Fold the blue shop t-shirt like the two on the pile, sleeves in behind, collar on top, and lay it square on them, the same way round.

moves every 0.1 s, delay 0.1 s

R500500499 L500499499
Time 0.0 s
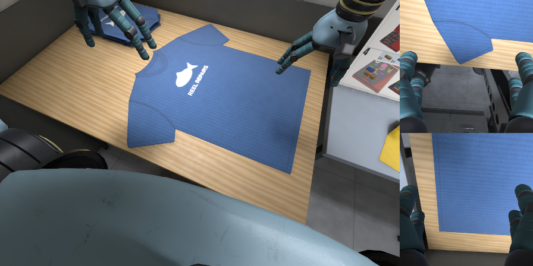C565 R568576331500600500405500531112t519434631i519566631m481566631r481434631e608532266 L457558333500600500595500470112t519566631i519434631m481434631r481566631e394520292 E518564

E509490
E529465
E553435
E569415
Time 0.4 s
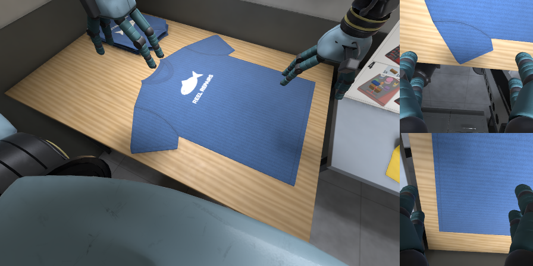C560 R574577325500600500407500537112t519434631i519566631m481566631r481434631e609533258 L463559334500600500593500464112t519566631i519434631m481434631r481566631e398521298 E522560

R500499498 E568416
E549439
L500500498
hold
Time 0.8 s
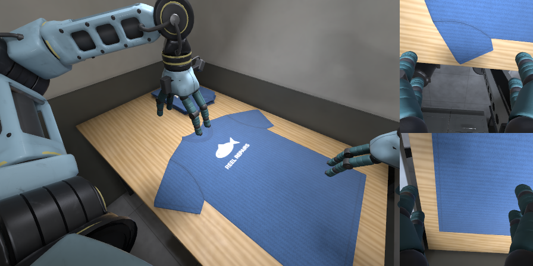C542 R595583298500600500419500559112t519434631i519566631m481566631r481434631e612539224 L490566336500600500581500441112t519566631i519434631m481434631r481566631e418528317 E537542

hold
hold
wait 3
B504504499
B513512496
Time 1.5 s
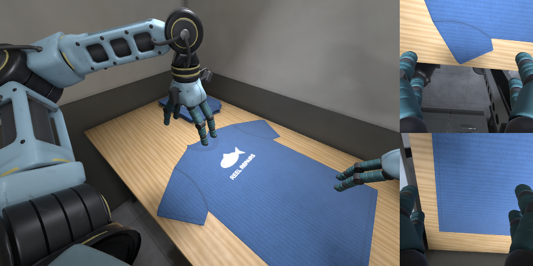C540 R597584296500600500421500561112t519434631i519566631m481566631r481434631e612540221 L493567336500600500579500439112t519566631i519434631m481434631r481566631e420528319 E538540

R500500501 B523522492
B532531488
B539537486
B544541485
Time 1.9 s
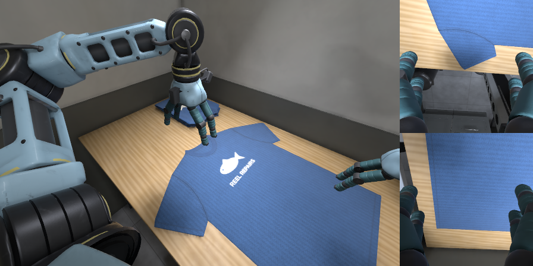C540 R597584297500600500421500561112t519434631i519566631m481566631r481434631e612540223 L493566337500600500579500439112t519566631i519434631m481434631r481566631e420528321 E538540

B544542485
B542540486
B537535487
B530528490
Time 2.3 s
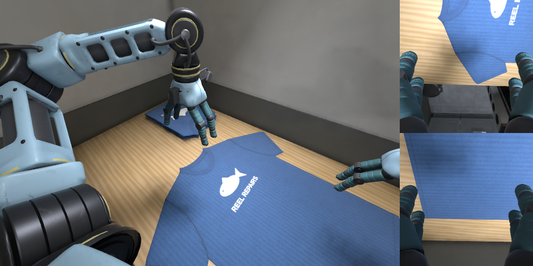C541 R597584296500600499421500561112t519434631i519566631m481566631r481434631e612540221 L493567336500600499579500439112t519566631i519434631m481434631r481566631e420528318 E538540

B521520493
B510510496
hold
hold
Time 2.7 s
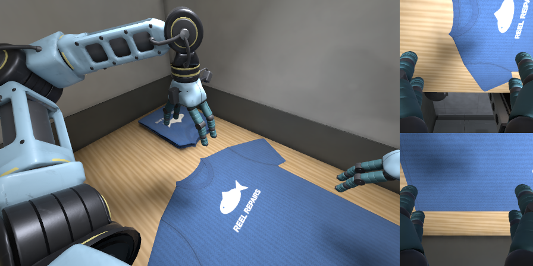C541 R597584295500600499421500561112t519434631i519566631m481566631r481434631e612540219 L493567335500600499579500439112t519566631i519434631m481434631r481566631e420528317 E538540

hold
hold
hold
hold
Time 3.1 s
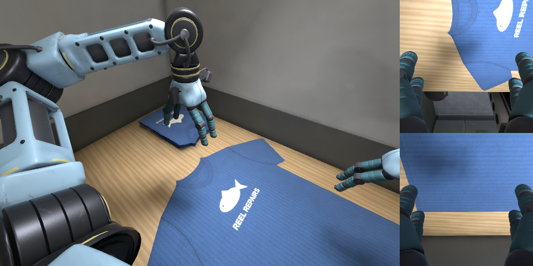C540 R597584296500600500421500561112t519434631i519566631m481566631r481434631e612540222 L493566336500600500579500439112t519566631i519434631m481434631r481566631e420528320 E538540

hold
hold
hold
hold
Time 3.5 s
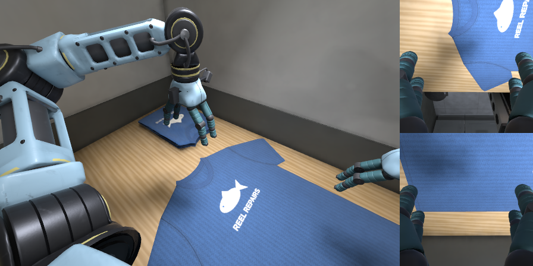C540 R597584296500600500421500561112t519434631i519566631m481566631r481434631e612540222 L493567336500600500579500439112t519566631i519434631m481434631r481566631e420528319 E538540

hold
E488506
E461518
E428533
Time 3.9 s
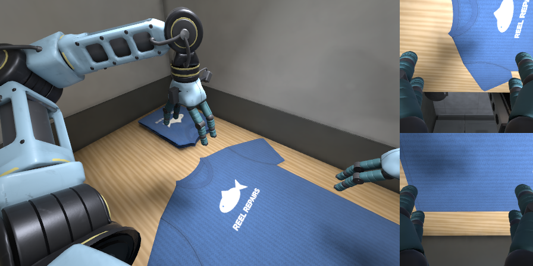C541 R596584297500600500420500560112t519434631i519566631m481566631r481434631e612540222 L492567336500600500580500440112t519566631i519434631m481434631r481566631e419528318 E538540

E402545
E393548
E407542
E438528
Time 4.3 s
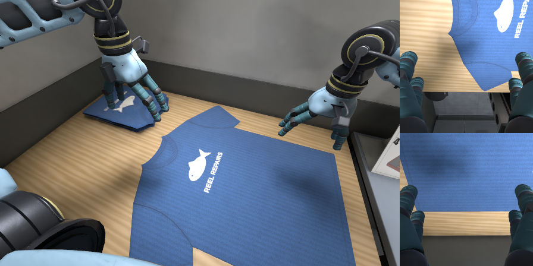C550 R567580327500600500404500529112t519434631i519566631m481566631r481434631e607536263 L455563328500600500596500471112t519566631i519434631m481434631r481566631e393525287 E517549

hold
hold
hold
hold
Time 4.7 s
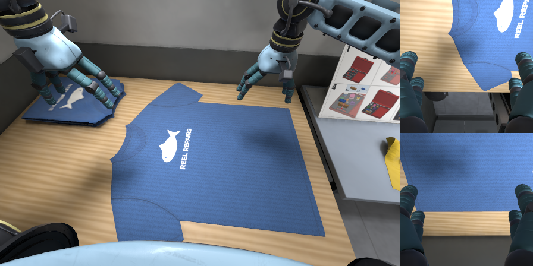C555 R545578341500600500400500509112t519434631i519566631m481566631r481434631e598535286 L436561318500600500600500492112t519566631i519434631m481434631r481566631e383523264 E505555

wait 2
R502500499500499500500t500504500i500496500m500496500r500504500 L501500500500499500500t500495500i500505500m500505500r500495500
R503501500500497500500t500512500i500488500m500488500r500512500 L501502502500497500500t500488500i500512500m500512500r500488500
R506502501500494500500 L501504505500494500500t500488500i500512500m500512500r500488500e501503506
R509504502500492500500t500511500i500489500m500489500r500511500 L502507508500492500500t500489500i500511500m500511500r500489500e502504509
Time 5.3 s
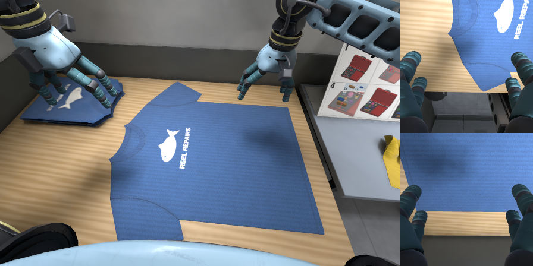C555 R545579341500600500400500506102t519442632i519559632m481559632r481441632e598535287 L435562318500600500600500494101t519558631i519441631m481441631r481559631e384523264 E505555

R513506503500488500500t500511499i500490499m500490499r500510499 L502511513500488500500t500489500i500511500m500511500r500489500
R516509504500485500500t500511500i500489500m500489500r500511500 L503514516501485500500t500489500i500511500m500511500r500489500
R519512505500482500500t500511500i500489500m500489500r500511500 L503518520501482500500t500490500i500511500m500511500r500489500
R522514506500479500500t500503500i500495500m500495500r500505500 L503522523501479500500t500498500i500504500m500504500r500496500
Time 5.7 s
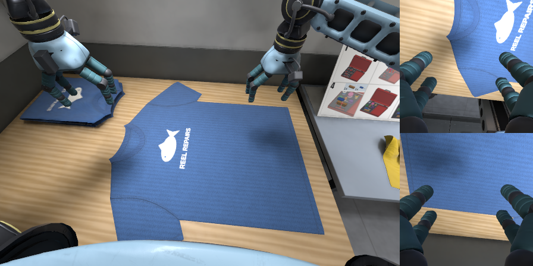C555 R549581343500600499400500490076t519455631i519547631m481547631r481453631e599536286 L436566323500600500600500510075t519545631i519453631m481453631r481547631e385524267 E505555

R523516506501477500500t500511499i500484499m500484499r500516499 L503525525500477500500t500490499i500516499m500516499r500484499
R524518506501476500500t500503500i500497500m500497500r500503500 L504527526500476500500t500498500i500503500m500503500r500497500e510503520
R524520506500476500500t500512499i500483498m500483498r500517498 L504529526501476500500t500488499i500517498m500517498r500483498e510506521
R524521507500476500500t500497500i500503500m500503500r500497500 L504530526501476500500t500502500i500497500m500497500r500503500e510510522
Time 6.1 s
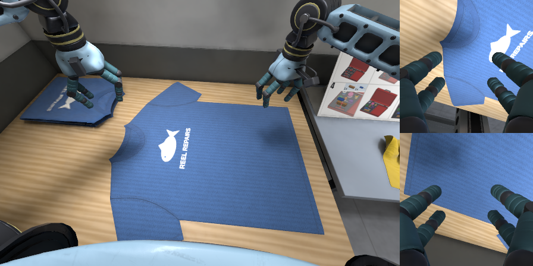C555 R558587345500600500407500463058t519463631i519537631m481537631r481463631e603539284 L437575333500600499593500537058t519538631i519463631m481463631r481537631e388523273 E505555

R524523507500477500500i500504500m500504500r500496500 L503532526501476500500i500496500m500496500r500504500e511510521
R524524507501477500500 L503533526501476500500
R524526506501476500500 L503535526501476500500
R524527507501476500500 L503536527501477500500
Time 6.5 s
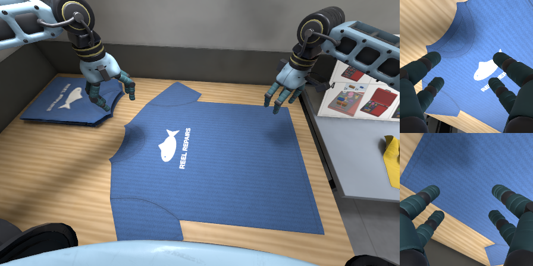C555 R566596348500600500422499438062t519461631i519539631m481539631r481461631e605543282 L438587342500600499578500563062t519539631i519461631m481461631r481539631e391526280 E505555

R524529507500476500500 L503538527501477501500
R523530507500476500500 L503539527501476501500
R524532507501476499500 L503541526501476500500e518519523
R523533506501476499500 L504542526501476500500
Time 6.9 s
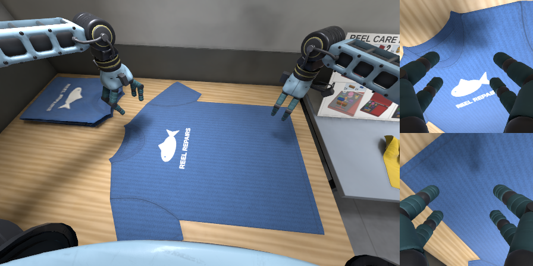C555 R574606351499600499444499417063t519460631i519540631m481540631r481460631e606547281 L439601352500600499556501583063t519540631i519460631m481460631r481540631e397529288 E505555

R523534506501477500500 L503544526502476500500
R523534506500477500500 L503544525502477500500
R521533506501479500500 L503541523501479500500
R518529505501482500500 L503537520501481500500
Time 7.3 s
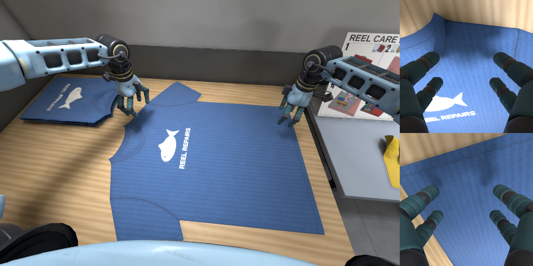C555 R583619354499600499470499405063t519460631i519540631m481540631r481460631e606552281 L440616362500600499530501595063t519540631i519460631m481460631r481540631e405537296 E505555

R514525504501485500500 L502530517501485500500
R512520503500488499500 L502524513501488500500
R508513502501492499500 L501517509501492500500
R505508500501495499500 L501511505501494500500
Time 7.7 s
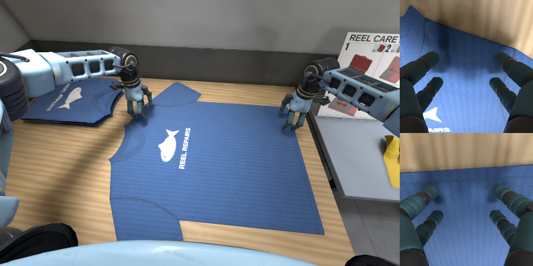C555 R588628356500600499488499401063t519460631i519540631m481540631r481460631e605556282 L440627368500600499513501599063t519540631i519460631m481460631r481540631e412544301 E505555

R502504499501497500500 L500505502
R501501499
hold
hold
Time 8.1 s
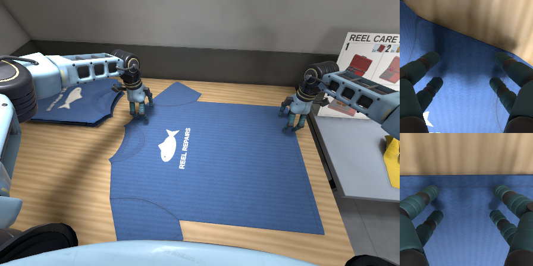C555 R589629356500600500492500400063t519460631i519540631m481540631r481460631e605557282 L441629369500600500509500600063t519540631i519460631m481460631r481540631e414546303 E505555

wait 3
R499498498 L499499498
hold
hold
R500499498 L500499498
hold
hold
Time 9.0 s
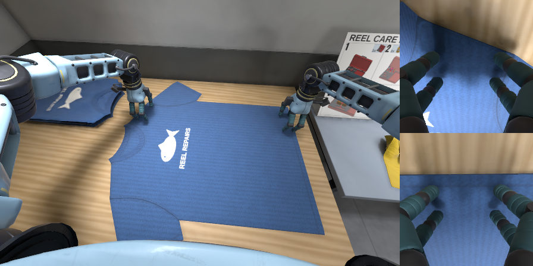C555 R589629356500600500492500400063t519460631i519540631m481540631r481460631e605557282 L440629369500600500509500600063t519540631i519460631m481460631r481540631e414546302 E505555

R500500499
R500503499 L500502499
R500506499 L500505499
R500506499 L500506499
R500504499 L500505499
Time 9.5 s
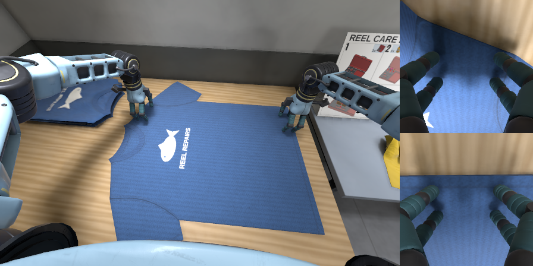C555 R589630356500600500491500400063t519460631i519540631m481540631r481460631e605558282 L440630369500600500509500600063t519540631i519460631m481460631r481540631e414546302 E505555

R499503498 L500503498
R499503498 L500503498
R499503499
R500503499 L499503499
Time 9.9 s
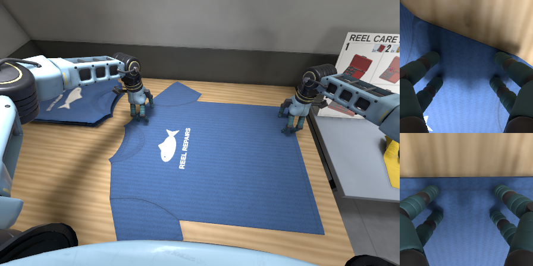C555 R589632356500600500491500400063t519460631i519540631m481540631r481460631e604558282 L441632369500600500509500600063t519540631i519460631m481460631r481540631e414547303 E505555

R500503499 L499503499
L500503499
hold
Rt500500501 Li500499500m500499500
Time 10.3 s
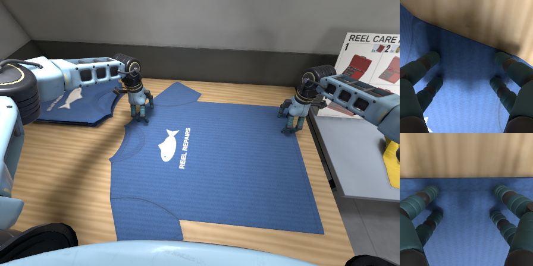C555 R589632356500600500491500400063t519460631i519539631m481539631r481460631e604559283 L441632369500600500509500600063t519540631i519461631m481461631r481540631e414548303 E505555

Ri500501500m500501500
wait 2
R500502499t500504500i500495500m500495500r500505500 Lt500495500i500505500m500505500r500495500
hold
Rr500505500 Lt500495500
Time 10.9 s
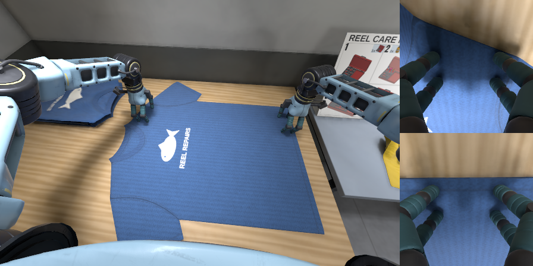C555 R589632356500600501491501400062t519461631i519539631m481539631r481461631e604559283 L441632369500600500509500600061t519538631i519461631m481461631r481539631e415548303 E505555

Rt500505500i500495500m500495500r500505500 Lt500495500i500505500m500505500r500495500
Rt500505500i500495500m500495500r500505500 Lt500495500i500505500m500505500r500495500
Rt500505500i500495500m500495500r500505500 Lt500495500i500505500m500505500r500495500
Rt500505500i500495500m500495500r500505500 Lt500495500i500505500m500505500r500495500
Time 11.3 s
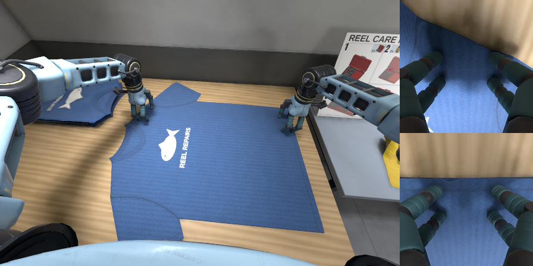C555 R589632356500600501491500400053t519465631i519535631m481535631r481466631e604559283 L441632369500600500509500600052t519532631i519464631m481464631r481535631e415548304 E505555

Rt500505500i500495500m500495500r500505500 Lt500495500i500505500m500505500r500495500
Rt500505500i500495500m500495500r500505500 Lt500495500i500505500m500505500r500495500
Rt500505500i500500501m500500501r500505500 Lt500495500i500499500m500499500r500500501
Rt500505500i500501500m500501500r500505500 Lt500495500i500499500m500499500r500501500
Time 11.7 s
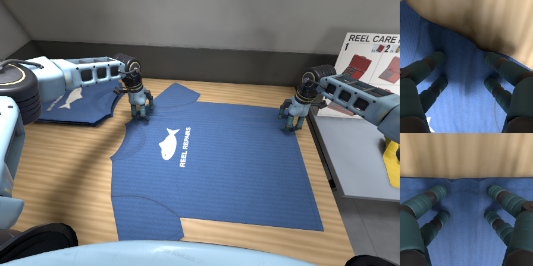C555 R589632356500600501491501400045t519470631i519531631m481531631r481470631e604559283 L441632369500600500509500600043t519527631i519468631m481468631r481532631e415548304 E505555

Rt500505500r500505500 Lt500495500
Rt500506500r500505500 L499502499t500495500
Rt500506500r500505500 Lt500495500
Rt500506500r500505500 Lt500495500
Rt500506500r500505500 Lt500495500
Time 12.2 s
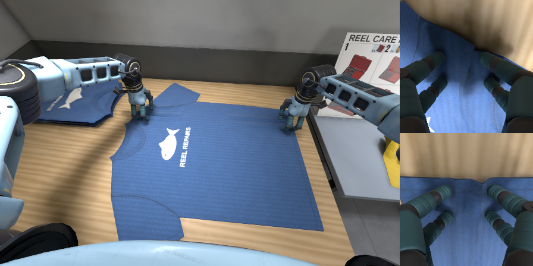C555 R589632356500600501491501400040t519476631i519532631m481533631r481475631e604559283 L441632369500600500509500600039t518522631i519467631m481467631r481532631e414548303 E505555

Rt500506500r500505500 Lt500495500
Rt500506500r500505500 Lt500495500
Rt500506500r500505500 Lt500494500
Rt500505500r500505500 L499503499
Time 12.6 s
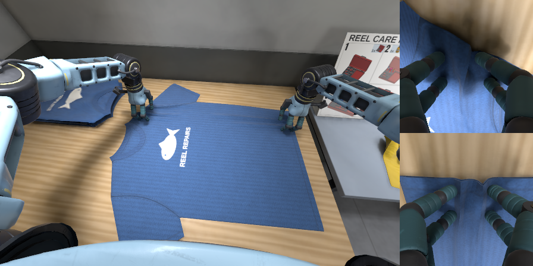C555 R589632356500600501491501400034t519483631i519532631m481533631r481480631e604559283 L441632369500600500509500600034t518517631i519467631m481467631r481532631e414548303 E505555

Rt500505500r500505500 Lt500494499
Rt500505500r500505500 Lt500494499
R500502499t500505500r500505500 L499502498
Rt500505500r500505500 Lt500495500
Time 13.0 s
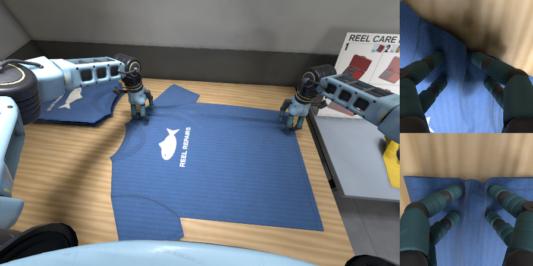C555 R589632356500600501491501400028t519489631i519532631m481533631r481485631e604559283 L441632369500600500509500600029t518512631i519466631m481466631r481532631e414548303 E505555

Rt500505500r500505500 L499502499t500496500
Rt500505500r500505500 Lt500496500
Rt500505500r500505500 Lt501495500
Rt500505500r500505500 Lt501495500
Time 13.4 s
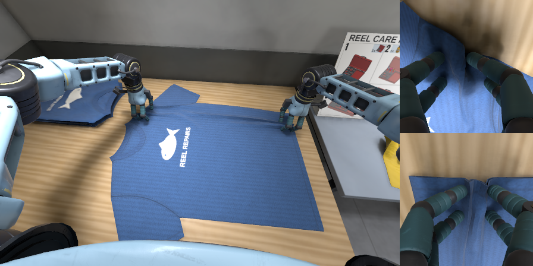C555 R589632356500600501491501400022t519494631i519533631m481533631r481490631e604559283 L441632369500600500509500600025t518507631i519466631m481466631r481532631e414548303 E505555

R500503498t500504500r500505500 Lt500495500
Rr500505500 L499503498t500496498i500506499m500506499r500494499
Rr500505500 Lt500489494i500520496m500520496r500480496
R500502499t500503499i500494500m500494500r500505498 Lt500482489i500533490m500533490r500469490
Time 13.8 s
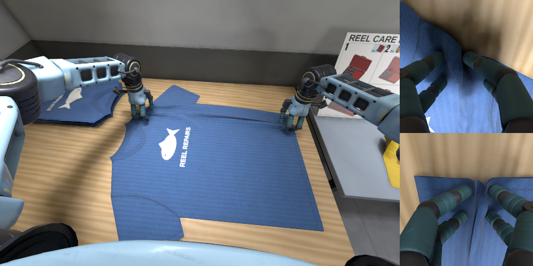C555 R589632356500600501491501400017t519499631i519533631m481533631r481496631e604559283 L441632369500600500509500600020t518503631i519467631m481467631r481530631e414548303 E505555

Rt500511494i500480496m500480496r500516491 Lt500482488i500534487m500534487r500469487
Rt500518489i500468490m500468490r500525483 L500501500t500484491i500528489m500525490r500477490
R500502499t500518488i500467487m500467487r500526480 Li500528488m500515494r500487494
R500502499i500470488r500523483 L500502500m500514494
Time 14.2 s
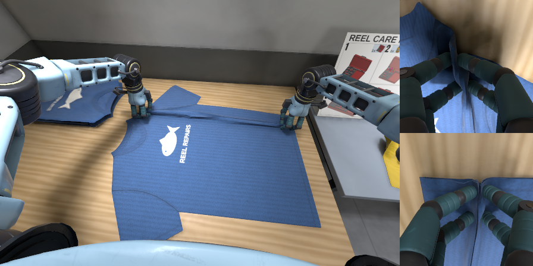C555 R589632356500600500491500400003t519505628i519524630m481524630r481505627e604559283 L440633369500600500509500600001t518496627i519479629m481490625r481507624e414548303 E505555

Rm500472488 Li500529487m500515493r500486493
L500502499i500530487m500516492
Lr500485493
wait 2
R500503500 Lr500485492
hold
R500502499 L500503499t500484490
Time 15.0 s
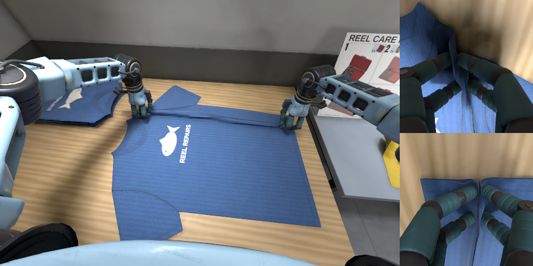C555 R589632356500600500491500400002t519505628i519524630m481523630r481505627e604559283 L441633369500600500509500600001t518496628i519478629m481490627r481507626e415548304 E505555

hold
L500502499
hold
Lm500517491
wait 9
L500503499
hold
L500502499
R500503500
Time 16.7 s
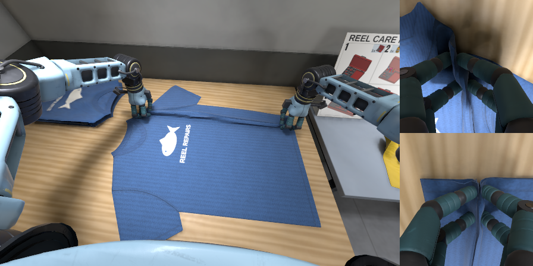C555 R589632356500600500491500400002t519505628i519524630m481523630r481505627e604559283 L441633369500600500509500600001t518495628i519478630m481490627r481507626e415548303 E505555

hold
Li500531486
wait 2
R500501499 L500501499
R500499499 L500499499
R500495500 L500495499501500500500
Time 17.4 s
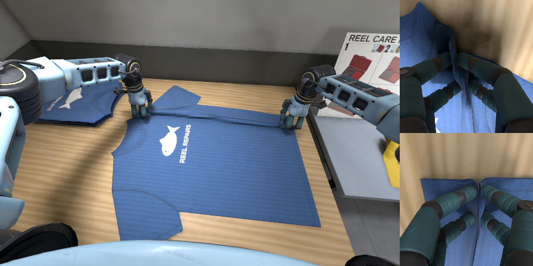C555 R589632356500600500491500400002t519505628i519524630m481523630r481505627e604559283 L441632369500600500509500600001t518495628i519478630m481490627r481507626e415548303 E505555

R500490499501500500500 L499490499502500499500
R500484499502500500500 L499484499
R501479498503500500500 L499480498502500499500
R501475499 L499475499503500500500
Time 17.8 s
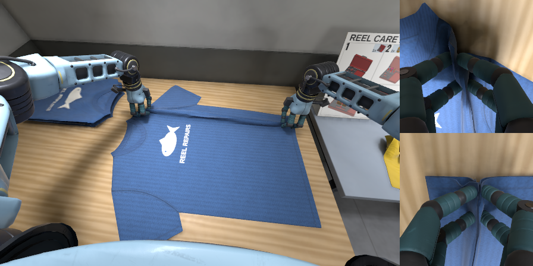C555 R589629356500600501491501400002t519505628i519523630m481523630r481505627e605558282 L440629369500600501509499600001t518496628i519478630m481490627r481507626e413546302 E505555

R501471499503500500500 L499472499503500500500
R501467500504500499500 L499467500504500500500
R501463500506500499500 L498463499505500499500
R501459500508500499500 L499459499508500499500
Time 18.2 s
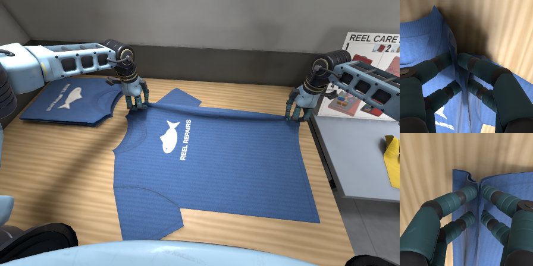C555 R589618356501600506491506401002t519505628i519523630m481523630r481505627e608554279 L440619369500600506509494599001t518496628i519478630m481490627r481507626e409541300 E505555

R500456500510500499500 L499456499510500499500
R500454500511500499500 L499454500512500499500
R500453500512500499500t500515489 L499453501512500498500t500484489e486480485
R501453501512500499500 L500453502512500498500
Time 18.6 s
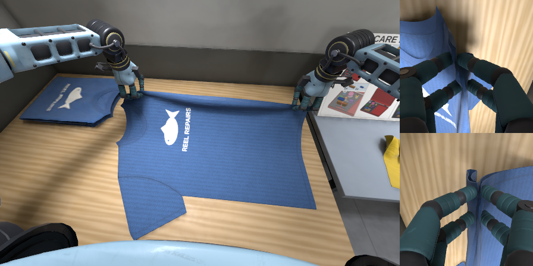C555 R589603357502598518492518402002t519505628i519523630m481523630r481505627e613549275 L440603370502598519509481598001t518496629i519478630m481490626r481507626e403534294 E505555

R501453502513500499500 L500453503512500499500
R500453503513500499500m500472488r500523482 L500453503512500499500
R500453503513500499500 L500453503512500499500
R500453503512500499500 L500452503513500499500
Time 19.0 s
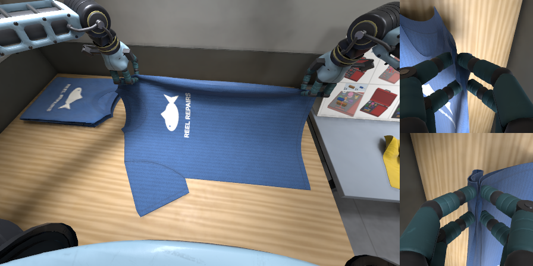C555 R590586358503594533492534406002t518504629i519523630m481523630r481505628e616544270 L440586371503594533508467594001t518496629i519479630m481490626r481507626e398528289 E505555

R500453504512500499500 L500453503513500499500
R500453504512500499500 L500453504513500498500
R501453504513500499500e501487494 L500453504512500498500e496489490
R501454504513500499500 L500454504512500499500e498488490
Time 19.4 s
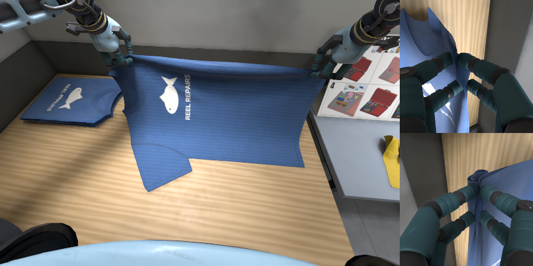C555 R590569360504588547492547412002t518504629i519522630m481522630r481505628e618541267 L440569373505588548508452587001t518496629i519479630m481490626r481507626e395525284 E505555

R501454505513500498500 L500453504513500499500
R500454505513500498500 L500454505513500499500
R500453506513500499500 L500454505513500499500
R500454506514500499500 L500454506513500499500r500484491
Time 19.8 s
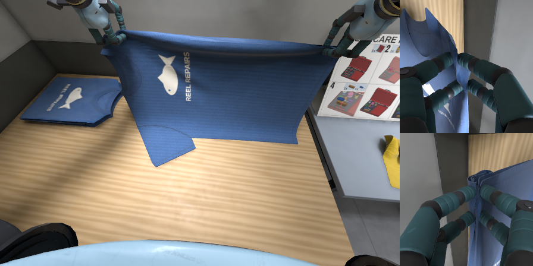C555 R590552363506580560493561421002t518504629i519522630m481522630r481505628e618537265 L440553376506579561507439579001t518496629i519479630m481490626r481507626e394521280 E505555

R501454506514500499500 L500454506514500498500
R501454507514500498500 L501454507514500498500
R501454507514500498500 L501454508514500498500
R501454508514500499500 L501454509513500499500e505490498
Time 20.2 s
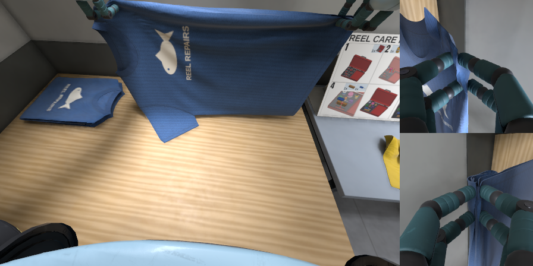C555 R590536366507569573494573432002t518504629i519522630m481522630r481504628e618534265 L441536379507568573506427568001t518497629i519479630m481490626r481507626e394519278 E505555

R501455509514500499500 L500455509513500499500e506489498
R501455510513500499500 L500454509514500499500
R501456510513500498500 L500456509514500499500
R501458509513500499500e493488505 L501458509513500499500
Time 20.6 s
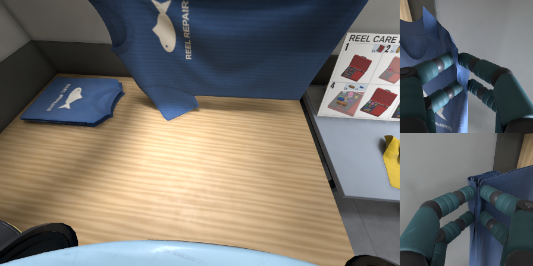C555 R591520370507556582495583444002t518504629i519522630m481522630r481504628e616530266 L441519383508556583505417555001t518497629i519479630m481491626r481507626e395515278 E505555

R501461509512500499500 L500461509512499499500
R501465508511501499500 L501465508511500499500
R501469507510500499500 L501469507510500499500
R500473506509500499500 L500473506508500499500
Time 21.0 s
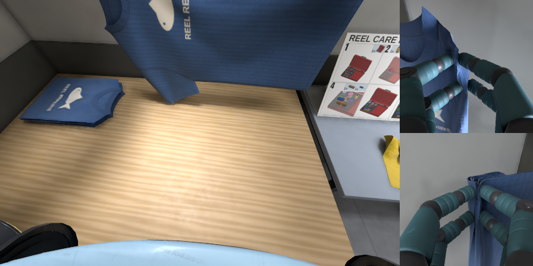C555 R591506374508544589496590456002t518504629i519522630m481522629r481504628e613527268 L441506387508544590504410543001t518497629i519480629m481491626r481507626e398513278 E505555

R500477505508500499500 L500477505507500499500
R500481504506500499500 L500481504506500499500
R501485502505500499500 L500485503505500499500
R500489501 L500489502
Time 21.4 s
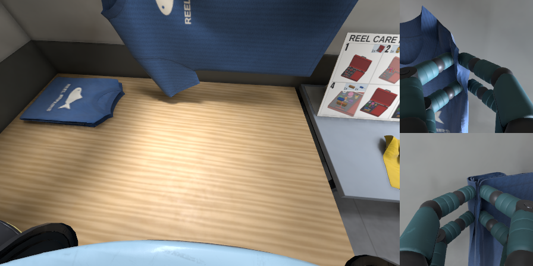C555 R591498376508537593497593464002t518504629i519522630m481522629r481504628e611525269 L441498389509536593503407536001t518497629i519480629m481491626r481507626e400511279 E505555

R500493500 L500493500503500500500
R500496500502500500500
R500498499
L499499499
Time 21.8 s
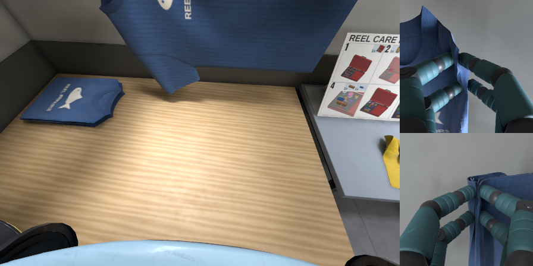C555 R591496377508534594497594466002t518504629i519522630m481522629r481504628e611524270 L442496390509534594503406534001t518497629i519480629m481491626r481507626e400511279 E505555

hold
hold
hold
hold
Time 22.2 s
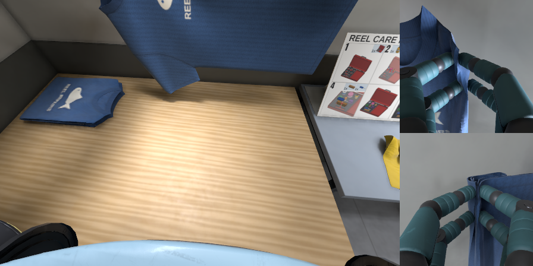C555 R591496377508534594497594466002t518504629i519522630m481522629r481504628e611524270 L441496390509534594503406533001t518497629i519480629m481491626r481507626e400511279 E505555

hold
hold
hold
hold
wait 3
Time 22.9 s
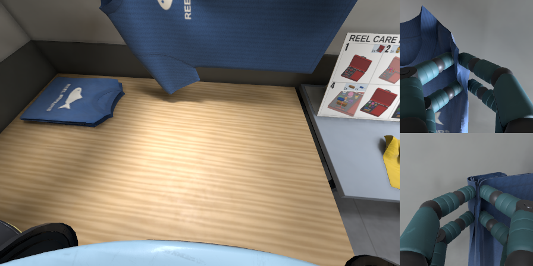C555 R591496377508534594497594466002t518504629i519522630m481522629r481504628e611524270 L441496390509534594503406533001t518497629i519480629m481491626r481507626e400511279 E505555

hold
hold
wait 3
R500501498 L500501497
R500504497499501500500 L500504497499500500500
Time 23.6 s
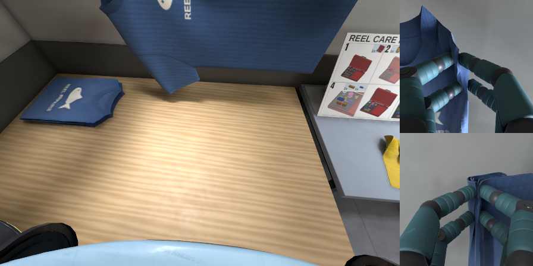C555 R591496377508534594497594466002t518504629i519522630m481522629r481504628e611524270 L441496390509534594503406533001t518497629i519480629m481491626r481507626e400511279 E505555

R500508495498501500500 L499508496498500500500
R500513493497500500500 L499513494497499500500
R499518491496500501500 L500519491496499500500e495502496
R499523489495500501500 L500523489494500500500
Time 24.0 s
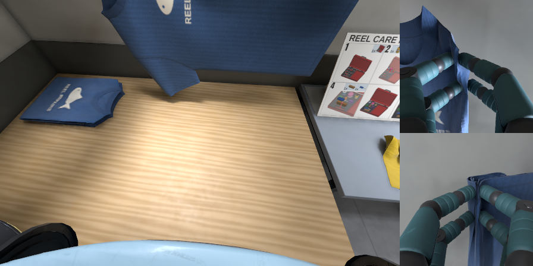C555 R591499376509536593497593464002t518504629i519522630m481522629r481504628e612525269 L441499389508536593503407536001t518497629i519480629m481491626r481507626e400512279 E505555

R499527485494500501500 L500526486493500500500
R498529482493500501500 L499528482492500501500
R497530477492500501500 L498530477492500501500
R497530473491500501500 L498530473492500501500
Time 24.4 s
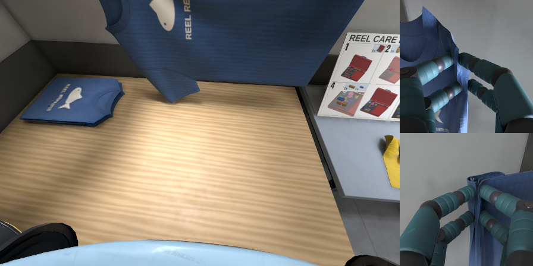C555 R591509371508543590495590457002t518504629i519522630m481522629r481504628e615529266 L441509384508544590503410544001t518497629i519480629m481491626r481507626e396513277 E505555

R497528469491500501500 L497529470492500501500
R497528467491500501500 L497528467491500501500
R497527466491500501500 L496527466491500501500
R497527466491499500500e511507479 L496527465491500500500e486510485
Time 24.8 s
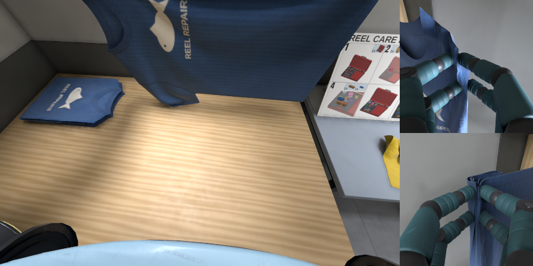C555 R590520360508552585495585448002t518504629i519522630m481522629r481504628e620532260 L441520373507552585504415552001t518497629i519480629m481490626r481507626e390517273 E505555

R497527466491499501500 L496528465491500500500
R496527466492500501500 L496527465491500501500
R496528466492500501500 L497528467492500501500
R497528467493500500500 L497528468493500501500
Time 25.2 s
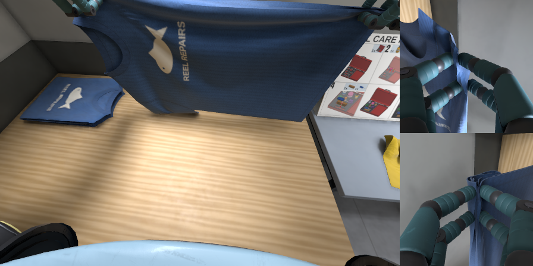C555 R589530348507560580494580440002t518504629i519522630m481522630r481504628e624535253 L439530361507561579505420560001t518497629i519479630m481490626r481507626e385522267 E505555

R497529468493500501500 L497529468494500500500
R497529468494500501500 L497529468494500500500
R497529468494500501500 L497529468494501501500
R497528468494500500500 L497528468494501501500
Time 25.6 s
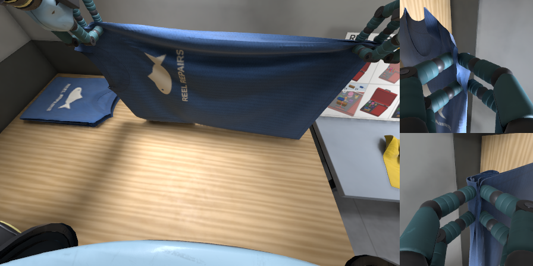C555 R587541337507566575493575434002t518504628i519522630m481522630r481505628e627539245 L439541350506566575505425566001t518497629i519479630m481490626r481507626e380529263 E505555

R497528469494500500500 L497528469494500501500
R497527470494500501500 L497527470494500500500
R497524473494499501500i500472487 L497524473494500500500
R498521477495499501500 L498521477495500500500
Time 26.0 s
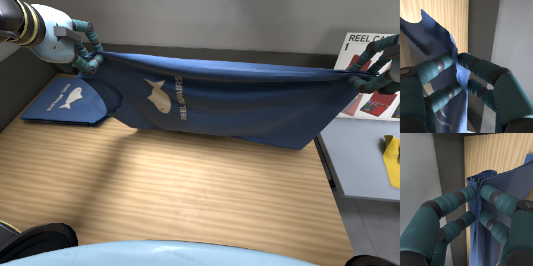C555 R586551326507571570493571430002t518504628i519522630m481522630r481505628e628543236 L438551339506571571506429570001t518497629i519479630m481490626r481507626e377537258 E505555

R498517481496500500500 L498517481496500501500
R498513485497500500500 L498513485497500501500
R499509489 L499509489
R500506493 L499505493498500500500
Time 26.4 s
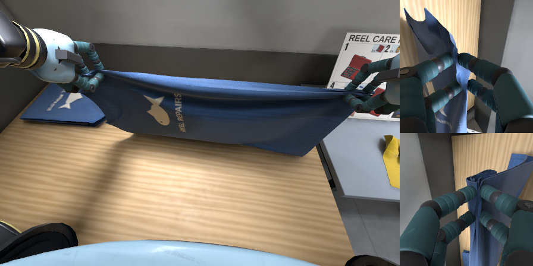C555 R586557320506574567493568427002t518505628i519522630m481522630r481505628e629546230 L437557333506574567506432573001t518497629i519479630m481490626r481507626e375542255 E505555

R500503496499500500500 L500503496
hold
hold
hold
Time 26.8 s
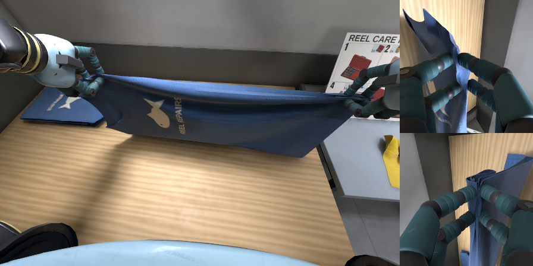C555 R586559319506574567493567426002t518505628i519522630m481522630r481505628e629546229 L437559332506575566506433574001t518497629i519479630m481490626r481507626e375543254 E505555

hold
R500499498
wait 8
R500499500 B499500500
R500499501 L500499501 B498500500
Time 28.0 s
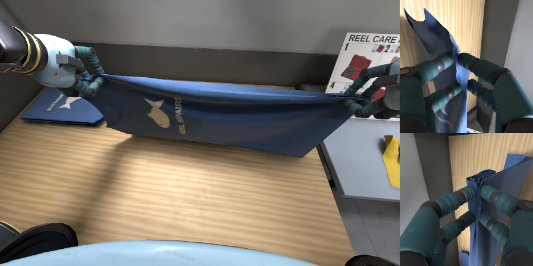C555 R586558319506574567493567426002t518505628i519522630m481522630r481505628e629546229 L437559332506575566506433574001t518497629i519479630m481490626r481507626e375543254 E505555

R500499502 L500499502 B497500500
R500499503 L500499503 B496500500
R501500504 L500499504 B495500500
R501500505 L500499505 B494500500
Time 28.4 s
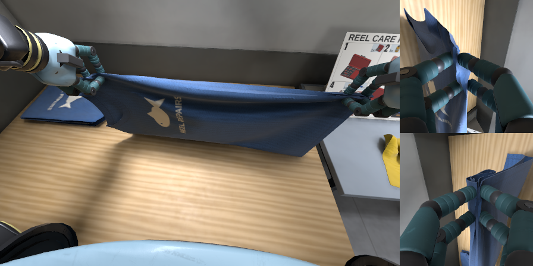C555 R586558320506574567493567426002t518505628i519522630m481522630r481505628e629546229 L437558333506575566506433574001t518497629i519479630m481490626r481507626e375542254 E505555

R501500506 L500499506 B493500500
R500499508 L500499507 B493500500
R500499509 L501499509 B492500500
R501499510 L501500510 B491500500
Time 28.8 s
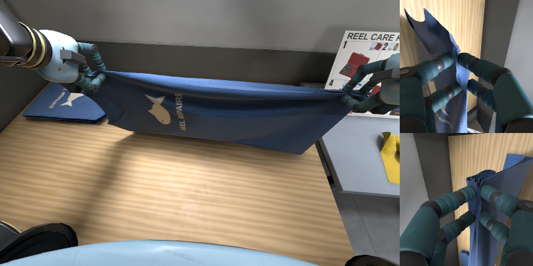C555 R586559322506574566493567426002t518505628i519522630m481522630r481505628e629546232 L437558335506575566506433574001t518497629i519479630m481490626r481507626e376541256 E505555

R501499511 L501500511 B489500500
R501499511 L501499511 B489500500
R501499512 L501498512e503489506 B488500500
R502499513 L501499514e503489506 B487500500
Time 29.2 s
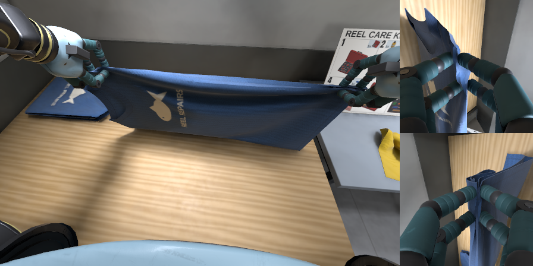C555 R586558327506574566493567426002t518505628i519522630m481522630r481505628e629545235 L438559340506575566506434575001t518497629i519479630m481490626r481507626e377539258 E505555

R502499515 L501499515e504489507 B486500501
R501499515 L501499514e505491509 B486500501
R501499516 L501499515e505490509 B486500500
R501499516 L501499517 B485500500
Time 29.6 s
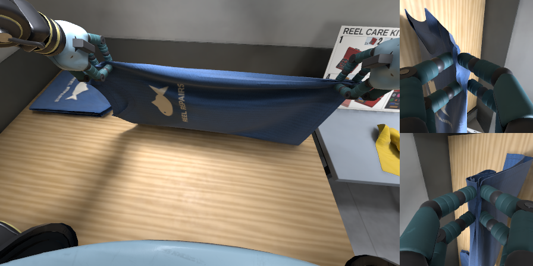C555 R587558332506575566493567426002t518505628i519522630m481522630r481505628e628544239 L438558345506575566506434575001t518497629i519479630m481490626r481507626e378535261 E505555

R502499517 L501500517 B484500500
R502499517 L501499517 B484500500
R502499517 L501499517 B484500500
R501500518 L502499519 B483500500
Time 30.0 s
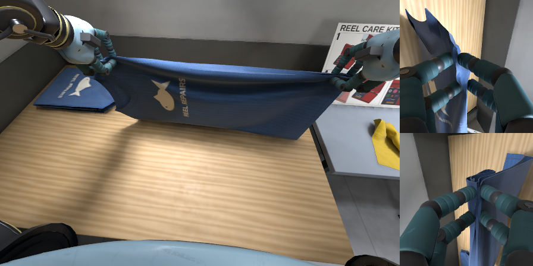C555 R587559339506575566493567426002t518505628i519522630m481522630r481505628e627543244 L439559352506575566506434575001t518497629i519479630m481490626r481507626e380532264 E505555

R501500519e496494514 L502500519 B483500500
R501499519 L502499519 B483500500
R502498519 L501499519 B483500501
R502499519 L501499519 B482500501
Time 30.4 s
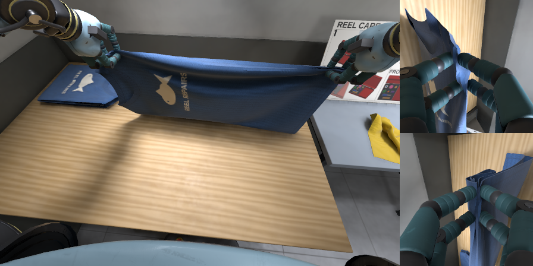C555 R588559346506575566493567426002t518505628i519522630m481522630r481505628e626541249 L439559359506575566506434575001t518497629i519479630m481490626r481507626e383529268 E505555

R502499519 L501499519 B482500500
R502499519 L502499519 B482500500
R502499519 L502499519e511491512 B483500500
R502499520 L502499519 B483500500
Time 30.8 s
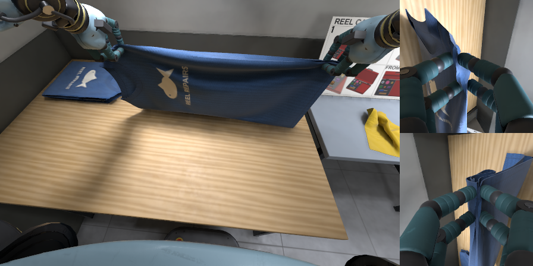C555 R589559353506575566493567426002t518505628i519522630m481522630r481505628e624541254 L440559366506575566506434575001t518497629i519479630m481490626r481507626e386526273 E505555

R502499520 L502498519 B483500500
R502499519 L501499518 B483500500
R501499517 L501499518 B483500500
R502499517 L501499518 B484500500
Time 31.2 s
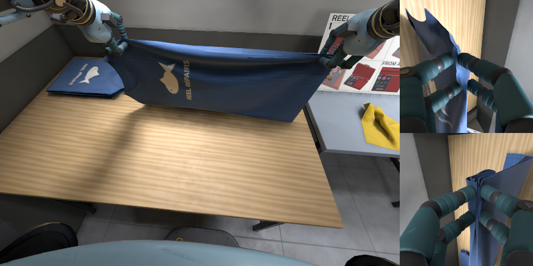C555 R589559361506575566493567426002t518505628i519522630m481522630r481505628e622540260 L441559374506575566506434575001t518497629i519479630m481490626r481507626e390524277 E505555

R501499517 L502499517 B484500500
R502499518 L502499517 B485500500
R502499517 L501499516 B485500501
R501499515 L501499515 B486500501
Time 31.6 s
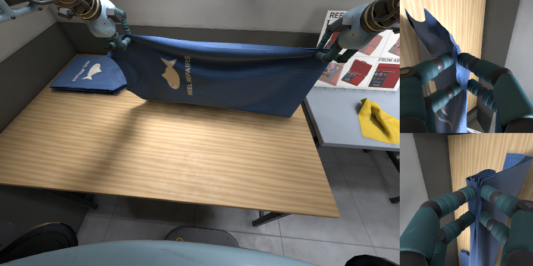C555 R590559367506575566493567426002t518505628i519522630m481522630r481505628e619539265 L441559380506575566506434575001t518497629i519479630m481490626r481507626e394523281 E505555

R501499514 L501499515 B486500500
R501499514 L501499514 B487500500
R501499514 L501499513 B488500500
R501499513 L501499512 B488500500
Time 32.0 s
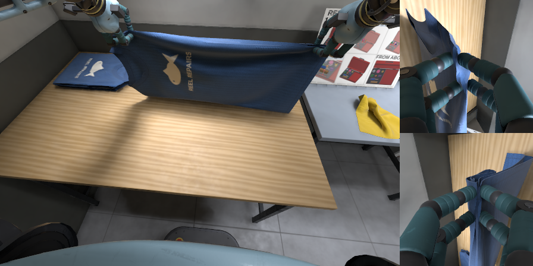C555 R590559373506575566493567426002t518505628i519522630m481522630r481505628e616539269 L441559386506575566506434575001t518497629i519479630m481490626r481507626e397523285 E505555

R501499511 L501500512 B489500500
R501499510 L501499510 B490500500
R501499509 L500499509 B491500500
R501499509 L501499509 B492500500
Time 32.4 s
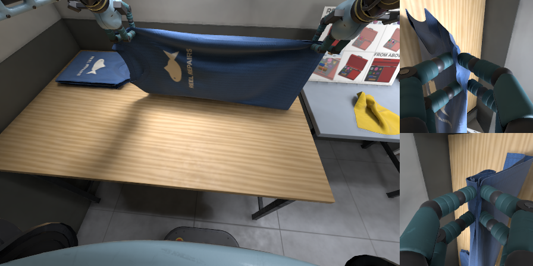C555 R590559378506574566493567426002t518505628i519522630m481522630r481505628e614539272 L442559391506575566506434575001t518497629i519479630m481490626r481507626e400523288 E505555

R501499507 L500499508 B493500500
R500499506 L500499506 B494500500
R501499505 L500500505 B494500500
R500499504 L500499503 B495500500
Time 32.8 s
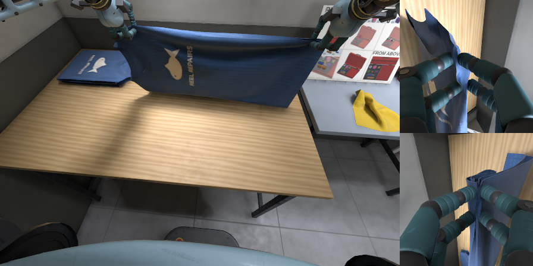C555 R591559381506574566493567426002t518505628i519522630m481522630r481505628e612538274 L442559394506575566506434574001t518497629i519479630m481490626r481507626e403523290 E505555

R500499503 L500499502
L500498501 B498500500
R500499501 L500499502
Le504497501
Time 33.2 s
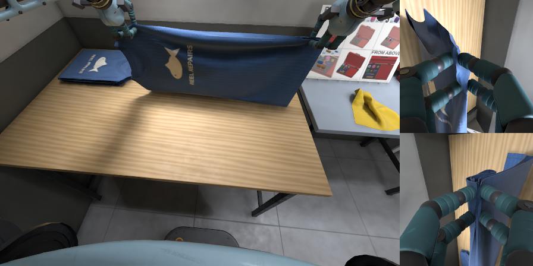C555 R591559383506574567493567426002t518505628i519522630m481522630r481505628e611538276 L442559396506575566506433574001t518497629i519479630m481490626r481507626e404523291 E505555

L500499498
hold
hold
hold
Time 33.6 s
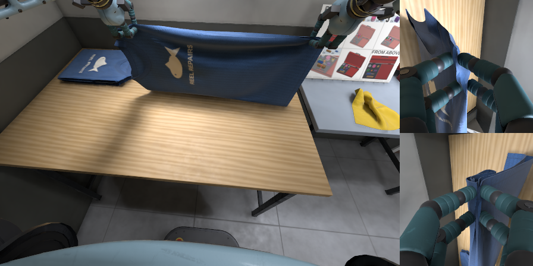C555 R591559383506574567493567426002t518505628i519522630m481522630r481505628e611538276 L442559396506575566506433574001t518497629i519479630m481490626r481507626e404522291 E505555

hold
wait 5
Le500506503
Le497517506
Le496526509
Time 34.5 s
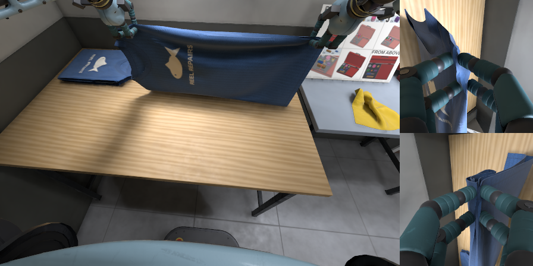C555 R591559383506574567493567426002t518505628i519522630m481522630r481505628e611538276 L442559396506575566506433574001t518497629i519479630m481490626r481507626e404523291 E505555

L500500499e496532509
Le498533509
Le501534510
L499499499e503534509
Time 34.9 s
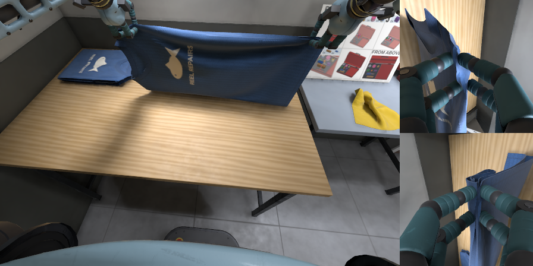C555 R591559383506574567493567426002t518505628i519522630m481522630r481505628e611538276 L443559396506575566506434574001t518497629i519479630m481490626r481507626e402532293 E505555

Le507533511
Le510533511
Re498500503 Le512533510
Le516532510
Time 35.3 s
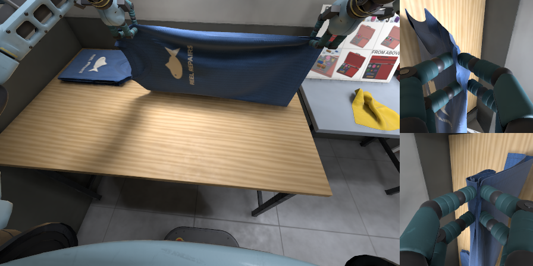C555 R591559383506574567493567426002t518505628i519522630m481522630r481505628e611538276 L442559396506575566507434575001t518496629i519479630m481490626r481507626e404544297 E505555

L500498499e519531510
Le522532509
Le526531509
Le526526508
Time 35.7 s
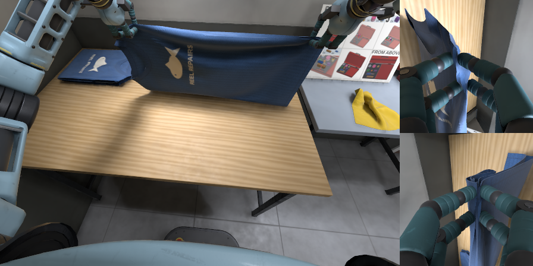C555 R591559383506574567493567426002t518505628i519522630m481522630r481505628e611538276 L442559396506575566507434574001t518496629i519479630m481490626r481507626e409556300 E505555

Re497513506 L499500498
Re495523510
Re493529512
Re491530512 Le501498501
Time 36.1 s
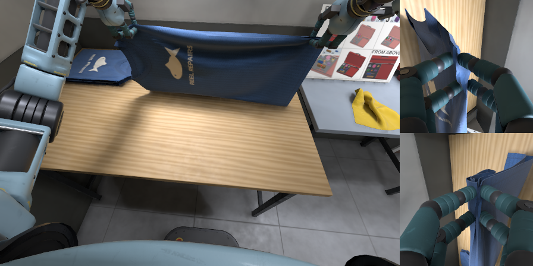C555 R591558383506574567493567426002t518505628i519522630m481522630r481505628e610542277 L442559396506575566506434574001t518496629i519479630m481490626r481507626e415563302 E505555

Re488530512 Le501498501
Re485531513
R500499499e482529514
Re479529514
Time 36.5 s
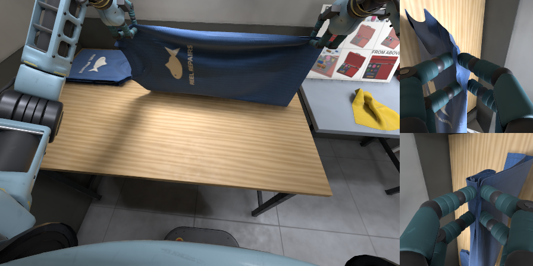C555 R591559383506574566493567426002t518505628i519522630m481522630r481505628e607553281 L442559396506575566506433574001t518496629i519479630m481490626r481507626e415563302 E505555

Re475528515
R499500498e476524513
R500502497e484517507 L500500497
R500503494 L500503495
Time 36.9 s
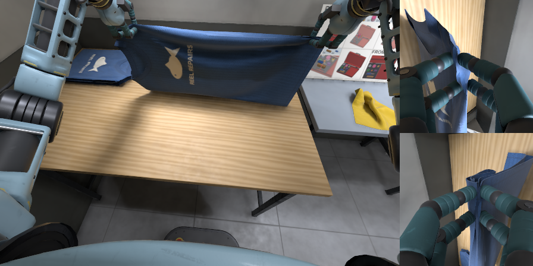C555 R591559383506575566493567426002t518505628i519522630m481522630r481505628e599563285 L442559396506575566506433574001t518496629i519479630m481490626r481507626e415562302 E505555

R500506491 L499506491
R499509487 L498510487
R498514483 L498514483
R498518479 L498519479e489521488
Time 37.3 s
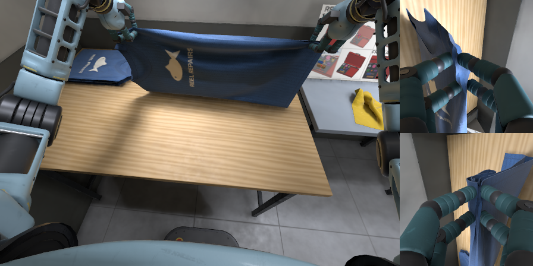C555 R591561380506574567493567426002t518505628i519522630m481522630r481505628e599567284 L442561394506574566506433574001t518497629i519479630m481490626r481507626e413565300 E505555

R498523475 L497523475
R499526471 L497527472
R498529468 L497529469
R497531466 L497531467
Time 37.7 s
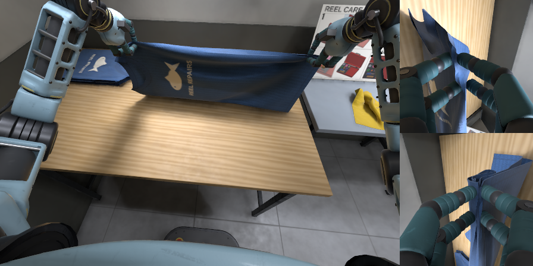C555 R590569372507574567493567426002t518505628i519522630m481522630r481505628e604574277 L441569386506574567506433574001t518497629i519479630m481490626r481507626e408573294 E505555

R497532466 L497532466
R497532466 L497532466
R497532465e511518464 L496533466
R497532465 L496532466
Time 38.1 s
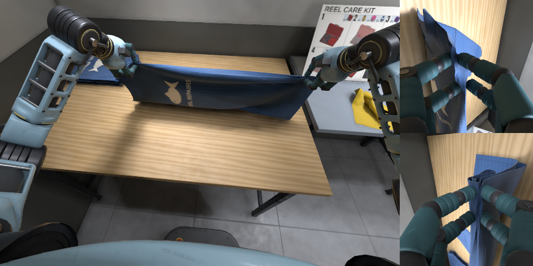C555 R589580361507574567493567426002t518505628i519522630m481522630r481505628e610582265 L441580374506574567506433574001t518497629i519479630m481490626r481507626e400580284 E505555

R497532465 L496533465
R498533465 L497532465500501500500e481509465
R497533465500500500500 L497533466e482507463
R497533466501500500500 L496532466501500500500
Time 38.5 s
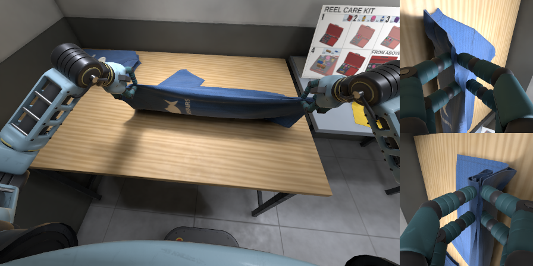C555 R589592349506574567493567426002t518505628i519522630m481522630r481505628e614587251 L439592362506574567506433574001t518497629i519479630m481490626r481507626e392584272 E505555

R497532466 L496533466501500500500
R497532466501500500500 L496533466502500500500
R497532466501500500500 L496532466
R496532466502500499500 L496531466501500499500
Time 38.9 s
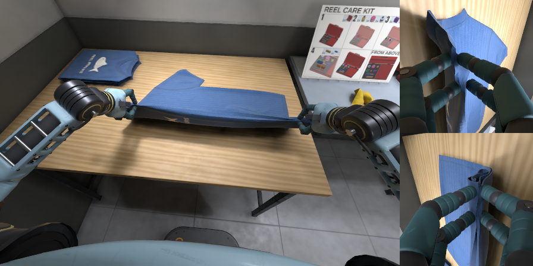C555 R588604337506573568493569427002t518505628i519522630m481522630r481505628e617588235 L438604351506573568507431572001t518497629i519479630m481490626r481507626e386584258 E505555

R496533465 L497531465501500499500
R497531465501500499500 L497531465501500500500e494497463
R497529465501500500500e484506455 L497529466e499503462
R497526467e478509457 L497526467
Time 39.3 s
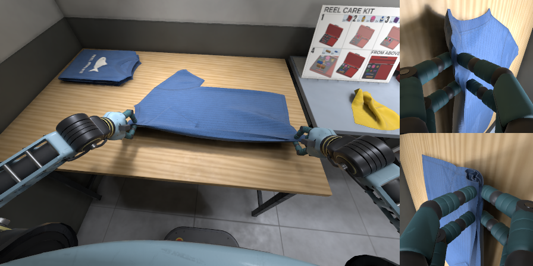C555 R586615325507571570494570429002t518505628i519522630m481522630r481505628e615589218 L437615339507571570506430571001t518497629i519479630m481490626r481507626e382581245 E505555

R497523471 L497522471500500500500e508510461
R498519475 L497519475e531535449
R499515480 L497514480e568564437
R499511483 L497511484e596572439
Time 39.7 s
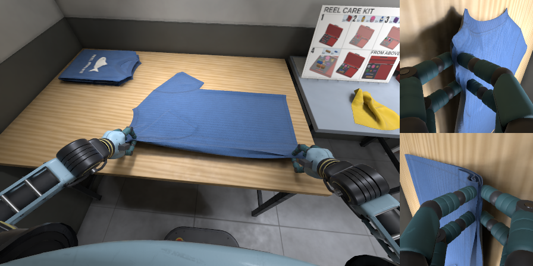C555 R585624315506571571494571430002t518505628i519522630m481522630r481505628e608591205 L437624329507571570507429570001t518497629i519479630m481490626r481507626e385586230 E505555

R499508488 L499508488e591553457
R500505492 L500505492e566530476
L500503496e535513489
hold
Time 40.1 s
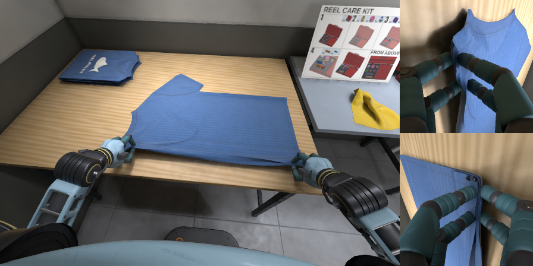C555 R585627311506571570494571430002t518505628i519522630m481522630r481505628e605590199 L436627324507571570507429571001t518497629i519479630m481490626r481507626e414606214 E505555

R499500500
hold
hold
hold
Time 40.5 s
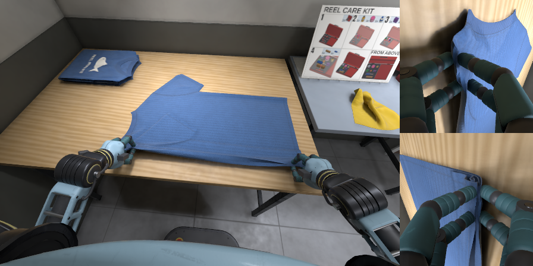C555 R585627310507571570494571429002t518505628i519522630m481522630r481505628e605589199 L436627324507571570507430571001t518497629i519479630m481490626r481507626e418607213 E505555

hold
L500500500
R500500500
hold
L499500500
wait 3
Rt500511493i500475490m500475490r500518486 Lt500488492i500526489m500513494r500488494
Rt500493499i500487496m500487496r500498497 Lt500506499i500513496m500501500r500501500
Rt500480502i500499500m500500501r500476502 Lt500520502i500498501m500487504r500516504
Rt500475502i500504501m500504501r500471503 Lt500524502i500492501m500483504r500520504
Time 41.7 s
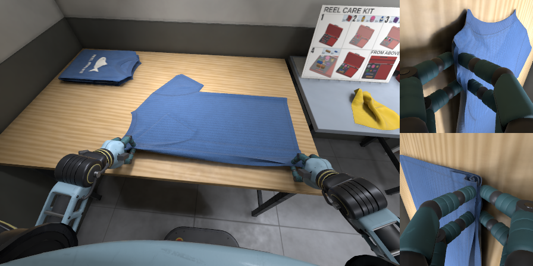C555 R585628310507571570494571429003t518503628i519522630m481522630r481503628e605589199 L436627324507571570507430571002t518498629i519480630m481490627r481507626e418607213 E505555

Rt500473502i500509502m500507502r500470502 Lt500526501i500488502m500481504r500521504
Rt500484501i500507501r500482501 Lt500516500i500492501m500489502r500511502
Rt500493501i500503501r500493501 Lt500507500m500496501r500504501
Rm500501500r500501500
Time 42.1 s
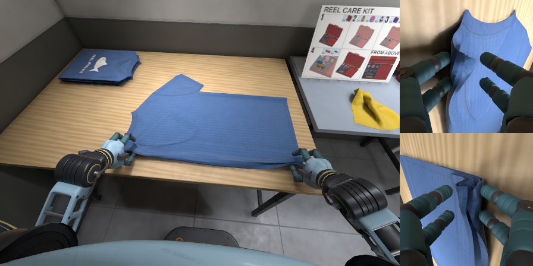C555 R585628310507571570494571429036t518474631i519525631m481525631r481473631e605589199 L436627324507571570507430571036t518526631i519473631m481473631r481527631e418607213 E505555

Rt500501500r500502500
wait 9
R501499499 L499500499
R502499498 L497500499
R506500496499500500500 L493500497499500500500
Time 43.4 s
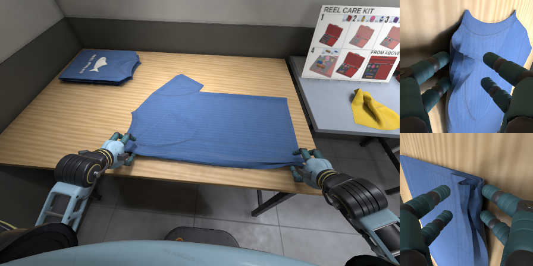C555 R585627310507571570494571429036t518474631i519526631m481526631r481473631e605589199 L436627324507571570507430571038t518527631i519473631m481473631r481527631e418607213 E505555

R510500494498500500500 L488500496498500500500
R515500491497500501500 L483500494497500501500
R519499489496500501500 L479499493496499501500
R523499488495500500500e498493489 L475499493495499501500
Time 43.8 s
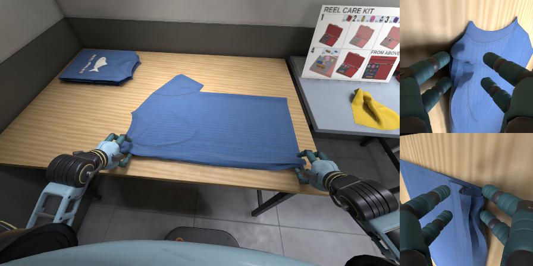C555 R589628308506573568493569428036t518474631i519526631m481526631r481473631e606587197 L431628323507573568507431572038t518527631i519473631m481473631r481527631e416606212 E505555

R526499488494501500500e493499490 L472499494495500500500
R528498489494501500500e490503491 L469498495495500500500
R530495489494500500500e491503493 L467495496495500501500
R530492490494500500500e494504496 L467492496494500501500
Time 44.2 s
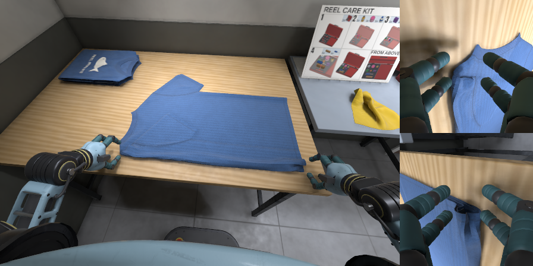C555 R599627304506577563493563423036t518474631i519526631m481526631r481473631e605585193 L421627320506577564507436576038t518527631i519473631m481473631r481527631e411603211 E505555

R528488491495500501500e497503499 L470489497494500501500
R524485494495500501500 L476486499494499501500
R519483498494500500500 L483484501494499501500
R514481502494500500500 L488481504494500501500
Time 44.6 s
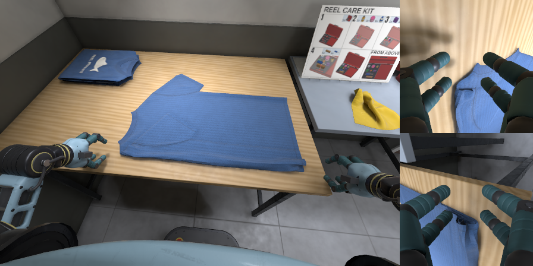C555 R609622301505582557493557418036t518474631i519526631m481526631r481473631e605585194 L411622319505582557507443582038t518527631i519473631m481473631r481527631e404600215 E505555

R511479506494501500500 L491478507494500501500
R509476509494501500500 L493476511494500501500
R507473512494500500500 L495474513495500501500
R505474513495500500500 L497474514495500501500
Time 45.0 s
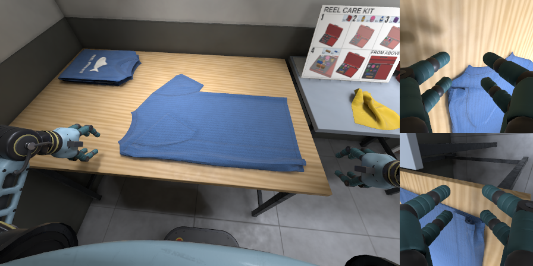C555 R612615303505586552492552415036t518474631i519526631m481526631r481473631e610583198 L408615322505585552508448585038t518527631i519473631m481473631r481527631e399599222 E505555

R503477512496500500500 L498477513496500500500
R502482510 L499482510497500500500
R501487507498500501500 L499487507
L500492503499500500500
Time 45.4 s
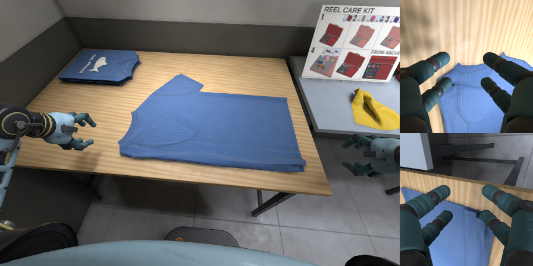C555 R614607307505588547492548413036t518474631i519526631m481526631r481473631e617579206 L407608326504588547508452588038t518527631i519473631m481473631r481527631e392595233 E505555

R500497501
hold
hold
hold
R500499499
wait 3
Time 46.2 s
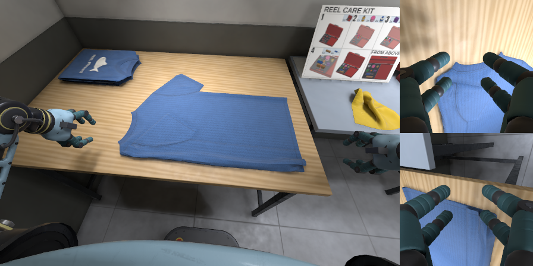C555 R614606308504588547492547412036t518474631i519526631m481526631r481473631e618578209 L407606327504588547508453588038t518527631i519473631m481473631r481527631e391594235 E505555

B503498500
B512495500
B524489500
B536484501
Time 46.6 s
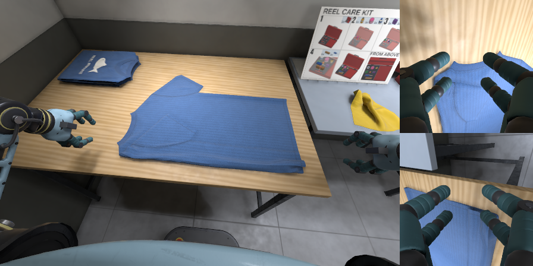C555 R614606308504588547492547412036t518474631i519526631m481526631r481473631e618578209 L408606327504588547508452588038t518527631i519473631m481473631r481527631e391594236 E505555

B545479501
B552476501
B557474500
B559474500
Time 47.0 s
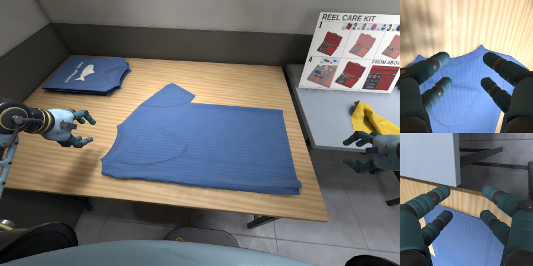C555 R614606308504588547492547412036t518474631i519526631m481526631r481473631e617578206 L407606327504588547508453588038t518527631i519473631m481473631r481527631e389594232 E505555

B557474501
B553476501
B547478501
B539482500
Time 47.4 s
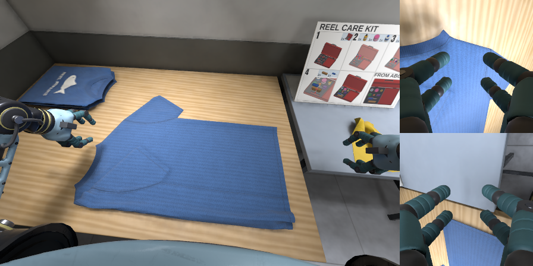C555 R614606307504588547491547412036t518474631i519526631m481526631r481473631e616578205 L407606326504588547508453588038t518527631i519473631m481473631r481527631e389594232 E505555

B528487500
B517493500
hold
hold
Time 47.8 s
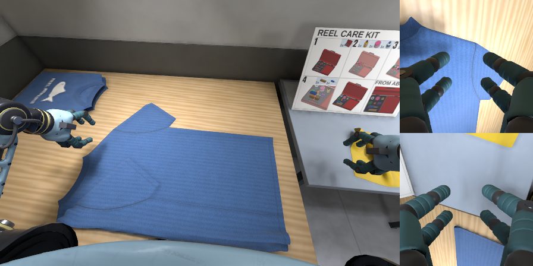C556 R613606307504588547491547412036t518474631i519526631m481526631r481473631e617578207 L407606326504588547508453588038t518527631i519473631m481473631r481527631e390594233 E505555

hold
hold
hold
hold
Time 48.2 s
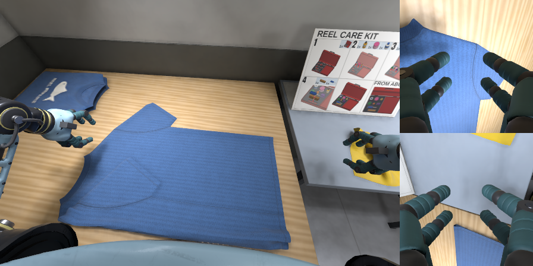C555 R614606308504588547492547412036t518474631i519526631m481526631r481473631e618578209 L407606327504588547508453588038t518527631i519473631m481473631r481527631e391594235 E505555

hold
hold
R497499500 L501500501
R494500503499500500500 L503500505499500500500
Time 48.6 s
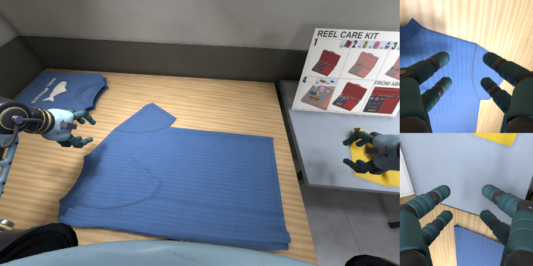C555 R614606308504588547492547412036t518474631i519526631m481526631r481473631e618578209 L407606327504588547508453588038t518527631i519473631m481473631r481527631e391594235 E505555

R489500508497500500500 L506499512497500500500
R483500512496500500500 L510499519496500500500
R477500516494500501500 L514500526494500501500
R471499519493500501500 L517500531493501501500
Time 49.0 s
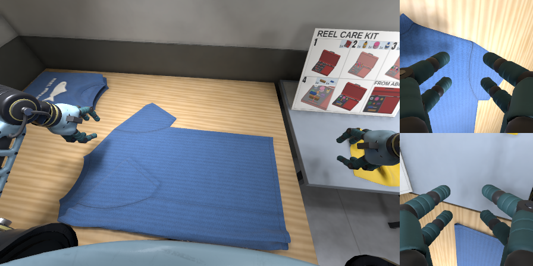C555 R609606311504590544491544410036t518474631i519526631m481526631r481473631e621575213 L410606332504590543508456590038t518527631i519473631m481473631r481527631e388592241 E505555

R467500521492500501500 L519500535492500501500e497481552
R465500522491500501500 L520500537492500500500e507488555
R465501521491500501500 L522501537491500500500e517496555
R466501520491500502500e494416559 L523501536491501500500e525499554
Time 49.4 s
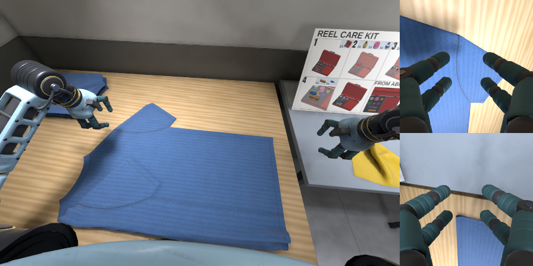C555 R597607318504594534491534406036t518474631i519526631m481526631r481473631e628557228 L416607344503594533508467594038t518527631i519473631m481473631r481527631e386585258 E505555

R467502519491500502500e483432558 L524502534491501501500e528497551
R466503518491500502500e477452555 L524502532491501501500e526492546
R467504516491500502500 L525503529492500501500e527490542
R468505515491500502500 L524504527492500501500e526488538
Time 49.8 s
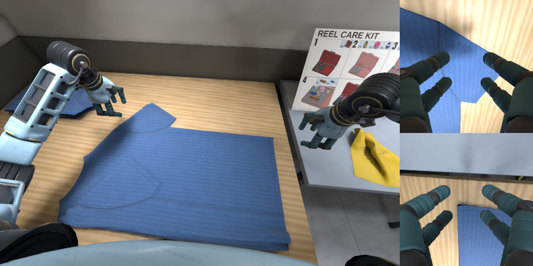C555 R586608325504597523490523403036t518474631i519526631m481526631r481473631e624531248 L425608356502598521509479597038t518527631i519473631m481473631r481527631e395584276 E505555

R469509513492499502500 L524509525493500501500e526488533
R470515512493499502500 L524515524493501501500
R472523511493500502500 L524522522494501500500
R474529510493500502500 L524528520494501500500
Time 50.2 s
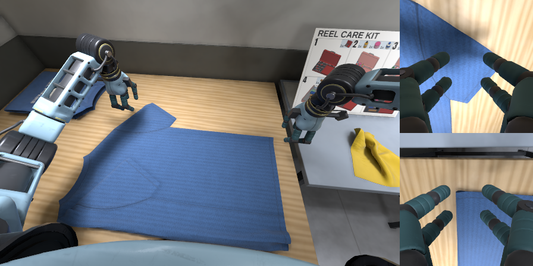C555 R575612329502599512491512401036t518474631i519526631m481526631r481473631e615524264 L433613365501599511510489599038t518527631i519473631m481473631r481527631e404580289 E505555

R476532509494500502500 L523532518494500500500
R479533506494500501500 L521533515495500501500
R483529504495500501500 L518529512496500501500
R487524502496500501500 L514524508497500501500
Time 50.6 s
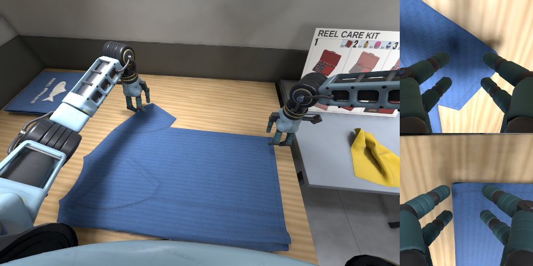C555 R567624332501600503490503401036t518474631i519526631m481526631r481473631e606527276 L440624371500600503510497599038t518527631i519473631m481473631r481527631e416579296 E505555

R491517501 L510516505498500500500
R494511501499500501500 L507510502
L504505500500500500500
hold
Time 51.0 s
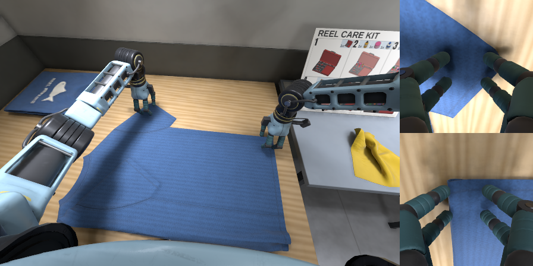C555 R564630333500600500490500400036t518474631i519526631m481526631r481473631e602531282 L443630373500600500510500600038t518527631i519473631m481473631r481527631e422578299 E505555

hold
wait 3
R500500498
hold
hold
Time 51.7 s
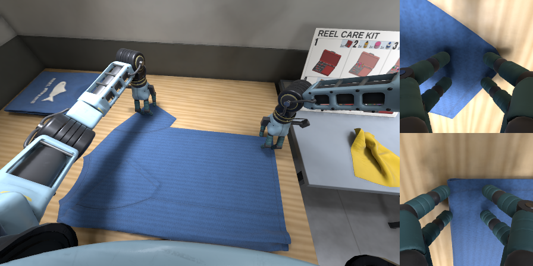C555 R564630333500600500490500400036t518474631i519526631m481526631r481473631e602531282 L444630373500600500509500600038t518527631i519473631m481473631r481527631e423578299 E505555

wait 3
R500502499 L499502499
R500505499 L499505499
R500506499 L500506499
R500505499 L500504498
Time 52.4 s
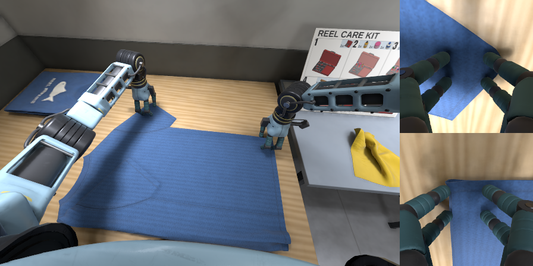C555 R564631333500600500490500400036t518474631i519526631m481526631r481473631e602532282 L444631374500600500510500600038t518527631i519473631m481473631r481527631e423578299 E505555

R500503499 L500503498
R500502499 L500503498
R500502499
hold
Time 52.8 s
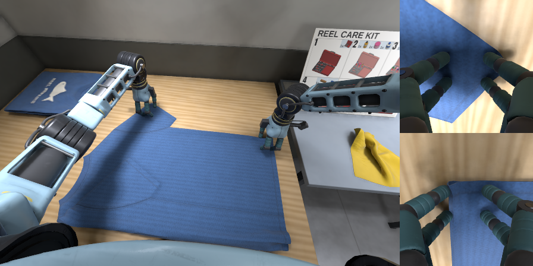C555 R564632333500600500490500400036t518474631i519526631m481526631r481473631e601532283 L444632374500600500509500600038t518527631i519473631m481473631r481528631e423579299 E505555

L500502499
Ri500501500 Li500500501
R500502499 L500503499m500499500r500499500
hold
L500502499t500500501
R500502500
hold
Ri500502501m500501501
Rm500501501 Lm500499500
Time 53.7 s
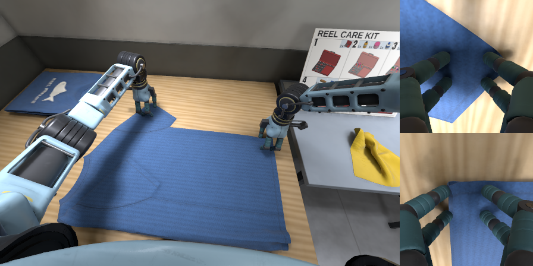C555 R564633333500600500490500400036t518474631i519526631m481526631r481473631e600532284 L444632374500600501509499600038t518527632i519473631m481473631r481527631e424579300 E505555

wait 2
Rt500505500i500496500m500495500r500505500 Lt500494500i500505500m500504500r500495500
hold
Ri500495500m500495500 Lt500494499i500506500m500505500r500495500
R500502500t500505500m500495500r500505500 Lt500494499i500506500m500505500r500495500
Ri500496500m500495500r500505500 Lt500494500i500506500m500505500r500495500
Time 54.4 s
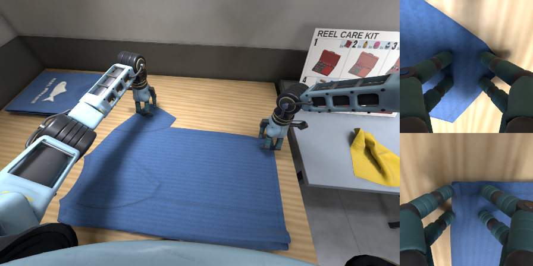C555 R564632333500600500490500400029t518478631i519523631m481523631r481477631e600532284 L444632374500600501509499600029t518522631i519476631m481476631r481523631e424579300 E505555

Rt500504500i500501500m500495500 Lm500505500r500495500
Rt500505500m500495500r500505500 Lt500495500i500506500m500505500r500495500
Rm500495500r500505500 Lt500495500i500506500m500505500r500495500
Rt500505500m500495500r500505500 Lt500495500m500505500r500495500
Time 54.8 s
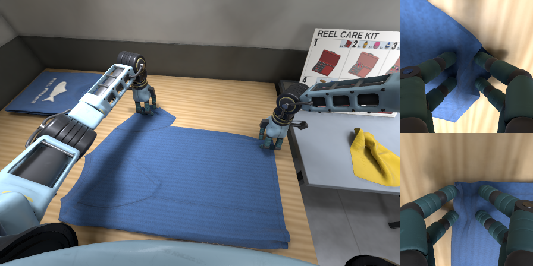C555 R564632333500600500490500400023t518483631i519522631m481520631r481482631e600532284 L444632374500600500509500600019t518516631i519481631m481480631r481518631e424579300 E505555

Rt500505500m500499500r500505500 Lt500495500i500506500m500505500r500495500
Rt500505500r500505500 Lt500495500i500506500m500505500r500495500
Rt500505500m500501500r500505500 Lt500495500i500506500m500505500r500495500
Rt500505500r500505500 Lt500495500i500506500m500505500r500495500
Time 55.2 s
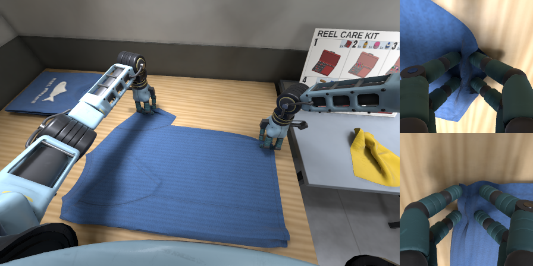C555 R564632333500600500490500400018t518489631i519522631m481518631r481487631e600532284 L444632374500600500509500600008t518510631i519486631m481485631r481513631e424579300 E505555

Rt500505500r500505500 Lt500495500i500506500m500505500r500495500
Rt500505500r500505500 Lt500494500i500506500m500505500r500495500
Rt500505500r500506500 Lt500493499i500502499m500506500r500495500
Rt500505500r500506500 L500502500t500498499m500506500r500495500
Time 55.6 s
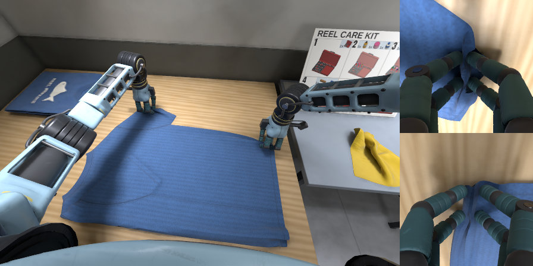C555 R564632333500600500490500400012t518494631i519523631m481518631r481491631e600532284 L444632374500600500509500600002t518507632i519489632m481489632r481509631e424579300 E505555

Rt500504500r500506500 Lm500507499r500494499
Rt500501500i500499500m500498500r500502499 Lm500503499r500493499
Rt500508495i500486496m500485495r500513493 L500503499t500494497i500508497m500509496r500492496
Rt500516490i500474490m500473488r500524484 Lt500485493i500520490m500522489r500480489
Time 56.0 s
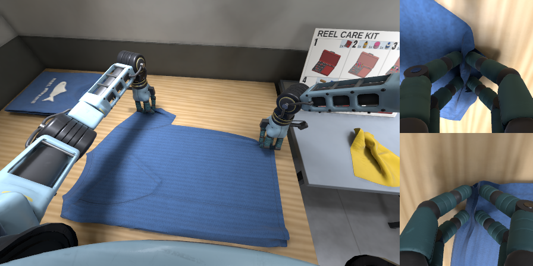C555 R564632333500600500490500400008t518499631i519523630m481518631r481497631e600532284 L444632374500600500509500600002t518506632i519488632m481489633r481507633e424579300 E505555

Rt500520486i500468484m500467482r500529478 L500502499t500478488i500531482m500533480r500470480
Rt500518489i500471486m500469483 Lt500476485i500534478m500536476r500466476
R500502500
L500502499t500477486
Rt500517488
hold
hold
L500503499
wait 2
R500503500 L500502499
hold
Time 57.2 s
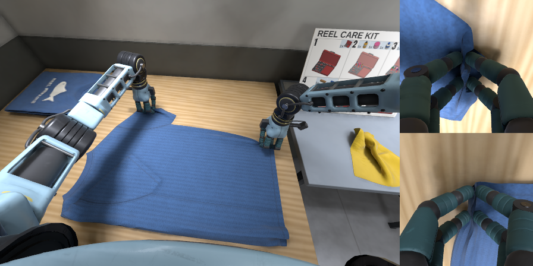C555 R564633333500600500490500400000t519502629i519518629m481515630r481499630e600532284 L444632374500600500509500600000t518505631i519489631m481490632r481507632e424579300 E505555

R500502500
hold
L500503500
hold
L500502499
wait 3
Re494496503 L500501499
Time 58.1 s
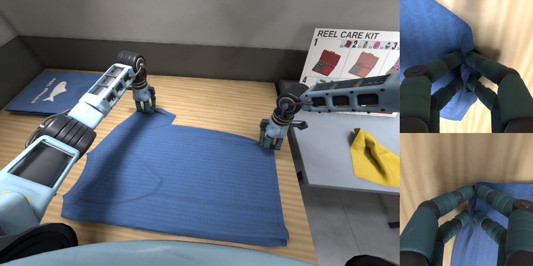C555 R564633333500600500490500400000t519502629i519518629m481515630r481499630e600531284 L444632374500600500509500600000t518505631i519489631m481490632r481507632e424579300 E505555

R500501499 L500499498
R500500499501500499500 L499496497
R500498498 L499492495
R500496497 L499486492
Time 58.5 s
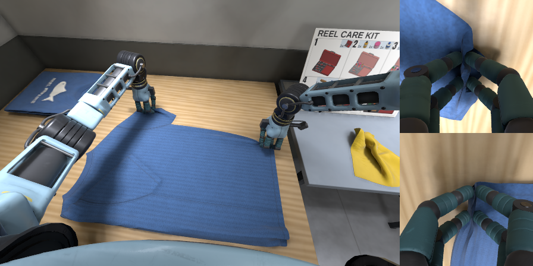C555 R564632333500600500490500400000t519502629i519518629m481515630r481499630e599530284 L444632373500600500509500600000t518505631i519489631m481490632r481507632e423579299 E505555

R500495496502500500500 L499482490
R499493495 L499479488
R499492495502500499500 L499477486
R499492494502500499500 L498476483499501500500
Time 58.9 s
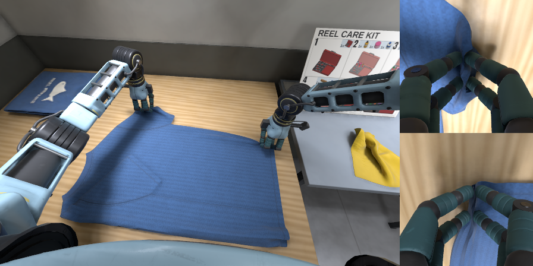C555 R564631332500600502490502400000t519502629i519517629m481515630r481499630e600528283 L443626370500600501509499600000t518505631i519489631m481490632r481507632e419579297 E505555

R499492493503500499500 L497475480
R500492492505500500500e508495492 L497474476e478492493
R500491491506500499500e510497490 L497473473e473487492
R500491490506500499500e511498489 L497473469e469482490
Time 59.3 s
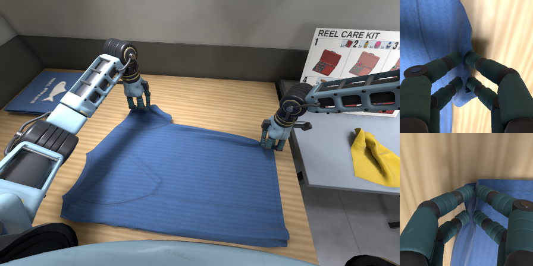C555 R563628330501600505490505401000t519502629i519517629m481515630r481499630e601525280 L443617364500600500510500599000t518505631i519489631m481490632r481507632e413579295 E505555

R499492489506500499500e510498489 L497473467e470480489
R499492489506500500500 L496475466e470477488
R498493488506499500500 L496476465e472477487
R499494488506499499500 L496480464e473477485
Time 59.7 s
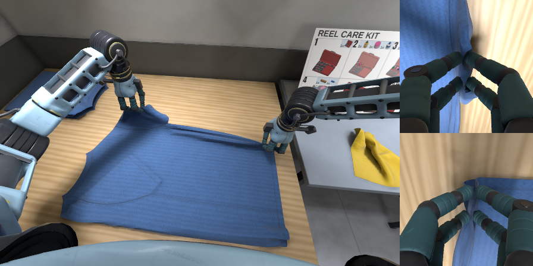C555 R563625327502599513490513401000t519501629i519517629m481515630r481499630e605524276 L442608353499600501510499599000t518505631i519489631m481490632r481507632e401572290 E505555

R499495488506500499500 L496483463e475480483
R499496488506500499500 L496487464e479488482
R499497488506500499500 L497491464e482492482
R499499488507500499500 L497497465
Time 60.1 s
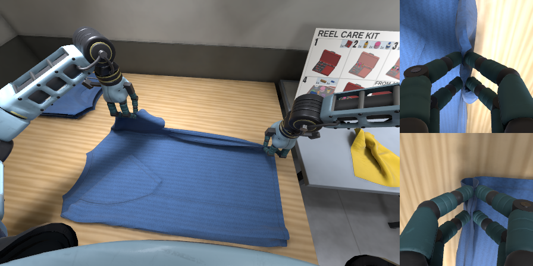C555 R563623323503598521491521403000t519501629i519517629m481515630r481499630e607521273 L440602341499600501510499599000t518505631i519489631m481490632r481507632e392565284 E505555

R499500489508500499500 L497502465
R499501489508500499500 L496507465
R499502488508500499500r500529479 L496511464
R499503488509500499500 L496515464
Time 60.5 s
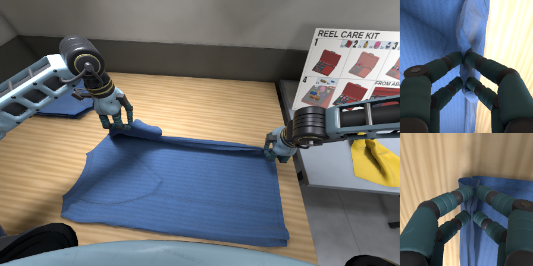C555 R562623320504595530491530405000t519501629i519517629m481515630r481499630e608521271 L439602328500600501510500599000t518505631i519489631m481490632r481507632e385563276 E505555

R499503488509500500500 L496518464
R500504488509500500500 L497521465
R499504489509500499500e507508498 L497522466
R499504490508500499500e502507501 L497522468
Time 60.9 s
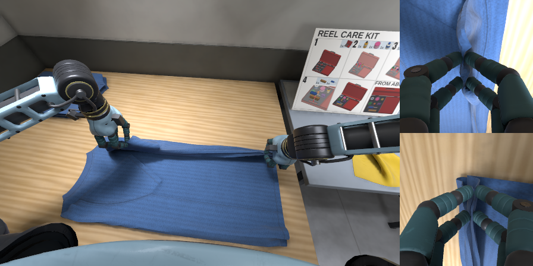C555 R562624316504592540491540409000t519501629i519517629m481515630r481498630e612523269 L438608316500600500510500599000t518505631i519489631m481490632r481507632e380560267 E505555

R499504491508500499500e501506503 L497522471
R499505491507500499500e502508503 L497522473
R499505491507500499500t500518488e503509503 L498523476
R500506492506500500500 L498522478
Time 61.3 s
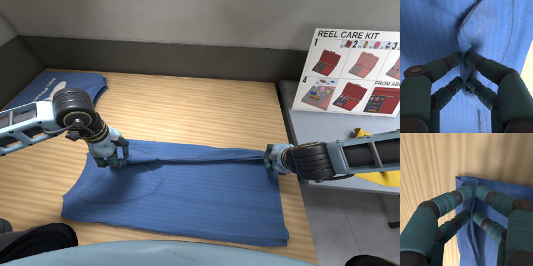C555 R562626313505587549492549413000t519501629i519517629m481515630r481498630e613526269 L437617305500600500510500599000t518505631i519489631m481490632r481507632e377556259 E505555

R500505494505500500500 L498521481
R500505494504500500500 L498519485
R499504495504500500500 L499517487
R500504496 L499514490
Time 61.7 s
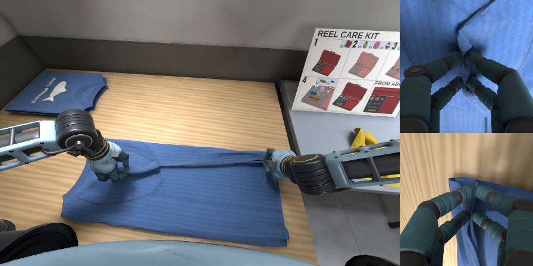C555 R561628311505584554492554416000t519501629i519517629m481514630r481498630e614530270 L436624299500600500510500599000t518505631i519489631m481490632r481507632e375554255 E505555

R500503497503500500500 L499511492
L500507494
R500501498 L500504496
R500501499 L500502498
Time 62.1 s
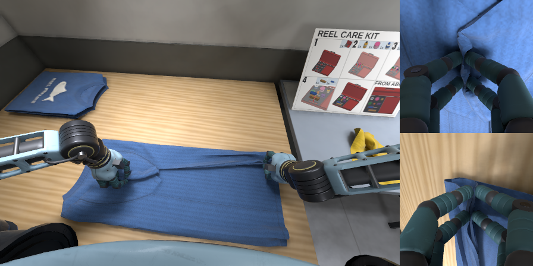C555 R561629310506582557492557418000t518501629i519517629m481514630r481498630e614532270 L436629296500600500510500599000t518505631i519489631m481490632r481507632e375554254 E505555

hold
hold
hold
R500499498499500500500
R500499496496500500500
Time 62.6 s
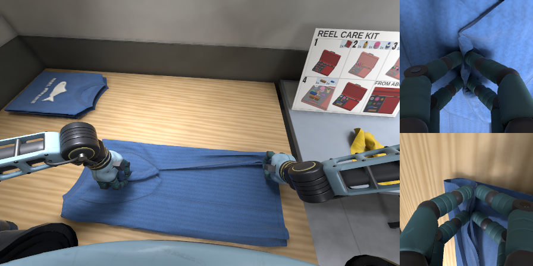C555 R561629310506582557492557418000t518501629i519517629m481514630r481498630e614533270 L436630295500600500510500599000t518505631i519489631m481490632r481507632e375554254 E505555

R500499494493500500500
R500499492491500501500
R500498492490500501500
R500498492489500501500
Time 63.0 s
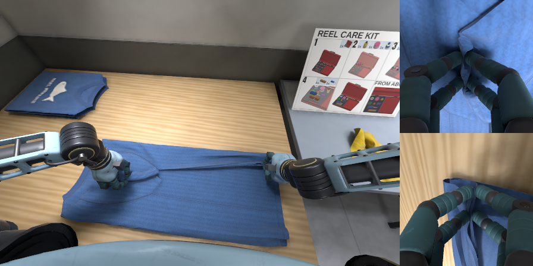C555 R561629308505586551492551415000t519501629i519517629m481514630r481498630e614530270 L436630295500600500510500599000t518505631i519489631m481490632r481507632e375554254 E505555

R499498493491500501500
R499499494493500501500
R500499496496500501500
hold
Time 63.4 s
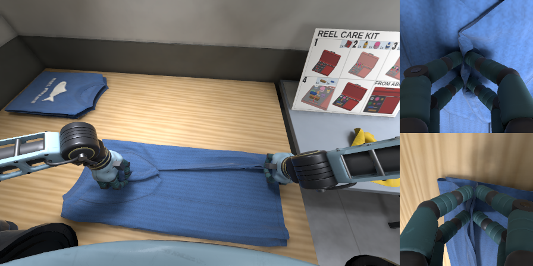C555 R561629306504591541492541409000t519501629i519517629m481515630r481498630e613526269 L436630295500600500510500599000t518505631i519489631m481490632r481507632e375554254 E505555

hold
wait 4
R501500500
hold
hold
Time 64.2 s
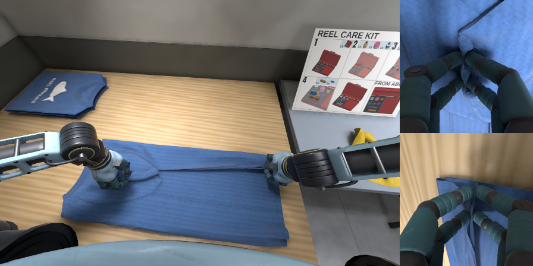C555 R561629306504592539491540409000t519501629i519517629m481515630r481498630e613526269 L436629295500600500510500599000t518505631i519489631m481490632r481507632e375554254 E505555

R500500499
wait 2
Rt500514491i500475488m500473486r500525482 Lt500480488i500530482m500531480r500470480
R500500499499501500500t500500497i500486495m500486494r500508493 Lt500494495i500515492m500515491r500487491
Rt500483501i500500501m500502499r500487499 Lt500511499i500496498m500495498r500508498
Rt500478502i500506502m500508501r500479501 Lt500517500i500489500m500487499r500515499
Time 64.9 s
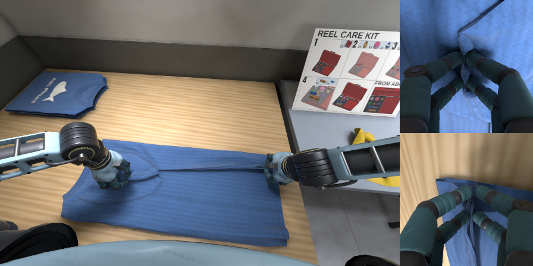C555 R561629306504592539491539408000t519499629i519515629m481514630r481497630e613526269 L436629296500600500510500599001t518506631i519489631m481490632r481507631e375554254 E505555

Rt500477502i500509502m500511502r500478501 Lt500518501i500486501m500485500r500517500
Rt500487501m500509502r500485502 Lt500511500i500489501
Rt500496500i500503501m500504501r500494501 Lt500503500i500495500m500495500r500506500
Ri500501500r500499500 Li500499500m500499500r500501500
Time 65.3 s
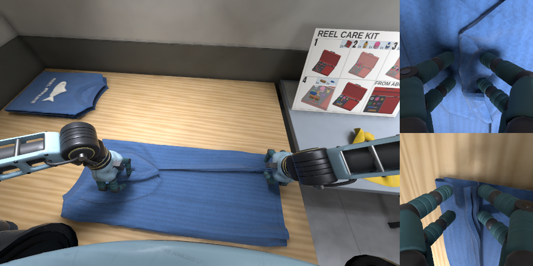C555 R561629306504592539491539408030t519476631i519522631m481523631r481477631e612526269 L436630295500600500510500599030t518524631i519477631m481477631r481523631e375554254 E505555

Rr500501500 Li500502500m500502500
R500499498t500501500m500499500 Lt500496499i500507499m500507499r500493499
Re497496502 L500500498t500493498i500512497m500512497r500488497
R500499497498500500500 L500499496499499500500i500510497m500510497r500490497
R500500496496500500500 L500499494497499501500i500505499m500505499r500495499
R500499493494500501500 L500499492495500501500t500499501r500500501
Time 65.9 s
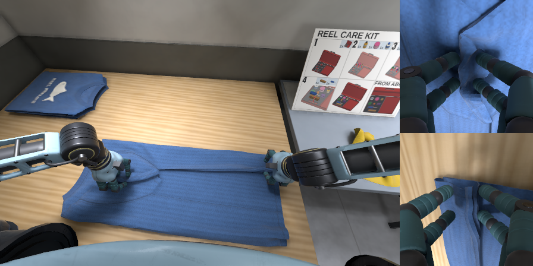C555 R561629305504592538491538408029t519477631i519522631m481522631r481477631e612525270 L436630295500600500510500599015t518517629i519486629m481486629r481515629e375554254 E505555

R500499490492500501500 L500498489493500501500t500501501i500498501m500498501
R500499488490500501500 L499497486492500501500i500498501m500498501r500502501
R500499486489500501500e500495497 L499497483491500501500i500498501m500498501
R499498484487500502500e504500494 L498497480489500501500m500498501r500502501
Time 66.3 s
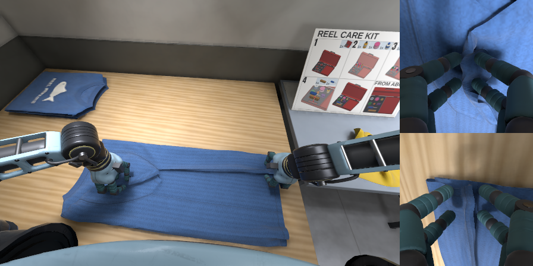C555 R561629302503596529490530405029t519477631i519522631m481522631r481477631e610522269 L436629292499600492510508599014t518517630i519486629m481486629r481515630e375554254 E505555

R500497482486500502500e504500493 L498496477488500501500i500498501
R501496480485500501500e503497494 L497494476488500501500t500501501
R501495481485500501500e500495496 L495493478488500501500m500499501
R500494484486500501500e499495498 L494492482488500501500r500501500
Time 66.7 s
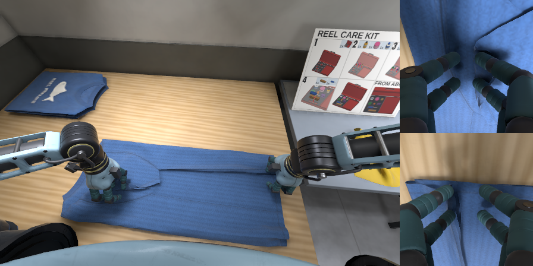C555 R561628296502599513490513401029t519477631i519523631m481522631r481477631e612521267 L435628284498598479509522597017t518517630i519485630m481484630r481516630e375554254 E505555

R501492490489500501500e501495496 L493490489491500501500t500505501i500493501m500493501r500506501
R503490496493500501500e503496493 L492489495t500504500
R506486499495500501500 L491486499
R509483499 L490483500501500500500i500497500
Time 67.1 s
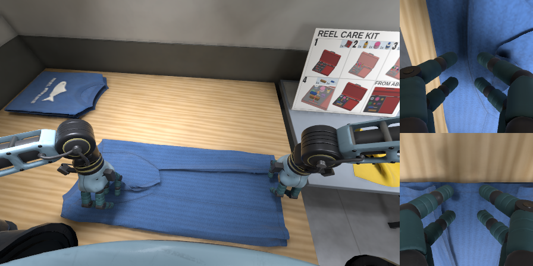C555 R561625292500600499490499401029t519477631i519523631m481522631r481477631e612520265 L433624279497595468509532594025t518521632i519480631m481480631r481520631e375552253 E505555

R513480500497500500500 L489480501r500501500
R515478501497500500500 L488479502
R517476502497500500500 L488478503
R517476502497500500500 L488478505
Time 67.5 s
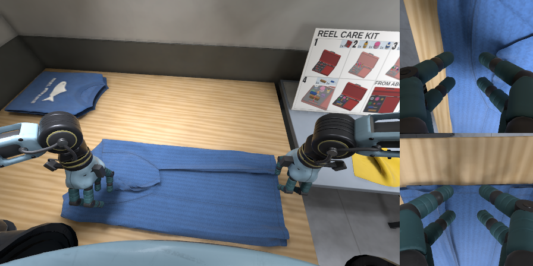C555 R565619292500600495490495401029t519477631i519523631m481522631r481477631e616519258 L429618280497595469509531595028t518522631i519478631m481477631r481522631e374546249 E505555

R515478501 L489481505
R512482501498500500500 L490484505
R509487500 L493488503
R506492500 L495492503
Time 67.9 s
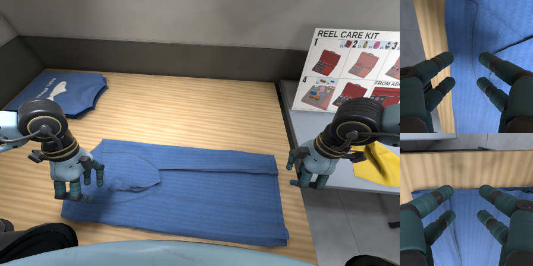C555 R571611293499600492490492401029t519477631i519523631m481522631r481477631e619519250 L424611282497595469509531595028t518522631i519477631m481477631r481522631e374542245 E505555

R503496500499500500500
L499498500
hold
L500500499501500500500
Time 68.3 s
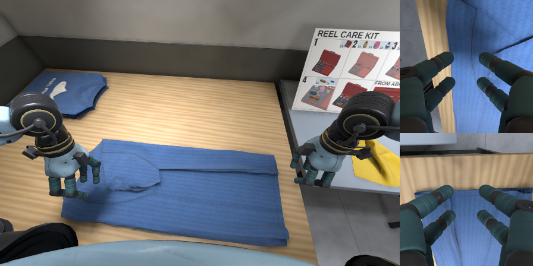C555 R572609293499600491490491401029t519477631i519523631m481522631r481477631e620520248 L423609283497595469509531594029t518522631i519477631m481477631r481522631e374541245 E505555

L500500499
hold
hold
B498505505
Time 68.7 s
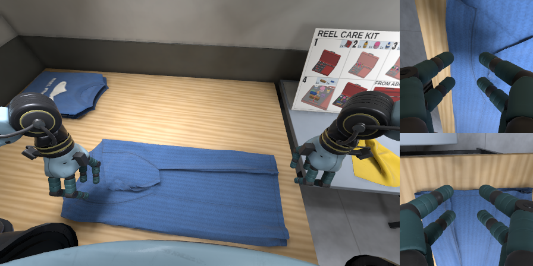C555 R572609293499600491490491401029t519477631i519523631m481522631r481477631e620520248 L423609283497595469509531595029t518522631i519477631m481477631r481522631e374541244 E505555

B496515515
B493526526
B490536535
B486545543
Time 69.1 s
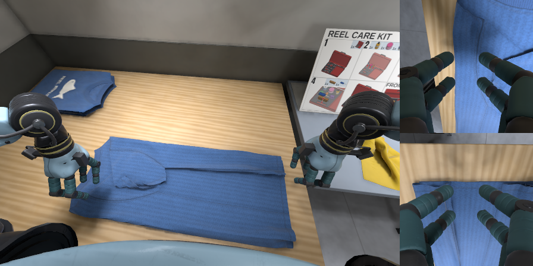C555 R571609293498600491490491401029t519477631i519523631m481522631r481477631e618519248 L422608282497595469509531595029t518522631i519477631m481477631r481522631e372541244 E505555

B484552551
B482557557
R500499498 B480561561
B479564563
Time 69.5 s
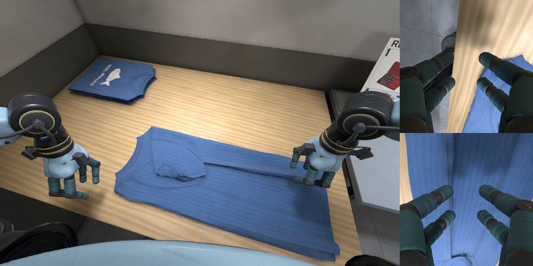C555 R572609293499600491490491401029t519477631i519523631m481522631r481477631e619519248 L423609282497595469509531595029t518522631i519477631m481477631r481522631e374541244 E505555

B479564563
B480562562
B481559559
B483554554
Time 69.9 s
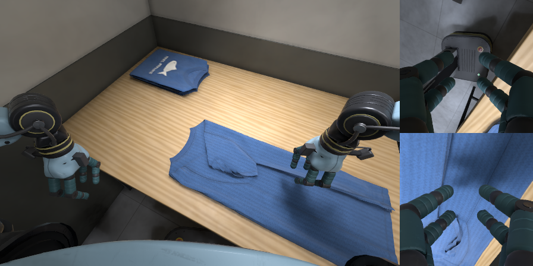C555 R572608293499600491490491401029t519477631i519523631m481522631r481477631e621520248 L423609282497595469509531595029t518522631i519477631m481477631r481522631e375541244 E505555

B486547547
B488539539
B491530530
B494520520
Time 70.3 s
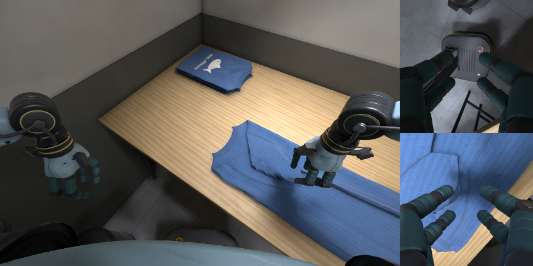C555 R573608293499600491490491401029t519477631i519523631m481522631r481477631e621520248 L424609283498595469509531595029t518522631i519477631m481477631r481522631e375541244 E505555

B498509509
hold
hold
hold
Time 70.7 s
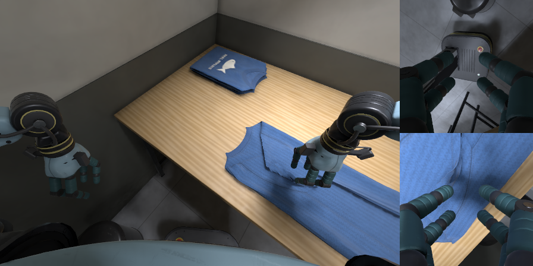C555 R573609293499600491490491401029t519477631i519523631m481522631r481477631e621520248 L424609283497595469509531595029t518522631i519477631m481477631r481522631e375541245 E505555

hold
hold
hold
hold
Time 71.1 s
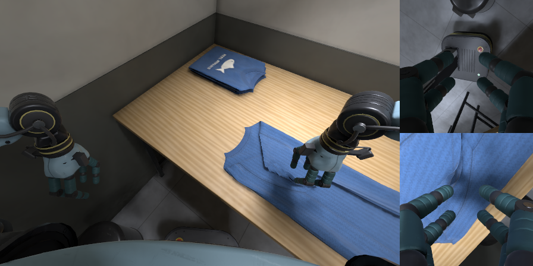C555 R572609293499600491490491401029t519477631i519523631m481522631r481477631e620520248 L423609283497595469509531595029t518522631i519477631m481477631r481522631e374541244 E505555

hold
hold
R503499501501501500500
R510497506502502501500
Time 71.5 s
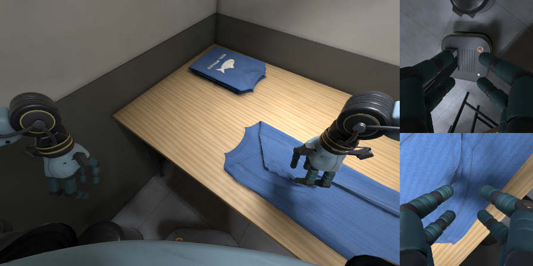C555 R572609293499600491490491401029t519477631i519523631m481522631r481477631e620520248 L423609283497595469509531595029t518522631i519477631m481477631r481522631e374541244 E505555

R519495512504503501500
R528493517506504502500
R535493519507505503500
R540495521508506505500
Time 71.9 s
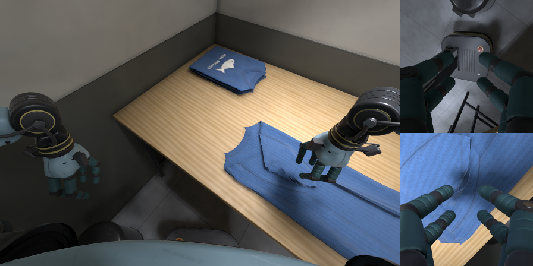C555 R578607297497600495487495401029t519477631i519523631m481522631r481477631e622523244 L423609283497595469509531595029t518522631i519477631m481477631r481522631e374541244 E505555

R542499521508505506500
R540505521508503508500e512544477
R533511521507499509500e510554485
R522519523506495511500
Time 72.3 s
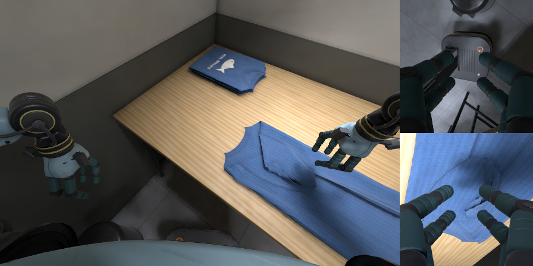C555 R592607305489599505481503402029t519477631i519523631m481522631r481477631e627534234 L423609283497595469509531595029t518522631i519477631m481477631r481522631e374541244 E505555

R507525526505490511500e502562509
R492528531504484510500e496561522
R474526538505477508500e489555540
R461523542504472505500e483545552
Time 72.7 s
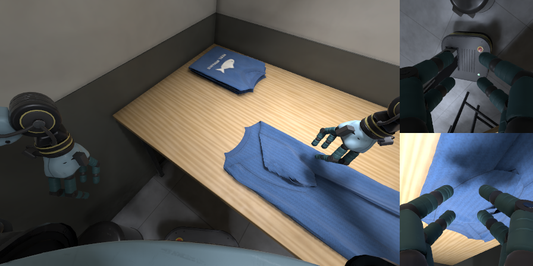C555 R596614315474596509490506401029t519477631i519523631m481522631r481477631e628556236 L423608283497595469509531595029t518522631i519477631m481477631r481522631e374541244 E505555

R452516544504468501500e478531560
R449508544505466497500e473518565
R449499543505465492500e470505565
R453492540506465489500e468494562
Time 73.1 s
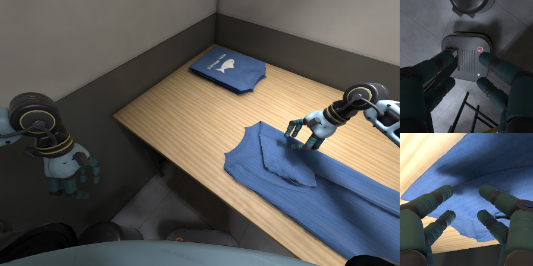C555 R581621330468595502526511404029t519477631i519523631m481522631r481477631e621570255 L423609283497595469509531595029t518522631i519477631m481477631r481522631e374541244 E505555

R460486536506467486500e468484556
R468482532505471485500e469479547
R477480527505476485500e472476539
R484481522504481486500e476478529
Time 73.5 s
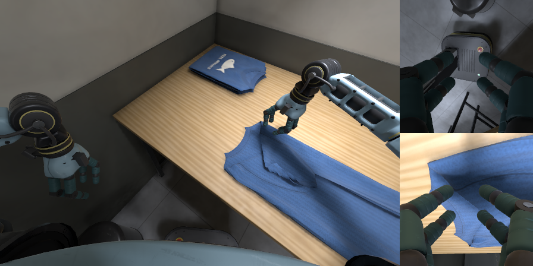C555 R566618343483599497564509424029t519477631i519523631m481522631r481477631e610566276 L423609282497595469509531595029t518522631i519477631m481477631r481522631e374541244 E505555

R489483516504486488500e482481520
R494488510503491492500e487487514
R497493505502495496500
hold
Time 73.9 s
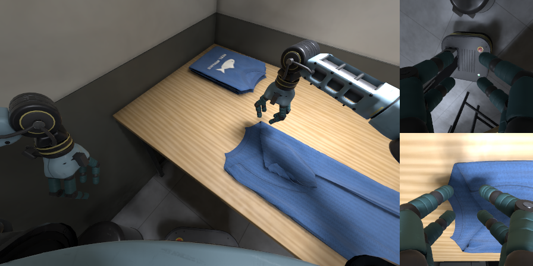C555 R562612350499600499578501438029t519477631i519523631m481522631r481477631e602559284 L423609282497595469509531595029t518522631i519477631m481477631r481522631e374541244 E505555

hold
R501499499t500499500i500501500m500502500r500499500 Lt500501500r500501500
Rt500492500i500508500m500508500r500492500 L503500500500499500500t500509500i500492500m500492500r500508500
L507500500501498500500
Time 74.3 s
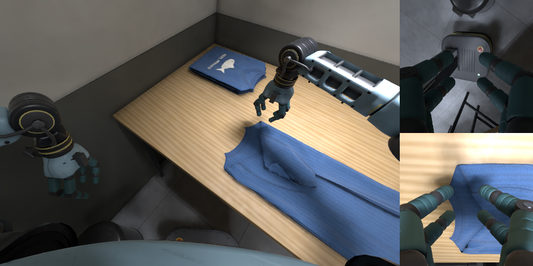C555 R562611350500600500580500439030t519477631i519523631m481523631r481477631e602558285 L423609282497595469509531595029t518523631i519477631m481477631r481523631e374541244 E505555

L514499502502497500500
L521499503502495501500t500502500
L530499506503493501500
Rm500501500 L538500507504491501500
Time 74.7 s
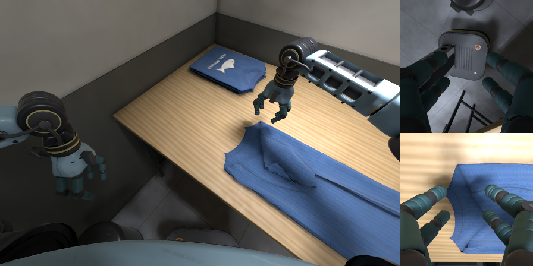C555 R562611350500600500580500439044t519470631i519530631m481530631r481470631e602558285 L429609284498596471505529596045t518531631i519470631m481470632r481530631e374544247 E505555

L546499509505488501500
L552499510505486501500
L556499511505485501500
L558500512506485501500
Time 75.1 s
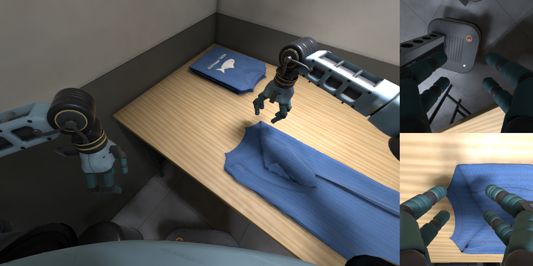C555 R562611350500600500580500439045t519469631i519530631m481530631r481469631e602558285 L445608287500597476490524597045t518531631i519470631m481469631r481530631e377557261 E505555

L559499512506484502500e541533555
L558499511506484502500e543516553
R500501499 L557499511506484502500e543503550
R500502499 L556500511507484501500e544496545
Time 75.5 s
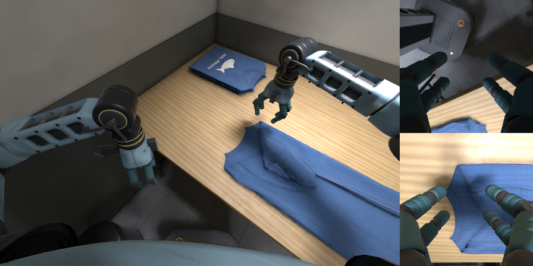C555 R562611350500600500580500439045t519469631i519530631m481530631r481469631e602558285 L466609292501599483471517594045t518531631i519470631m481469631r481530631e391571280 E505555

R500505499 L554500511507484501500e546494540
R500507499 L553499511507484501500e546489536
R500510499 L552499511506484501500e548490531
R500511498 L551499511507484501500
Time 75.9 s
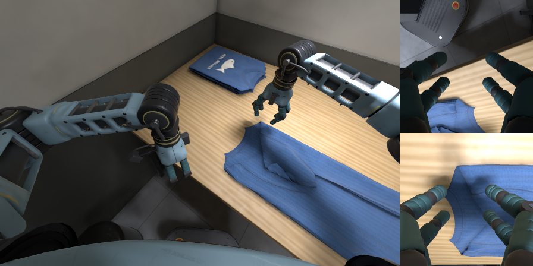C555 R562613350500600500580500439045t519469631i519530631m481530631r481469631e601559285 L485609297501600491453508588045t518531631i519470631m481469631r481530631e408569296 E505555

R500512499 L550500510507484501500e550494521
R500513499 L550501510506485500500e549487518
R500513499 L548506510504486500500
R500513499 L547512511503487499500
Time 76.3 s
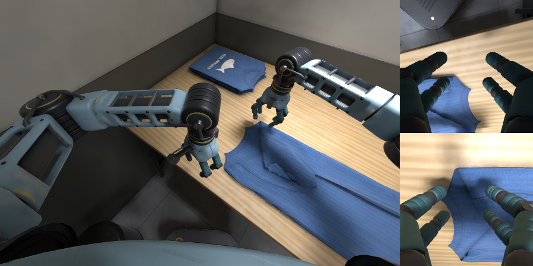C555 R562618350500600500580500439045t519469631i519530631m481530631r481469631e601560284 L503609301499600499437501577045t518531631i519470631m481469631r481530631e426566305 E505555

R500513499 L544521511501489499500
R499513499501500499500 L541529510501490499500
R499513499 L536533509500491499500
R499513499 L530532508501492499500
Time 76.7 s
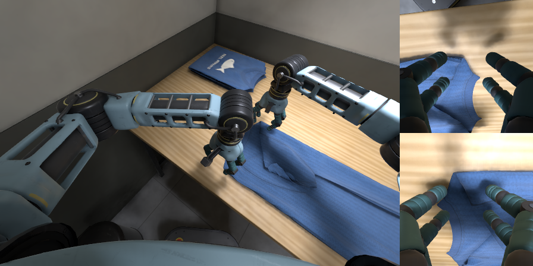C555 R562623350500600500580500439045t519469631i519530631m481530631r481469631e601562284 L519616305499600500427499568045t518531631i519470631m481469631r481530631e442566307 E505555

R499511499 L523528506501493499500
R499509499 L518523505501494499500
R499506499 L512516504
R499504499 L507510502500498498500
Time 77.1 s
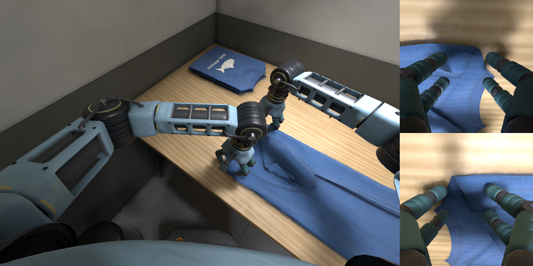C555 R562627350500600500580500439045t519469631i519530631m481530631r481469631e600564284 L528626307499600500421499562045t518531631i519470631m481469631r481530631e451570305 E505555

R499502499 L502505501500499499500
L500502500
hold
hold
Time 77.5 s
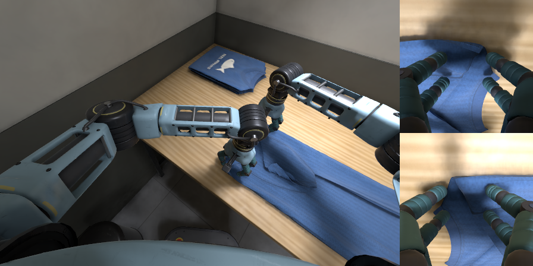C555 R562628350500600500580500439045t519469631i519530631m481530631r481469631e600564284 L529628308499600500420500561045t518531631i519470631m481469631r481530631e453571304 E505555

hold
hold
hold
R498498499 L498499500
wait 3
R499500499 L499500499
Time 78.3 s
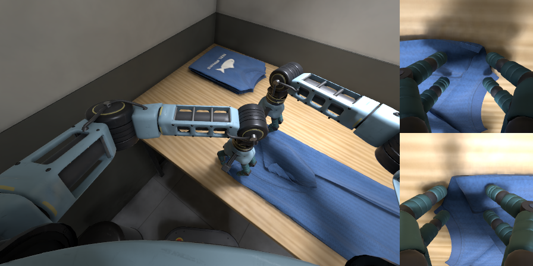C555 R561628350500600500580500439045t519469631i519530631m481530631r481469631e600564284 L529628308500600500420500561045t518531631i519470631m481469631r481530631e453571304 E505555

R500503498 L499503499
R501507497 L499507499500500499500
R501509497 L500509498
R501509497499500500500 L500509498
R501507498 L499507498
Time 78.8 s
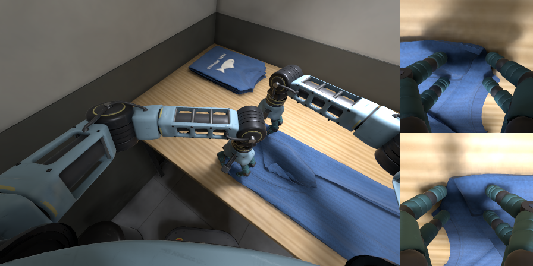C555 R562630350500600500580500439045t519469631i519530631m481530631r481469631e600565284 L529630308500600500420500561045t518531631i519470631m481469631r481530631e453572304 E505555

R500505498 L499505499
R499504499 L499503499
hold
Rm500501500 Li500499500m500499500
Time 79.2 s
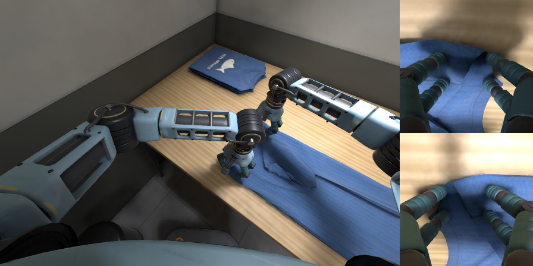C555 R562632350500600500580499439044t519469631i519530631m481530631r481469631e600566284 L529632308501600500420501561044t518531631i519470631m481470631r481530631e453573304 E505555

Ri500501501 L499502500
hold
Lm500499500
hold
Li500498501m500499500
hold
Lr500501499
hold
Ri500501500 Lm500499500
hold
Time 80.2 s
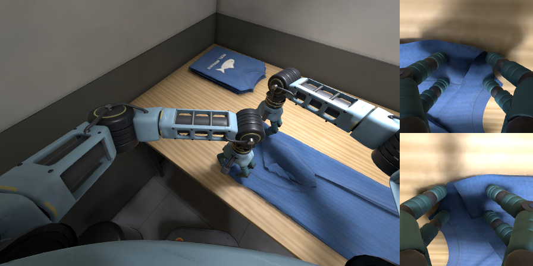C555 R562632350501600499580499439045t519469631i519530631m481531631r481469631e600566285 L529632308501600499420501561045t518531631i519470631m481470631r481531631e453573304 E505555

hold
Rt500505500i500496500m500495500r500505500 Lt500495500i500505500m500504500r500496500
L499502499
Rt500505500i500495500r500505500 Lt500495500
Rt500505500m500495500r500505500 Lt500495500i500505500m500504501r500496501
R499502499t500505500i500496500m500495500r500505500 Lt500495500i500505500m500504501r500496501
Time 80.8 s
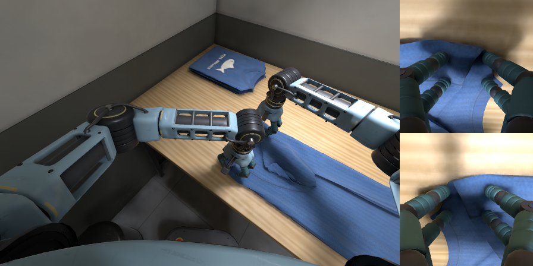C555 R562632350501600499580499439039t519474631i519529631m481528631r481473631e599566285 L529632308501600499420501561038t518526631i519472631m481472631r481528631e453573304 E505555

Rt500505500i500501500r500505500 Lt500495500i500505500m500505500r500496500
Rt500505500i500501500m500495500r500505500 Lt500495500i500505500m500505500r500495500
Rt500505500m500495500r500505500 Lt500495500i500505500m500506500r500494500
Rt500505500r500505500 Lt500495500i500505500
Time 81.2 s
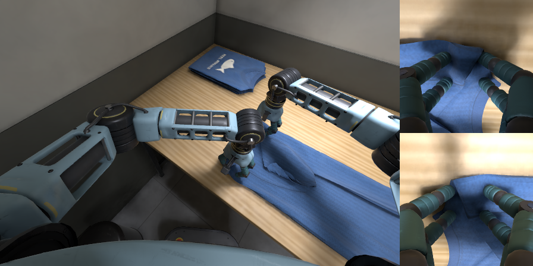C555 R562632350501600499580499439032t519480631i519528631m481525631r481478631e599566285 L529632308501600499420501561029t518520631i519475631m481474631r481524631e453573304 E505555

Rt500505500m500499500r500505500 Lt500495500i500499500m500505500r500495500
Rt500505500m500501500r500505500 Lt500495500i500499500m500506500r500494500
Rt500505500r500505500 Lt500494500r500494500
Rt500505500r500506500 Lt500494500m500506500r500494500
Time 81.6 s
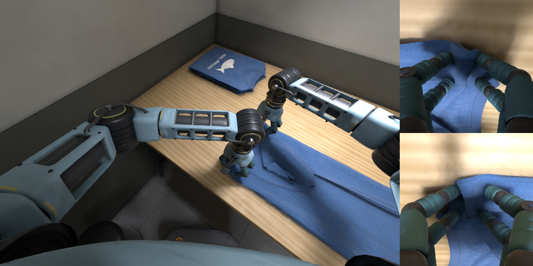C555 R562632350501600499580499439026t519485631i519528631m481525631r481484631e599566285 L529632308501600499420501561022t518514631i519476631m481477632r481519631e453573304 E505555

Rt500505500r500506500 Lt500494500m500501499r500494500
Rt500505500r500506500 Lt500494500r500494500
Rt500506500r500506500 Lt500494499r500494499
Rt500506500i500501501r500506500 Lt500494500r500494500
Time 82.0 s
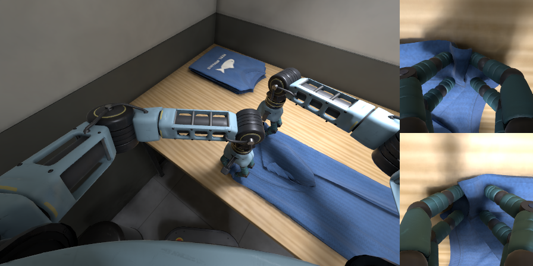C555 R562632350500600499580499439022t519491631i519529631m481525631r481490631e600566285 L529632308501600500420501561016t518508632i519476631m481477631r481512632e453573304 E505555

R500503499t500506500r500506500 L499502500t500494500m500501500r500494500
Rt500506499r500506499 Lm500500501r500495500
Rt500503499 Lr500494499
R500502499t500509495i500486497m500486496r500513493 Lr500493499
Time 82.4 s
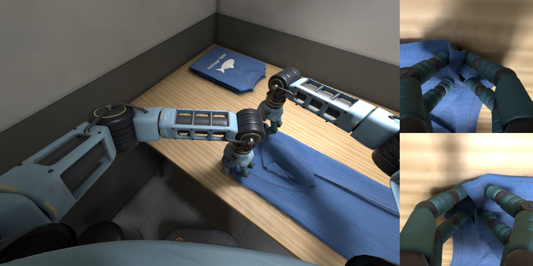C555 R562632350501600499580499439017t518496632i519530631m481526631r481496631e600566285 L529632308501600500420501561011t518502632i519475631m481476631r481507632e453573304 E505555

Rt500516490i500473491m500473490r500523485 Lt500494497i500507499m500508498r500492497
Rt500521486i500464485m500466484r500529478 Lt500486492i500520494m500521493r500482490
Rt500516490i500471487m500470486r500526481 Lt500480487i500532487m500532486r500474481
R499502500m500471486 Lt500481487i500532484m500531484r500474480
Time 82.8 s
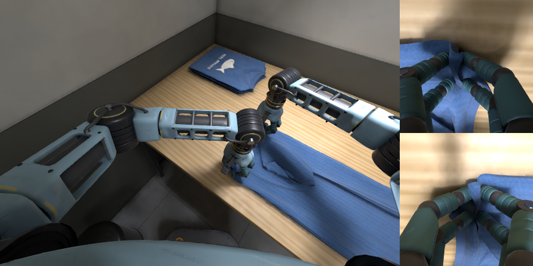C555 R562632350501600499580499439001t518504627i519521629m481519629r481501629e600566284 L529632308501600500420501561004t518498630i519478631m481480630r481499630e453573304 E505555

Ri500473488 Li500531485
Lm500530485
Ri500472488 L498502500
R500503499
hold
hold
R499502500 L498503500
hold
hold
L498502500
hold
hold
R500503499
hold
R499502499
hold
L498503500
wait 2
R500500500 L498500500
R500497499 L499497499
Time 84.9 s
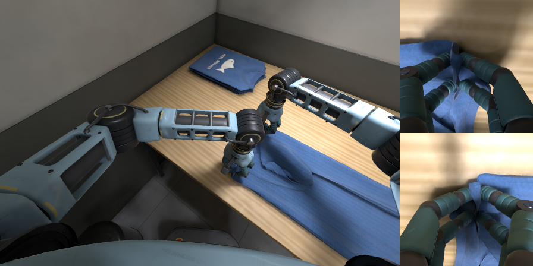C555 R562632350501600500580499439000t518505628i519521629m481519629r481501629e600566285 L529632308501600500420501561002t518497630i519479630m481481630r481498629e453573304 E505555

R501490499501500501500 L500491499501500501500
R501484498 L501484497
R502478497m500471486 L502479496501500501500
R502476496 L502477495
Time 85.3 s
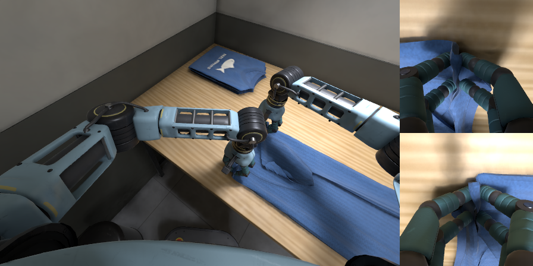C555 R563630349500600500580500439000t518504628i519521629m481519629r481501629e601565283 L530629307500600500421500561002t518497630i519479630m481482630r481498629e453572304 E505555

R503475495 L503476495
R504476494 L504476495
R506476494 L506476493
R507476493 L507477493
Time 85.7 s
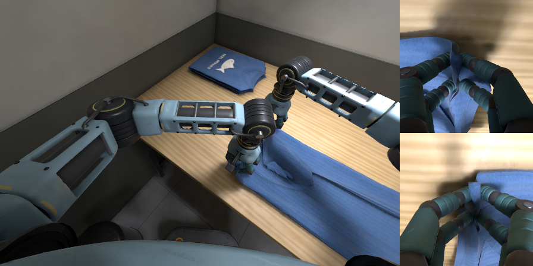C555 R564621348500600501579501439000t518504628i519521629m481519629r481501629e604562282 L531621306500600501421499561002t518497630i519479630m481482630r481498629e455568305 E505555

R508477493 L507478493
R508480493 L507480493
R506485494 L505485494
R503490496 L503489496
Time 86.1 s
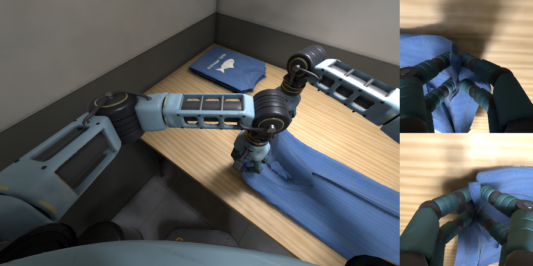C555 R567613346499600501579501439000t518504628i519521630m481519629r481501629e607559280 L534613304500600501421499561002t518497630i519479630m481482630r481498629e458565305 E505555

R501494498 L501494497
hold
hold
hold
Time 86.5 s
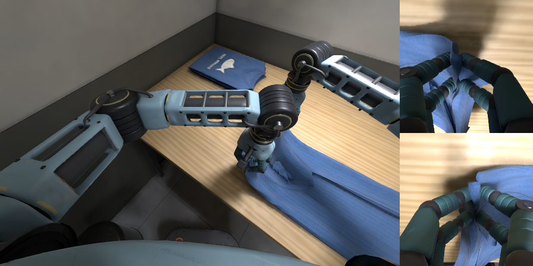C555 R568611345499600500580501439000t518504628i519521630m481519629r481501629e608558279 L535610303500600500420499561002t518497630i519479630m481482630r481498629e459564305 E505555

hold
L499500499
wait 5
R499497499 L499498499
R499495499 L499495499
R500491498501500500500 L500491498500500499500
R500487497 L500487498500500498500
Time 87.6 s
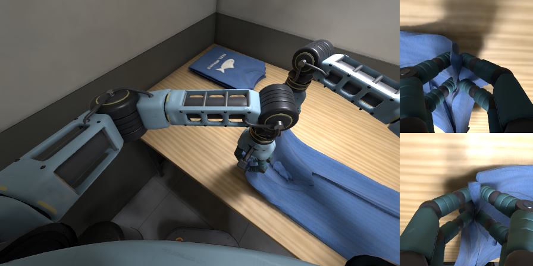C555 R568610345499600500580501439000t518504628i519521630m481519629r481501629e608558279 L535610303500600500421499561002t518497630i519479630m481482630r481498629e459564305 E505555

R500482497502500500500 L500483498501500497500
R500478497502500500500 L500478498501500497500
R501473497503500500500 L500473497501500496500
R501468496503500500500 L501468496500500496500
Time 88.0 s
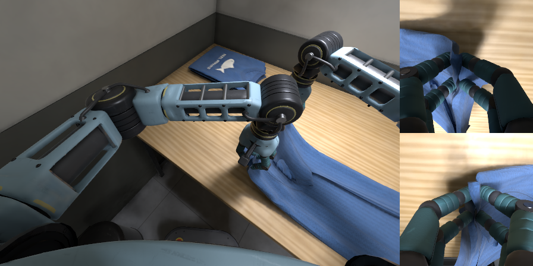C555 R568604344499600503580502439000t518504628i519521630m481519629r481501629e609556278 L536603303503600501421502561002t518497630i519479630m481482630r481498629e459562306 E505555

R502464496503501500500 L502465496500499495500
R502462496503501501500t500515490 L502463496500499495500e498480503
R503461496503500501500 L502461496501500494500e498475503
R503460496503500500500 L502461496501500494500e499477502
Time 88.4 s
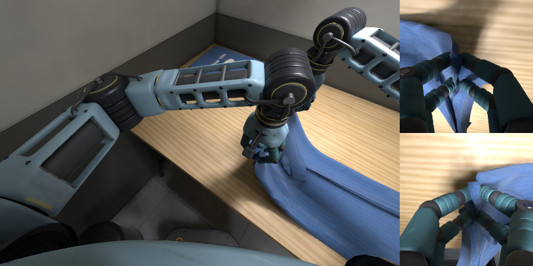C555 R569591343498600507579505439000t518504628i519521630m481519629r481501629e610552277 L537591302509600502420506560002t518497630i519479630m481482630r481498629e458557307 E505555

R503460496504500500500 L503461496500500494500e500480501
R503461495504500500500e502492499 L502462496500500494500e498477500
R503461496504500500500e500487500 L502461496500500494500e496472500
R503461496503500500500e499485500 L503461496501499494500
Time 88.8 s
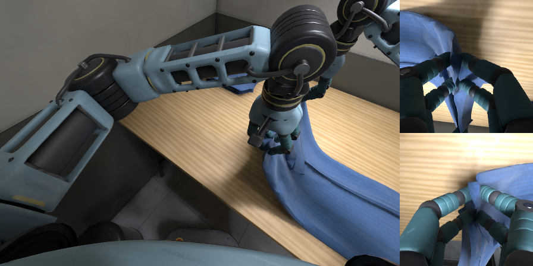C555 R571577342498599512579509439000t518504628i519521629m481519629r481501629e612547276 L538577301516599502421512560002t518497630i519479630m481482630r481498629e457548307 E505555

R503460496504500500500 L503461497500499494500
R503461496504500500500e500482497 L503461496500499493500
R504461496505501500500e500479496 L503461497500499493500
R504461496505501500500e501476493 L503461496501499492500t501482488
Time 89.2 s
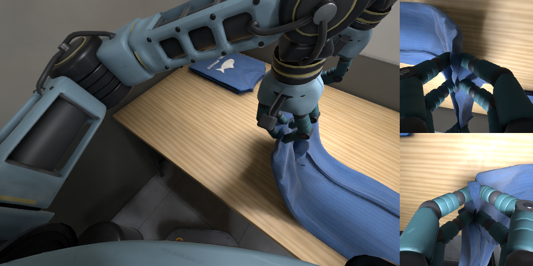C555 R572563341498599516579512440000t518504628i519521629m481519629r481501629e612542275 L540563300524597503422518560002t518497629i519479630m481482630r481498628e457540307 E505555

R504461496505501499500e500476493 L503461497501499492500
R505461497505501499500e498480496 L504461497501499492500
R505461497505501499500e497479495 L504462497500498492500
R505461497505501500500r500527480e497479494 L505462497500498492500
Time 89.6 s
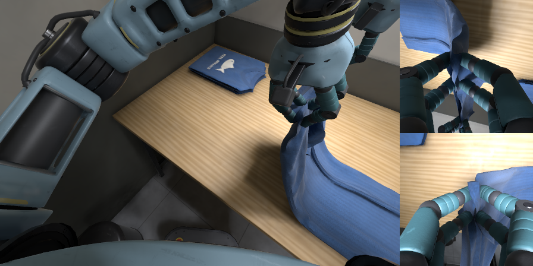C555 R575548341499597523578516439000t518504628i519520629m481519629r481501629e612532272 L542548299534594504423525558002t518497629i519479630m481481630r481498628e458533305 E505555

R505462497505500500500e497478493 L505463497501499492500
R504465497505500500500e496480494 L504465497501499493500
R504469498505500499500e496483495 L503469497501499493500
R503473498504501499500e496485496 L502473498500499494500
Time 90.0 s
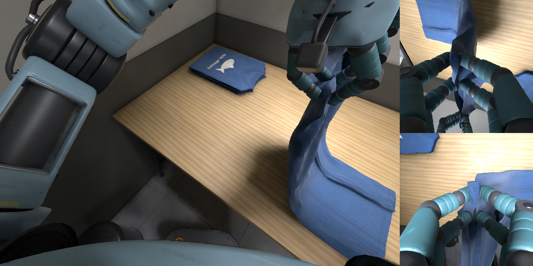C555 R577536340498596528578519440000t518504628i519520629m481519629r481501629e611526270 L544536299541591505424530558002t518497629i519479630m481481630r481498628e458529304 E505555

R503478498503501499500e496487497 L502478499500499495500
R502482498503500500500e497489496 L502483499500499496500
R501488499502500500500 L501488498
R500491499 L500492498
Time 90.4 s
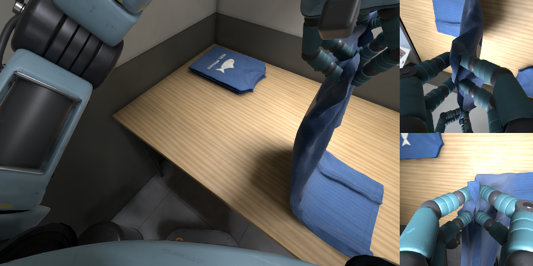C555 R578529340499595532578521440000t518504628i519520629m481519629r481501629e610521268 L546529298546589506425535557002t518497629i519479630m481481630r481498628e459526303 E505555

hold
L498498499501500499500
hold
hold
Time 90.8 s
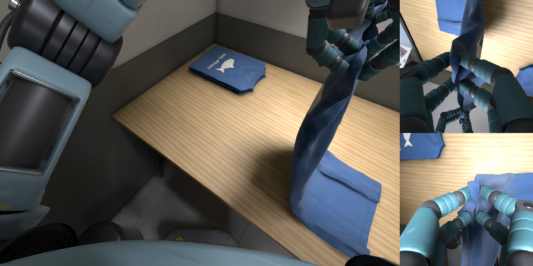C555 R578527340499595532578521440000t518504628i519520629m481519629r481501629e609520268 L546527298546588506426535557002t518497629i519479630m481481630r481498628e460525302 E505555

hold
hold
hold
L498499498
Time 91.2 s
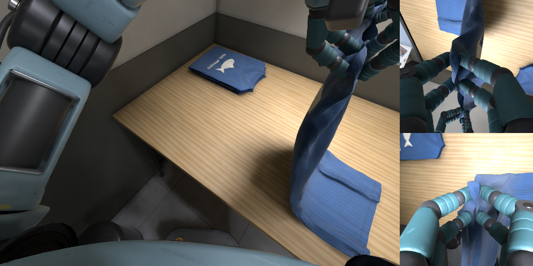C555 R578527340499595532578521440000t518504628i519520629m481519629r481501629e609520268 L546527298547588507426535557002t518497629i519479630m481481630r481498628e459525302 E505555

hold
hold
hold
hold
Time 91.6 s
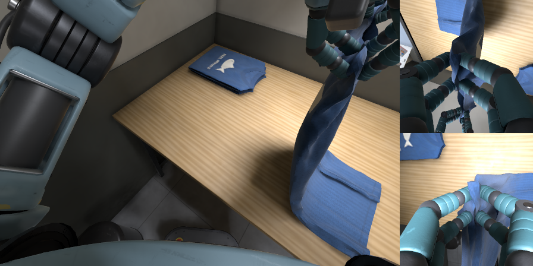C555 R578527340499595532578521440000t518504628i519520629m481519629r481501629e609520268 L546527298547588507426535557002t518497629i519479630m481481630r481498628e459525302 E505555

hold
R499497499 L499497499
R499494499e500495500 L499494499e500495500
R499489498e501490500 L498489498e500490501
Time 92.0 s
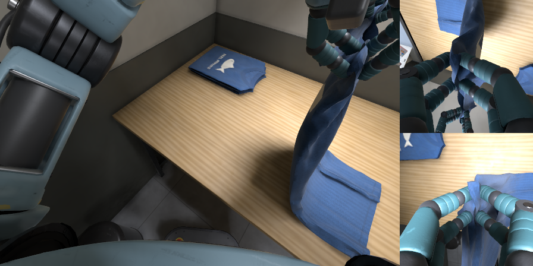C555 R578527340499595532578521440000t518504628i519520629m481519629r481501629e609520268 L546527298547588507426535557002t518497629i519479630m481481630r481498628e459525302 E505555

R498484498e501484500 L498484498e499484501
R498479498e500480500 L498479498e500480501
R498474499e499476501 L499474499e500476500
R499470499e498473501 L499470499e501472499
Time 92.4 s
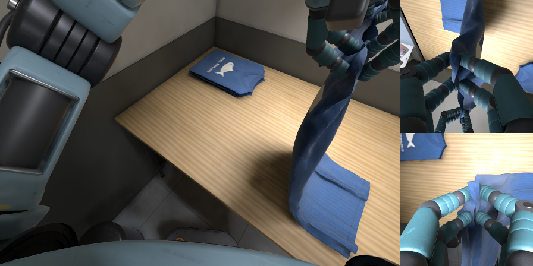C555 R578527340499595532578521440000t518504628i519520629m481519629r481501629e609520268 L546527298547588507426535557002t518497629i519479630m481481630r481498628e459524302 E505555

R499469499e498472502 L498469499e501472499
R499470499e498473501 L498470499e501473499
R499472499e499474501 L498472499e500474500
R499472499e499474501 L499472499e500474500
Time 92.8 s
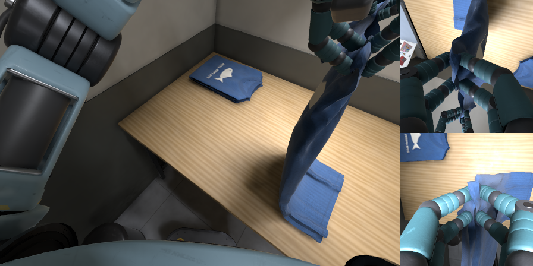C555 R578526340499595532578521441000t518504628i519520629m481519629r481501629e609520268 L546526298546588507426535557002t518497629i519479630m481481630r481498628e460525302 E505555

R499472499e499474501 L499472499e500474500
R498473499e500475500 L498474498e500475500
R498474499e500475500 L498474498e500475500
R498475498e500475500 L498475498e499476501
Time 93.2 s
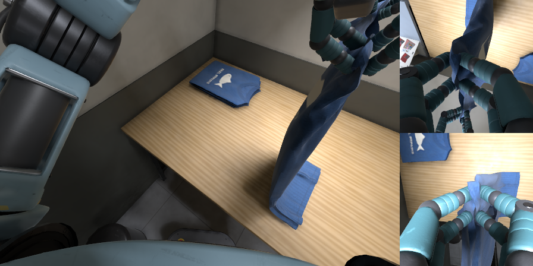C555 R578526340499595532578521441000t518504628i519520629m481519629r481501629e608520268 L546526298546588507426535557002t518497629i519479630m481481630r481498628e460525301 E505555

R499473498e500475500 L498474499e500475500
R499474499e500476501 L498475499e500476500
R499475499e500476501 L498475499e500476500
R498475499e500476501 L499474499e500476500
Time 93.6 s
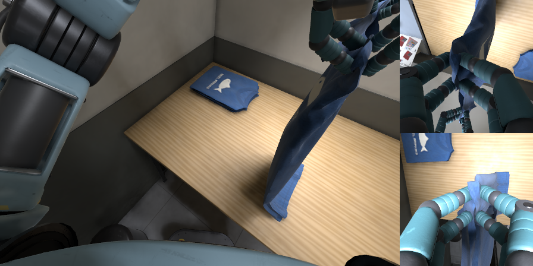C555 R578526340499595532578521441000t518504628i519520629m481519629r481501629e608519268 L546526298546588507426535557002t518497629i519479630m481481630r481498628e460524302 E505555

R498475499e500475500 L499475498e500476500
R498473499e500475501 L498474498e500475500
R499473498e500475501 L498474498e500475500
R499473498e500475501 L498473499e500475500
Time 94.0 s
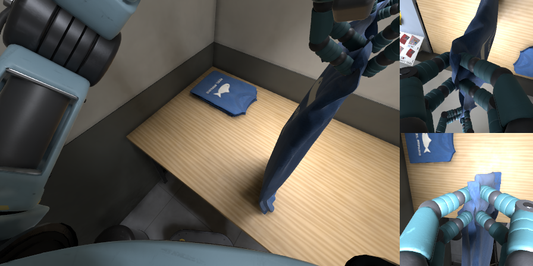C555 R578526340499595532578521440000t518504628i519520629m481519629r481501629e608520268 L546526298546588507426535557002t518497629i519479630m481481630r481498628e460525301 E505555

R499474499e500475500 L498473499e500475500
R499474499e500475500 L498474498e500475500
R498474499e500475501 L498474498e500475500
R498474498e500475501 L498474498e500475500
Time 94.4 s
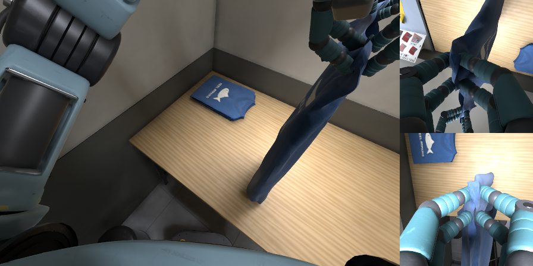C555 R578526340499595532578521440000t518504628i519520629m481519629r481501629e608520268 L546526298547588507426535557002t518497629i519479630m481481630r481498628e459525301 E505555

R498474498e500475501 L498474499e500475500
R499473499e500475501 L498474499e500475500
R499473499e500474501 L499474499e500475500
R498476499e501475500 L499476498e500476501
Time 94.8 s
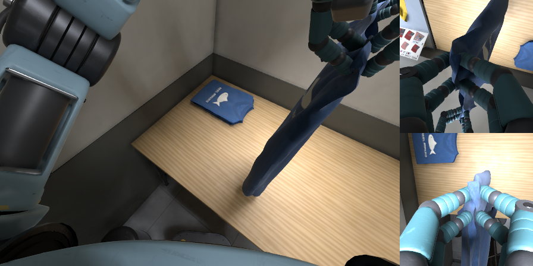C555 R578526340499595532578521440000t518504628i519520629m481519629r481501629e609520268 L546526298546588507426535557002t518497629i519479630m481481630r481498628e459525302 E505555

R498480498e502478499 L498480498e499479502
R498485498e502483500 L498485498e499485502
R498490499 L498490498e499491501
hold
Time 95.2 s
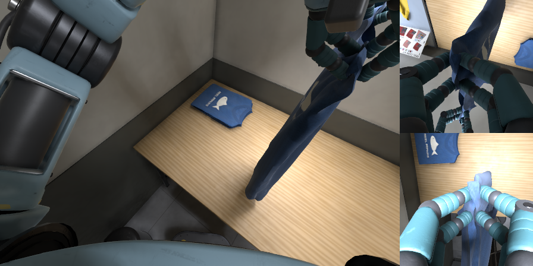C555 R578528340499595532578521440000t518504628i519520629m481519629r481501629e609520268 L546528298547588507426535557002t518497629i519479630m481481630r481498628e459525302 E505555

hold
L498498499
hold
hold
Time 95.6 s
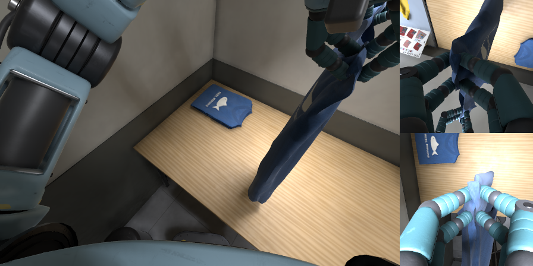C555 R578528340499595532578521440000t518504628i519520629m481519629r481501629e609520268 L546528298547588507426535557002t518497629i519479630m481481630r481498628e459525302 E505555

hold
hold
hold
hold
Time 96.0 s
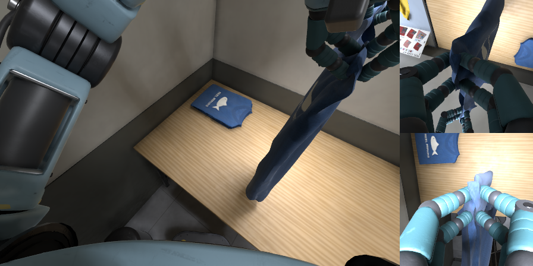C555 R578527340499595532578521440000t518504628i519520629m481519629r481501629e609520268 L546528298547588507426535557002t518497629i519479630m481481630r481498628e459525302 E505555

hold
hold
hold
hold
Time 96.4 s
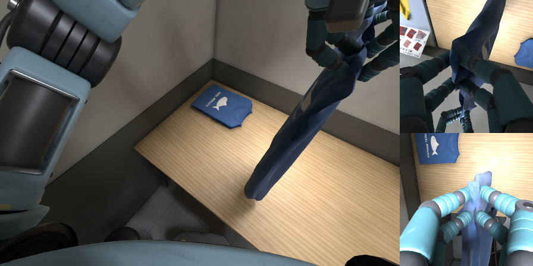C555 R578527340499595532578521440000t518504628i519520629m481519629r481501629e609520268 L546528298547588507426535557002t518497629i519479630m481481630r481498628e459525302 E505555

hold
hold
hold
hold
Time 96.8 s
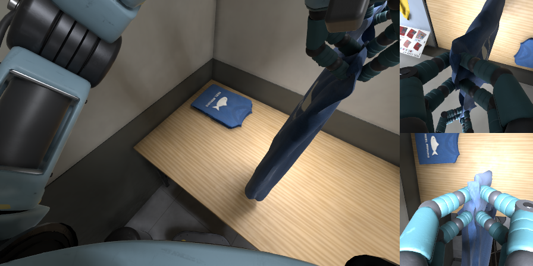C555 R578527340499595532578521440000t518504628i519520629m481519629r481501629e609520268 L546528298547588507426535557002t518497629i519479630m481481630r481498628e459525302 E505555

hold
hold
hold
hold
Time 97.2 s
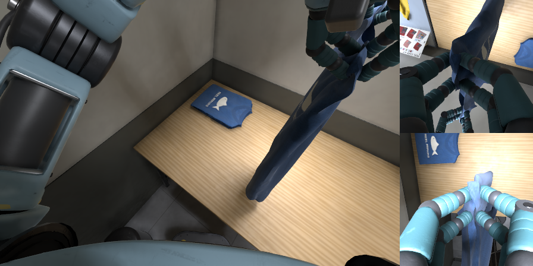C555 R578527340499595532578521440000t518504628i519520629m481519629r481501629e609520268 L546528298547588507426535557002t518497629i519479630m481481630r481498628e459525302 E505555

R500499500501500500500 L499499500500500499500
R501499502 L501499502
R504499506502500499500 L504499506499499497500
R507499509502500499500 L507499509499498496500
R510499514503500499500 L510500514499497495500
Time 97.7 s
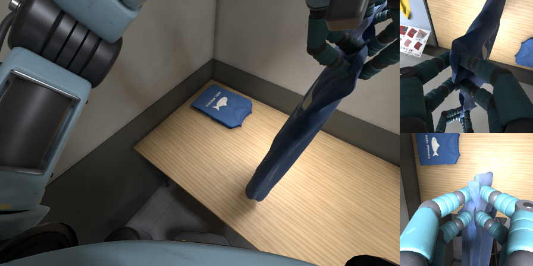C555 R579527341499594533578522441000t518504628i519520629m481519629r481501629e609520268 L547528299548588506426536557002t518497629i519479630m481481630r481498628e459525302 E505555

R512499518503500499500 L512500517500497494500
R513499520504500499500 L514500519500497494500
R514499521504500499500 L515499520500497493500
R515499521504500499500 L516499521500497493500
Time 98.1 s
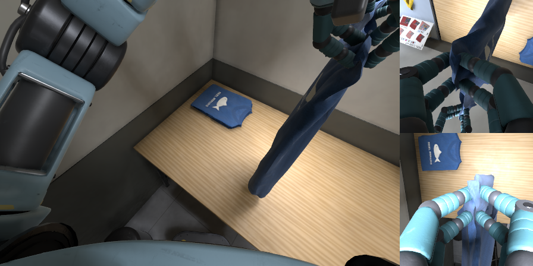C555 R584527348500593536578523441000t518504628i519520629m481519629r481501629e608520270 L551528305553585507426541554002t518497629i519479630m481481630r481498628e460526302 E505555

R515500521504500499500 L516500521500497493500
R515500521504500498500 L515500521500497493500
R514499521505500498500 L515499521500497492500
R514499521505500498500 L515499520500497492500
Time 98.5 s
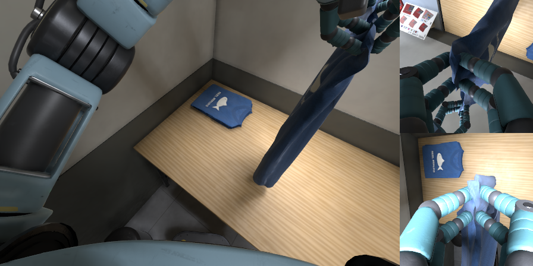C555 R589528356500592540578524443000t518504628i519520629m481519629r481501629e605520272 L558528313559581509428547551002t518497629i519479630m481481630r481498628e463527302 E505555

R514499521504500499500 L515499520500497492500
R515499521504500499500 L515500520500496493500
R514499520504500499500 L515500519500497493500
R512499518504500499500 L513500517500497494500
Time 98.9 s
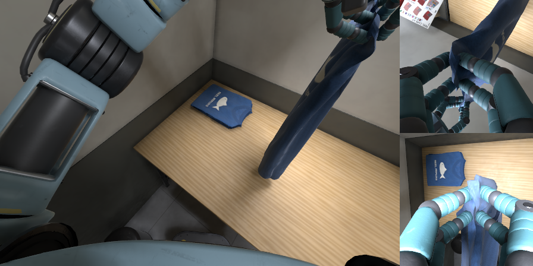C555 R595528364501590543579526444000t518504628i519520629m481519629r481501629e602520276 L564528321565575510431553548002t518497629i519479630m481481630r481498628e466529301 E505555

R509499514503500499500 L510499514500498495500
R506499509503500499500 L506499509500498496500
R503499505 L503498505
hold
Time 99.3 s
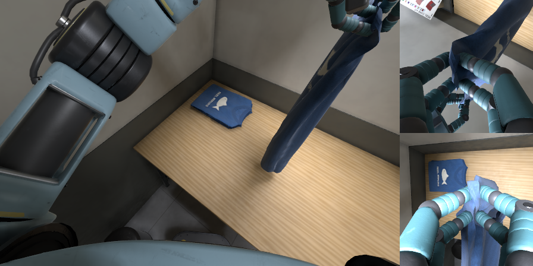C555 R599528370502589546579527445000t518504628i519520629m481519629r481501629e598519279 L568528327569572512433558546002t518497629i519479630m481481630r481498628e468529300 E505555

R499499499501500499500
hold
hold
hold
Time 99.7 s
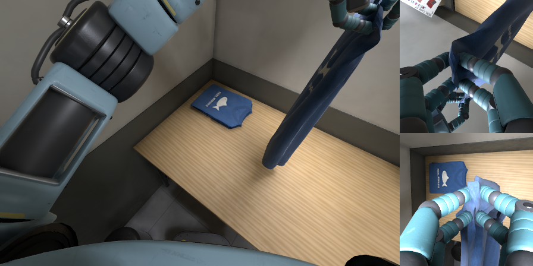C555 R600528371502588547579527445000t518504628i519520629m481519629r481501629e598519279 L569528328570571512433558546002t518497629i519479630m481481630r481498628e469529300 E505555

hold
hold
R497499498
hold
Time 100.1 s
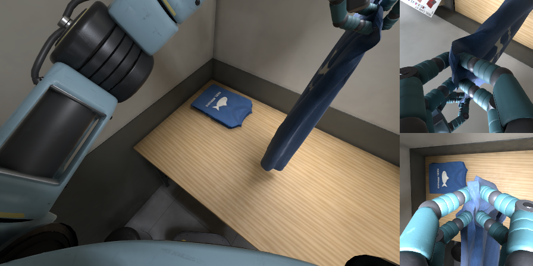C555 R600528371502588547579527445000t518504628i519520629m481519629r481501629e598519279 L569528328570571512433558546002t518497629i519479630m481481630r481498628e469529300 E505555

R497499498
hold
hold
hold
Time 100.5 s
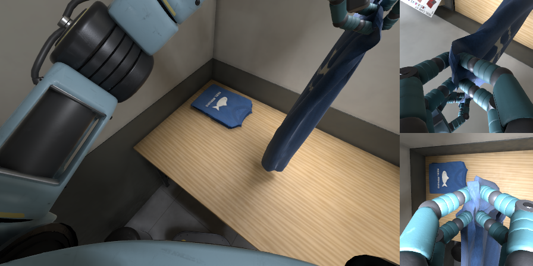C555 R600528371502588547579527445000t518504628i519520629m481519629r481501629e598519279 L569528328570571512433558546002t518497629i519479630m481481630r481498628e469529300 E505555

hold
hold
hold
hold
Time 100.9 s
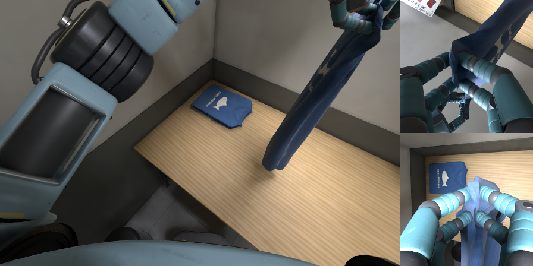C555 R600528371502588547579527445000t518504628i519520629m481519629r481501629e598519279 L569528328570571512433558546002t518497629i519479630m481481630r481498628e469529300 E505555

hold
hold
hold
hold
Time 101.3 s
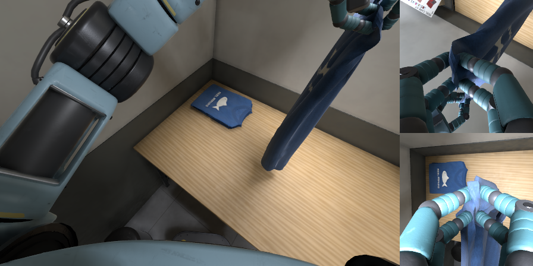C555 R600528371502588547579527445000t518504628i519520629m481519629r481501629e598519279 L569528328570571512433558546002t518497629i519479630m481481630r481498628e469529300 E505555

hold
hold
hold
hold
hold
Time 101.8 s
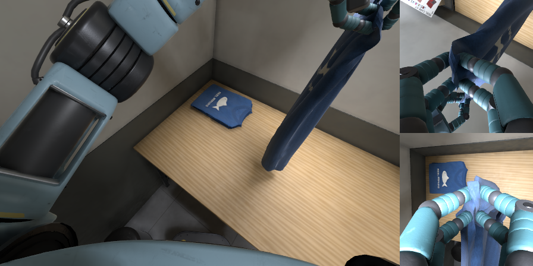C555 R600528371502588547579527445000t518504628i519520629m481519629r481501629e598519279 L569528328570571512433558546002t518497629i519479630m481481630r481498628e469529300 E505555

hold
hold
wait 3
B501500500
B506502500
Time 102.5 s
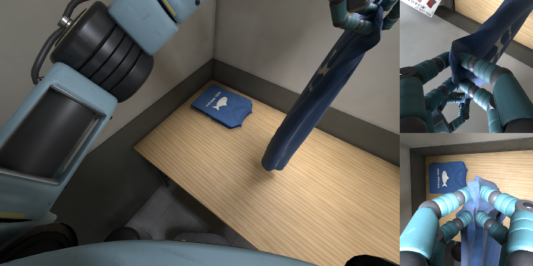C555 R600528371502588547579527445000t518504628i519520629m481519629r481501629e598519279 L569528328570571512433558546002t518497629i519479630m481481630r481498628e469529300 E505555

R498499498 B512505499
B519508498
B526510498
B533512497
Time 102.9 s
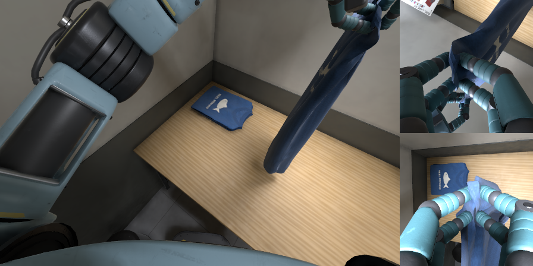C555 R599527372502588548579528445000t518504628i519520629m481519629r481501629e597519280 L569528329570571512433558546002t518497629i519479630m481481630r481498628e469529300 E505555

B538514497
B542516496
L499499497 B545517496
B548518496
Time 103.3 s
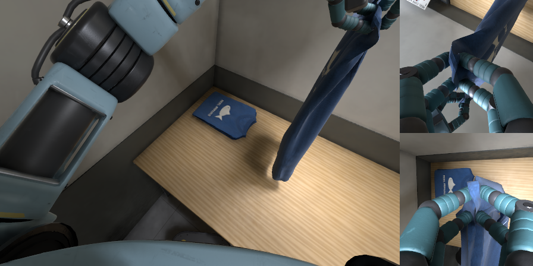C555 R600528371502588547579527445000t518504628i519520629m481519629r481501629e598519277 L569528328570571512433558546002t518497629i519479630m481481630r481498628e469529297 E505555

B550519496
B552519495
B552519495
B550519496
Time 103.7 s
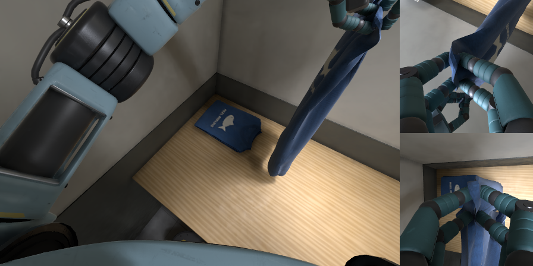C555 R600527371502588548579527445000t518504628i519520629m481519629r481501629e598519277 L569528328570571512433558546002t518497629i519479630m481481630r481498628e470529297 E505555

B548518496
B545517496
Lr500476482 B542516496
B537514497
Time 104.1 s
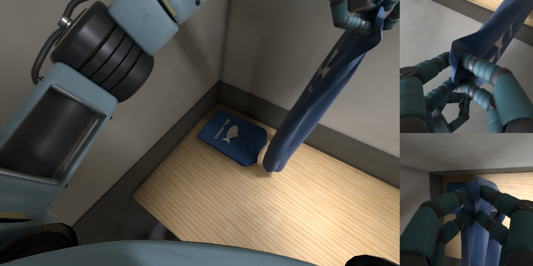C556 R600528371502588547579527445000t518504628i519520629m481519629r481501629e599519276 L569528327570571512433558546002t518497629i519479630m481481630r481498628e470529297 E505555

B532512498
B525509498
B519507498
B512505499
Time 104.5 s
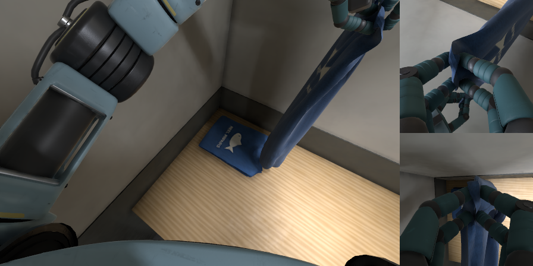C556 R600528370503588547579527445000t518504628i519520629m481519629r481501629e599519276 L569528327570571512433558546002t518497629i519479630m481481630r481498628e470529297 E505555

hold
hold
hold
hold
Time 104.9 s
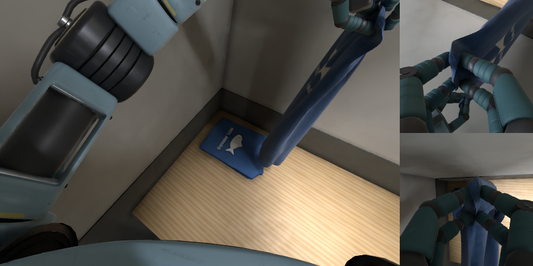C555 R600527370502588548579527445000t518504628i519520629m481519629r481501629e598519278 L569528327570571512433558546002t518497629i519479630m481481630r481498628e469529299 E505555

hold
hold
hold
hold
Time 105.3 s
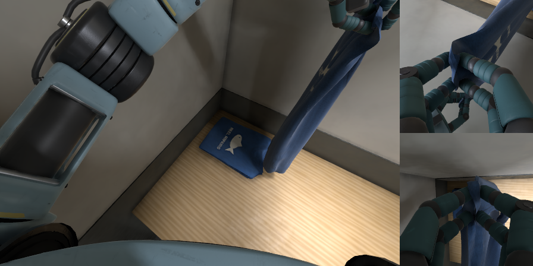C555 R600528371502588547579527445000t518504628i519520629m481519629r481501629e597519279 L569528328570571512433558546002t518497629i519479630m481481630r481498628e469529300 E505555

hold
hold
L498499498
hold
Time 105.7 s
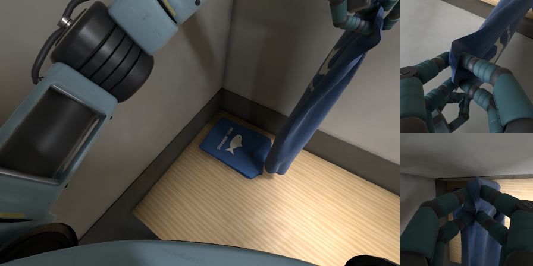C555 R600527371502588548579527445000t518504628i519520629m481519629r481501629e598519279 L569528328570571512433558546002t518497629i519479630m481481630r481498628e469529300 E505555

hold
hold
hold
L498499497
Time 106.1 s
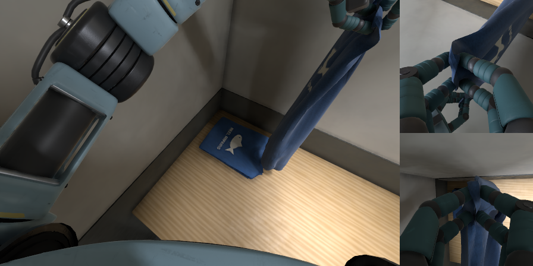C555 R600528371502588547579527445000t518504628i519520629m481519629r481501629e598519279 L569528328570571512433558546002t518497629i519479630m481481630r481498628e469529300 E505555

hold
hold
hold
hold
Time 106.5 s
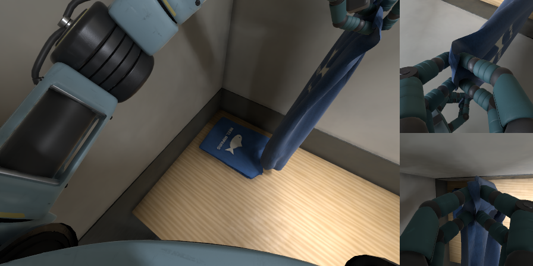C555 R600527371502588548579527445000t518504628i519520629m481519629r481501629e598519279 L569528328570571512433558546002t518497629i519479630m481481630r481498628e469529300 E505555

hold
hold
hold
hold
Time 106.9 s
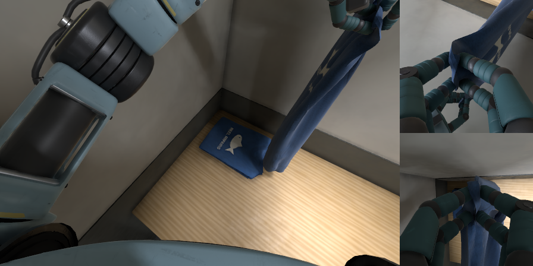C555 R600528371502588547579527445000t518504628i519520629m481519629r481501629e598519279 L569528328570571512433558546002t518497629i519479630m481481630r481498628e469529300 E505555

hold
hold
hold
hold
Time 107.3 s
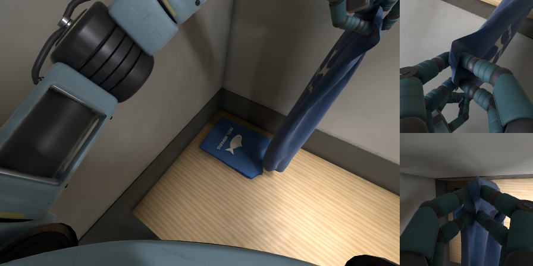C555 R600528371502588548579527445000t518504628i519520629m481519629r481501629e598519279 L569528328570571512433558546002t518497629i519479630m481481630r481498628e469529300 E505555

hold
hold
hold
hold
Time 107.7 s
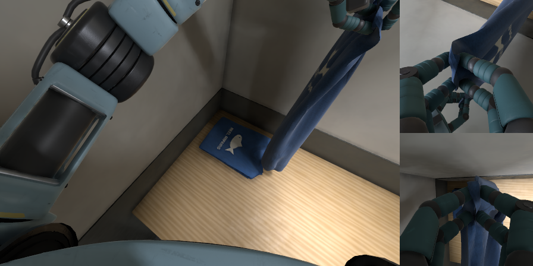C555 R600528371502588547579527445000t518504628i519520629m481519629r481501629e598519279 L569528328570571512433558546002t518497629i519479630m481481630r481498628e469529300 E505555

hold
hold
hold
hold
hold
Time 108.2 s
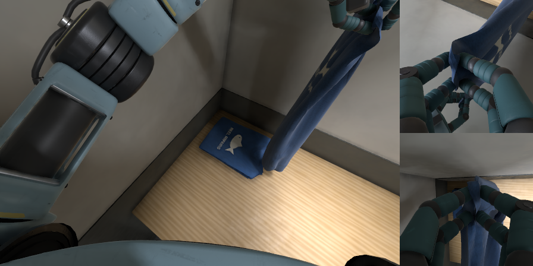C555 R600528371502588547579527445000t518504628i519520629m481519629r481501629e598519279 L569528328570571512433558546002t518497629i519479630m481481630r481498628e469529300 E505555

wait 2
R498501498 L498500498
R497502498 L497501498
R497504498 L496504498
R496506498501500500500 L496507497501500501500
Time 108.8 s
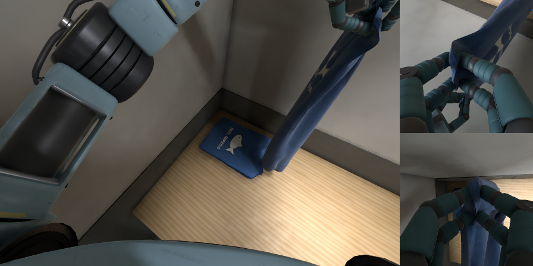C555 R600528371502588548579527445000t518504628i519520629m481519629r481501629e598519279 L569528328570571512433558546002t518497629i519479630m481481630r481498628e469529300 E505555

R496510498 L495510497501500502500
R495513498 L494512498501501502500
R494515498501500501500 L492514499501501502500
R492517499 L491516499502501503500
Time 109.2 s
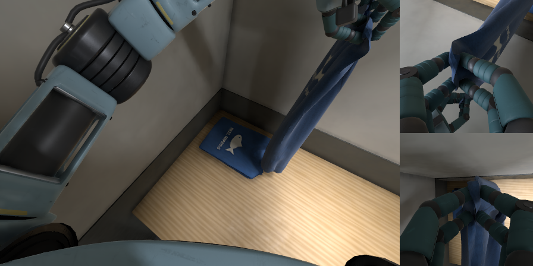C555 R599532371502588548579528445000t518504628i519520629m481519629r481501629e601522278 L568532328568572513432556547002t518497629i519479630m481481630r481498628e467531301 E505555

R490518500501500502500 L489518500502500504500
R489519502501500502500 L488519502502500505500
R487519504501500502500 L487518504502501506500
R486518506502500502500 L486517506502501508500
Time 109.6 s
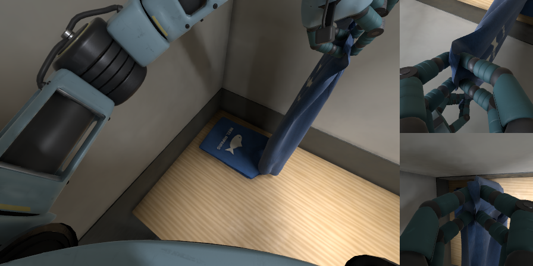C555 R596539372501587549578530446000t518504628i519520629m481519629r481501629e604525277 L565539329564575514429551548002t518497629i519479630m481481630r481498628e464534303 E505555

R484517508502500503500 L484516508503502509500
R482516510502500503500 L482516510503501509500
R481515511502500503500 L481515511503501509500t500483488
R480515512503500502500 L480514511503501509500
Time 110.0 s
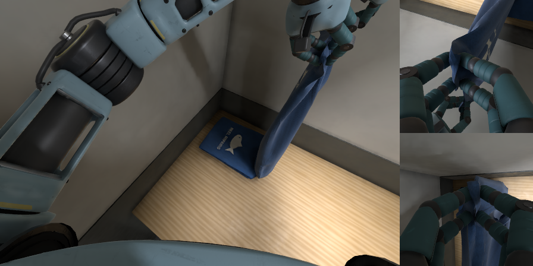C555 R590545375498586551577534446000t518504628i519520629m481519629r481501629e605528278 L560545332556581516425542551002t518497629i519479630m481481630r481498628e463535304 E505555

R480515511503500503500 L480514511503501509500
R481515511 L481515511503501509500
R482515510503500503500 L482515510502501509500
R483516510503500503500 L482516510502501509500
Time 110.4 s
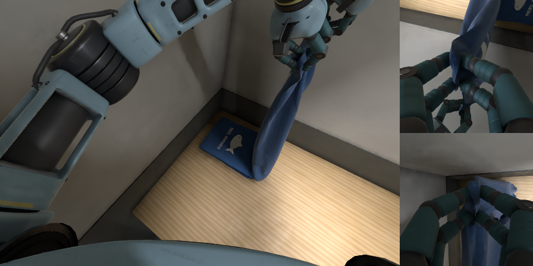C555 R584551380495585553576537447000t518504628i519520629m481519629r481501629e603531280 L553551337547586518422532554002t518497629i519479630m481482630r481498628e461535304 E505555

R483517509504500503500 L483516509502501508500
R483517509504500502500 L483516509503500508500
R483517509504500502500 L483516509503500507500
R483517509504501503500 L483516509503500507500
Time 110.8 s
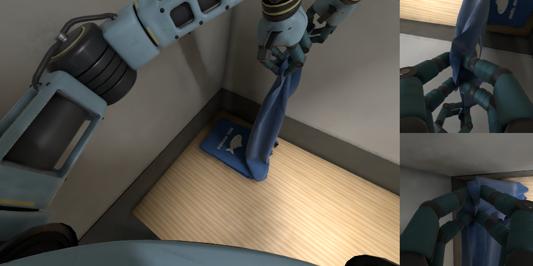C555 R578557384492582556575542449000t518504628i519520629m481519629r481501629e602534282 L547557341538590520419522555002t518497629i519479630m481482630r481498629e459536305 E505555

R483517509504501503500 L483517509502501508500
R483517509504501503500 L483517509502501508500
R483517509503500502500 L483517509502500508500
R484516509503500502500 L484517509502500507500
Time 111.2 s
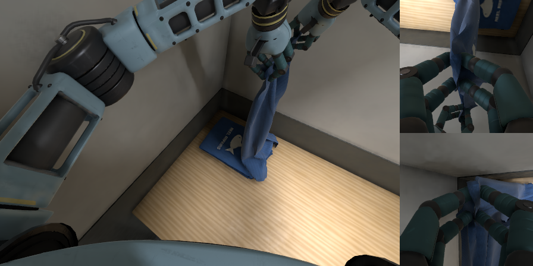C555 R572564388490580560573547450000t518504628i519520629m481518629r481501629e602537283 L542564345530593522418513556002t518497629i519479630m481482630r481498629e458538306 E505555

R485515508503500502500 L485515508502500507500
R486514507504501502500 L486514507502500506500
R487512505503501502500 L487512505502500505500
R489510504503501502500 L489510504501500505500
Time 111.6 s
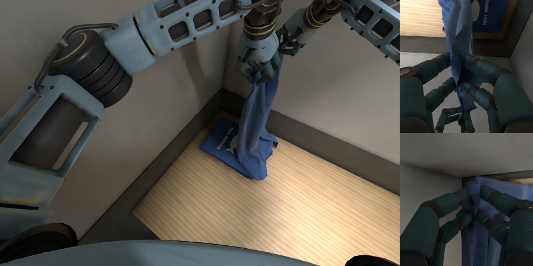C555 R567570391489577563571550451000t518504628i519520629m481518629r481501629e600540285 L537570348523595524418506556002t519497629i519479630m481482630r481498629e457539306 E505555

R491508503 L491508503501500504500
R493507502502500501500 L493506502501500503500
R495504502 L495504501501500502500
L496502500
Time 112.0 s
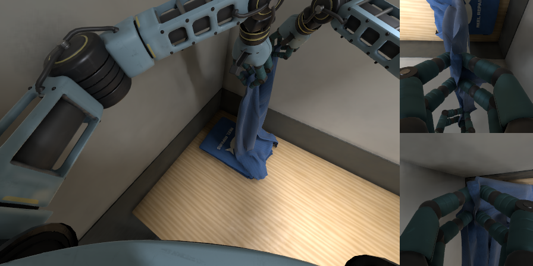C555 R565573393487576564570553452000t518504628i519520629m481518629r481501629e599542286 L534573350518595525417501556002t519497629i519480630m481482630r481498629e456540306 E505555

R498500499
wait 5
R498499499
hold
hold
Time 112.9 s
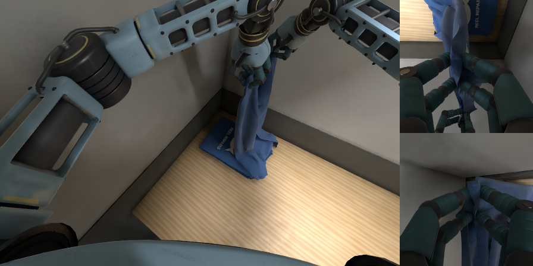C555 R564573393487575565570553452000t518504628i519520629m481518629r481501629e599542286 L534573350517595525417500556002t519497629i519480630m481482630r481498629e456540306 E505555

R499498498 L499499498
R501497497 L500497497
R503494496499500499500 L502494496500500498500
R505491494 L504491494499500497500
R508487492498500498500 L507488492498500496500
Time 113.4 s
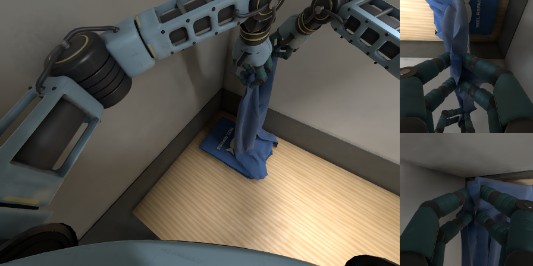C555 R565572393488576564570552452000t518504628i519520629m481518629r481501629e599542286 L535572350519595525417501556002t519497629i519480630m481482630r481498629e456540306 E505555

R510484491498499498500 L509485490498500495500
R513481489497499498500 L512481488497500494500
R515478487496499497500 L514478487497500492500
R515476486496499497500 L515477485497500492500
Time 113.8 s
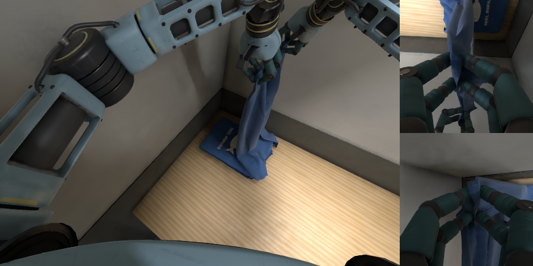C555 R570567390489578562572549451000t518504628i519520629m481518629r481501629e600540285 L539567347524595522418508556002t519497629i519480630m481482630r481498629e458538306 E505555

R515476485496499497500m500471486 L515476485497500491500
R515476485496500497500 L514476484497500492500
R515476485496500496500 L513476485496500492500
R514475485496499496500 L513476484496500492500
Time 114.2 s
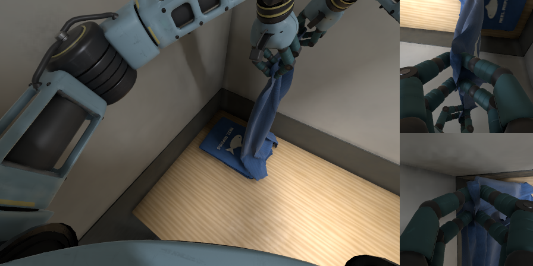C555 R576559385491581557574544449000t518504628i519520629m481518629r481501629e602536283 L545559342534592518419519556001t518497629i519479630m481482630r481498629e460536305 E505555

R514475485496499496500 L513477484496500491500
R514475484496499497500 L513476484497500491500
R514475484496500497500 L513476484497500491500
R513475484496500497500 L513476483497499491500
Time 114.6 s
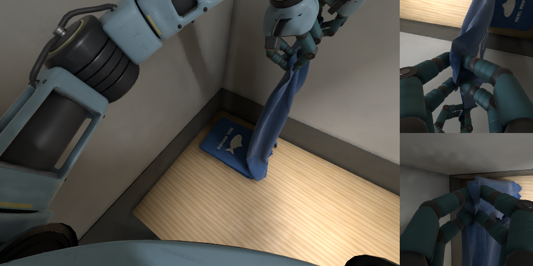C555 R581550380494584553576538448000t518504628i519520629m481518629r481501629e602532281 L551550337543589514421529554001t518497629i519479630m481482630r481498629e461534304 E505555

R513475483496500497500 L512476482498499490500
R512475483496499497500 L511476482498499490500
R512476482496499497500 L510476482497499490500
R510477483496499497500 L509478483497499491500
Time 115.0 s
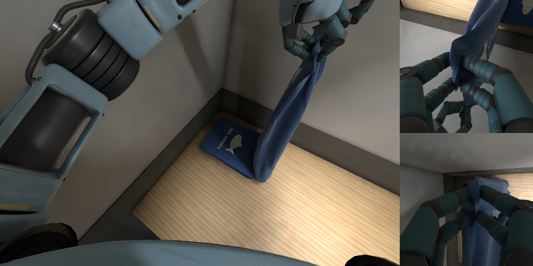C555 R587542375496587549578533447000t518504628i519520629m481519630r481501629e602528280 L556542331553584512425540552001t518497629i519479630m481482630r481498628e462532303 E505555

R509479484496500497500 L508479484498499492500
R507481486497500497500 L507482486498499493500
R505485488 L505485488498499494500
R503489491498500498500 L503490491
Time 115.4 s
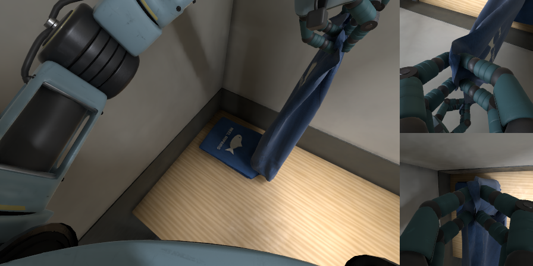C555 R591535370499589545579529446000t518504628i519520630m481519630r481501629e601524279 L560535326560579510428548550001t518497629i519479630m481482630r481498628e463530303 E505555

R502493494 L501493493499500497500
R500495496 L500496495
L499498497500500499500
hold
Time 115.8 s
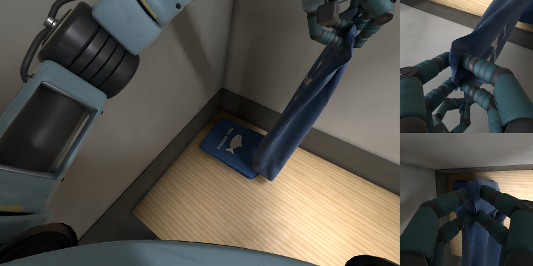C555 R592532368500590544579527445000t518504628i519520630m481519630r481501629e601522278 L561533324563577510429551549001t518497629i519479630m481482630r481498628e463530302 E505555

L498499498
hold
hold
hold
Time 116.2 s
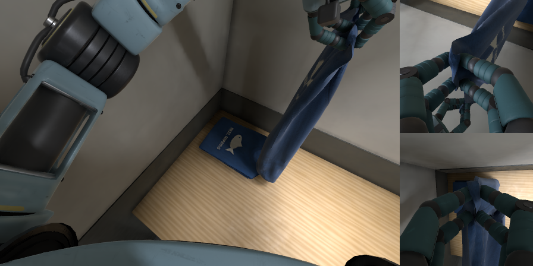C555 R592532368500590544579527445000t518504628i519520630m481519630r481501629e601522278 L561533324562577510429551549001t518497629i519479630m481482630r481498628e463530302 E505555

hold
L497499498
hold
hold
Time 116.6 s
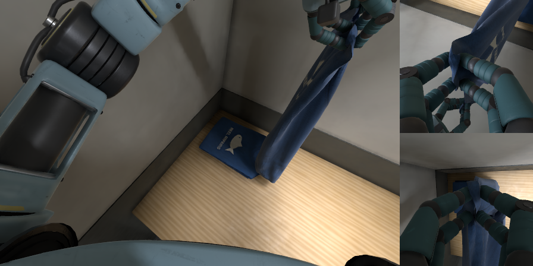C555 R592532368500590544579527445000t518504628i519520630m481519630r481501629e601522278 L561533324562577510429551549001t518497629i519479630m481482630r481498628e463530302 E505555

hold
hold
hold
hold
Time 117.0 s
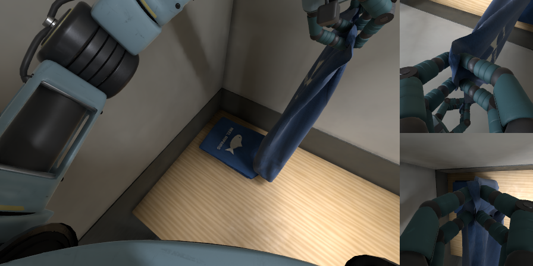C555 R592532368500590544579527445000t518504628i519520630m481519630r481501629e601522278 L561533324562577510429551549001t518497629i519479630m481482630r481498628e463530302 E505555

hold
hold
hold
hold
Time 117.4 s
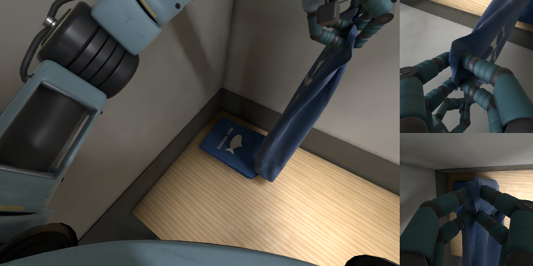C555 R592532368500590544579527445000t518504628i519520630m481519630r481501629e601522278 L561533324562577510429551549001t518497629i519479630m481482630r481498628e463530302 E505555

R498500499 L497500499
R498501499
R497503500 L496502500500500501500
R495505500501500500500 L495504501500500502500
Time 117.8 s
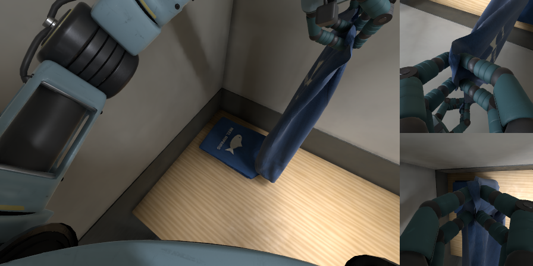C555 R592533368500590544579527445000t518504628i519520630m481519630r481501629e601522278 L561533325562577510429551549001t518497629i519479630m481482630r481498628e463530303 E505555

R494508501501500501500 L494507501500501503500
R493510501 L493509502501501504500
R491512503501500501500 L492511503501501505500
R490513504501500501500 L490512505501501506500
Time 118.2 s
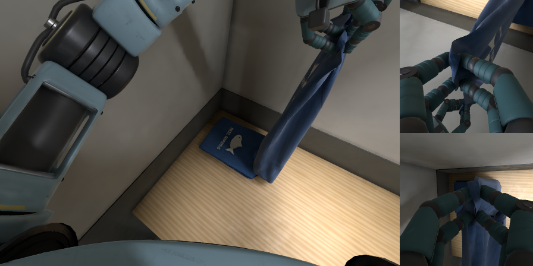C555 R590536369499590544579528445000t518504628i519520630m481519630r481501629e602524278 L559536326559580510428547550001t518497629i519479630m481482630r481498628e463531303 E505555

R488514505502500501500 L488514506500502507500
R486515506502500502500e501506501 L487514507500502508500
R485516507503500503500e501504502 L485515508501502509500
R484515508503500503500e499505504 L484515509501501511500
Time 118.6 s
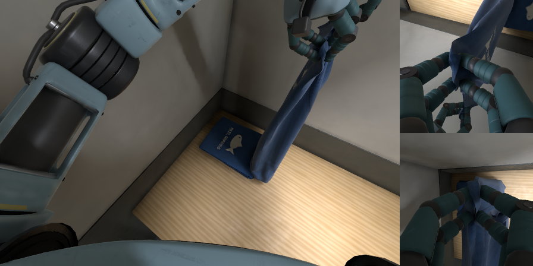C555 R586541372497589546578531446000t518504628i519520630m481519630r481501629e603526279 L555541328552585508425541552001t518497629i519479630m481482630r481498628e462531303 E505555

R483514509504500503500 L483514510501501512500
R481513510504500504500 L482513511501501512500
R480513511504500504500 L481513512501501511500
R480513512504500504500 L481512512501501511500
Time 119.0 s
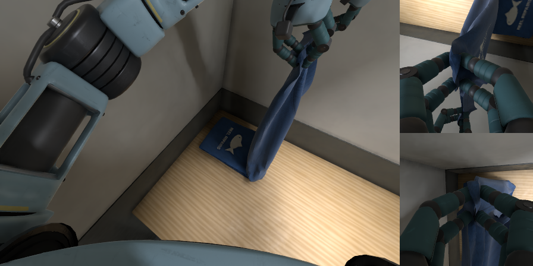C555 R580547376494587550577536447000t518504628i519520630m481519630r481501629e603528280 L549547333539591509421529553001t518497629i519479630m481482630r481498629e463530302 E505555

R480513512504501503500 L480512512501501512500
R480512512504501503500 L480512512501501512500
R480512512504500504500 L480512512501501512500
R480512512504500504500 L480512512501502512500
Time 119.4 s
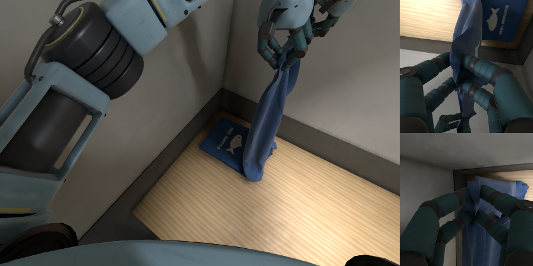C555 R573552381490584553575542448000t518504628i519520630m481518630r481501629e601531282 L543551338526596509418517555001t518497629i519479630m481482630r481498629e465530301 E505555

R480512513505500504500 L480512512501502512500
R480513512505501503500 L481512512501501511500
R480513512504501503500 L480513511502500511500
R481513511504501503500 L480513511502500510500
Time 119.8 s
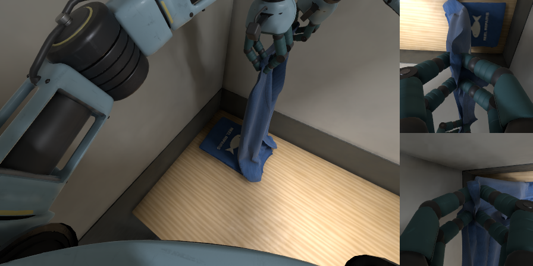C555 R567556386487581558572548450000t518504628i519520629m481518630r481501630e599534284 L536556343513599509418506556001t518497629i519480630m481482630r481498629e467529300 E505555

R480513511504501503500 L480513511503500509500
R480513511505501503500 L481513511503500509500
R481513511504501503500 L481514511503500509500
R481513511504501503500 L481514510503500509500
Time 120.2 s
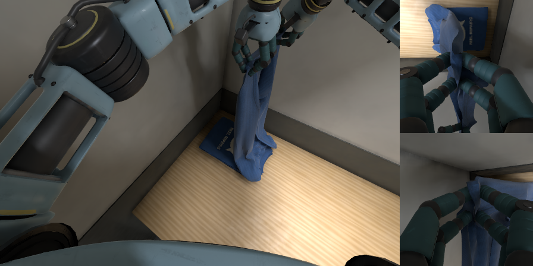C555 R560562390485577561570552451000t518504628i519520629m481518630r481501630e597536287 L530561348501599512418494556001t518497629i519480630m481482630r481498629e467530301 E505555

R481514511504501503500 L481514511503499509500
R481514512505501503500 L481514511503499508500
R481513511505501503500 L482513510503500508500
R483512510504501502500 L482512510503500508500
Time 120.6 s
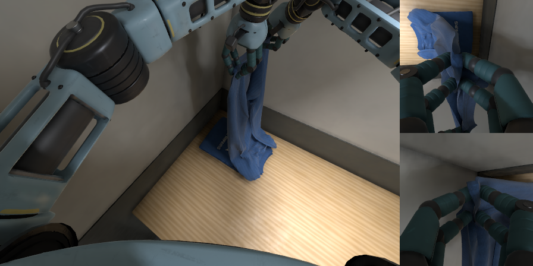C555 R554567395482574565567557453000t518504628i519520629m481518630r481501630e593539289 L523567352491598515418484555001t518497629i519480630m481482630r481498629e467532301 E505555

R484511509504501502500 L484511508503500507500
R486510508503500502500 L486510507503499507500
R487509506503500502500 L488509506502500506500
R489507505503501502500 L489508505502500505500
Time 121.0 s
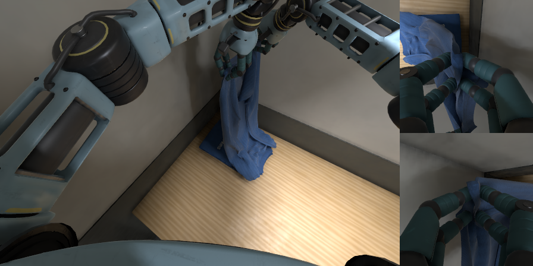C555 R548571399481571568565561455000t518504628i519520629m481518630r481501630e590542291 L518571356482597518420475554001t518498629i519480630m481482630r481498629e466533302 E505555

R491506503 L491506503501500504500
R493504503502500501500 L492504502501500503500
R495502501 L494503501501500502500
R496501500 L495502500
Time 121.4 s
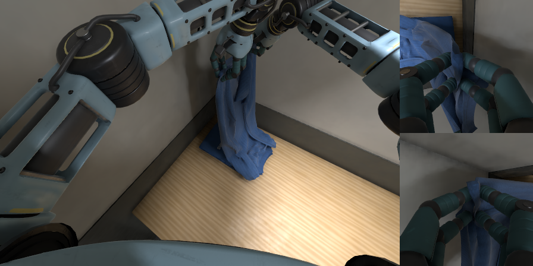C555 R546573401480569570564563456000t518504628i519520629m481518630r481501630e588543292 L515573358477595519421470554001t519498629i519480630m481482630r481498629e467534302 E505555

hold
hold
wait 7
R498500499501501500500 L497500498
R497501500502501501500 L496501499501500501500
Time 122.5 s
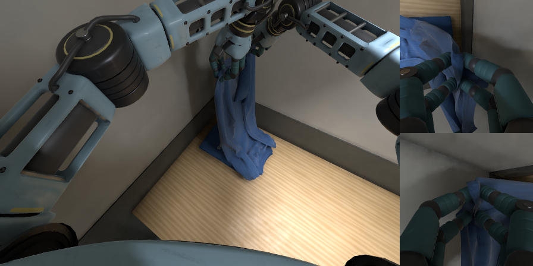C555 R545574401480569570564563456000t518504628i519520629m481518630r481501630e588544293 L515574358477595520422470554001t519498629i519480630m481482630r481498629e466535302 E505555

R494503502502501501500 L493503501501500502500
R492505504503501502500 L491505503501500503500
R490508506504502502500 L489508506502499503500
R488510508506503503500 L487510507503499504500
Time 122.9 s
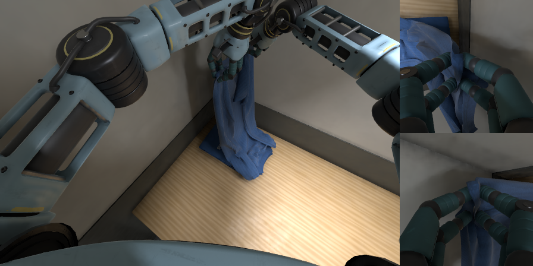C555 R543575403479566572562566457000t518504628i519520629m481518630r481501630e587544293 L513575360475594521422467554001t519498629i519480630m481482630r481498629e466535303 E505555

R487511509506503503500 L486511508503500504500
R486512509506503503500 L486512507503500505500r500475481
R486513508506503503500 L486512507503500505500
R487513508507503504500 L486513507503500505500
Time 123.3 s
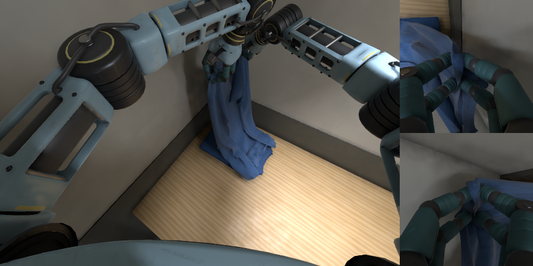C555 R539579407480561577558571459000t518504628i519520629m481518630r481501630e584547294 L509579363470592524424461552001t519498629i519480630m481482630r481498629e465537303 E505555

R487512507507503504500 L487513507503500505500
R488513507506503504500 L487513507503500505500
R488513507506502503500 L487514507503500505500
R488515507505502503500 L487514507504500505500
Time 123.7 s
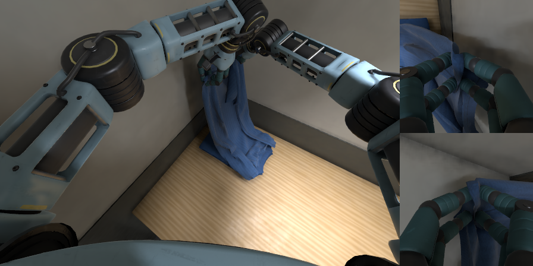C555 R535584410480554582553576463000t518504628i519520629m481518630r481501630e581551295 L504584367464589527426455551001t519498629i519480630m481482630r481498629e464539304 E505555

R488515507505502504500 L488514507504500505500
R488514506505503504500 L488514506504500505500
R490512505505503503500 L490512504503500505500
R492510504504502502500 L492510503503500504500
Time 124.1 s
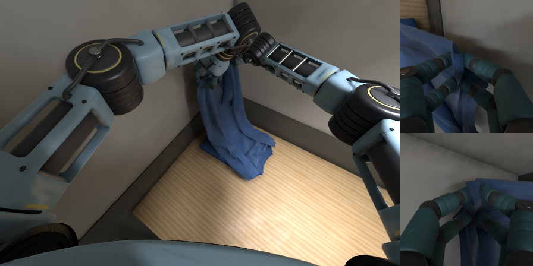C555 R531589413480548585548581466000t518504628i519520629m481518630r481501630e576555297 L500589370459586531429448548001t519498629i519480630m481482630r481498629e463542305 E505555

R494507502503501501500 L494507501502500503500
R496504500502501501500 L495504500
L497502499501500501500
hold
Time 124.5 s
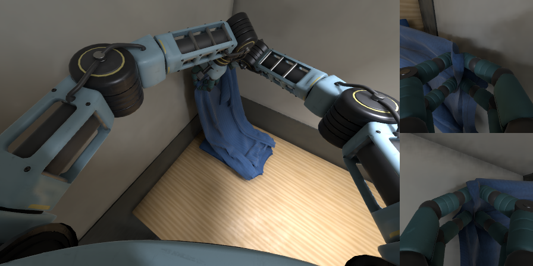C555 R529592415480545587546583468000t518504628i519520629m481518630r481501630e572558297 L499592371456583533431445547001t519498629i519480630m481482630r481498629e463543305 E505555

hold
R500499497501500500500
hold
hold
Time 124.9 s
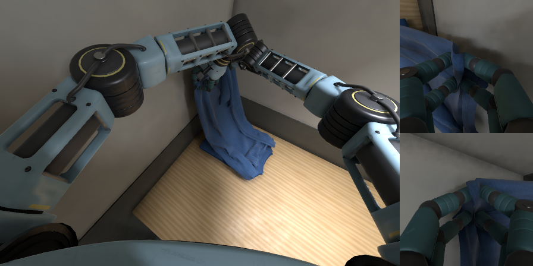C555 R529592415480545587546583468000t518504628i519520629m481518630r481501630e572558297 L499592371456583533431445547001t519498629i519480630m481482630r481498629e463544305 E505555

hold
R499499498
hold
R499503498e495502501 L498503497e502508500
R500509498e495509501 L498510497e503515499
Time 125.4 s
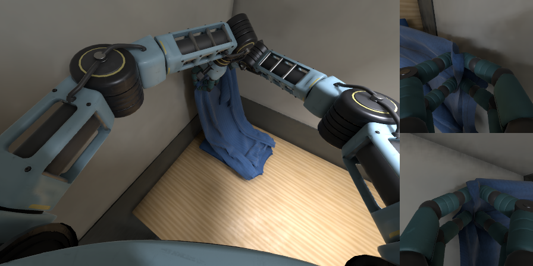C555 R529592415480545587546583468000t518504628i519520629m481518630r481501630e572558297 L499592371456583533431445547001t519498629i519480630m481482630r481498629e463543305 E505555

R500518498e496518501 L498519498e503523499
R500527498e495527501 L499526498e504528499
R500533498e495531500 L499532498e504531499
R500531497e496531501 L499531498e504531499
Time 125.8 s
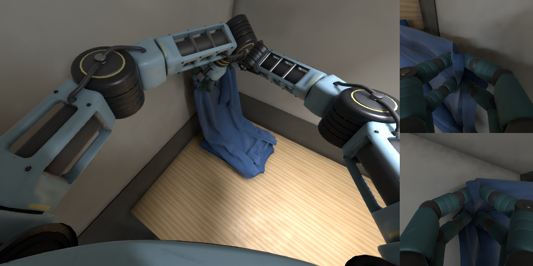C555 R529593415480545587546583468000t518504628i519520629m481518630r481501630e572556297 L499593371456583533431445547001t518498629i519480630m481482630r481498629e463543305 E505555

R499528497e496529500 L499528498e503530499
R499524497e496527501 L499525497e503527499
R499524497e495526501 L498524497e503526499
R500523497e496525501 L498523497e503525499
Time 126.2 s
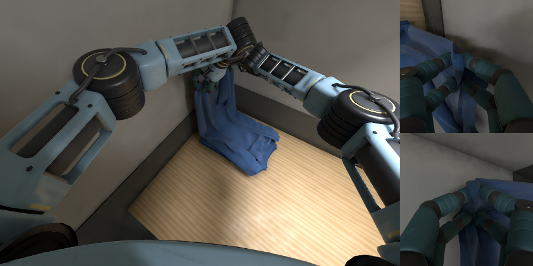C555 R529594415480545587546583468000t518504628i519520629m481518630r481501630e572557297 L499594371456583533431445547001t519498629i519480630m481482630r481498629e463544305 E505555

R500520498e496523501 L498520498e503524499
R500514498e497519501 L499514498e503520499
Re498511500
hold
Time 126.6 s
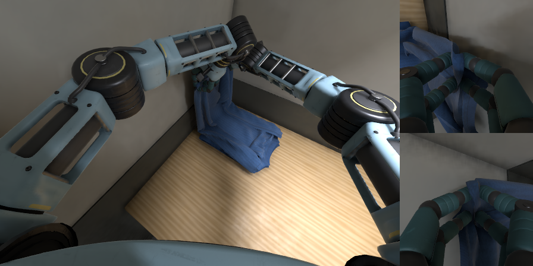C556 R529593415480545587546583468000t518504628i519520629m481518630r481501630e572557297 L499593371455583533431445547001t519498629i519480630m481482630r481498629e463544305 E505555

hold
R499499497
hold
hold
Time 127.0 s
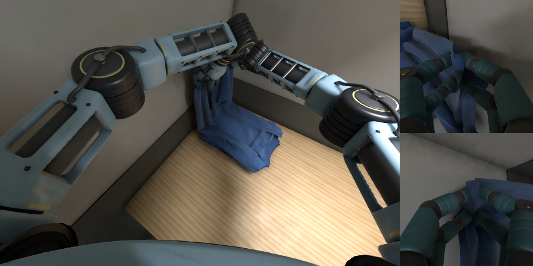C555 R529592415480545587546583468000t518504628i519520629m481518629r481501630e572557297 L499592371456583533431445547001t518498629i519480630m481482630r481498629e463545305 E505555

hold
hold
hold
hold
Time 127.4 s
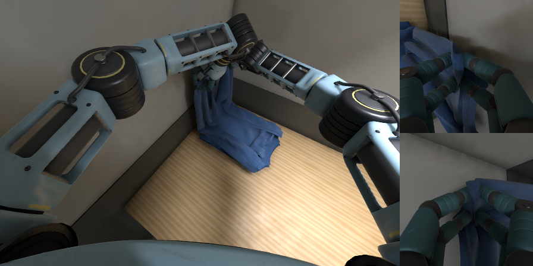C555 R529592415480545587546583468000t518504628i519520629m481518629r481501630e572557297 L499592371456583533431445547001t519498629i519480630m481482630r481498629e463545305 E505555

hold
hold
R500500497 L499500498
R501501497 L500501497
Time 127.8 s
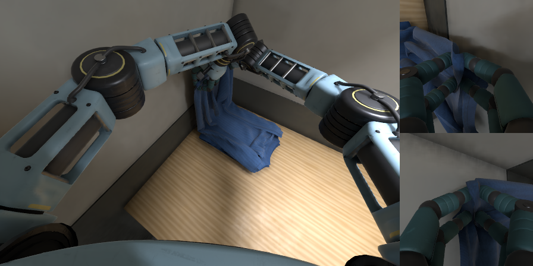C555 R529592415480545587546583468000t518504628i519520629m481518629r481501630e572557297 L499592371456583533431445547001t519498629i519480630m481482630r481498629e463545305 E505555

R502503496500500499500 L501503496500500499500
R503506495499500499500 L502506495499500499500
R504509493 L504508494499500498500
R506511492499500499500 L505511493499500498500
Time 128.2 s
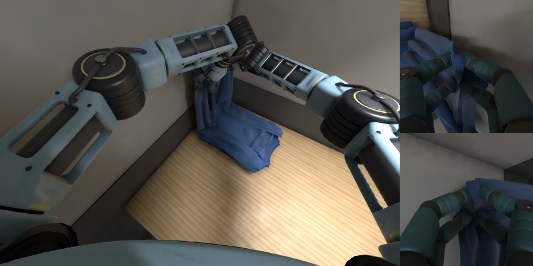C555 R530594414480545587547582468000t518504628i519520629m481518630r481501630e573558297 L500594371456584533431446548001t519498629i519480630m481482630r481498629e463545305 E505555

R508513491498499498500 L507513492499500498500
R510515490498499498500 L509515490499500497500
R512517489498499497500 L511517489498501496500
R514518487498500497500 L512518488498501496500
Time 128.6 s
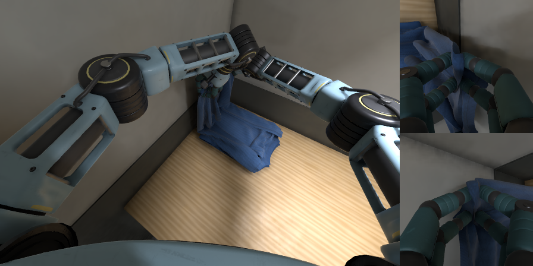C555 R533599412480548586549580466000t518504628i519520629m481518630r481501630e576559296 L503599368459586532429448548001t519498629i519480630m481482630r481498629e464547305 E505555

R514519487498500498500 L514519488499501495500
R516519487498500498500 L515519487499501495500
R517519487 L515519486499501494500
R516519486498500498500 L515519486499501494500
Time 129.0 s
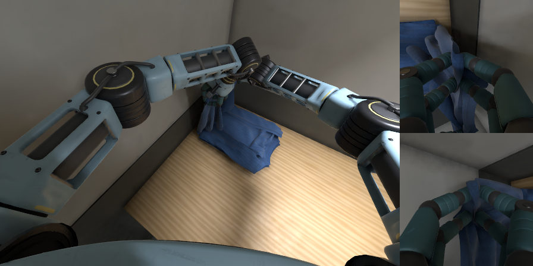C555 R539606408482550584551578464000t518504628i519520629m481518630r481501630e582561294 L508606365465588531427453550001t519498629i519480630m481482630r481498629e464551305 E505555

R517519486498500498500 L516519486499501494500
R517519486498500498500 L516518487499501494500
R517519486499499498500 L516518486499502494500
R517519487499499498500 L516518486499502493500
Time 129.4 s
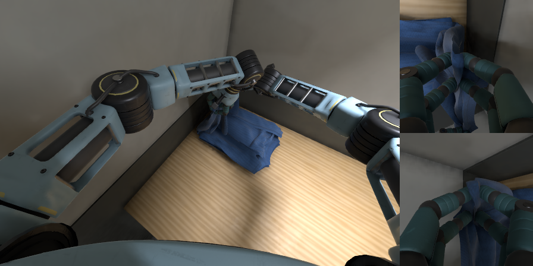C555 R545613403483553583553576463000t518504628i519520629m481518630r481501630e587564291 L515613361471591530425459551001t518498629i519480630m481482630r481498629e465554304 E505555

R517518487499500498500 L516518486499501493500
R516519487498500498500 L516519487499501494500
R516518487498500498500 L516518487499501494500
R517519487 L515519487499501494500
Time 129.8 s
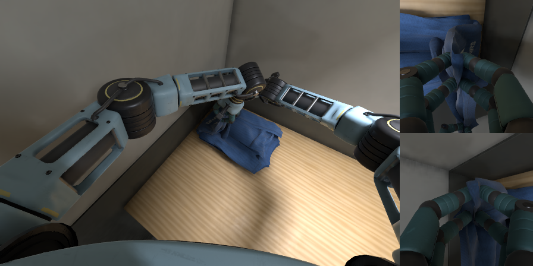C555 R552620399483555582555574462000t518504628i519520629m481518630r481501630e592567288 L521620356479593529423466553001t518498629i519480630m481482630r481498629e466558304 E505555

R516519487 L515518487499501493500
R517519487500500499500 L515519486499501493500
R516519487 L515518487499501493500
R516519487499500499500 L515519487499501493500
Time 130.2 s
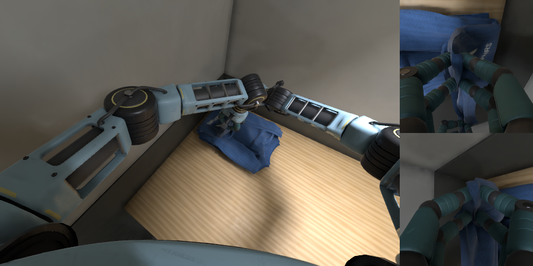C555 R558627395484556582556573461000t518504628i519520629m481518630r481501630e596570285 L527627352486595528421472554001t518497629i519480630m481482630r481498629e467562303 E505555

R516518487 L515518487499501494500
R516519487 L515518487499501494500
R515517488500500499500 L514517488499500494500
R513516489 L512516489499500494500
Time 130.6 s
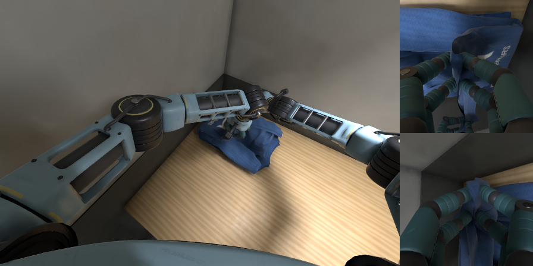C555 R564634391484556581556573461000t518504628i519520629m481518630r481501630e599573281 L534634348494596527420479555001t518497629i519480630m481482630r481498629e468565301 E505555

R511513491500500498500 L510513490499500495500
R509511492 L508511492499501496500
R508508493 L507508493499501496500
R506507494 L506507494
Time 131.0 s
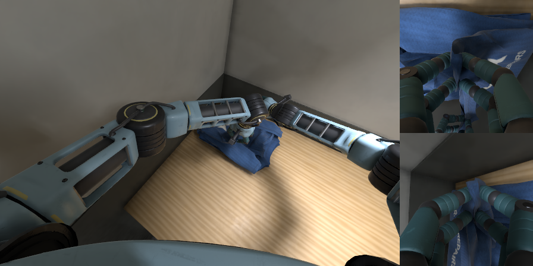C555 R568639388485557581558572461000t518504628i519520629m481518630r481501630e601575279 L538639345499597526419484556001t518497629i519480630m481482630r481498629e470569299 E505555

R504504496 L503504495
R502502497e499497503 L501503496500500499500
Re498496504
L499500498500500499500
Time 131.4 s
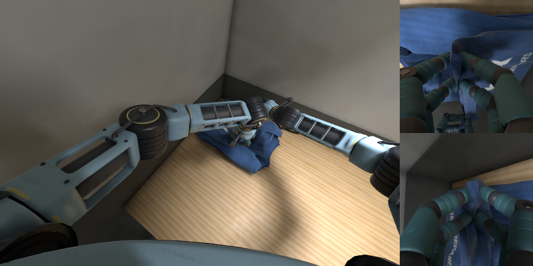C555 R570641387485557581558572461000t518504628i519520629m481518630r481501630e602576278 L539641344501597526419486556001t518497629i519480630m481482630r481498629e471570299 E505555

R499499499
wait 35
L499498499
hold
Re500501502 Le501502501
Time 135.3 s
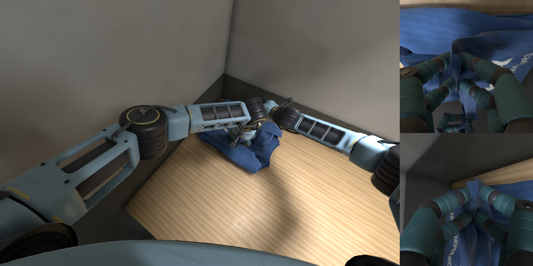C555 R570641387485557581558571460000t518504628i519520629m481518630r481501630e602575278 L540641344502597526419487556001t518497629i519480630m481482630r481498629e471570299 E505555

Re502503502 Le499504502
Re503504501 Le498506503
Re504505501 Le498507503
R499498499e504505501 L498498498e498508503
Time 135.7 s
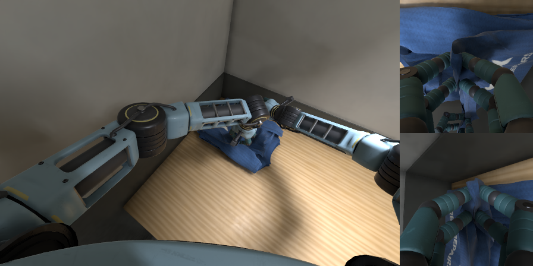C555 R570639387485557581558571460000t518504628i519520629m481518630r481501630e603574278 L540639344502597526418486556001t518497629i519480630m481482630r481498629e470569299 E505555

R499498499e505507501 Le497510504
Re505508501 Le497511504
Re505509500 Le498512504
Re505509501 Le499512503
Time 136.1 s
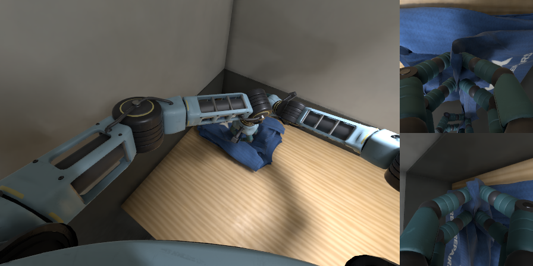C555 R570633387485557581558571460000t518504628i519520629m481518630r481501630e605570278 L539633344502597526418486556001t518497629i519480630m481482630r481498629e469566301 E505555

Re505509500 Le499513503
Re505510500 Le499513503
Re504511500 Le499513503
Re504511500 Le500513502
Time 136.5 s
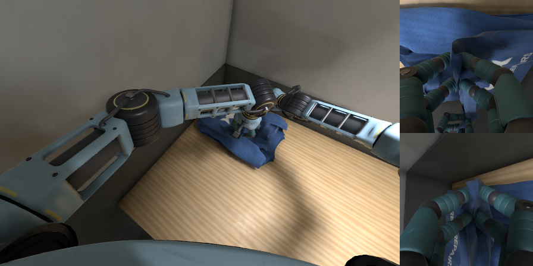C555 R570625387485557581558571460000t518504628i519520629m481518630r481501630e607565277 L540625344502597526418487556001t518497629i519480630m481482630r481498629e467562302 E505555

Re503510500 L499499499e500512502
Re503511500 Le501512502
Re503512500 Le501513501
Re502512500 Le501513501
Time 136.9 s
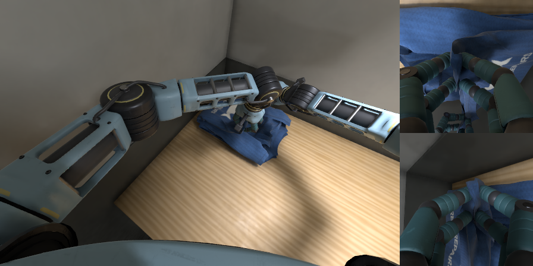C555 R570617387485557581558572460000t518504628i519520629m481518630r481501630e609561276 L540616344502597526418487556001t518497629i519480630m481482630r481498629e467558303 E505555

Re502511500 Le501511501
Re502512500 Le501512501
R499500499e502514500 Le501514500
Re501513500 Le501513501
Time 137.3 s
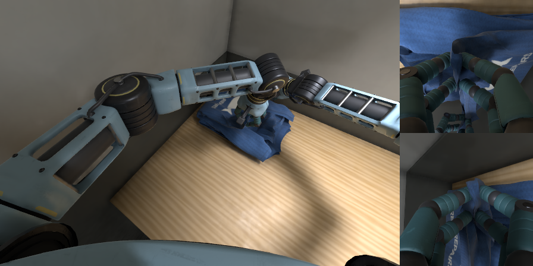C555 R570608387485557581558571460000t518504628i519520629m481518630r481501630e611557276 L540608344502597526418487556001t518497629i519480630m481482630r481498629e466554304 E505555

Re501512500 Le502512500
Re500511501 Le502511500
L499500499
Re499507501 Le502506500
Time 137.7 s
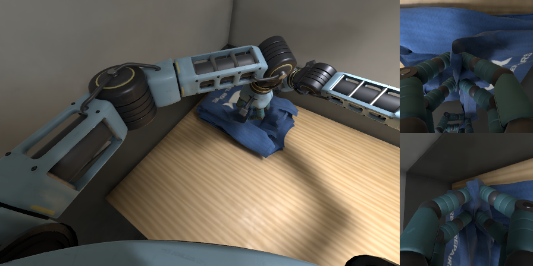C555 R570600387485557581558572460000t518504628i519520629m481518630r481501630e612553275 L540600344502597525418487556001t518497629i519480630m481482630r481498629e466551304 E505555

hold
hold
hold
R499500499 L498500498
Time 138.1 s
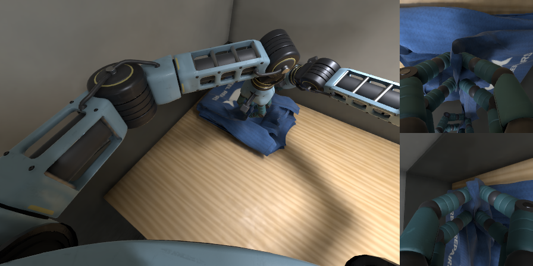C555 R570598387485557581558571460000t518504628i519520629m481518630r481501630e612552275 L540598344502597526418487556001t518497629i519480630m481482630r481498629e467550304 E505555

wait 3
R498499500 L498499499
R495499501 L495499500 B499498499
R491499502 L491499501500499500500 B499496497
R487499504500499500500 L488500502 B498494495
R483500506 L485500504500498500500 B498493493
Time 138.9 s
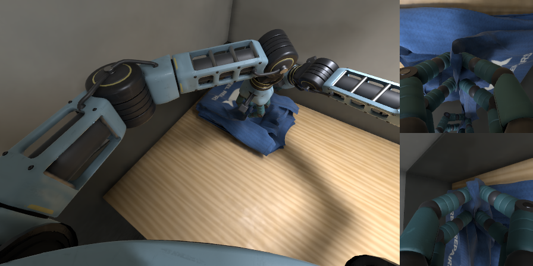C555 R569598388485557581558571460000t518504628i519520629m481518630r481501630e612552276 L539598345502597526418487556001t518497629i519480630m481482630r481498629e466550305 E505555

R478500508500498500500 L481500505500498500500 B497491492
R473499508500498500500 L476499507500498500500 B497489491
R470499509500498500500 L473499507500498500500 B496488490
R468499510500498500500 L472499507500497500500 B496487488
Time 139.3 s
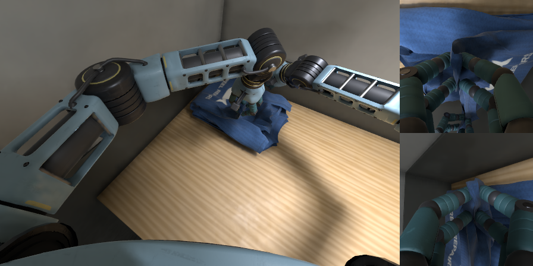C555 R562598390483557580558571461000t518504628i519520629m481518630r481501630e608553280 L532598347501597526417486554001t518497629i519480630m481482630r481498629e460550306 E505555

R465499511501497500500 L470499508500497500500 B496486488
R463499512501497500500 L468499508500497500500 B496485487
R462500512501497500500 L466499509500497500500 B495485487
R461499511500497499500 L465499508500497500500 B495484486
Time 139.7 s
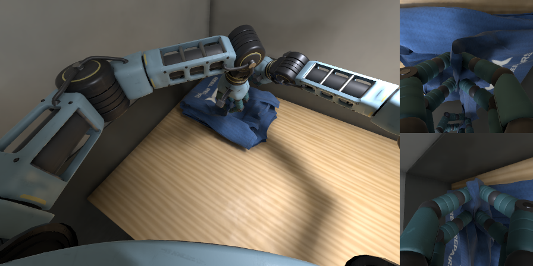C555 R550598395480557580559572463000t518504628i519520629m481518630r481501630e600554286 L522598350500597526415486551001t518497629i519480630m481482630r481498629e451551308 E505555

R461498510500497499500 L465499507500496500500 B495484487
R462498510500497500500 L466499507 B495485487
R463500510501497500500e469498515 L467500507499497500500 B495486487
R464499509501497500500e469499514 L468500507499497500500 B496486488
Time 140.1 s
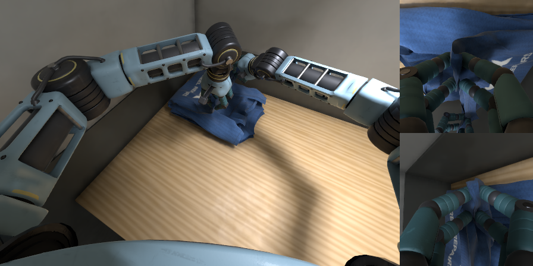C555 R536598399478558579561571465000t518504628i519520629m481518630r481501630e590554292 L510598353499597526413486548001t518497629i519480630m481482630r481498629e440551309 E505555

R467499508501497500500 L471500505500497500500 B496487489
R470499507 L474499505500497501500 B496488490
R473500505500498500500 L476499504 B497490491
R476499504 L479499502500498500500 B498491492
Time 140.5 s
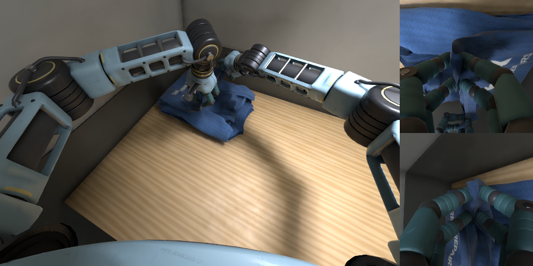C555 R524598402475557578562571468000t518504628i519520629m481518630r481501630e580554296 L500598355498597526412487545001t518497629i519480630m481482630r481498629e432551308 E505555

R481500503500498500500 L483500502 B498493494
R485499502 L487500502500498500500 B498494495
R490499500 L491499500
hold
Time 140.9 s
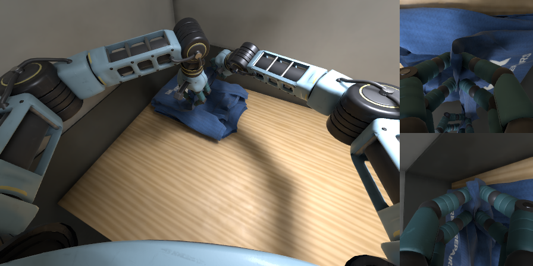C555 R517598404473558577563571469000t518504628i519520629m481518630r481501630e574554297 L493598357498597525411487543001t518497629i519480630m481482630r481498629e427551307 E505555

hold
hold
R500499499
hold
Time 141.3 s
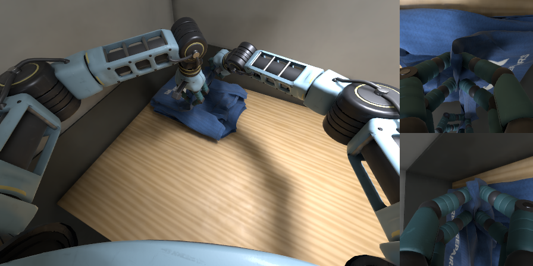C555 R516598404473557577563571469000t518504628i519520629m481518630r481501630e573554298 L492598357497597525411486543001t518497629i519480630m481482630r481498629e427551307 E505555

hold
hold
R501500498 L501500499500500501500
R502501497 L502501498500500502500
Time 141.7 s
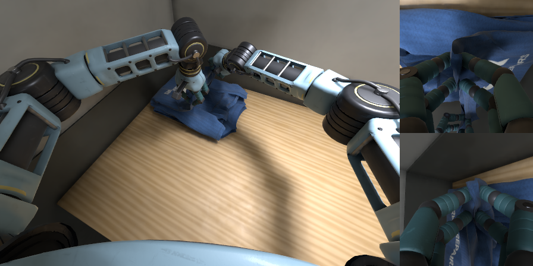C555 R516598404473557577563571469000t518504628i519520629m481518630r481501630e573554298 L492598357497597525411486543001t518497629i519480630m481482630r481498629e427551307 E505555

R505503497499499500500 L505503497500500503500
R507505496498498500500 L507505496500499505500
R510507496498498499500 L510507495501499507500
R512509495497498499500 L512509494501499508500
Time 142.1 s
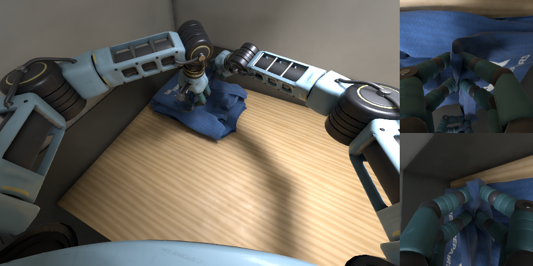C555 R517599403472559576564571469000t518504628i519520629m481518630r481501630e574555298 L494599356493597525411482542001t518497629i519480630m481482630r481498629e429551307 E505555

R514510494496497499500 L514510493501499510500
R515510494496497499500 L515511493501499510500
R515511494496497499500 L516511492501499511500
R515511494496497498500 L516511492501499511500
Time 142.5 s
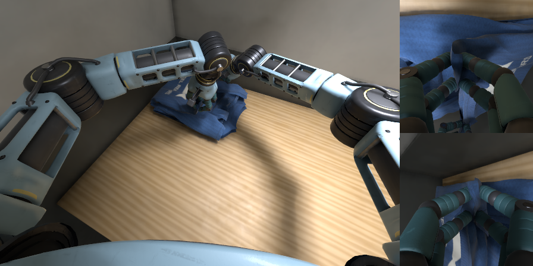C555 R522603402470562572565568468000t518504628i519520629m481518630r481501630e577556297 L499603354481595526413471541001t518497629i519480630m481482630r481498629e438551308 E505555

R515512493496496498500 L515511492501499511500
R515511493496496499500 L515512493501499510500
R515511493496497500500 L515512493502499509500
R514511493496497501500 L515512493502499508500
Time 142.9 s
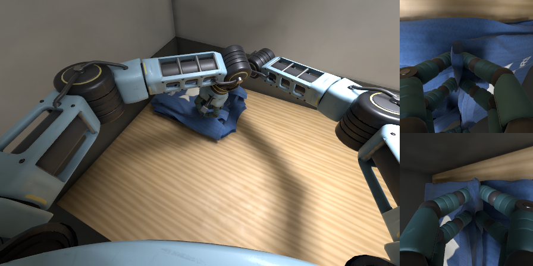C555 R528607400468566567568566468000t518504628i519520629m481518630r481501630e580557296 L504607352468591526417460539001t518498629i519480630m481482630r481498629e450552308 E505555

R515511493496496501500 L515511492502499508500
R515510494496496501500 L515512492502499508500
R515510494496496501500 L515511492502500508500
R514510494496497501500 L513510493502500507500
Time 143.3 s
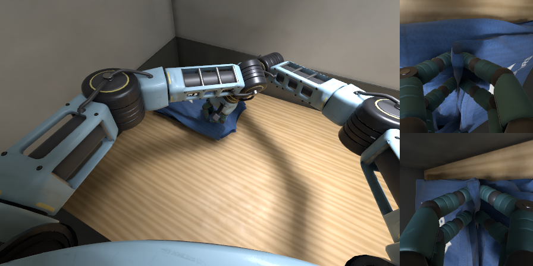C555 R533612398464569562569565467000t518504628i519520629m481518630r481501630e583560294 L509612350458587528421451537001t518498629i519480630m481482630r481498629e461554306 E505555

R511508494497497501500 L511509494502500506500
R509507495497498500500 L509507495501499505500
R506504496498498500500 L506505496
R503502497 L504503496501500502500
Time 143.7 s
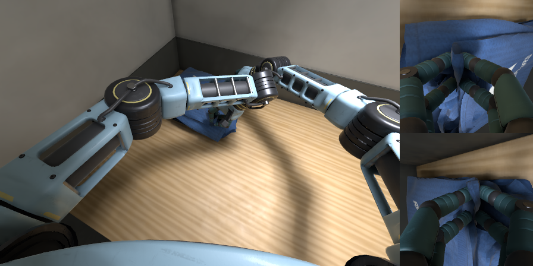C555 R537615397461572558569564467000t518504628i519520629m481518630r481501630e584562293 L513615349452583529425444536001t518498629i519480630m481482630r481498629e470556302 E505555

hold
hold
R500499499 L499499499500500500500
hold
hold
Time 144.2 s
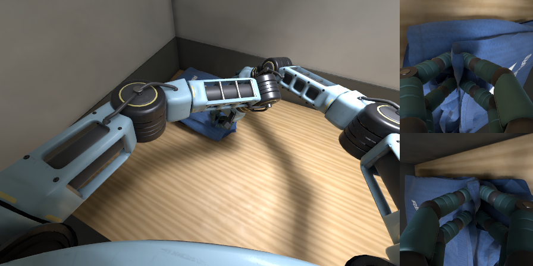C555 R538615396461572557569564467000t518504628i519520629m481518630r481501630e584563293 L514615348451582529426443536001t518498629i519480630m481482630r481498629e472557301 E505555

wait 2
R499499498499500500500 Lt500482488i500529486m500529485r500476481
Rt500502498i500484494m500482493r500513491 Lt500496496i500518493m500518493r500489492
Rt500470507i500510503m500510503r500478504 Lt500527505i500491502m500490502r500524504
Rt500450505i500531502m500532502r500455504 Lt500548504i500469502m500467502r500550504
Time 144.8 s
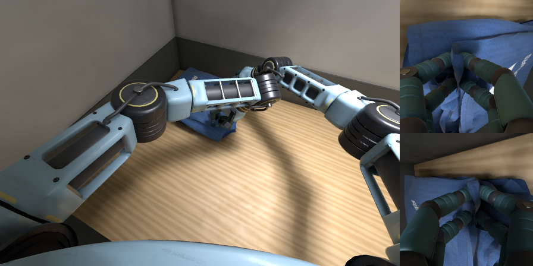C555 R538616396460572556569564467000t518504628i519520629m481518630r481501630e584563293 L514615348451582529426443536002t518498629i519480630m481482630r481499629e472557301 E505555

Rt500446501i500538501m500539501r500446501 Lt500553501i500462501m500460501r500551503
Rt500465497i500530499m500531499r500457498 Lt500536497i500470499m500469499r500542498
Rt500483497i500514498m500521497r500477496 Li500484498m500485498r500521497
Rt500495499i500506499m500518497r500491498 Li500492499
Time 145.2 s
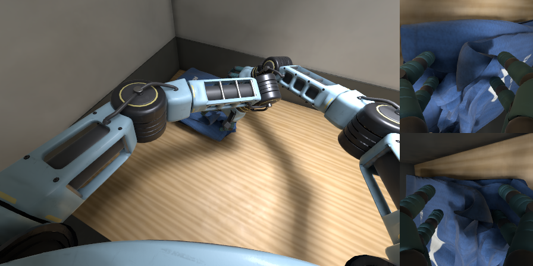C555 R538615397460572557569564467083t518451632i519550632m481544633r481454633e584563293 L514615348451582529426443536082t518550633i519451632m481450632r481545633e472557301 E505555

Ri500501500m500519496 L499500499i500494499
Rm500520496
R501501498m500521495 L499499499i500495499
Rm500521495
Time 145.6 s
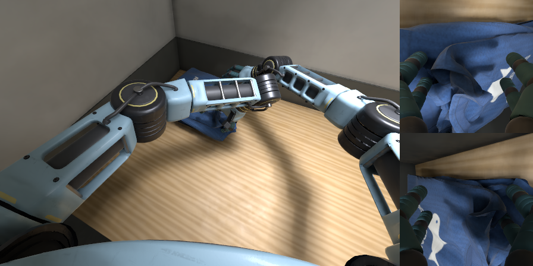C555 R538615397460572557569564467093t518446631i519554631m481547632r481445631e584562294 L514615349451582529426443536093t518555631i519446631m481446631r481554631e473557301 E505555

Rm500522494
R501502498m500522494
R501502498m500522494 L500499499
R501502498m500522494 Li500498500
R501502498500500499500m500522494 L500499499500500499500
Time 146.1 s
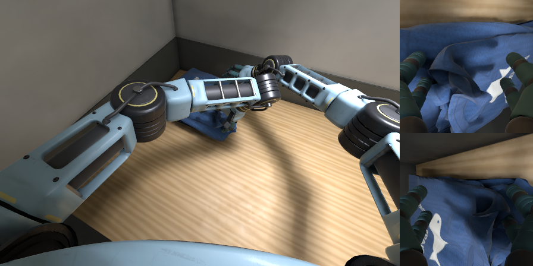C555 R538614397460572557569564467092t518446631i519554631m481552631r481445631e584562294 L514615349451582529426443536094t518555631i519444631m481446631r481554631e473557302 E505555

R501502498500500498500m500522493 L500498499499500498500
R502501498499500497500 L500498499499500497500
R502500498499500497500m500521493 L500497500498500496500i500501500
R502500498499500496500 L500497499498500495500i500502500
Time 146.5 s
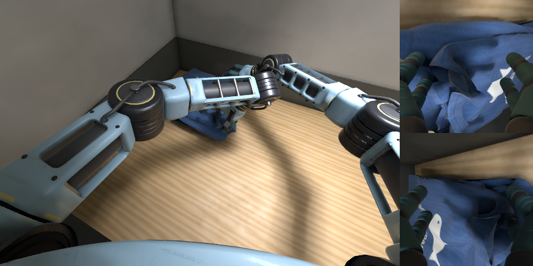C555 R538614397462573556570563466092t518446631i519554631m481557630r481445631e584562294 L514615348453583528425445536096t518555631i519443631m481446631r481554631e471557302 E505555

R501499498498500495500m500516495 L500497499497500494500
R501498498498500494500m500513496 L500497499497500494500
R501497498498500494500m500510497 L500497499496500493500i500501500
R501496498498500494500m500506498 L500496499496500493500
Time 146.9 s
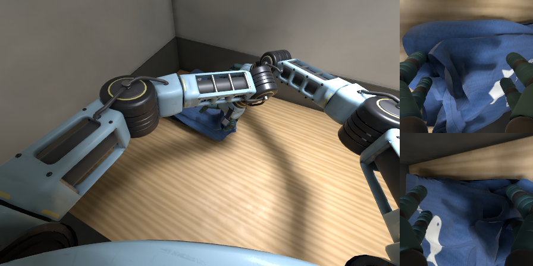C555 R538613396466577555574558464093t518446631i519554631m481565628r481445631e583560294 L515614348459588525421452538094t518555631i519445631m481446631r481554631e468556303 E505555

R500496497497500493500m500502499 L499496498496500492500
R499496498497500493500m500497501 L499496498497500492500
R498496498498500493500m500490503 L498497499497500492500
R498496498498501493500m500487504 L498497500496500491500
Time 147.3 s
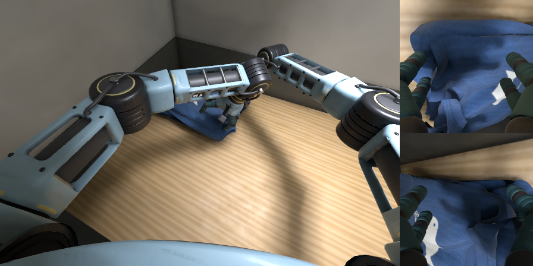C555 R539612396473581552578550463093t518446631i519554631m481568628r481445631e580557296 L515613348467592522417461540093t518555631i519445631m481446631r481554631e463556305 E505555

R498496498498501493500m500489503 L498497500495500491500
R498496498498501493500 L499497501495500490500
R498497497497500493500m500496501 L499497502495499490500
R497497497497500492500m500498500 L500497503495500490500
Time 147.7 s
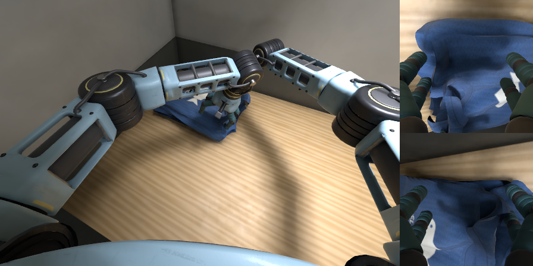C555 R539612396480584550581543461093t518446631i519554631m481556631r481445631e577555297 L515612348478596516413473542093t518555631i519445631m481446631r481554631e458556306 E505555

R496496497498500492500 L499497504495500490500
R496496496498501492500 L500497505495500490500
R496497496498501493500 L500497506496500490500
R496497496498500493500 L500497506496500490500
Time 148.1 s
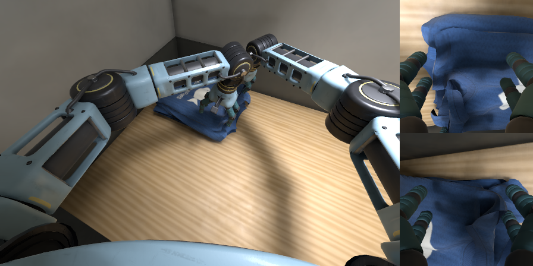C555 R538611395489587548585533459093t518446631i519554631m481555631r481445631e573553298 L516611350490599510411487543093t518555631i519445631m481446631r481554631e454557307 E505555

R496497497498500493500 L500498506496500491500
R496497496498500494500 L500498505496500492500
R497498497498501495500 L500499504497500494500
R497499496499501496500 L500499503498500495500
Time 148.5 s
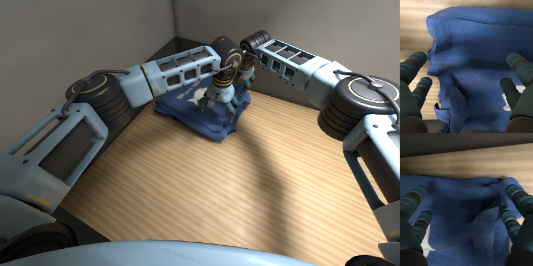C555 R537610394495589545587526458093t518446631i519554631m481555631r481445631e569552298 L516611352501600505410499543093t518555631i519445631m481446631r481554631e452558307 E505555

R498499497499500497500 L500499502499500496500
R498499497500500498500 L500499501499500497500
hold
hold
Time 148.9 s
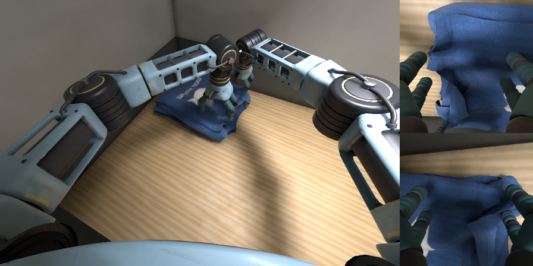C555 R536610394499590544588522458093t518446631i519554631m481555631r481445631e566552299 L516610353506600503410504543093t518555631i519445631m481446631r481554631e450558307 E505555

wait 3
R502499498 L500500499
L501500499
hold
hold
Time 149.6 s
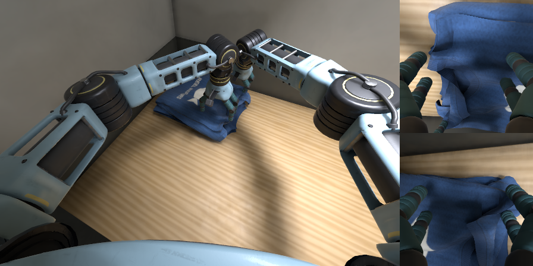C555 R537610394499589545588522458093t518446631i519554631m481554631r481445631e566552299 L517611353506600503410504543093t518555631i519445631m481446631r481554631e451558307 E505555

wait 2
R500500497
R500500496499500499500
R500500496
R500500495
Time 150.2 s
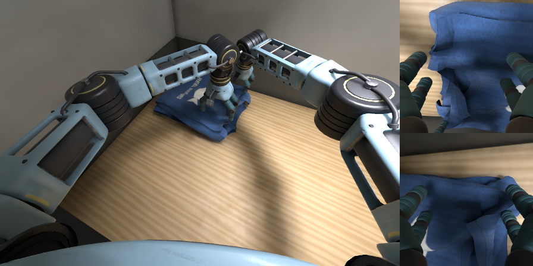C555 R537610394499590544588522457093t518446631i519554631m481555631r481445631e567552299 L517611353506600503410504543093t518555631i519445631m481446631r481554631e451558307 E505555

R500501494499500498500
R501502493
R501503493498500497500
R502504492498500497500
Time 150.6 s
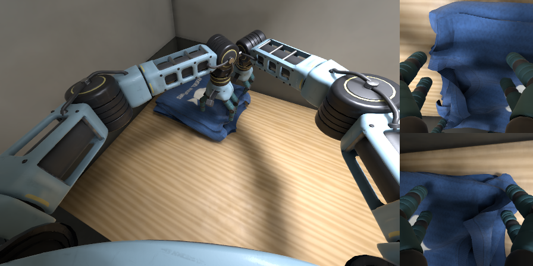C555 R537611393501590543588520457093t518446631i519554631m481554631r481445631e567551299 L517611353506600503410504543093t518555631i519445631m481446631r481554631e451558307 E505555

R503505491498499496500
R504505491498499496500
R505506491497500496500
R506508491497500496500
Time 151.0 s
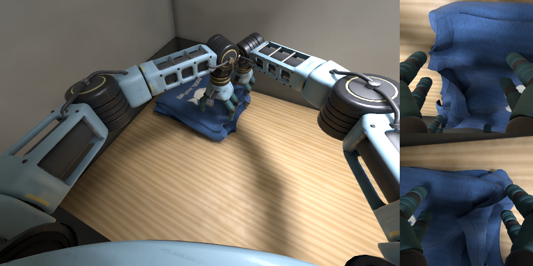C555 R538613390504591541589515458093t518446631i519554631m481554631r481445631e568551299 L517611353506600503410504543093t518555631i519445631m481446631r481554631e451558307 E505555

R507510491
R508511491
R510509491
R511506491
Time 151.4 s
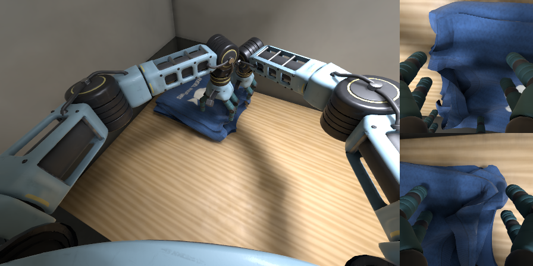C555 R540616388508592539590511457093t518446631i519554631m481554631r481445631e570552298 L517611353506600503410504543093t518555631i519445631m481446631r481554631e451558307 E505555

R513502492
R514500492
R515498492
R514497492
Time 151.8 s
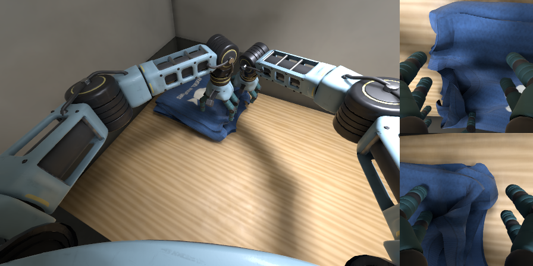C555 R545618385508592539590511457093t518446631i519554631m481554631r481445631e576552297 L517611353506600503410504543093t518555631i519445631m481446631r481554631e451558307 E505555

R514494493
R513492494
R513491494
R513492494
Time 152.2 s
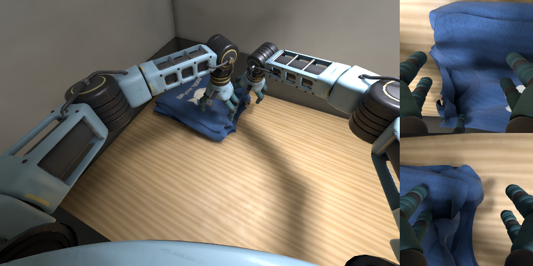C555 R550617383508592539590511457093t518446631i519554631m481554631r481445631e582550295 L517611353506600503410504543093t518555631i519445631m481446631r481554631e451558307 E505555

R514493494
R514495494
R514497494
R515498494
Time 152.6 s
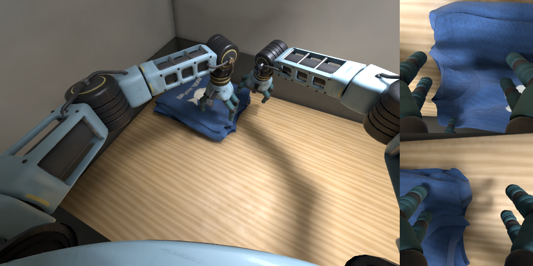C555 R555614382507592539590511457093t518446631i519554631m481554631r481445631e587549294 L517611354506600503410504543093t518555631i519445631m481446631r481554631e451558307 E505555

R514499494
R515500494
R514503494
R514505495
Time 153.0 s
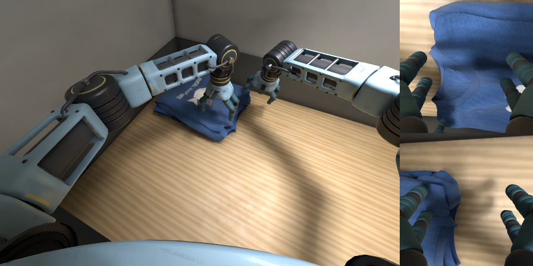C555 R560614380507592539590511457093t518446631i519554631m481554631r481445631e591549292 L517611354506600503410504543093t518555631i519445631m481446631r481554631e451558307 E505555

R514506495
R513505495
R512502494
R511500494
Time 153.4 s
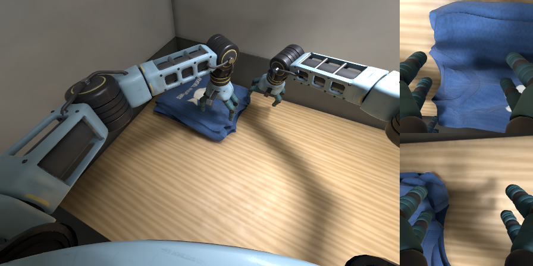C555 R566616379507592539590511457093t518446631i519554631m481554631r481445631e595549290 L517611354506600503410504543093t518555631i519445631m481446631r481554631e451558307 E505555

R510497495
R508496495
R506495495
R505494496
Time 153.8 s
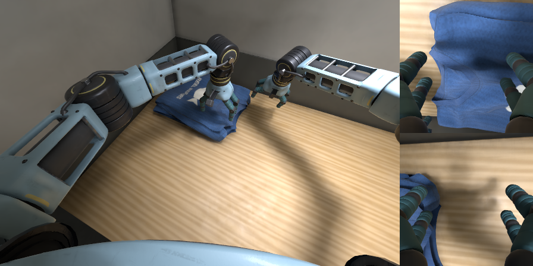C555 R570616377507592539590511457093t518446631i519554631m481554631r481445631e598549288 L517611354506600503410504543093t518555631i519445631m481446631r481554631e451558308 E505555

R504495496
R503495497
R502496497
hold
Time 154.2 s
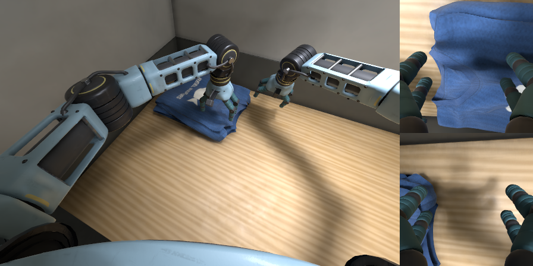C555 R571614376508592539590511457093t518446631i519554631m481554631r481445631e600548287 L517611354506600503410504543093t518555631i519445631m481446631r481554631e451558308 E505555

hold
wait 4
R499499500
hold
hold
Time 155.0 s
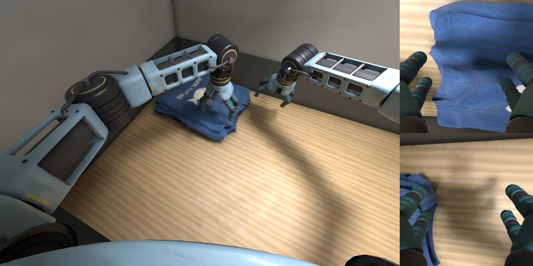C555 R572614376508592539590511457093t518446631i519554631m481554631r481445631e600548286 L517611354506600503410504543093t518555631i519445631m481446631r481554631e451558308 E505555

hold
R499496498 L499496498
R499493497 L498493498
R500486496500500501500 L497487497501500500500
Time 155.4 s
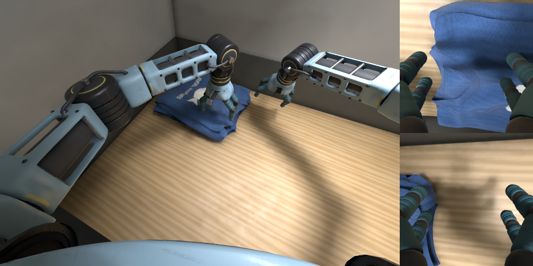C555 R572613376508592539590511457093t518446631i519554631m481554631r481445631e600548286 L517610353506600503410504543093t518555631i519445631m481446631r481554631e451558307 E505555

R500481494 L496482497502500500500
R500473491501500502500e508487493 L496474495503500501500
R501468488501500502500 L495468494503500501500
R501463485501500503500 L493463492503500501500
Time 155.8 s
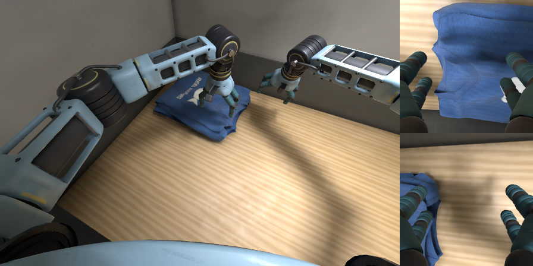C555 R572606374506592539590512457093t518446631i519554631m481554631r481445631e602546284 L516603352505600506410502543093t518555631i519445631m481446631r481554631e449556308 E505555

R501461483501500503500 L491460491503500501500
R501461481501500504500 L489460489503500500500
R501462479501500504500 L488460488
R500462477502500505500 L487461488
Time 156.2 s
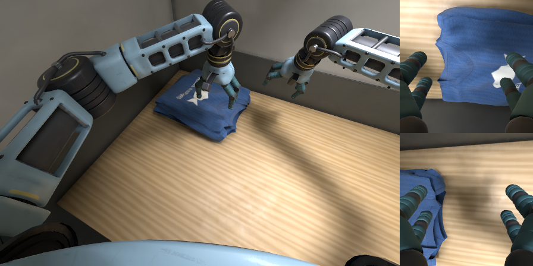C555 R573593368502591541589517458093t518446631i519554631m481554631r481445631e608540279 L513590350505599510410500543093t518555631i519445631m481446631r481554631e445550309 E505555

R500463475502500505500 L487461487500500500500
R500464473501500505500 L485462485501500500500e485478498
R499465472501500505500 L484463484e484476497
R499466470501500506500 L481464483501500500500e480472495
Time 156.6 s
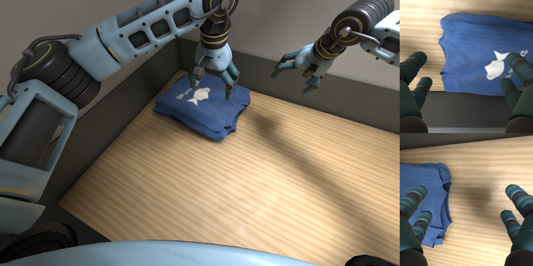C555 R573580360497590543588523458093t518446631i519554631m481554631r481445631e614537271 L508576345505599511410500543093t518555631i519445631m481446631r481554631e439544309 E505555

R498467468501500506500 L480464482e478469492
R498468466501500506500 L479464480500500499500e479468491
R498469465501499505500 L479465479500500499500e478470489
R498471465501499505500 L479467479e479473488
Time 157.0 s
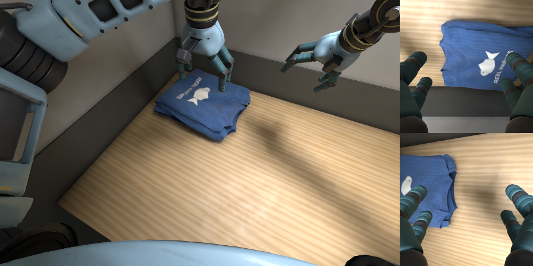C555 R573568349490589545586531459093t518446631i519554631m481554631r481445631e619536263 L502563339506599512410500543093t518555631i519445631m481446631r481554631e432533306 E505555

R498475467501499504500 L480471480501500500500e480475487
R497479471501500504500 L482476483e483478487
R497484476500500503500 L485481486e486484489
R498488483 L489487490
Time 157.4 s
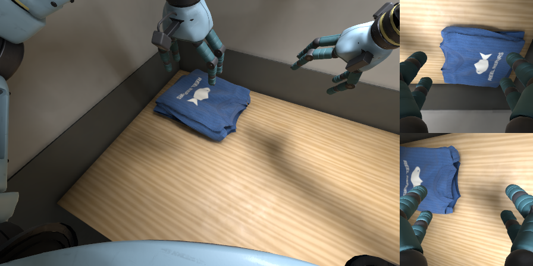C555 R572560338485587547584536460093t518446631i519554631m481554631r481445631e623536254 L495553332506599514410500543093t518555631i519445631m481446631r481554631e424524302 E505555

R499493488499500501500 L492492494
L495496496
R499498497500500501500
hold
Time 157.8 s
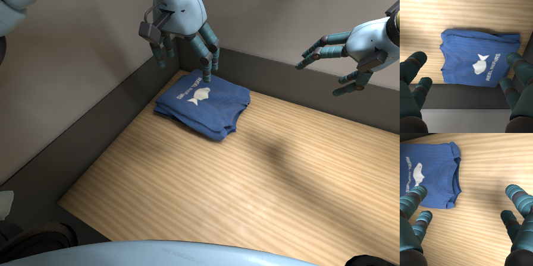C555 R572557334484587546584537460093t518446631i519554631m481554631r481445631e624536251 L493550330506599513410500543093t518555631i519445631m481446631r481554631e421521300 E505555

L499499499
hold
B500500499
B502500490
B504500474
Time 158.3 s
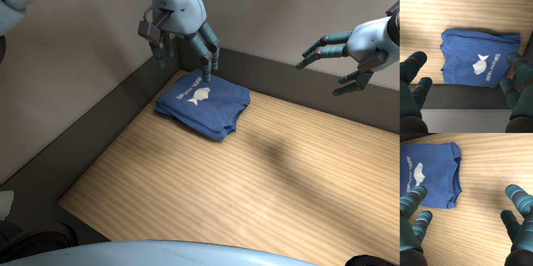C555 R572557334484587547584537460093t518446631i519554631m481554631r481445631e624536251 L493550330506599513410500543093t518555631i519445631m481446631r481554631e421521299 E505555

B507500457
B509499444
B511499437
B511499436
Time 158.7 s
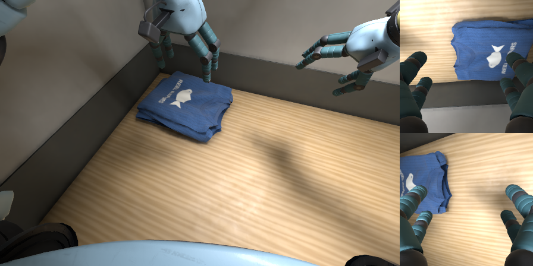C555 R572557334484587547584537460093t518446631i519554631m481554631r481445631e624536254 L493550330506599513410500543093t518555631i519445631m481446631r481554631e420521297 E505555

B510500441
B508500451
B505500466
B502499485
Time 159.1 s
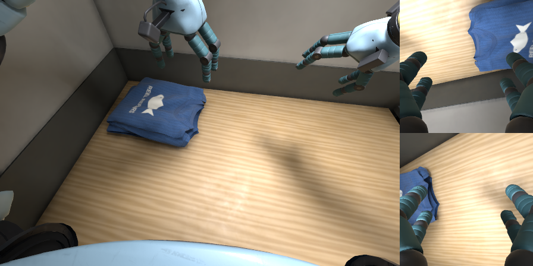C555 R572557334484587547584537460093t518446631i519554631m481554631r481445631e624536252 L493550330506599513410499543093t518555631i519445631m481446631r481554631e420521298 E505555

hold
hold
hold
hold
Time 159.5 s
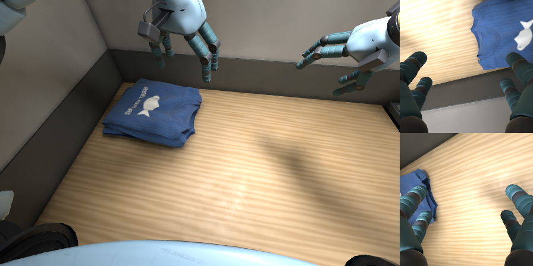C555 R572557334484587547584537460093t518446631i519554631m481554631r481445631e624536251 L493550330506599513410500543093t518555631i519445631m481446631r481554631e421521300 E505555

hold
hold
hold
L498501501t500495500i500505500m500505500r500496500
L496502505500499500500t500487500i500512500m500512500r500488500
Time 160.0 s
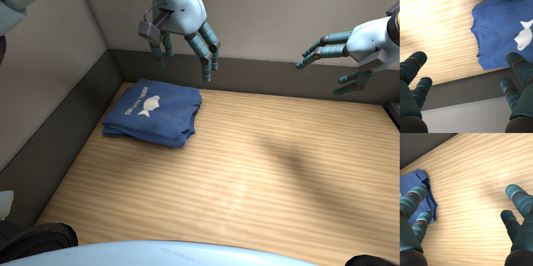C555 R572557334484587547584537460093t518446631i519554631m481554631r481445631e624536251 L493550330506599513410500543093t518555631i519445631m481446631r481554631e421521300 E505555

L494506511501498500500i500512500
L492509516502497500500t500488500i500512500m500512500r500489500
L489513523502496500500t500488500i500512500m500512500r500489500
L485516529502495499500t500488500i500512500m500512500r500489500
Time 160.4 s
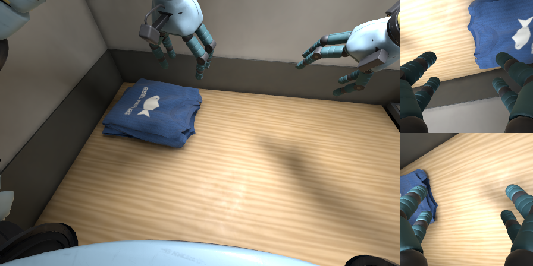C555 R572557334484587547584537460093t518446631i519554631m481554631r481445631e624536251 L491552335505599514409499541066t518541631i519458631m481458631r481542631e421522300 E505555

L482520536503494499500t500488500i500512500m500512500r500488500
L479523540504493499500t500495500i500511500m500511500r500488500
L477526542504492500500t500495500i500505500m500505500r500495500
L475527542504492500500t500497500i500505500m500505500r500495500
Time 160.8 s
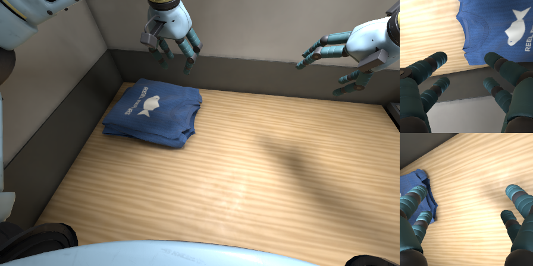C555 R572557334484587547584537460093t518446631i519554631m481554631r481445631e624536251 L485560348505598518406499534042t518529631i519471631m481471631r481530631e419526301 E505555

L474528541504492500500t500494499i500508498m500508498r500492498
L473529540504492500500t500499500i500501500m500502500r500498500
L473530538505491500500t500493498i500511497m500511497r500489497
L472531537505492500500t500501501i500498501m500498501r500501501
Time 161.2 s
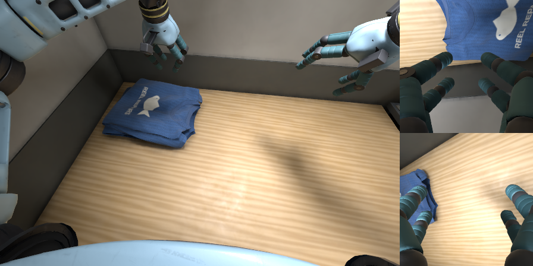C555 R572557334484587547584537460093t518446631i519554631m481554631r481445631e624536251 L476570363503598521403498525033t518525631i519476631m481476631r481524631e417531302 E505555

L472530536505492500500
L471531535504492500500t500503501m500495501
L470531533504494500500r500503500
L469532532505497500500i500499500
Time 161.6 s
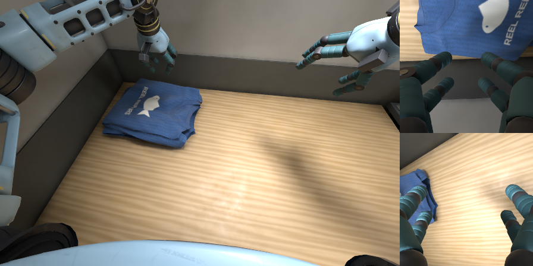C555 R572557334484587547584537460093t518446631i519554631m481554631r481445631e624536251 L466581376501597526401497515034t518525631i519475631m481475631r481524631e417537303 E505555

L468533531505499500500
L467534530505500501500
L467534528505500501500
L467534526505500501500
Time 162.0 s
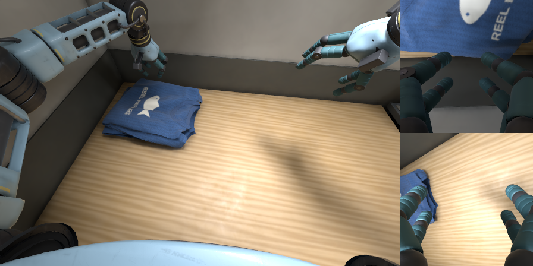C555 R572557334484587547584537460093t518446631i519554631m481554631r481445631e624536251 L455593388500595531401496513034t518525631i519475631m481475631r481526631e417543304 E505555

L469532523505500500500
L472529519504500500500
L477523515504500501500
L482518511
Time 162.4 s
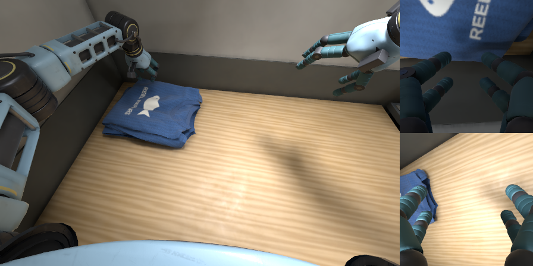C555 R572557334484587547584537460093t518446631i519554631m481554631r481445631e624536251 L444605396499594535401495513034t518525631i519475631m481475631r481526631e418549304 E505555

L487512507
L492508504502500500500
L495504501
L498501500
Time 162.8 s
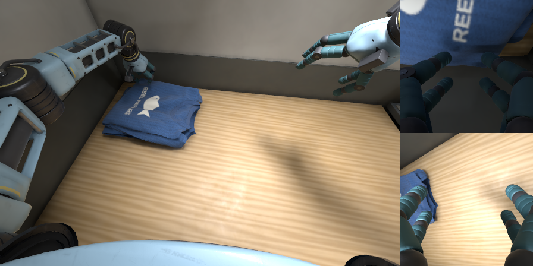C555 R572557334484587547584537460093t518446631i519554631m481554631r481445631e624536251 L439609399499593537401494513034t518525631i519475631m481475631r481526631e419552305 E505555

hold
hold
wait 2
L500503498
L500507498
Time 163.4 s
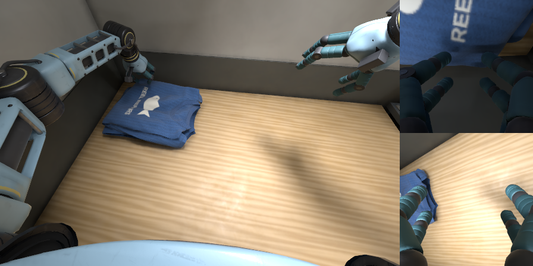C555 R572557334484587547584537460093t518446631i519554631m481554631r481445631e624536251 L439609399499593538401494513034t518525631i519475631m481475631r481526631e419552305 E505555

L499511498
L499512499
L499512499
L500511499
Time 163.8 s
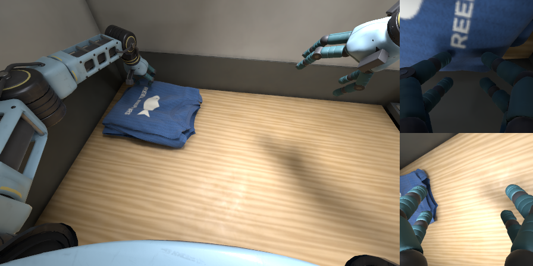C555 R572557334484587547584537460093t518446631i519554631m481554631r481445631e624536251 L439613399499593537401494513034t518525631i519475631m481475631r481526631e419553305 E505555

L500510498
L500507498
L499504498
hold
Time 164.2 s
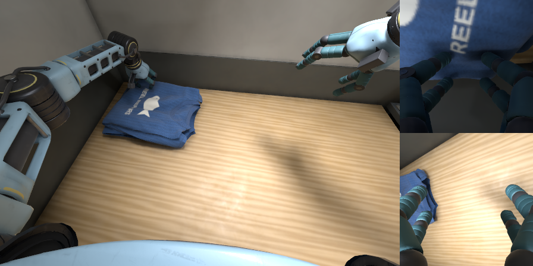C555 R572557334484587547584537460093t518446631i519554631m481554631r481445631e624536251 L439617399499593537401493513034t518525631i519475631m481475631r481526631e420555305 E505555

hold
L500500499
hold
L500501499
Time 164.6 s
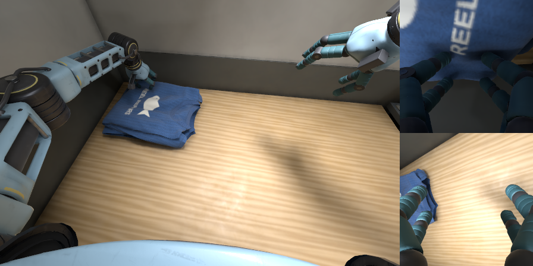C555 R572557334484587547584537460093t518446631i519554631m481554631r481445631e624536251 L439617399499593538401494513034t518525631i519475631m481475631r481526631e420555305 E505555

hold
hold
L500500498
L500501498
hold
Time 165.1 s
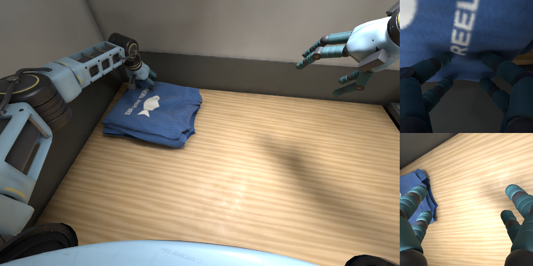C555 R572557334484587547584537460093t518446631i519554631m481554631r481445631e624536251 L439618399499593538401494513034t518525631i519475631m481475631r481526631e420556305 E505555

hold
L499501499
hold
hold
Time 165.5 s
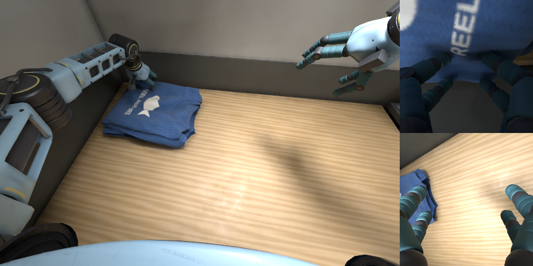C555 R572557334484587547584537460093t518446631i519554631m481554631r481445631e624536251 L439618399499593538401494513034t518525631i519475631m481475631r481526631e420556305 E505555

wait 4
L500501498
L500503498
L500504498
hold
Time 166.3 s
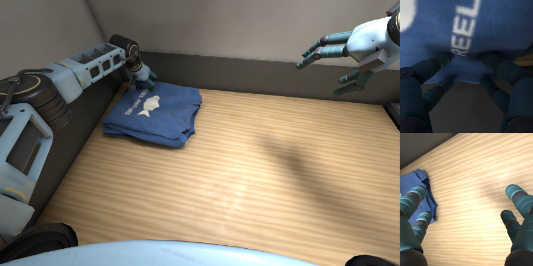C555 R572557334484587547584537460093t518446631i519554631m481554631r481445631e624536251 L439619399499593538401494513034t518525631i519475631m481475631r481526631e420556305 E505555

hold
Lt500501500
Li500499500
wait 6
Li500498501
hold
hold
L499500499
hold
L498500499
L497501498500499500500
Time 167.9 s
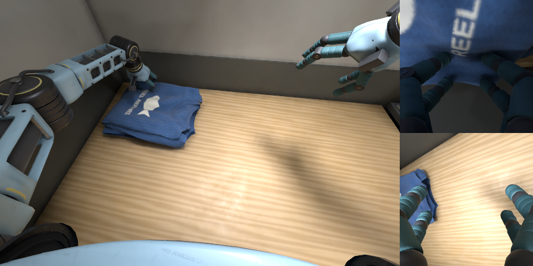C555 R572557334484587547584537460093t518446631i519554631m481554631r481445631e624536251 L439619399499593537401494513035t518526631i519475631m481475631r481526631e421556305 E505555

L495501498
L495500498500498500500
L494500498t501500500
L494501498i500501500
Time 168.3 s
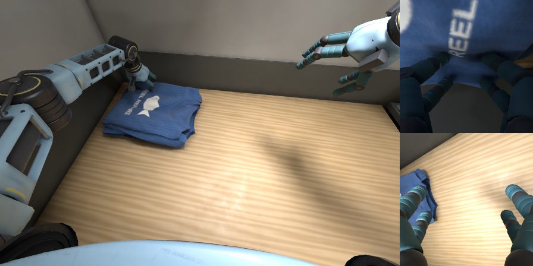C555 R572557334484587547584537460093t518446631i519554631m481554631r481445631e624536251 L438619399499593537401494511037t518526631i519472632m481475631r481526631e420556305 E505555

L493501498500498500500
L493500498i500503499
L493500498500498501500
L493500498t499500500i500504499
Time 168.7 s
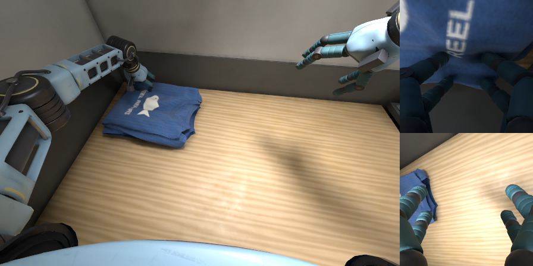C555 R572557334484587547584537460093t518446631i519554631m481554631r481445631e624536251 L436619399498593537401494509037t519525631i519472632m481475631r481526631e419556305 E505555

L494500498500498500500
L495500498i500504499
L496500498
Lt500501501i500504500
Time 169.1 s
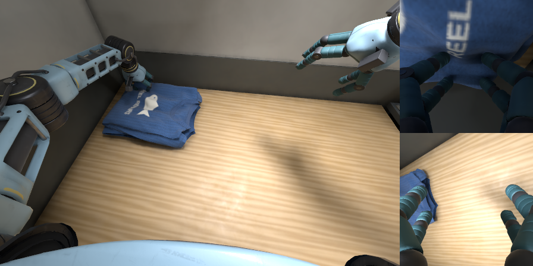C555 R572557334484587547584537460093t518446631i519554631m481554631r481445631e624536251 L434619399497593537400494507036t518525631i519473631m481475631r481526631e418556304 E505555

L498500498i500504500
hold
hold
hold
hold
Lt500500499
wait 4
Li500502500
hold
Lt501500500
hold
hold
hold
Lt500500501
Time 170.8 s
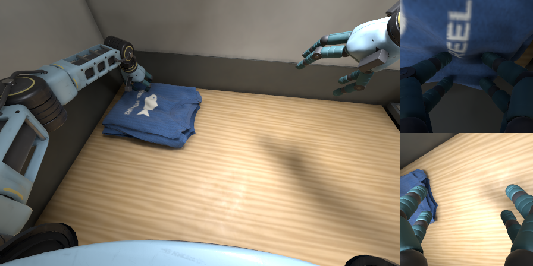C555 R572557334484587547584537460093t518446631i519554631m481554631r481445631e624536251 L434620398497593537400494507035t519525631i519475631m481475631r481526631e418556304 E505555

hold
hold
Lt499500500
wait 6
Li500502499
hold
Lt500501499
hold
hold
hold
Li500501500m500501500r500499500
Lt500497500i500506499m500506499r500494499
Lt500494499i500511498m500511497r500489497
L499502499t500493499i500512497m500512497r500488497
L499503499i500508498m500507498r500493498
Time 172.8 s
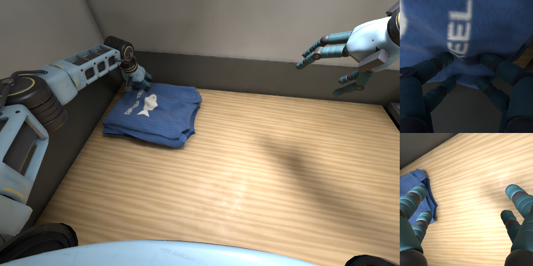C555 R572557334484587547584537460093t518446631i519554631m481554631r481445631e624536251 L434620398497593537400494507027t518522630i519479630m481481630r481519630e418556304 E505555

Lt500498500i500504499m500502500r500498500
Li500501501m500499502r500501502
Lt500500501i500500501m500497502r500503502
Lt500501501i500500501
Lt500500501
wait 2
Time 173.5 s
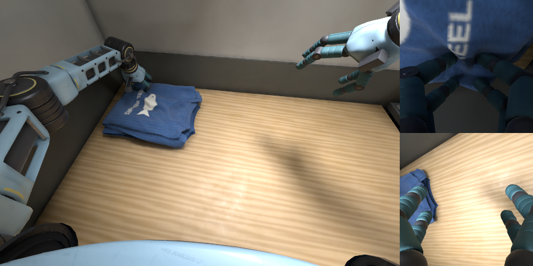C555 R572557334484587547584537460093t518446631i519554631m481554631r481445631e624536251 L434620399497593537400494507022t518520631i519482630m481483630r481517630e418557304 E505555

L499502499
Li500500501
L499501499r500501501
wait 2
L498501498501499501500
L497501498
L495501498
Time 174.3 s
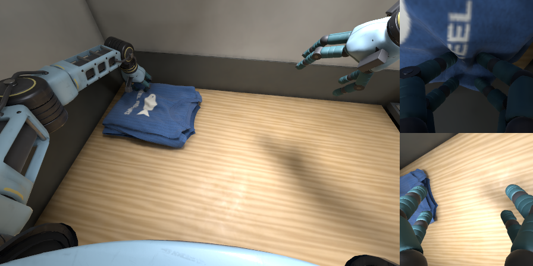C555 R572557334484587547584537460093t518446631i519554631m481554631r481445631e624536251 L434620399497593537400494507022t518520631i519481631m481483630r481519631e418557304 E505555

L494502499500499500500
L494502499500498500500
L494501498
L493501498500498500500
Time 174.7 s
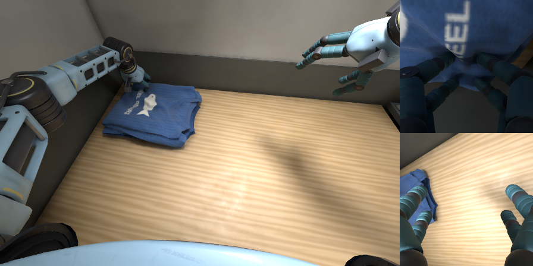C555 R572557334484587547584537460093t518446631i519554631m481554631r481445631e624536251 L433620398496593537400494505024t518519631i519479631m481483630r481519631e417557304 E505555

L492502498
L493502499
L493501498500499501500
L494501498
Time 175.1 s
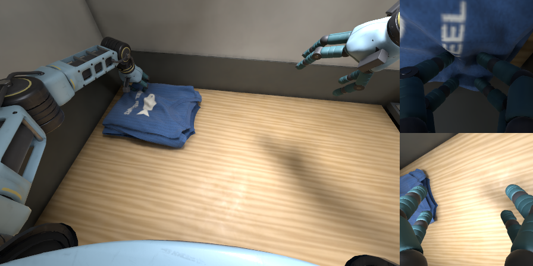C555 R572557334484587547584537460093t518446631i519554631m481554631r481445631e624536251 L431620398496593537400494504025t518519631i519478632m481483630r481519631e416557304 E505555

L494502498500498501500
L495502499
hold
L497501499
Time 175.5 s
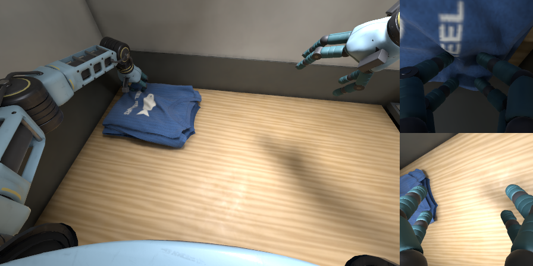C555 R572557334484587547584537460093t518446631i519554631m481554631r481445631e624536251 L430620398495593537400494502025t518519631i519478632m481483630r481519631e416556304 E505555

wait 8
L498498499500500500500
L498496499
L498492499
L499487498
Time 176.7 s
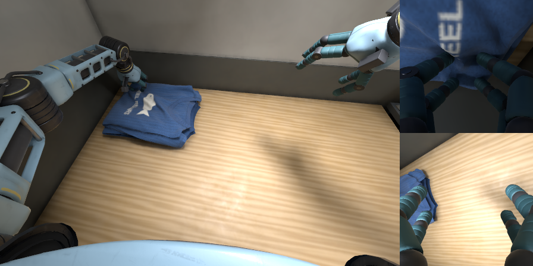C555 R572557334484587547584537460093t518446631i519554631m481554631r481445631e624536251 L429619398495593537400494502025t518519631i519479632m481483630r481519631e416556303 E505555

L499483498
L500482498
L500483498t500505500i500495500m500493501r500506500
L500483499t500506500i500493500m500492501r500507500
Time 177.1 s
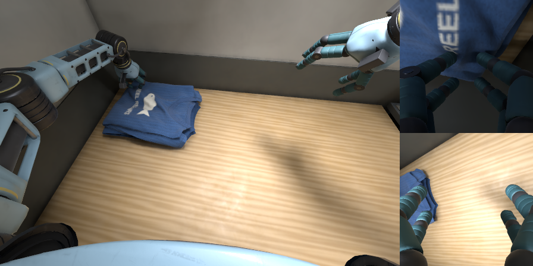C555 R572557334484587547584537460093t518446631i519554631m481554631r481445631e624536251 L429614398495593537400494502022t518519631i519481631m481483630r481519631e415554303 E505555

L500488499i500494500
L500493499
hold
hold
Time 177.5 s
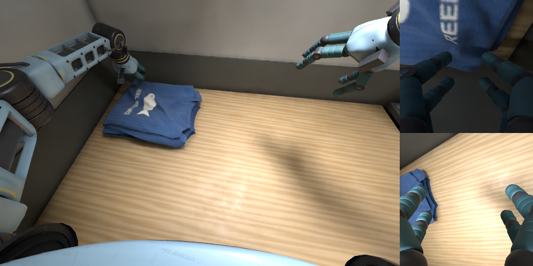C555 R572557334484587547584537460093t518446631i519554631m481554631r481445631e624536251 L429610398495593537400494502034t518525631i519475631m481476631r481525631e414552303 E505555

L501497497t500502500i500498500m500497500r500502500
L502495496t500514500i500486500m500485500r500514500
L504490493499501500500t500526500i500474500m500474500r500526500
L506485490498502500500t500535500i500464500m500465500r500535500
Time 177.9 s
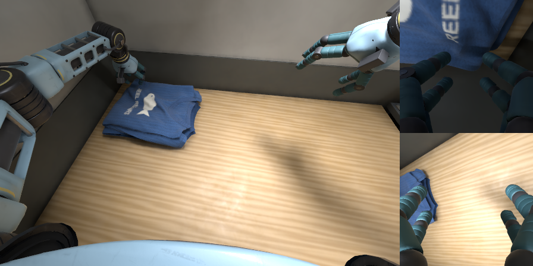C555 R572557334484587547584537460093t518446631i519554631m481554631r481445631e624536251 L430609397495593537400494502040t518529631i519472631m481472631r481528631e414552303 E505555

L509479486497503499500t500527500i500470500m500471500r500530500
L512475483496503499500i500480499m500480499r500520499
L515469479495504499500t500507500
L518465476495504499500t500503500
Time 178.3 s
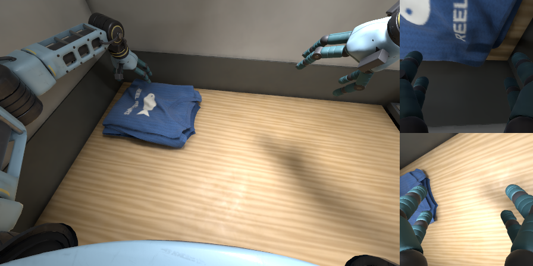C555 R572557334484587547584537460093t518446631i519554631m481554631r481445631e624536251 L433603393496594534400494505110t518563631i519437632m481438632r481563632e411549301 E505555

L520461473495505499500
L521461471494505499500
L522462469494504499500
L522462468494502500500
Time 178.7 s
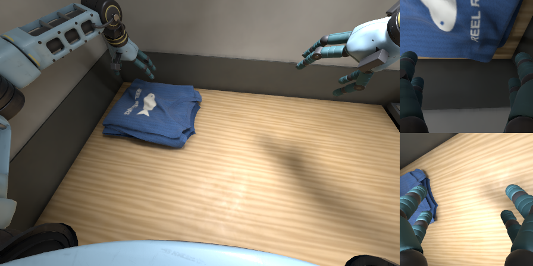C555 R572557334484587547584537460093t518446631i519554631m481554631r481445631e624536251 L440590385499596529401496511112t518566631i519434631m481434631r481566631e408543299 E505555

L523463468494501500500
L523463467495501501500
L523464467495500501500
L523465466495500501500
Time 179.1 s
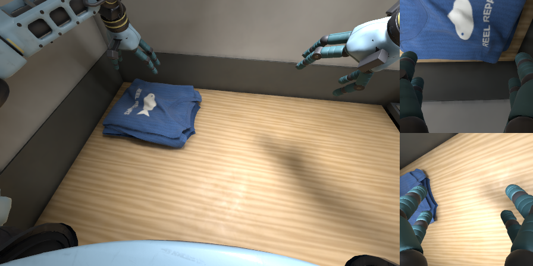C555 R572557334484587547584537460093t518446631i519554631m481554631r481445631e624536251 L448577374499597523401496513112t518566631i519434631m481434631r481566631e407538298 E505555

L524465465495500500500
L524465464495500500500
L524466464495500501500
L524467463495500501500e510480499
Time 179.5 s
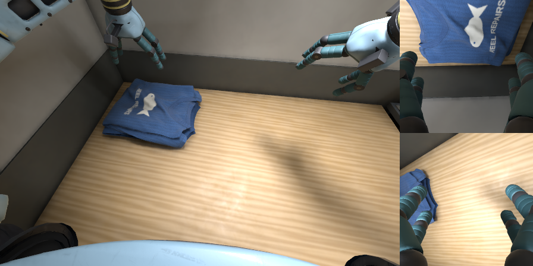C555 R572557334484587547584537460093t518446631i519554631m481554631r481445631e624536251 L456565362498598518401496513112t518566631i519434631m481434631r481566631e408532297 E505555

L524468463495500501500e510472495
L524468462495500501500e511466492
L523470462495500501500e512464489
L523471463495500501500e513465488
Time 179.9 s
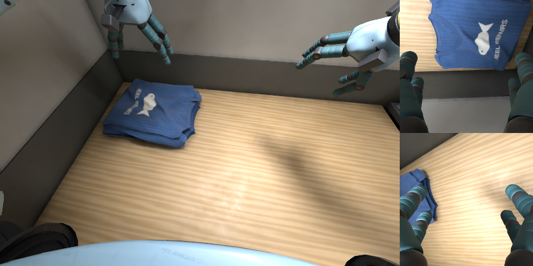C555 R572557334484587547584537460093t518446631i519554631m481554631r481445631e624536251 L465553349497599513401495513112t518566631i519434631m481434631r481566631e410523296 E505555

L521475466496500500500e513468487
L518478470496499500500e512471487
L514483475e510478489
L511486480497500500500e509483491
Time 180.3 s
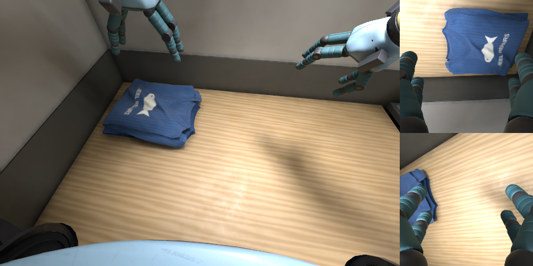C555 R572557334484587547584537460093t518446631i519554631m481554631r481445631e624536251 L473544337496600508401495513112t518566631i519434631m481434631r481566631e414512291 E505555

L508491486e507488493
L505494491e506491495
L502497495
hold
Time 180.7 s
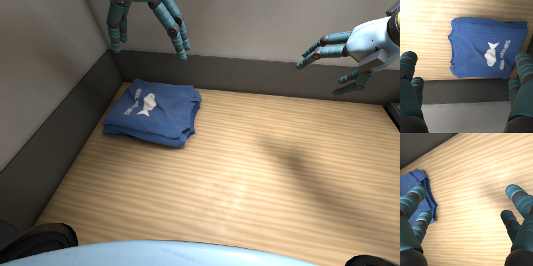C555 R572557334484587547584537460093t518446631i519554631m481554631r481445631e624536251 L476540331496600506401495513112t518566631i519434631m481434631r481566631e417506288 E505555

hold
hold
hold
hold
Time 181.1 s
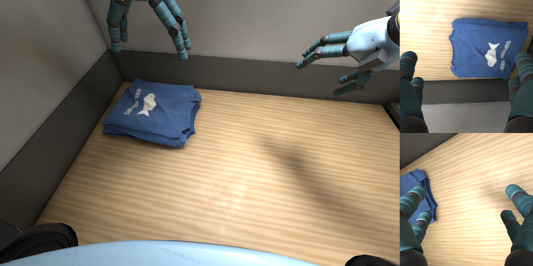C555 R572557334484587547584537460093t518446631i519554631m481554631r481445631e624536251 L476540331496600506401495513112t518566631i519434631m481434631r481566631e417506287 E505555

hold
hold
hold
hold
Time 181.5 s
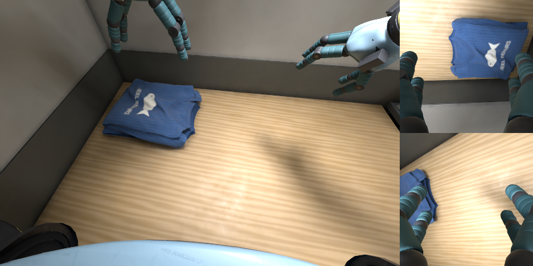C555 R572557334484587547584537460093t518446631i519554631m481554631r481445631e624536251 L476540331496600506401495513112t518566631i519434631m481434631r481566631e417506287 E505555

done
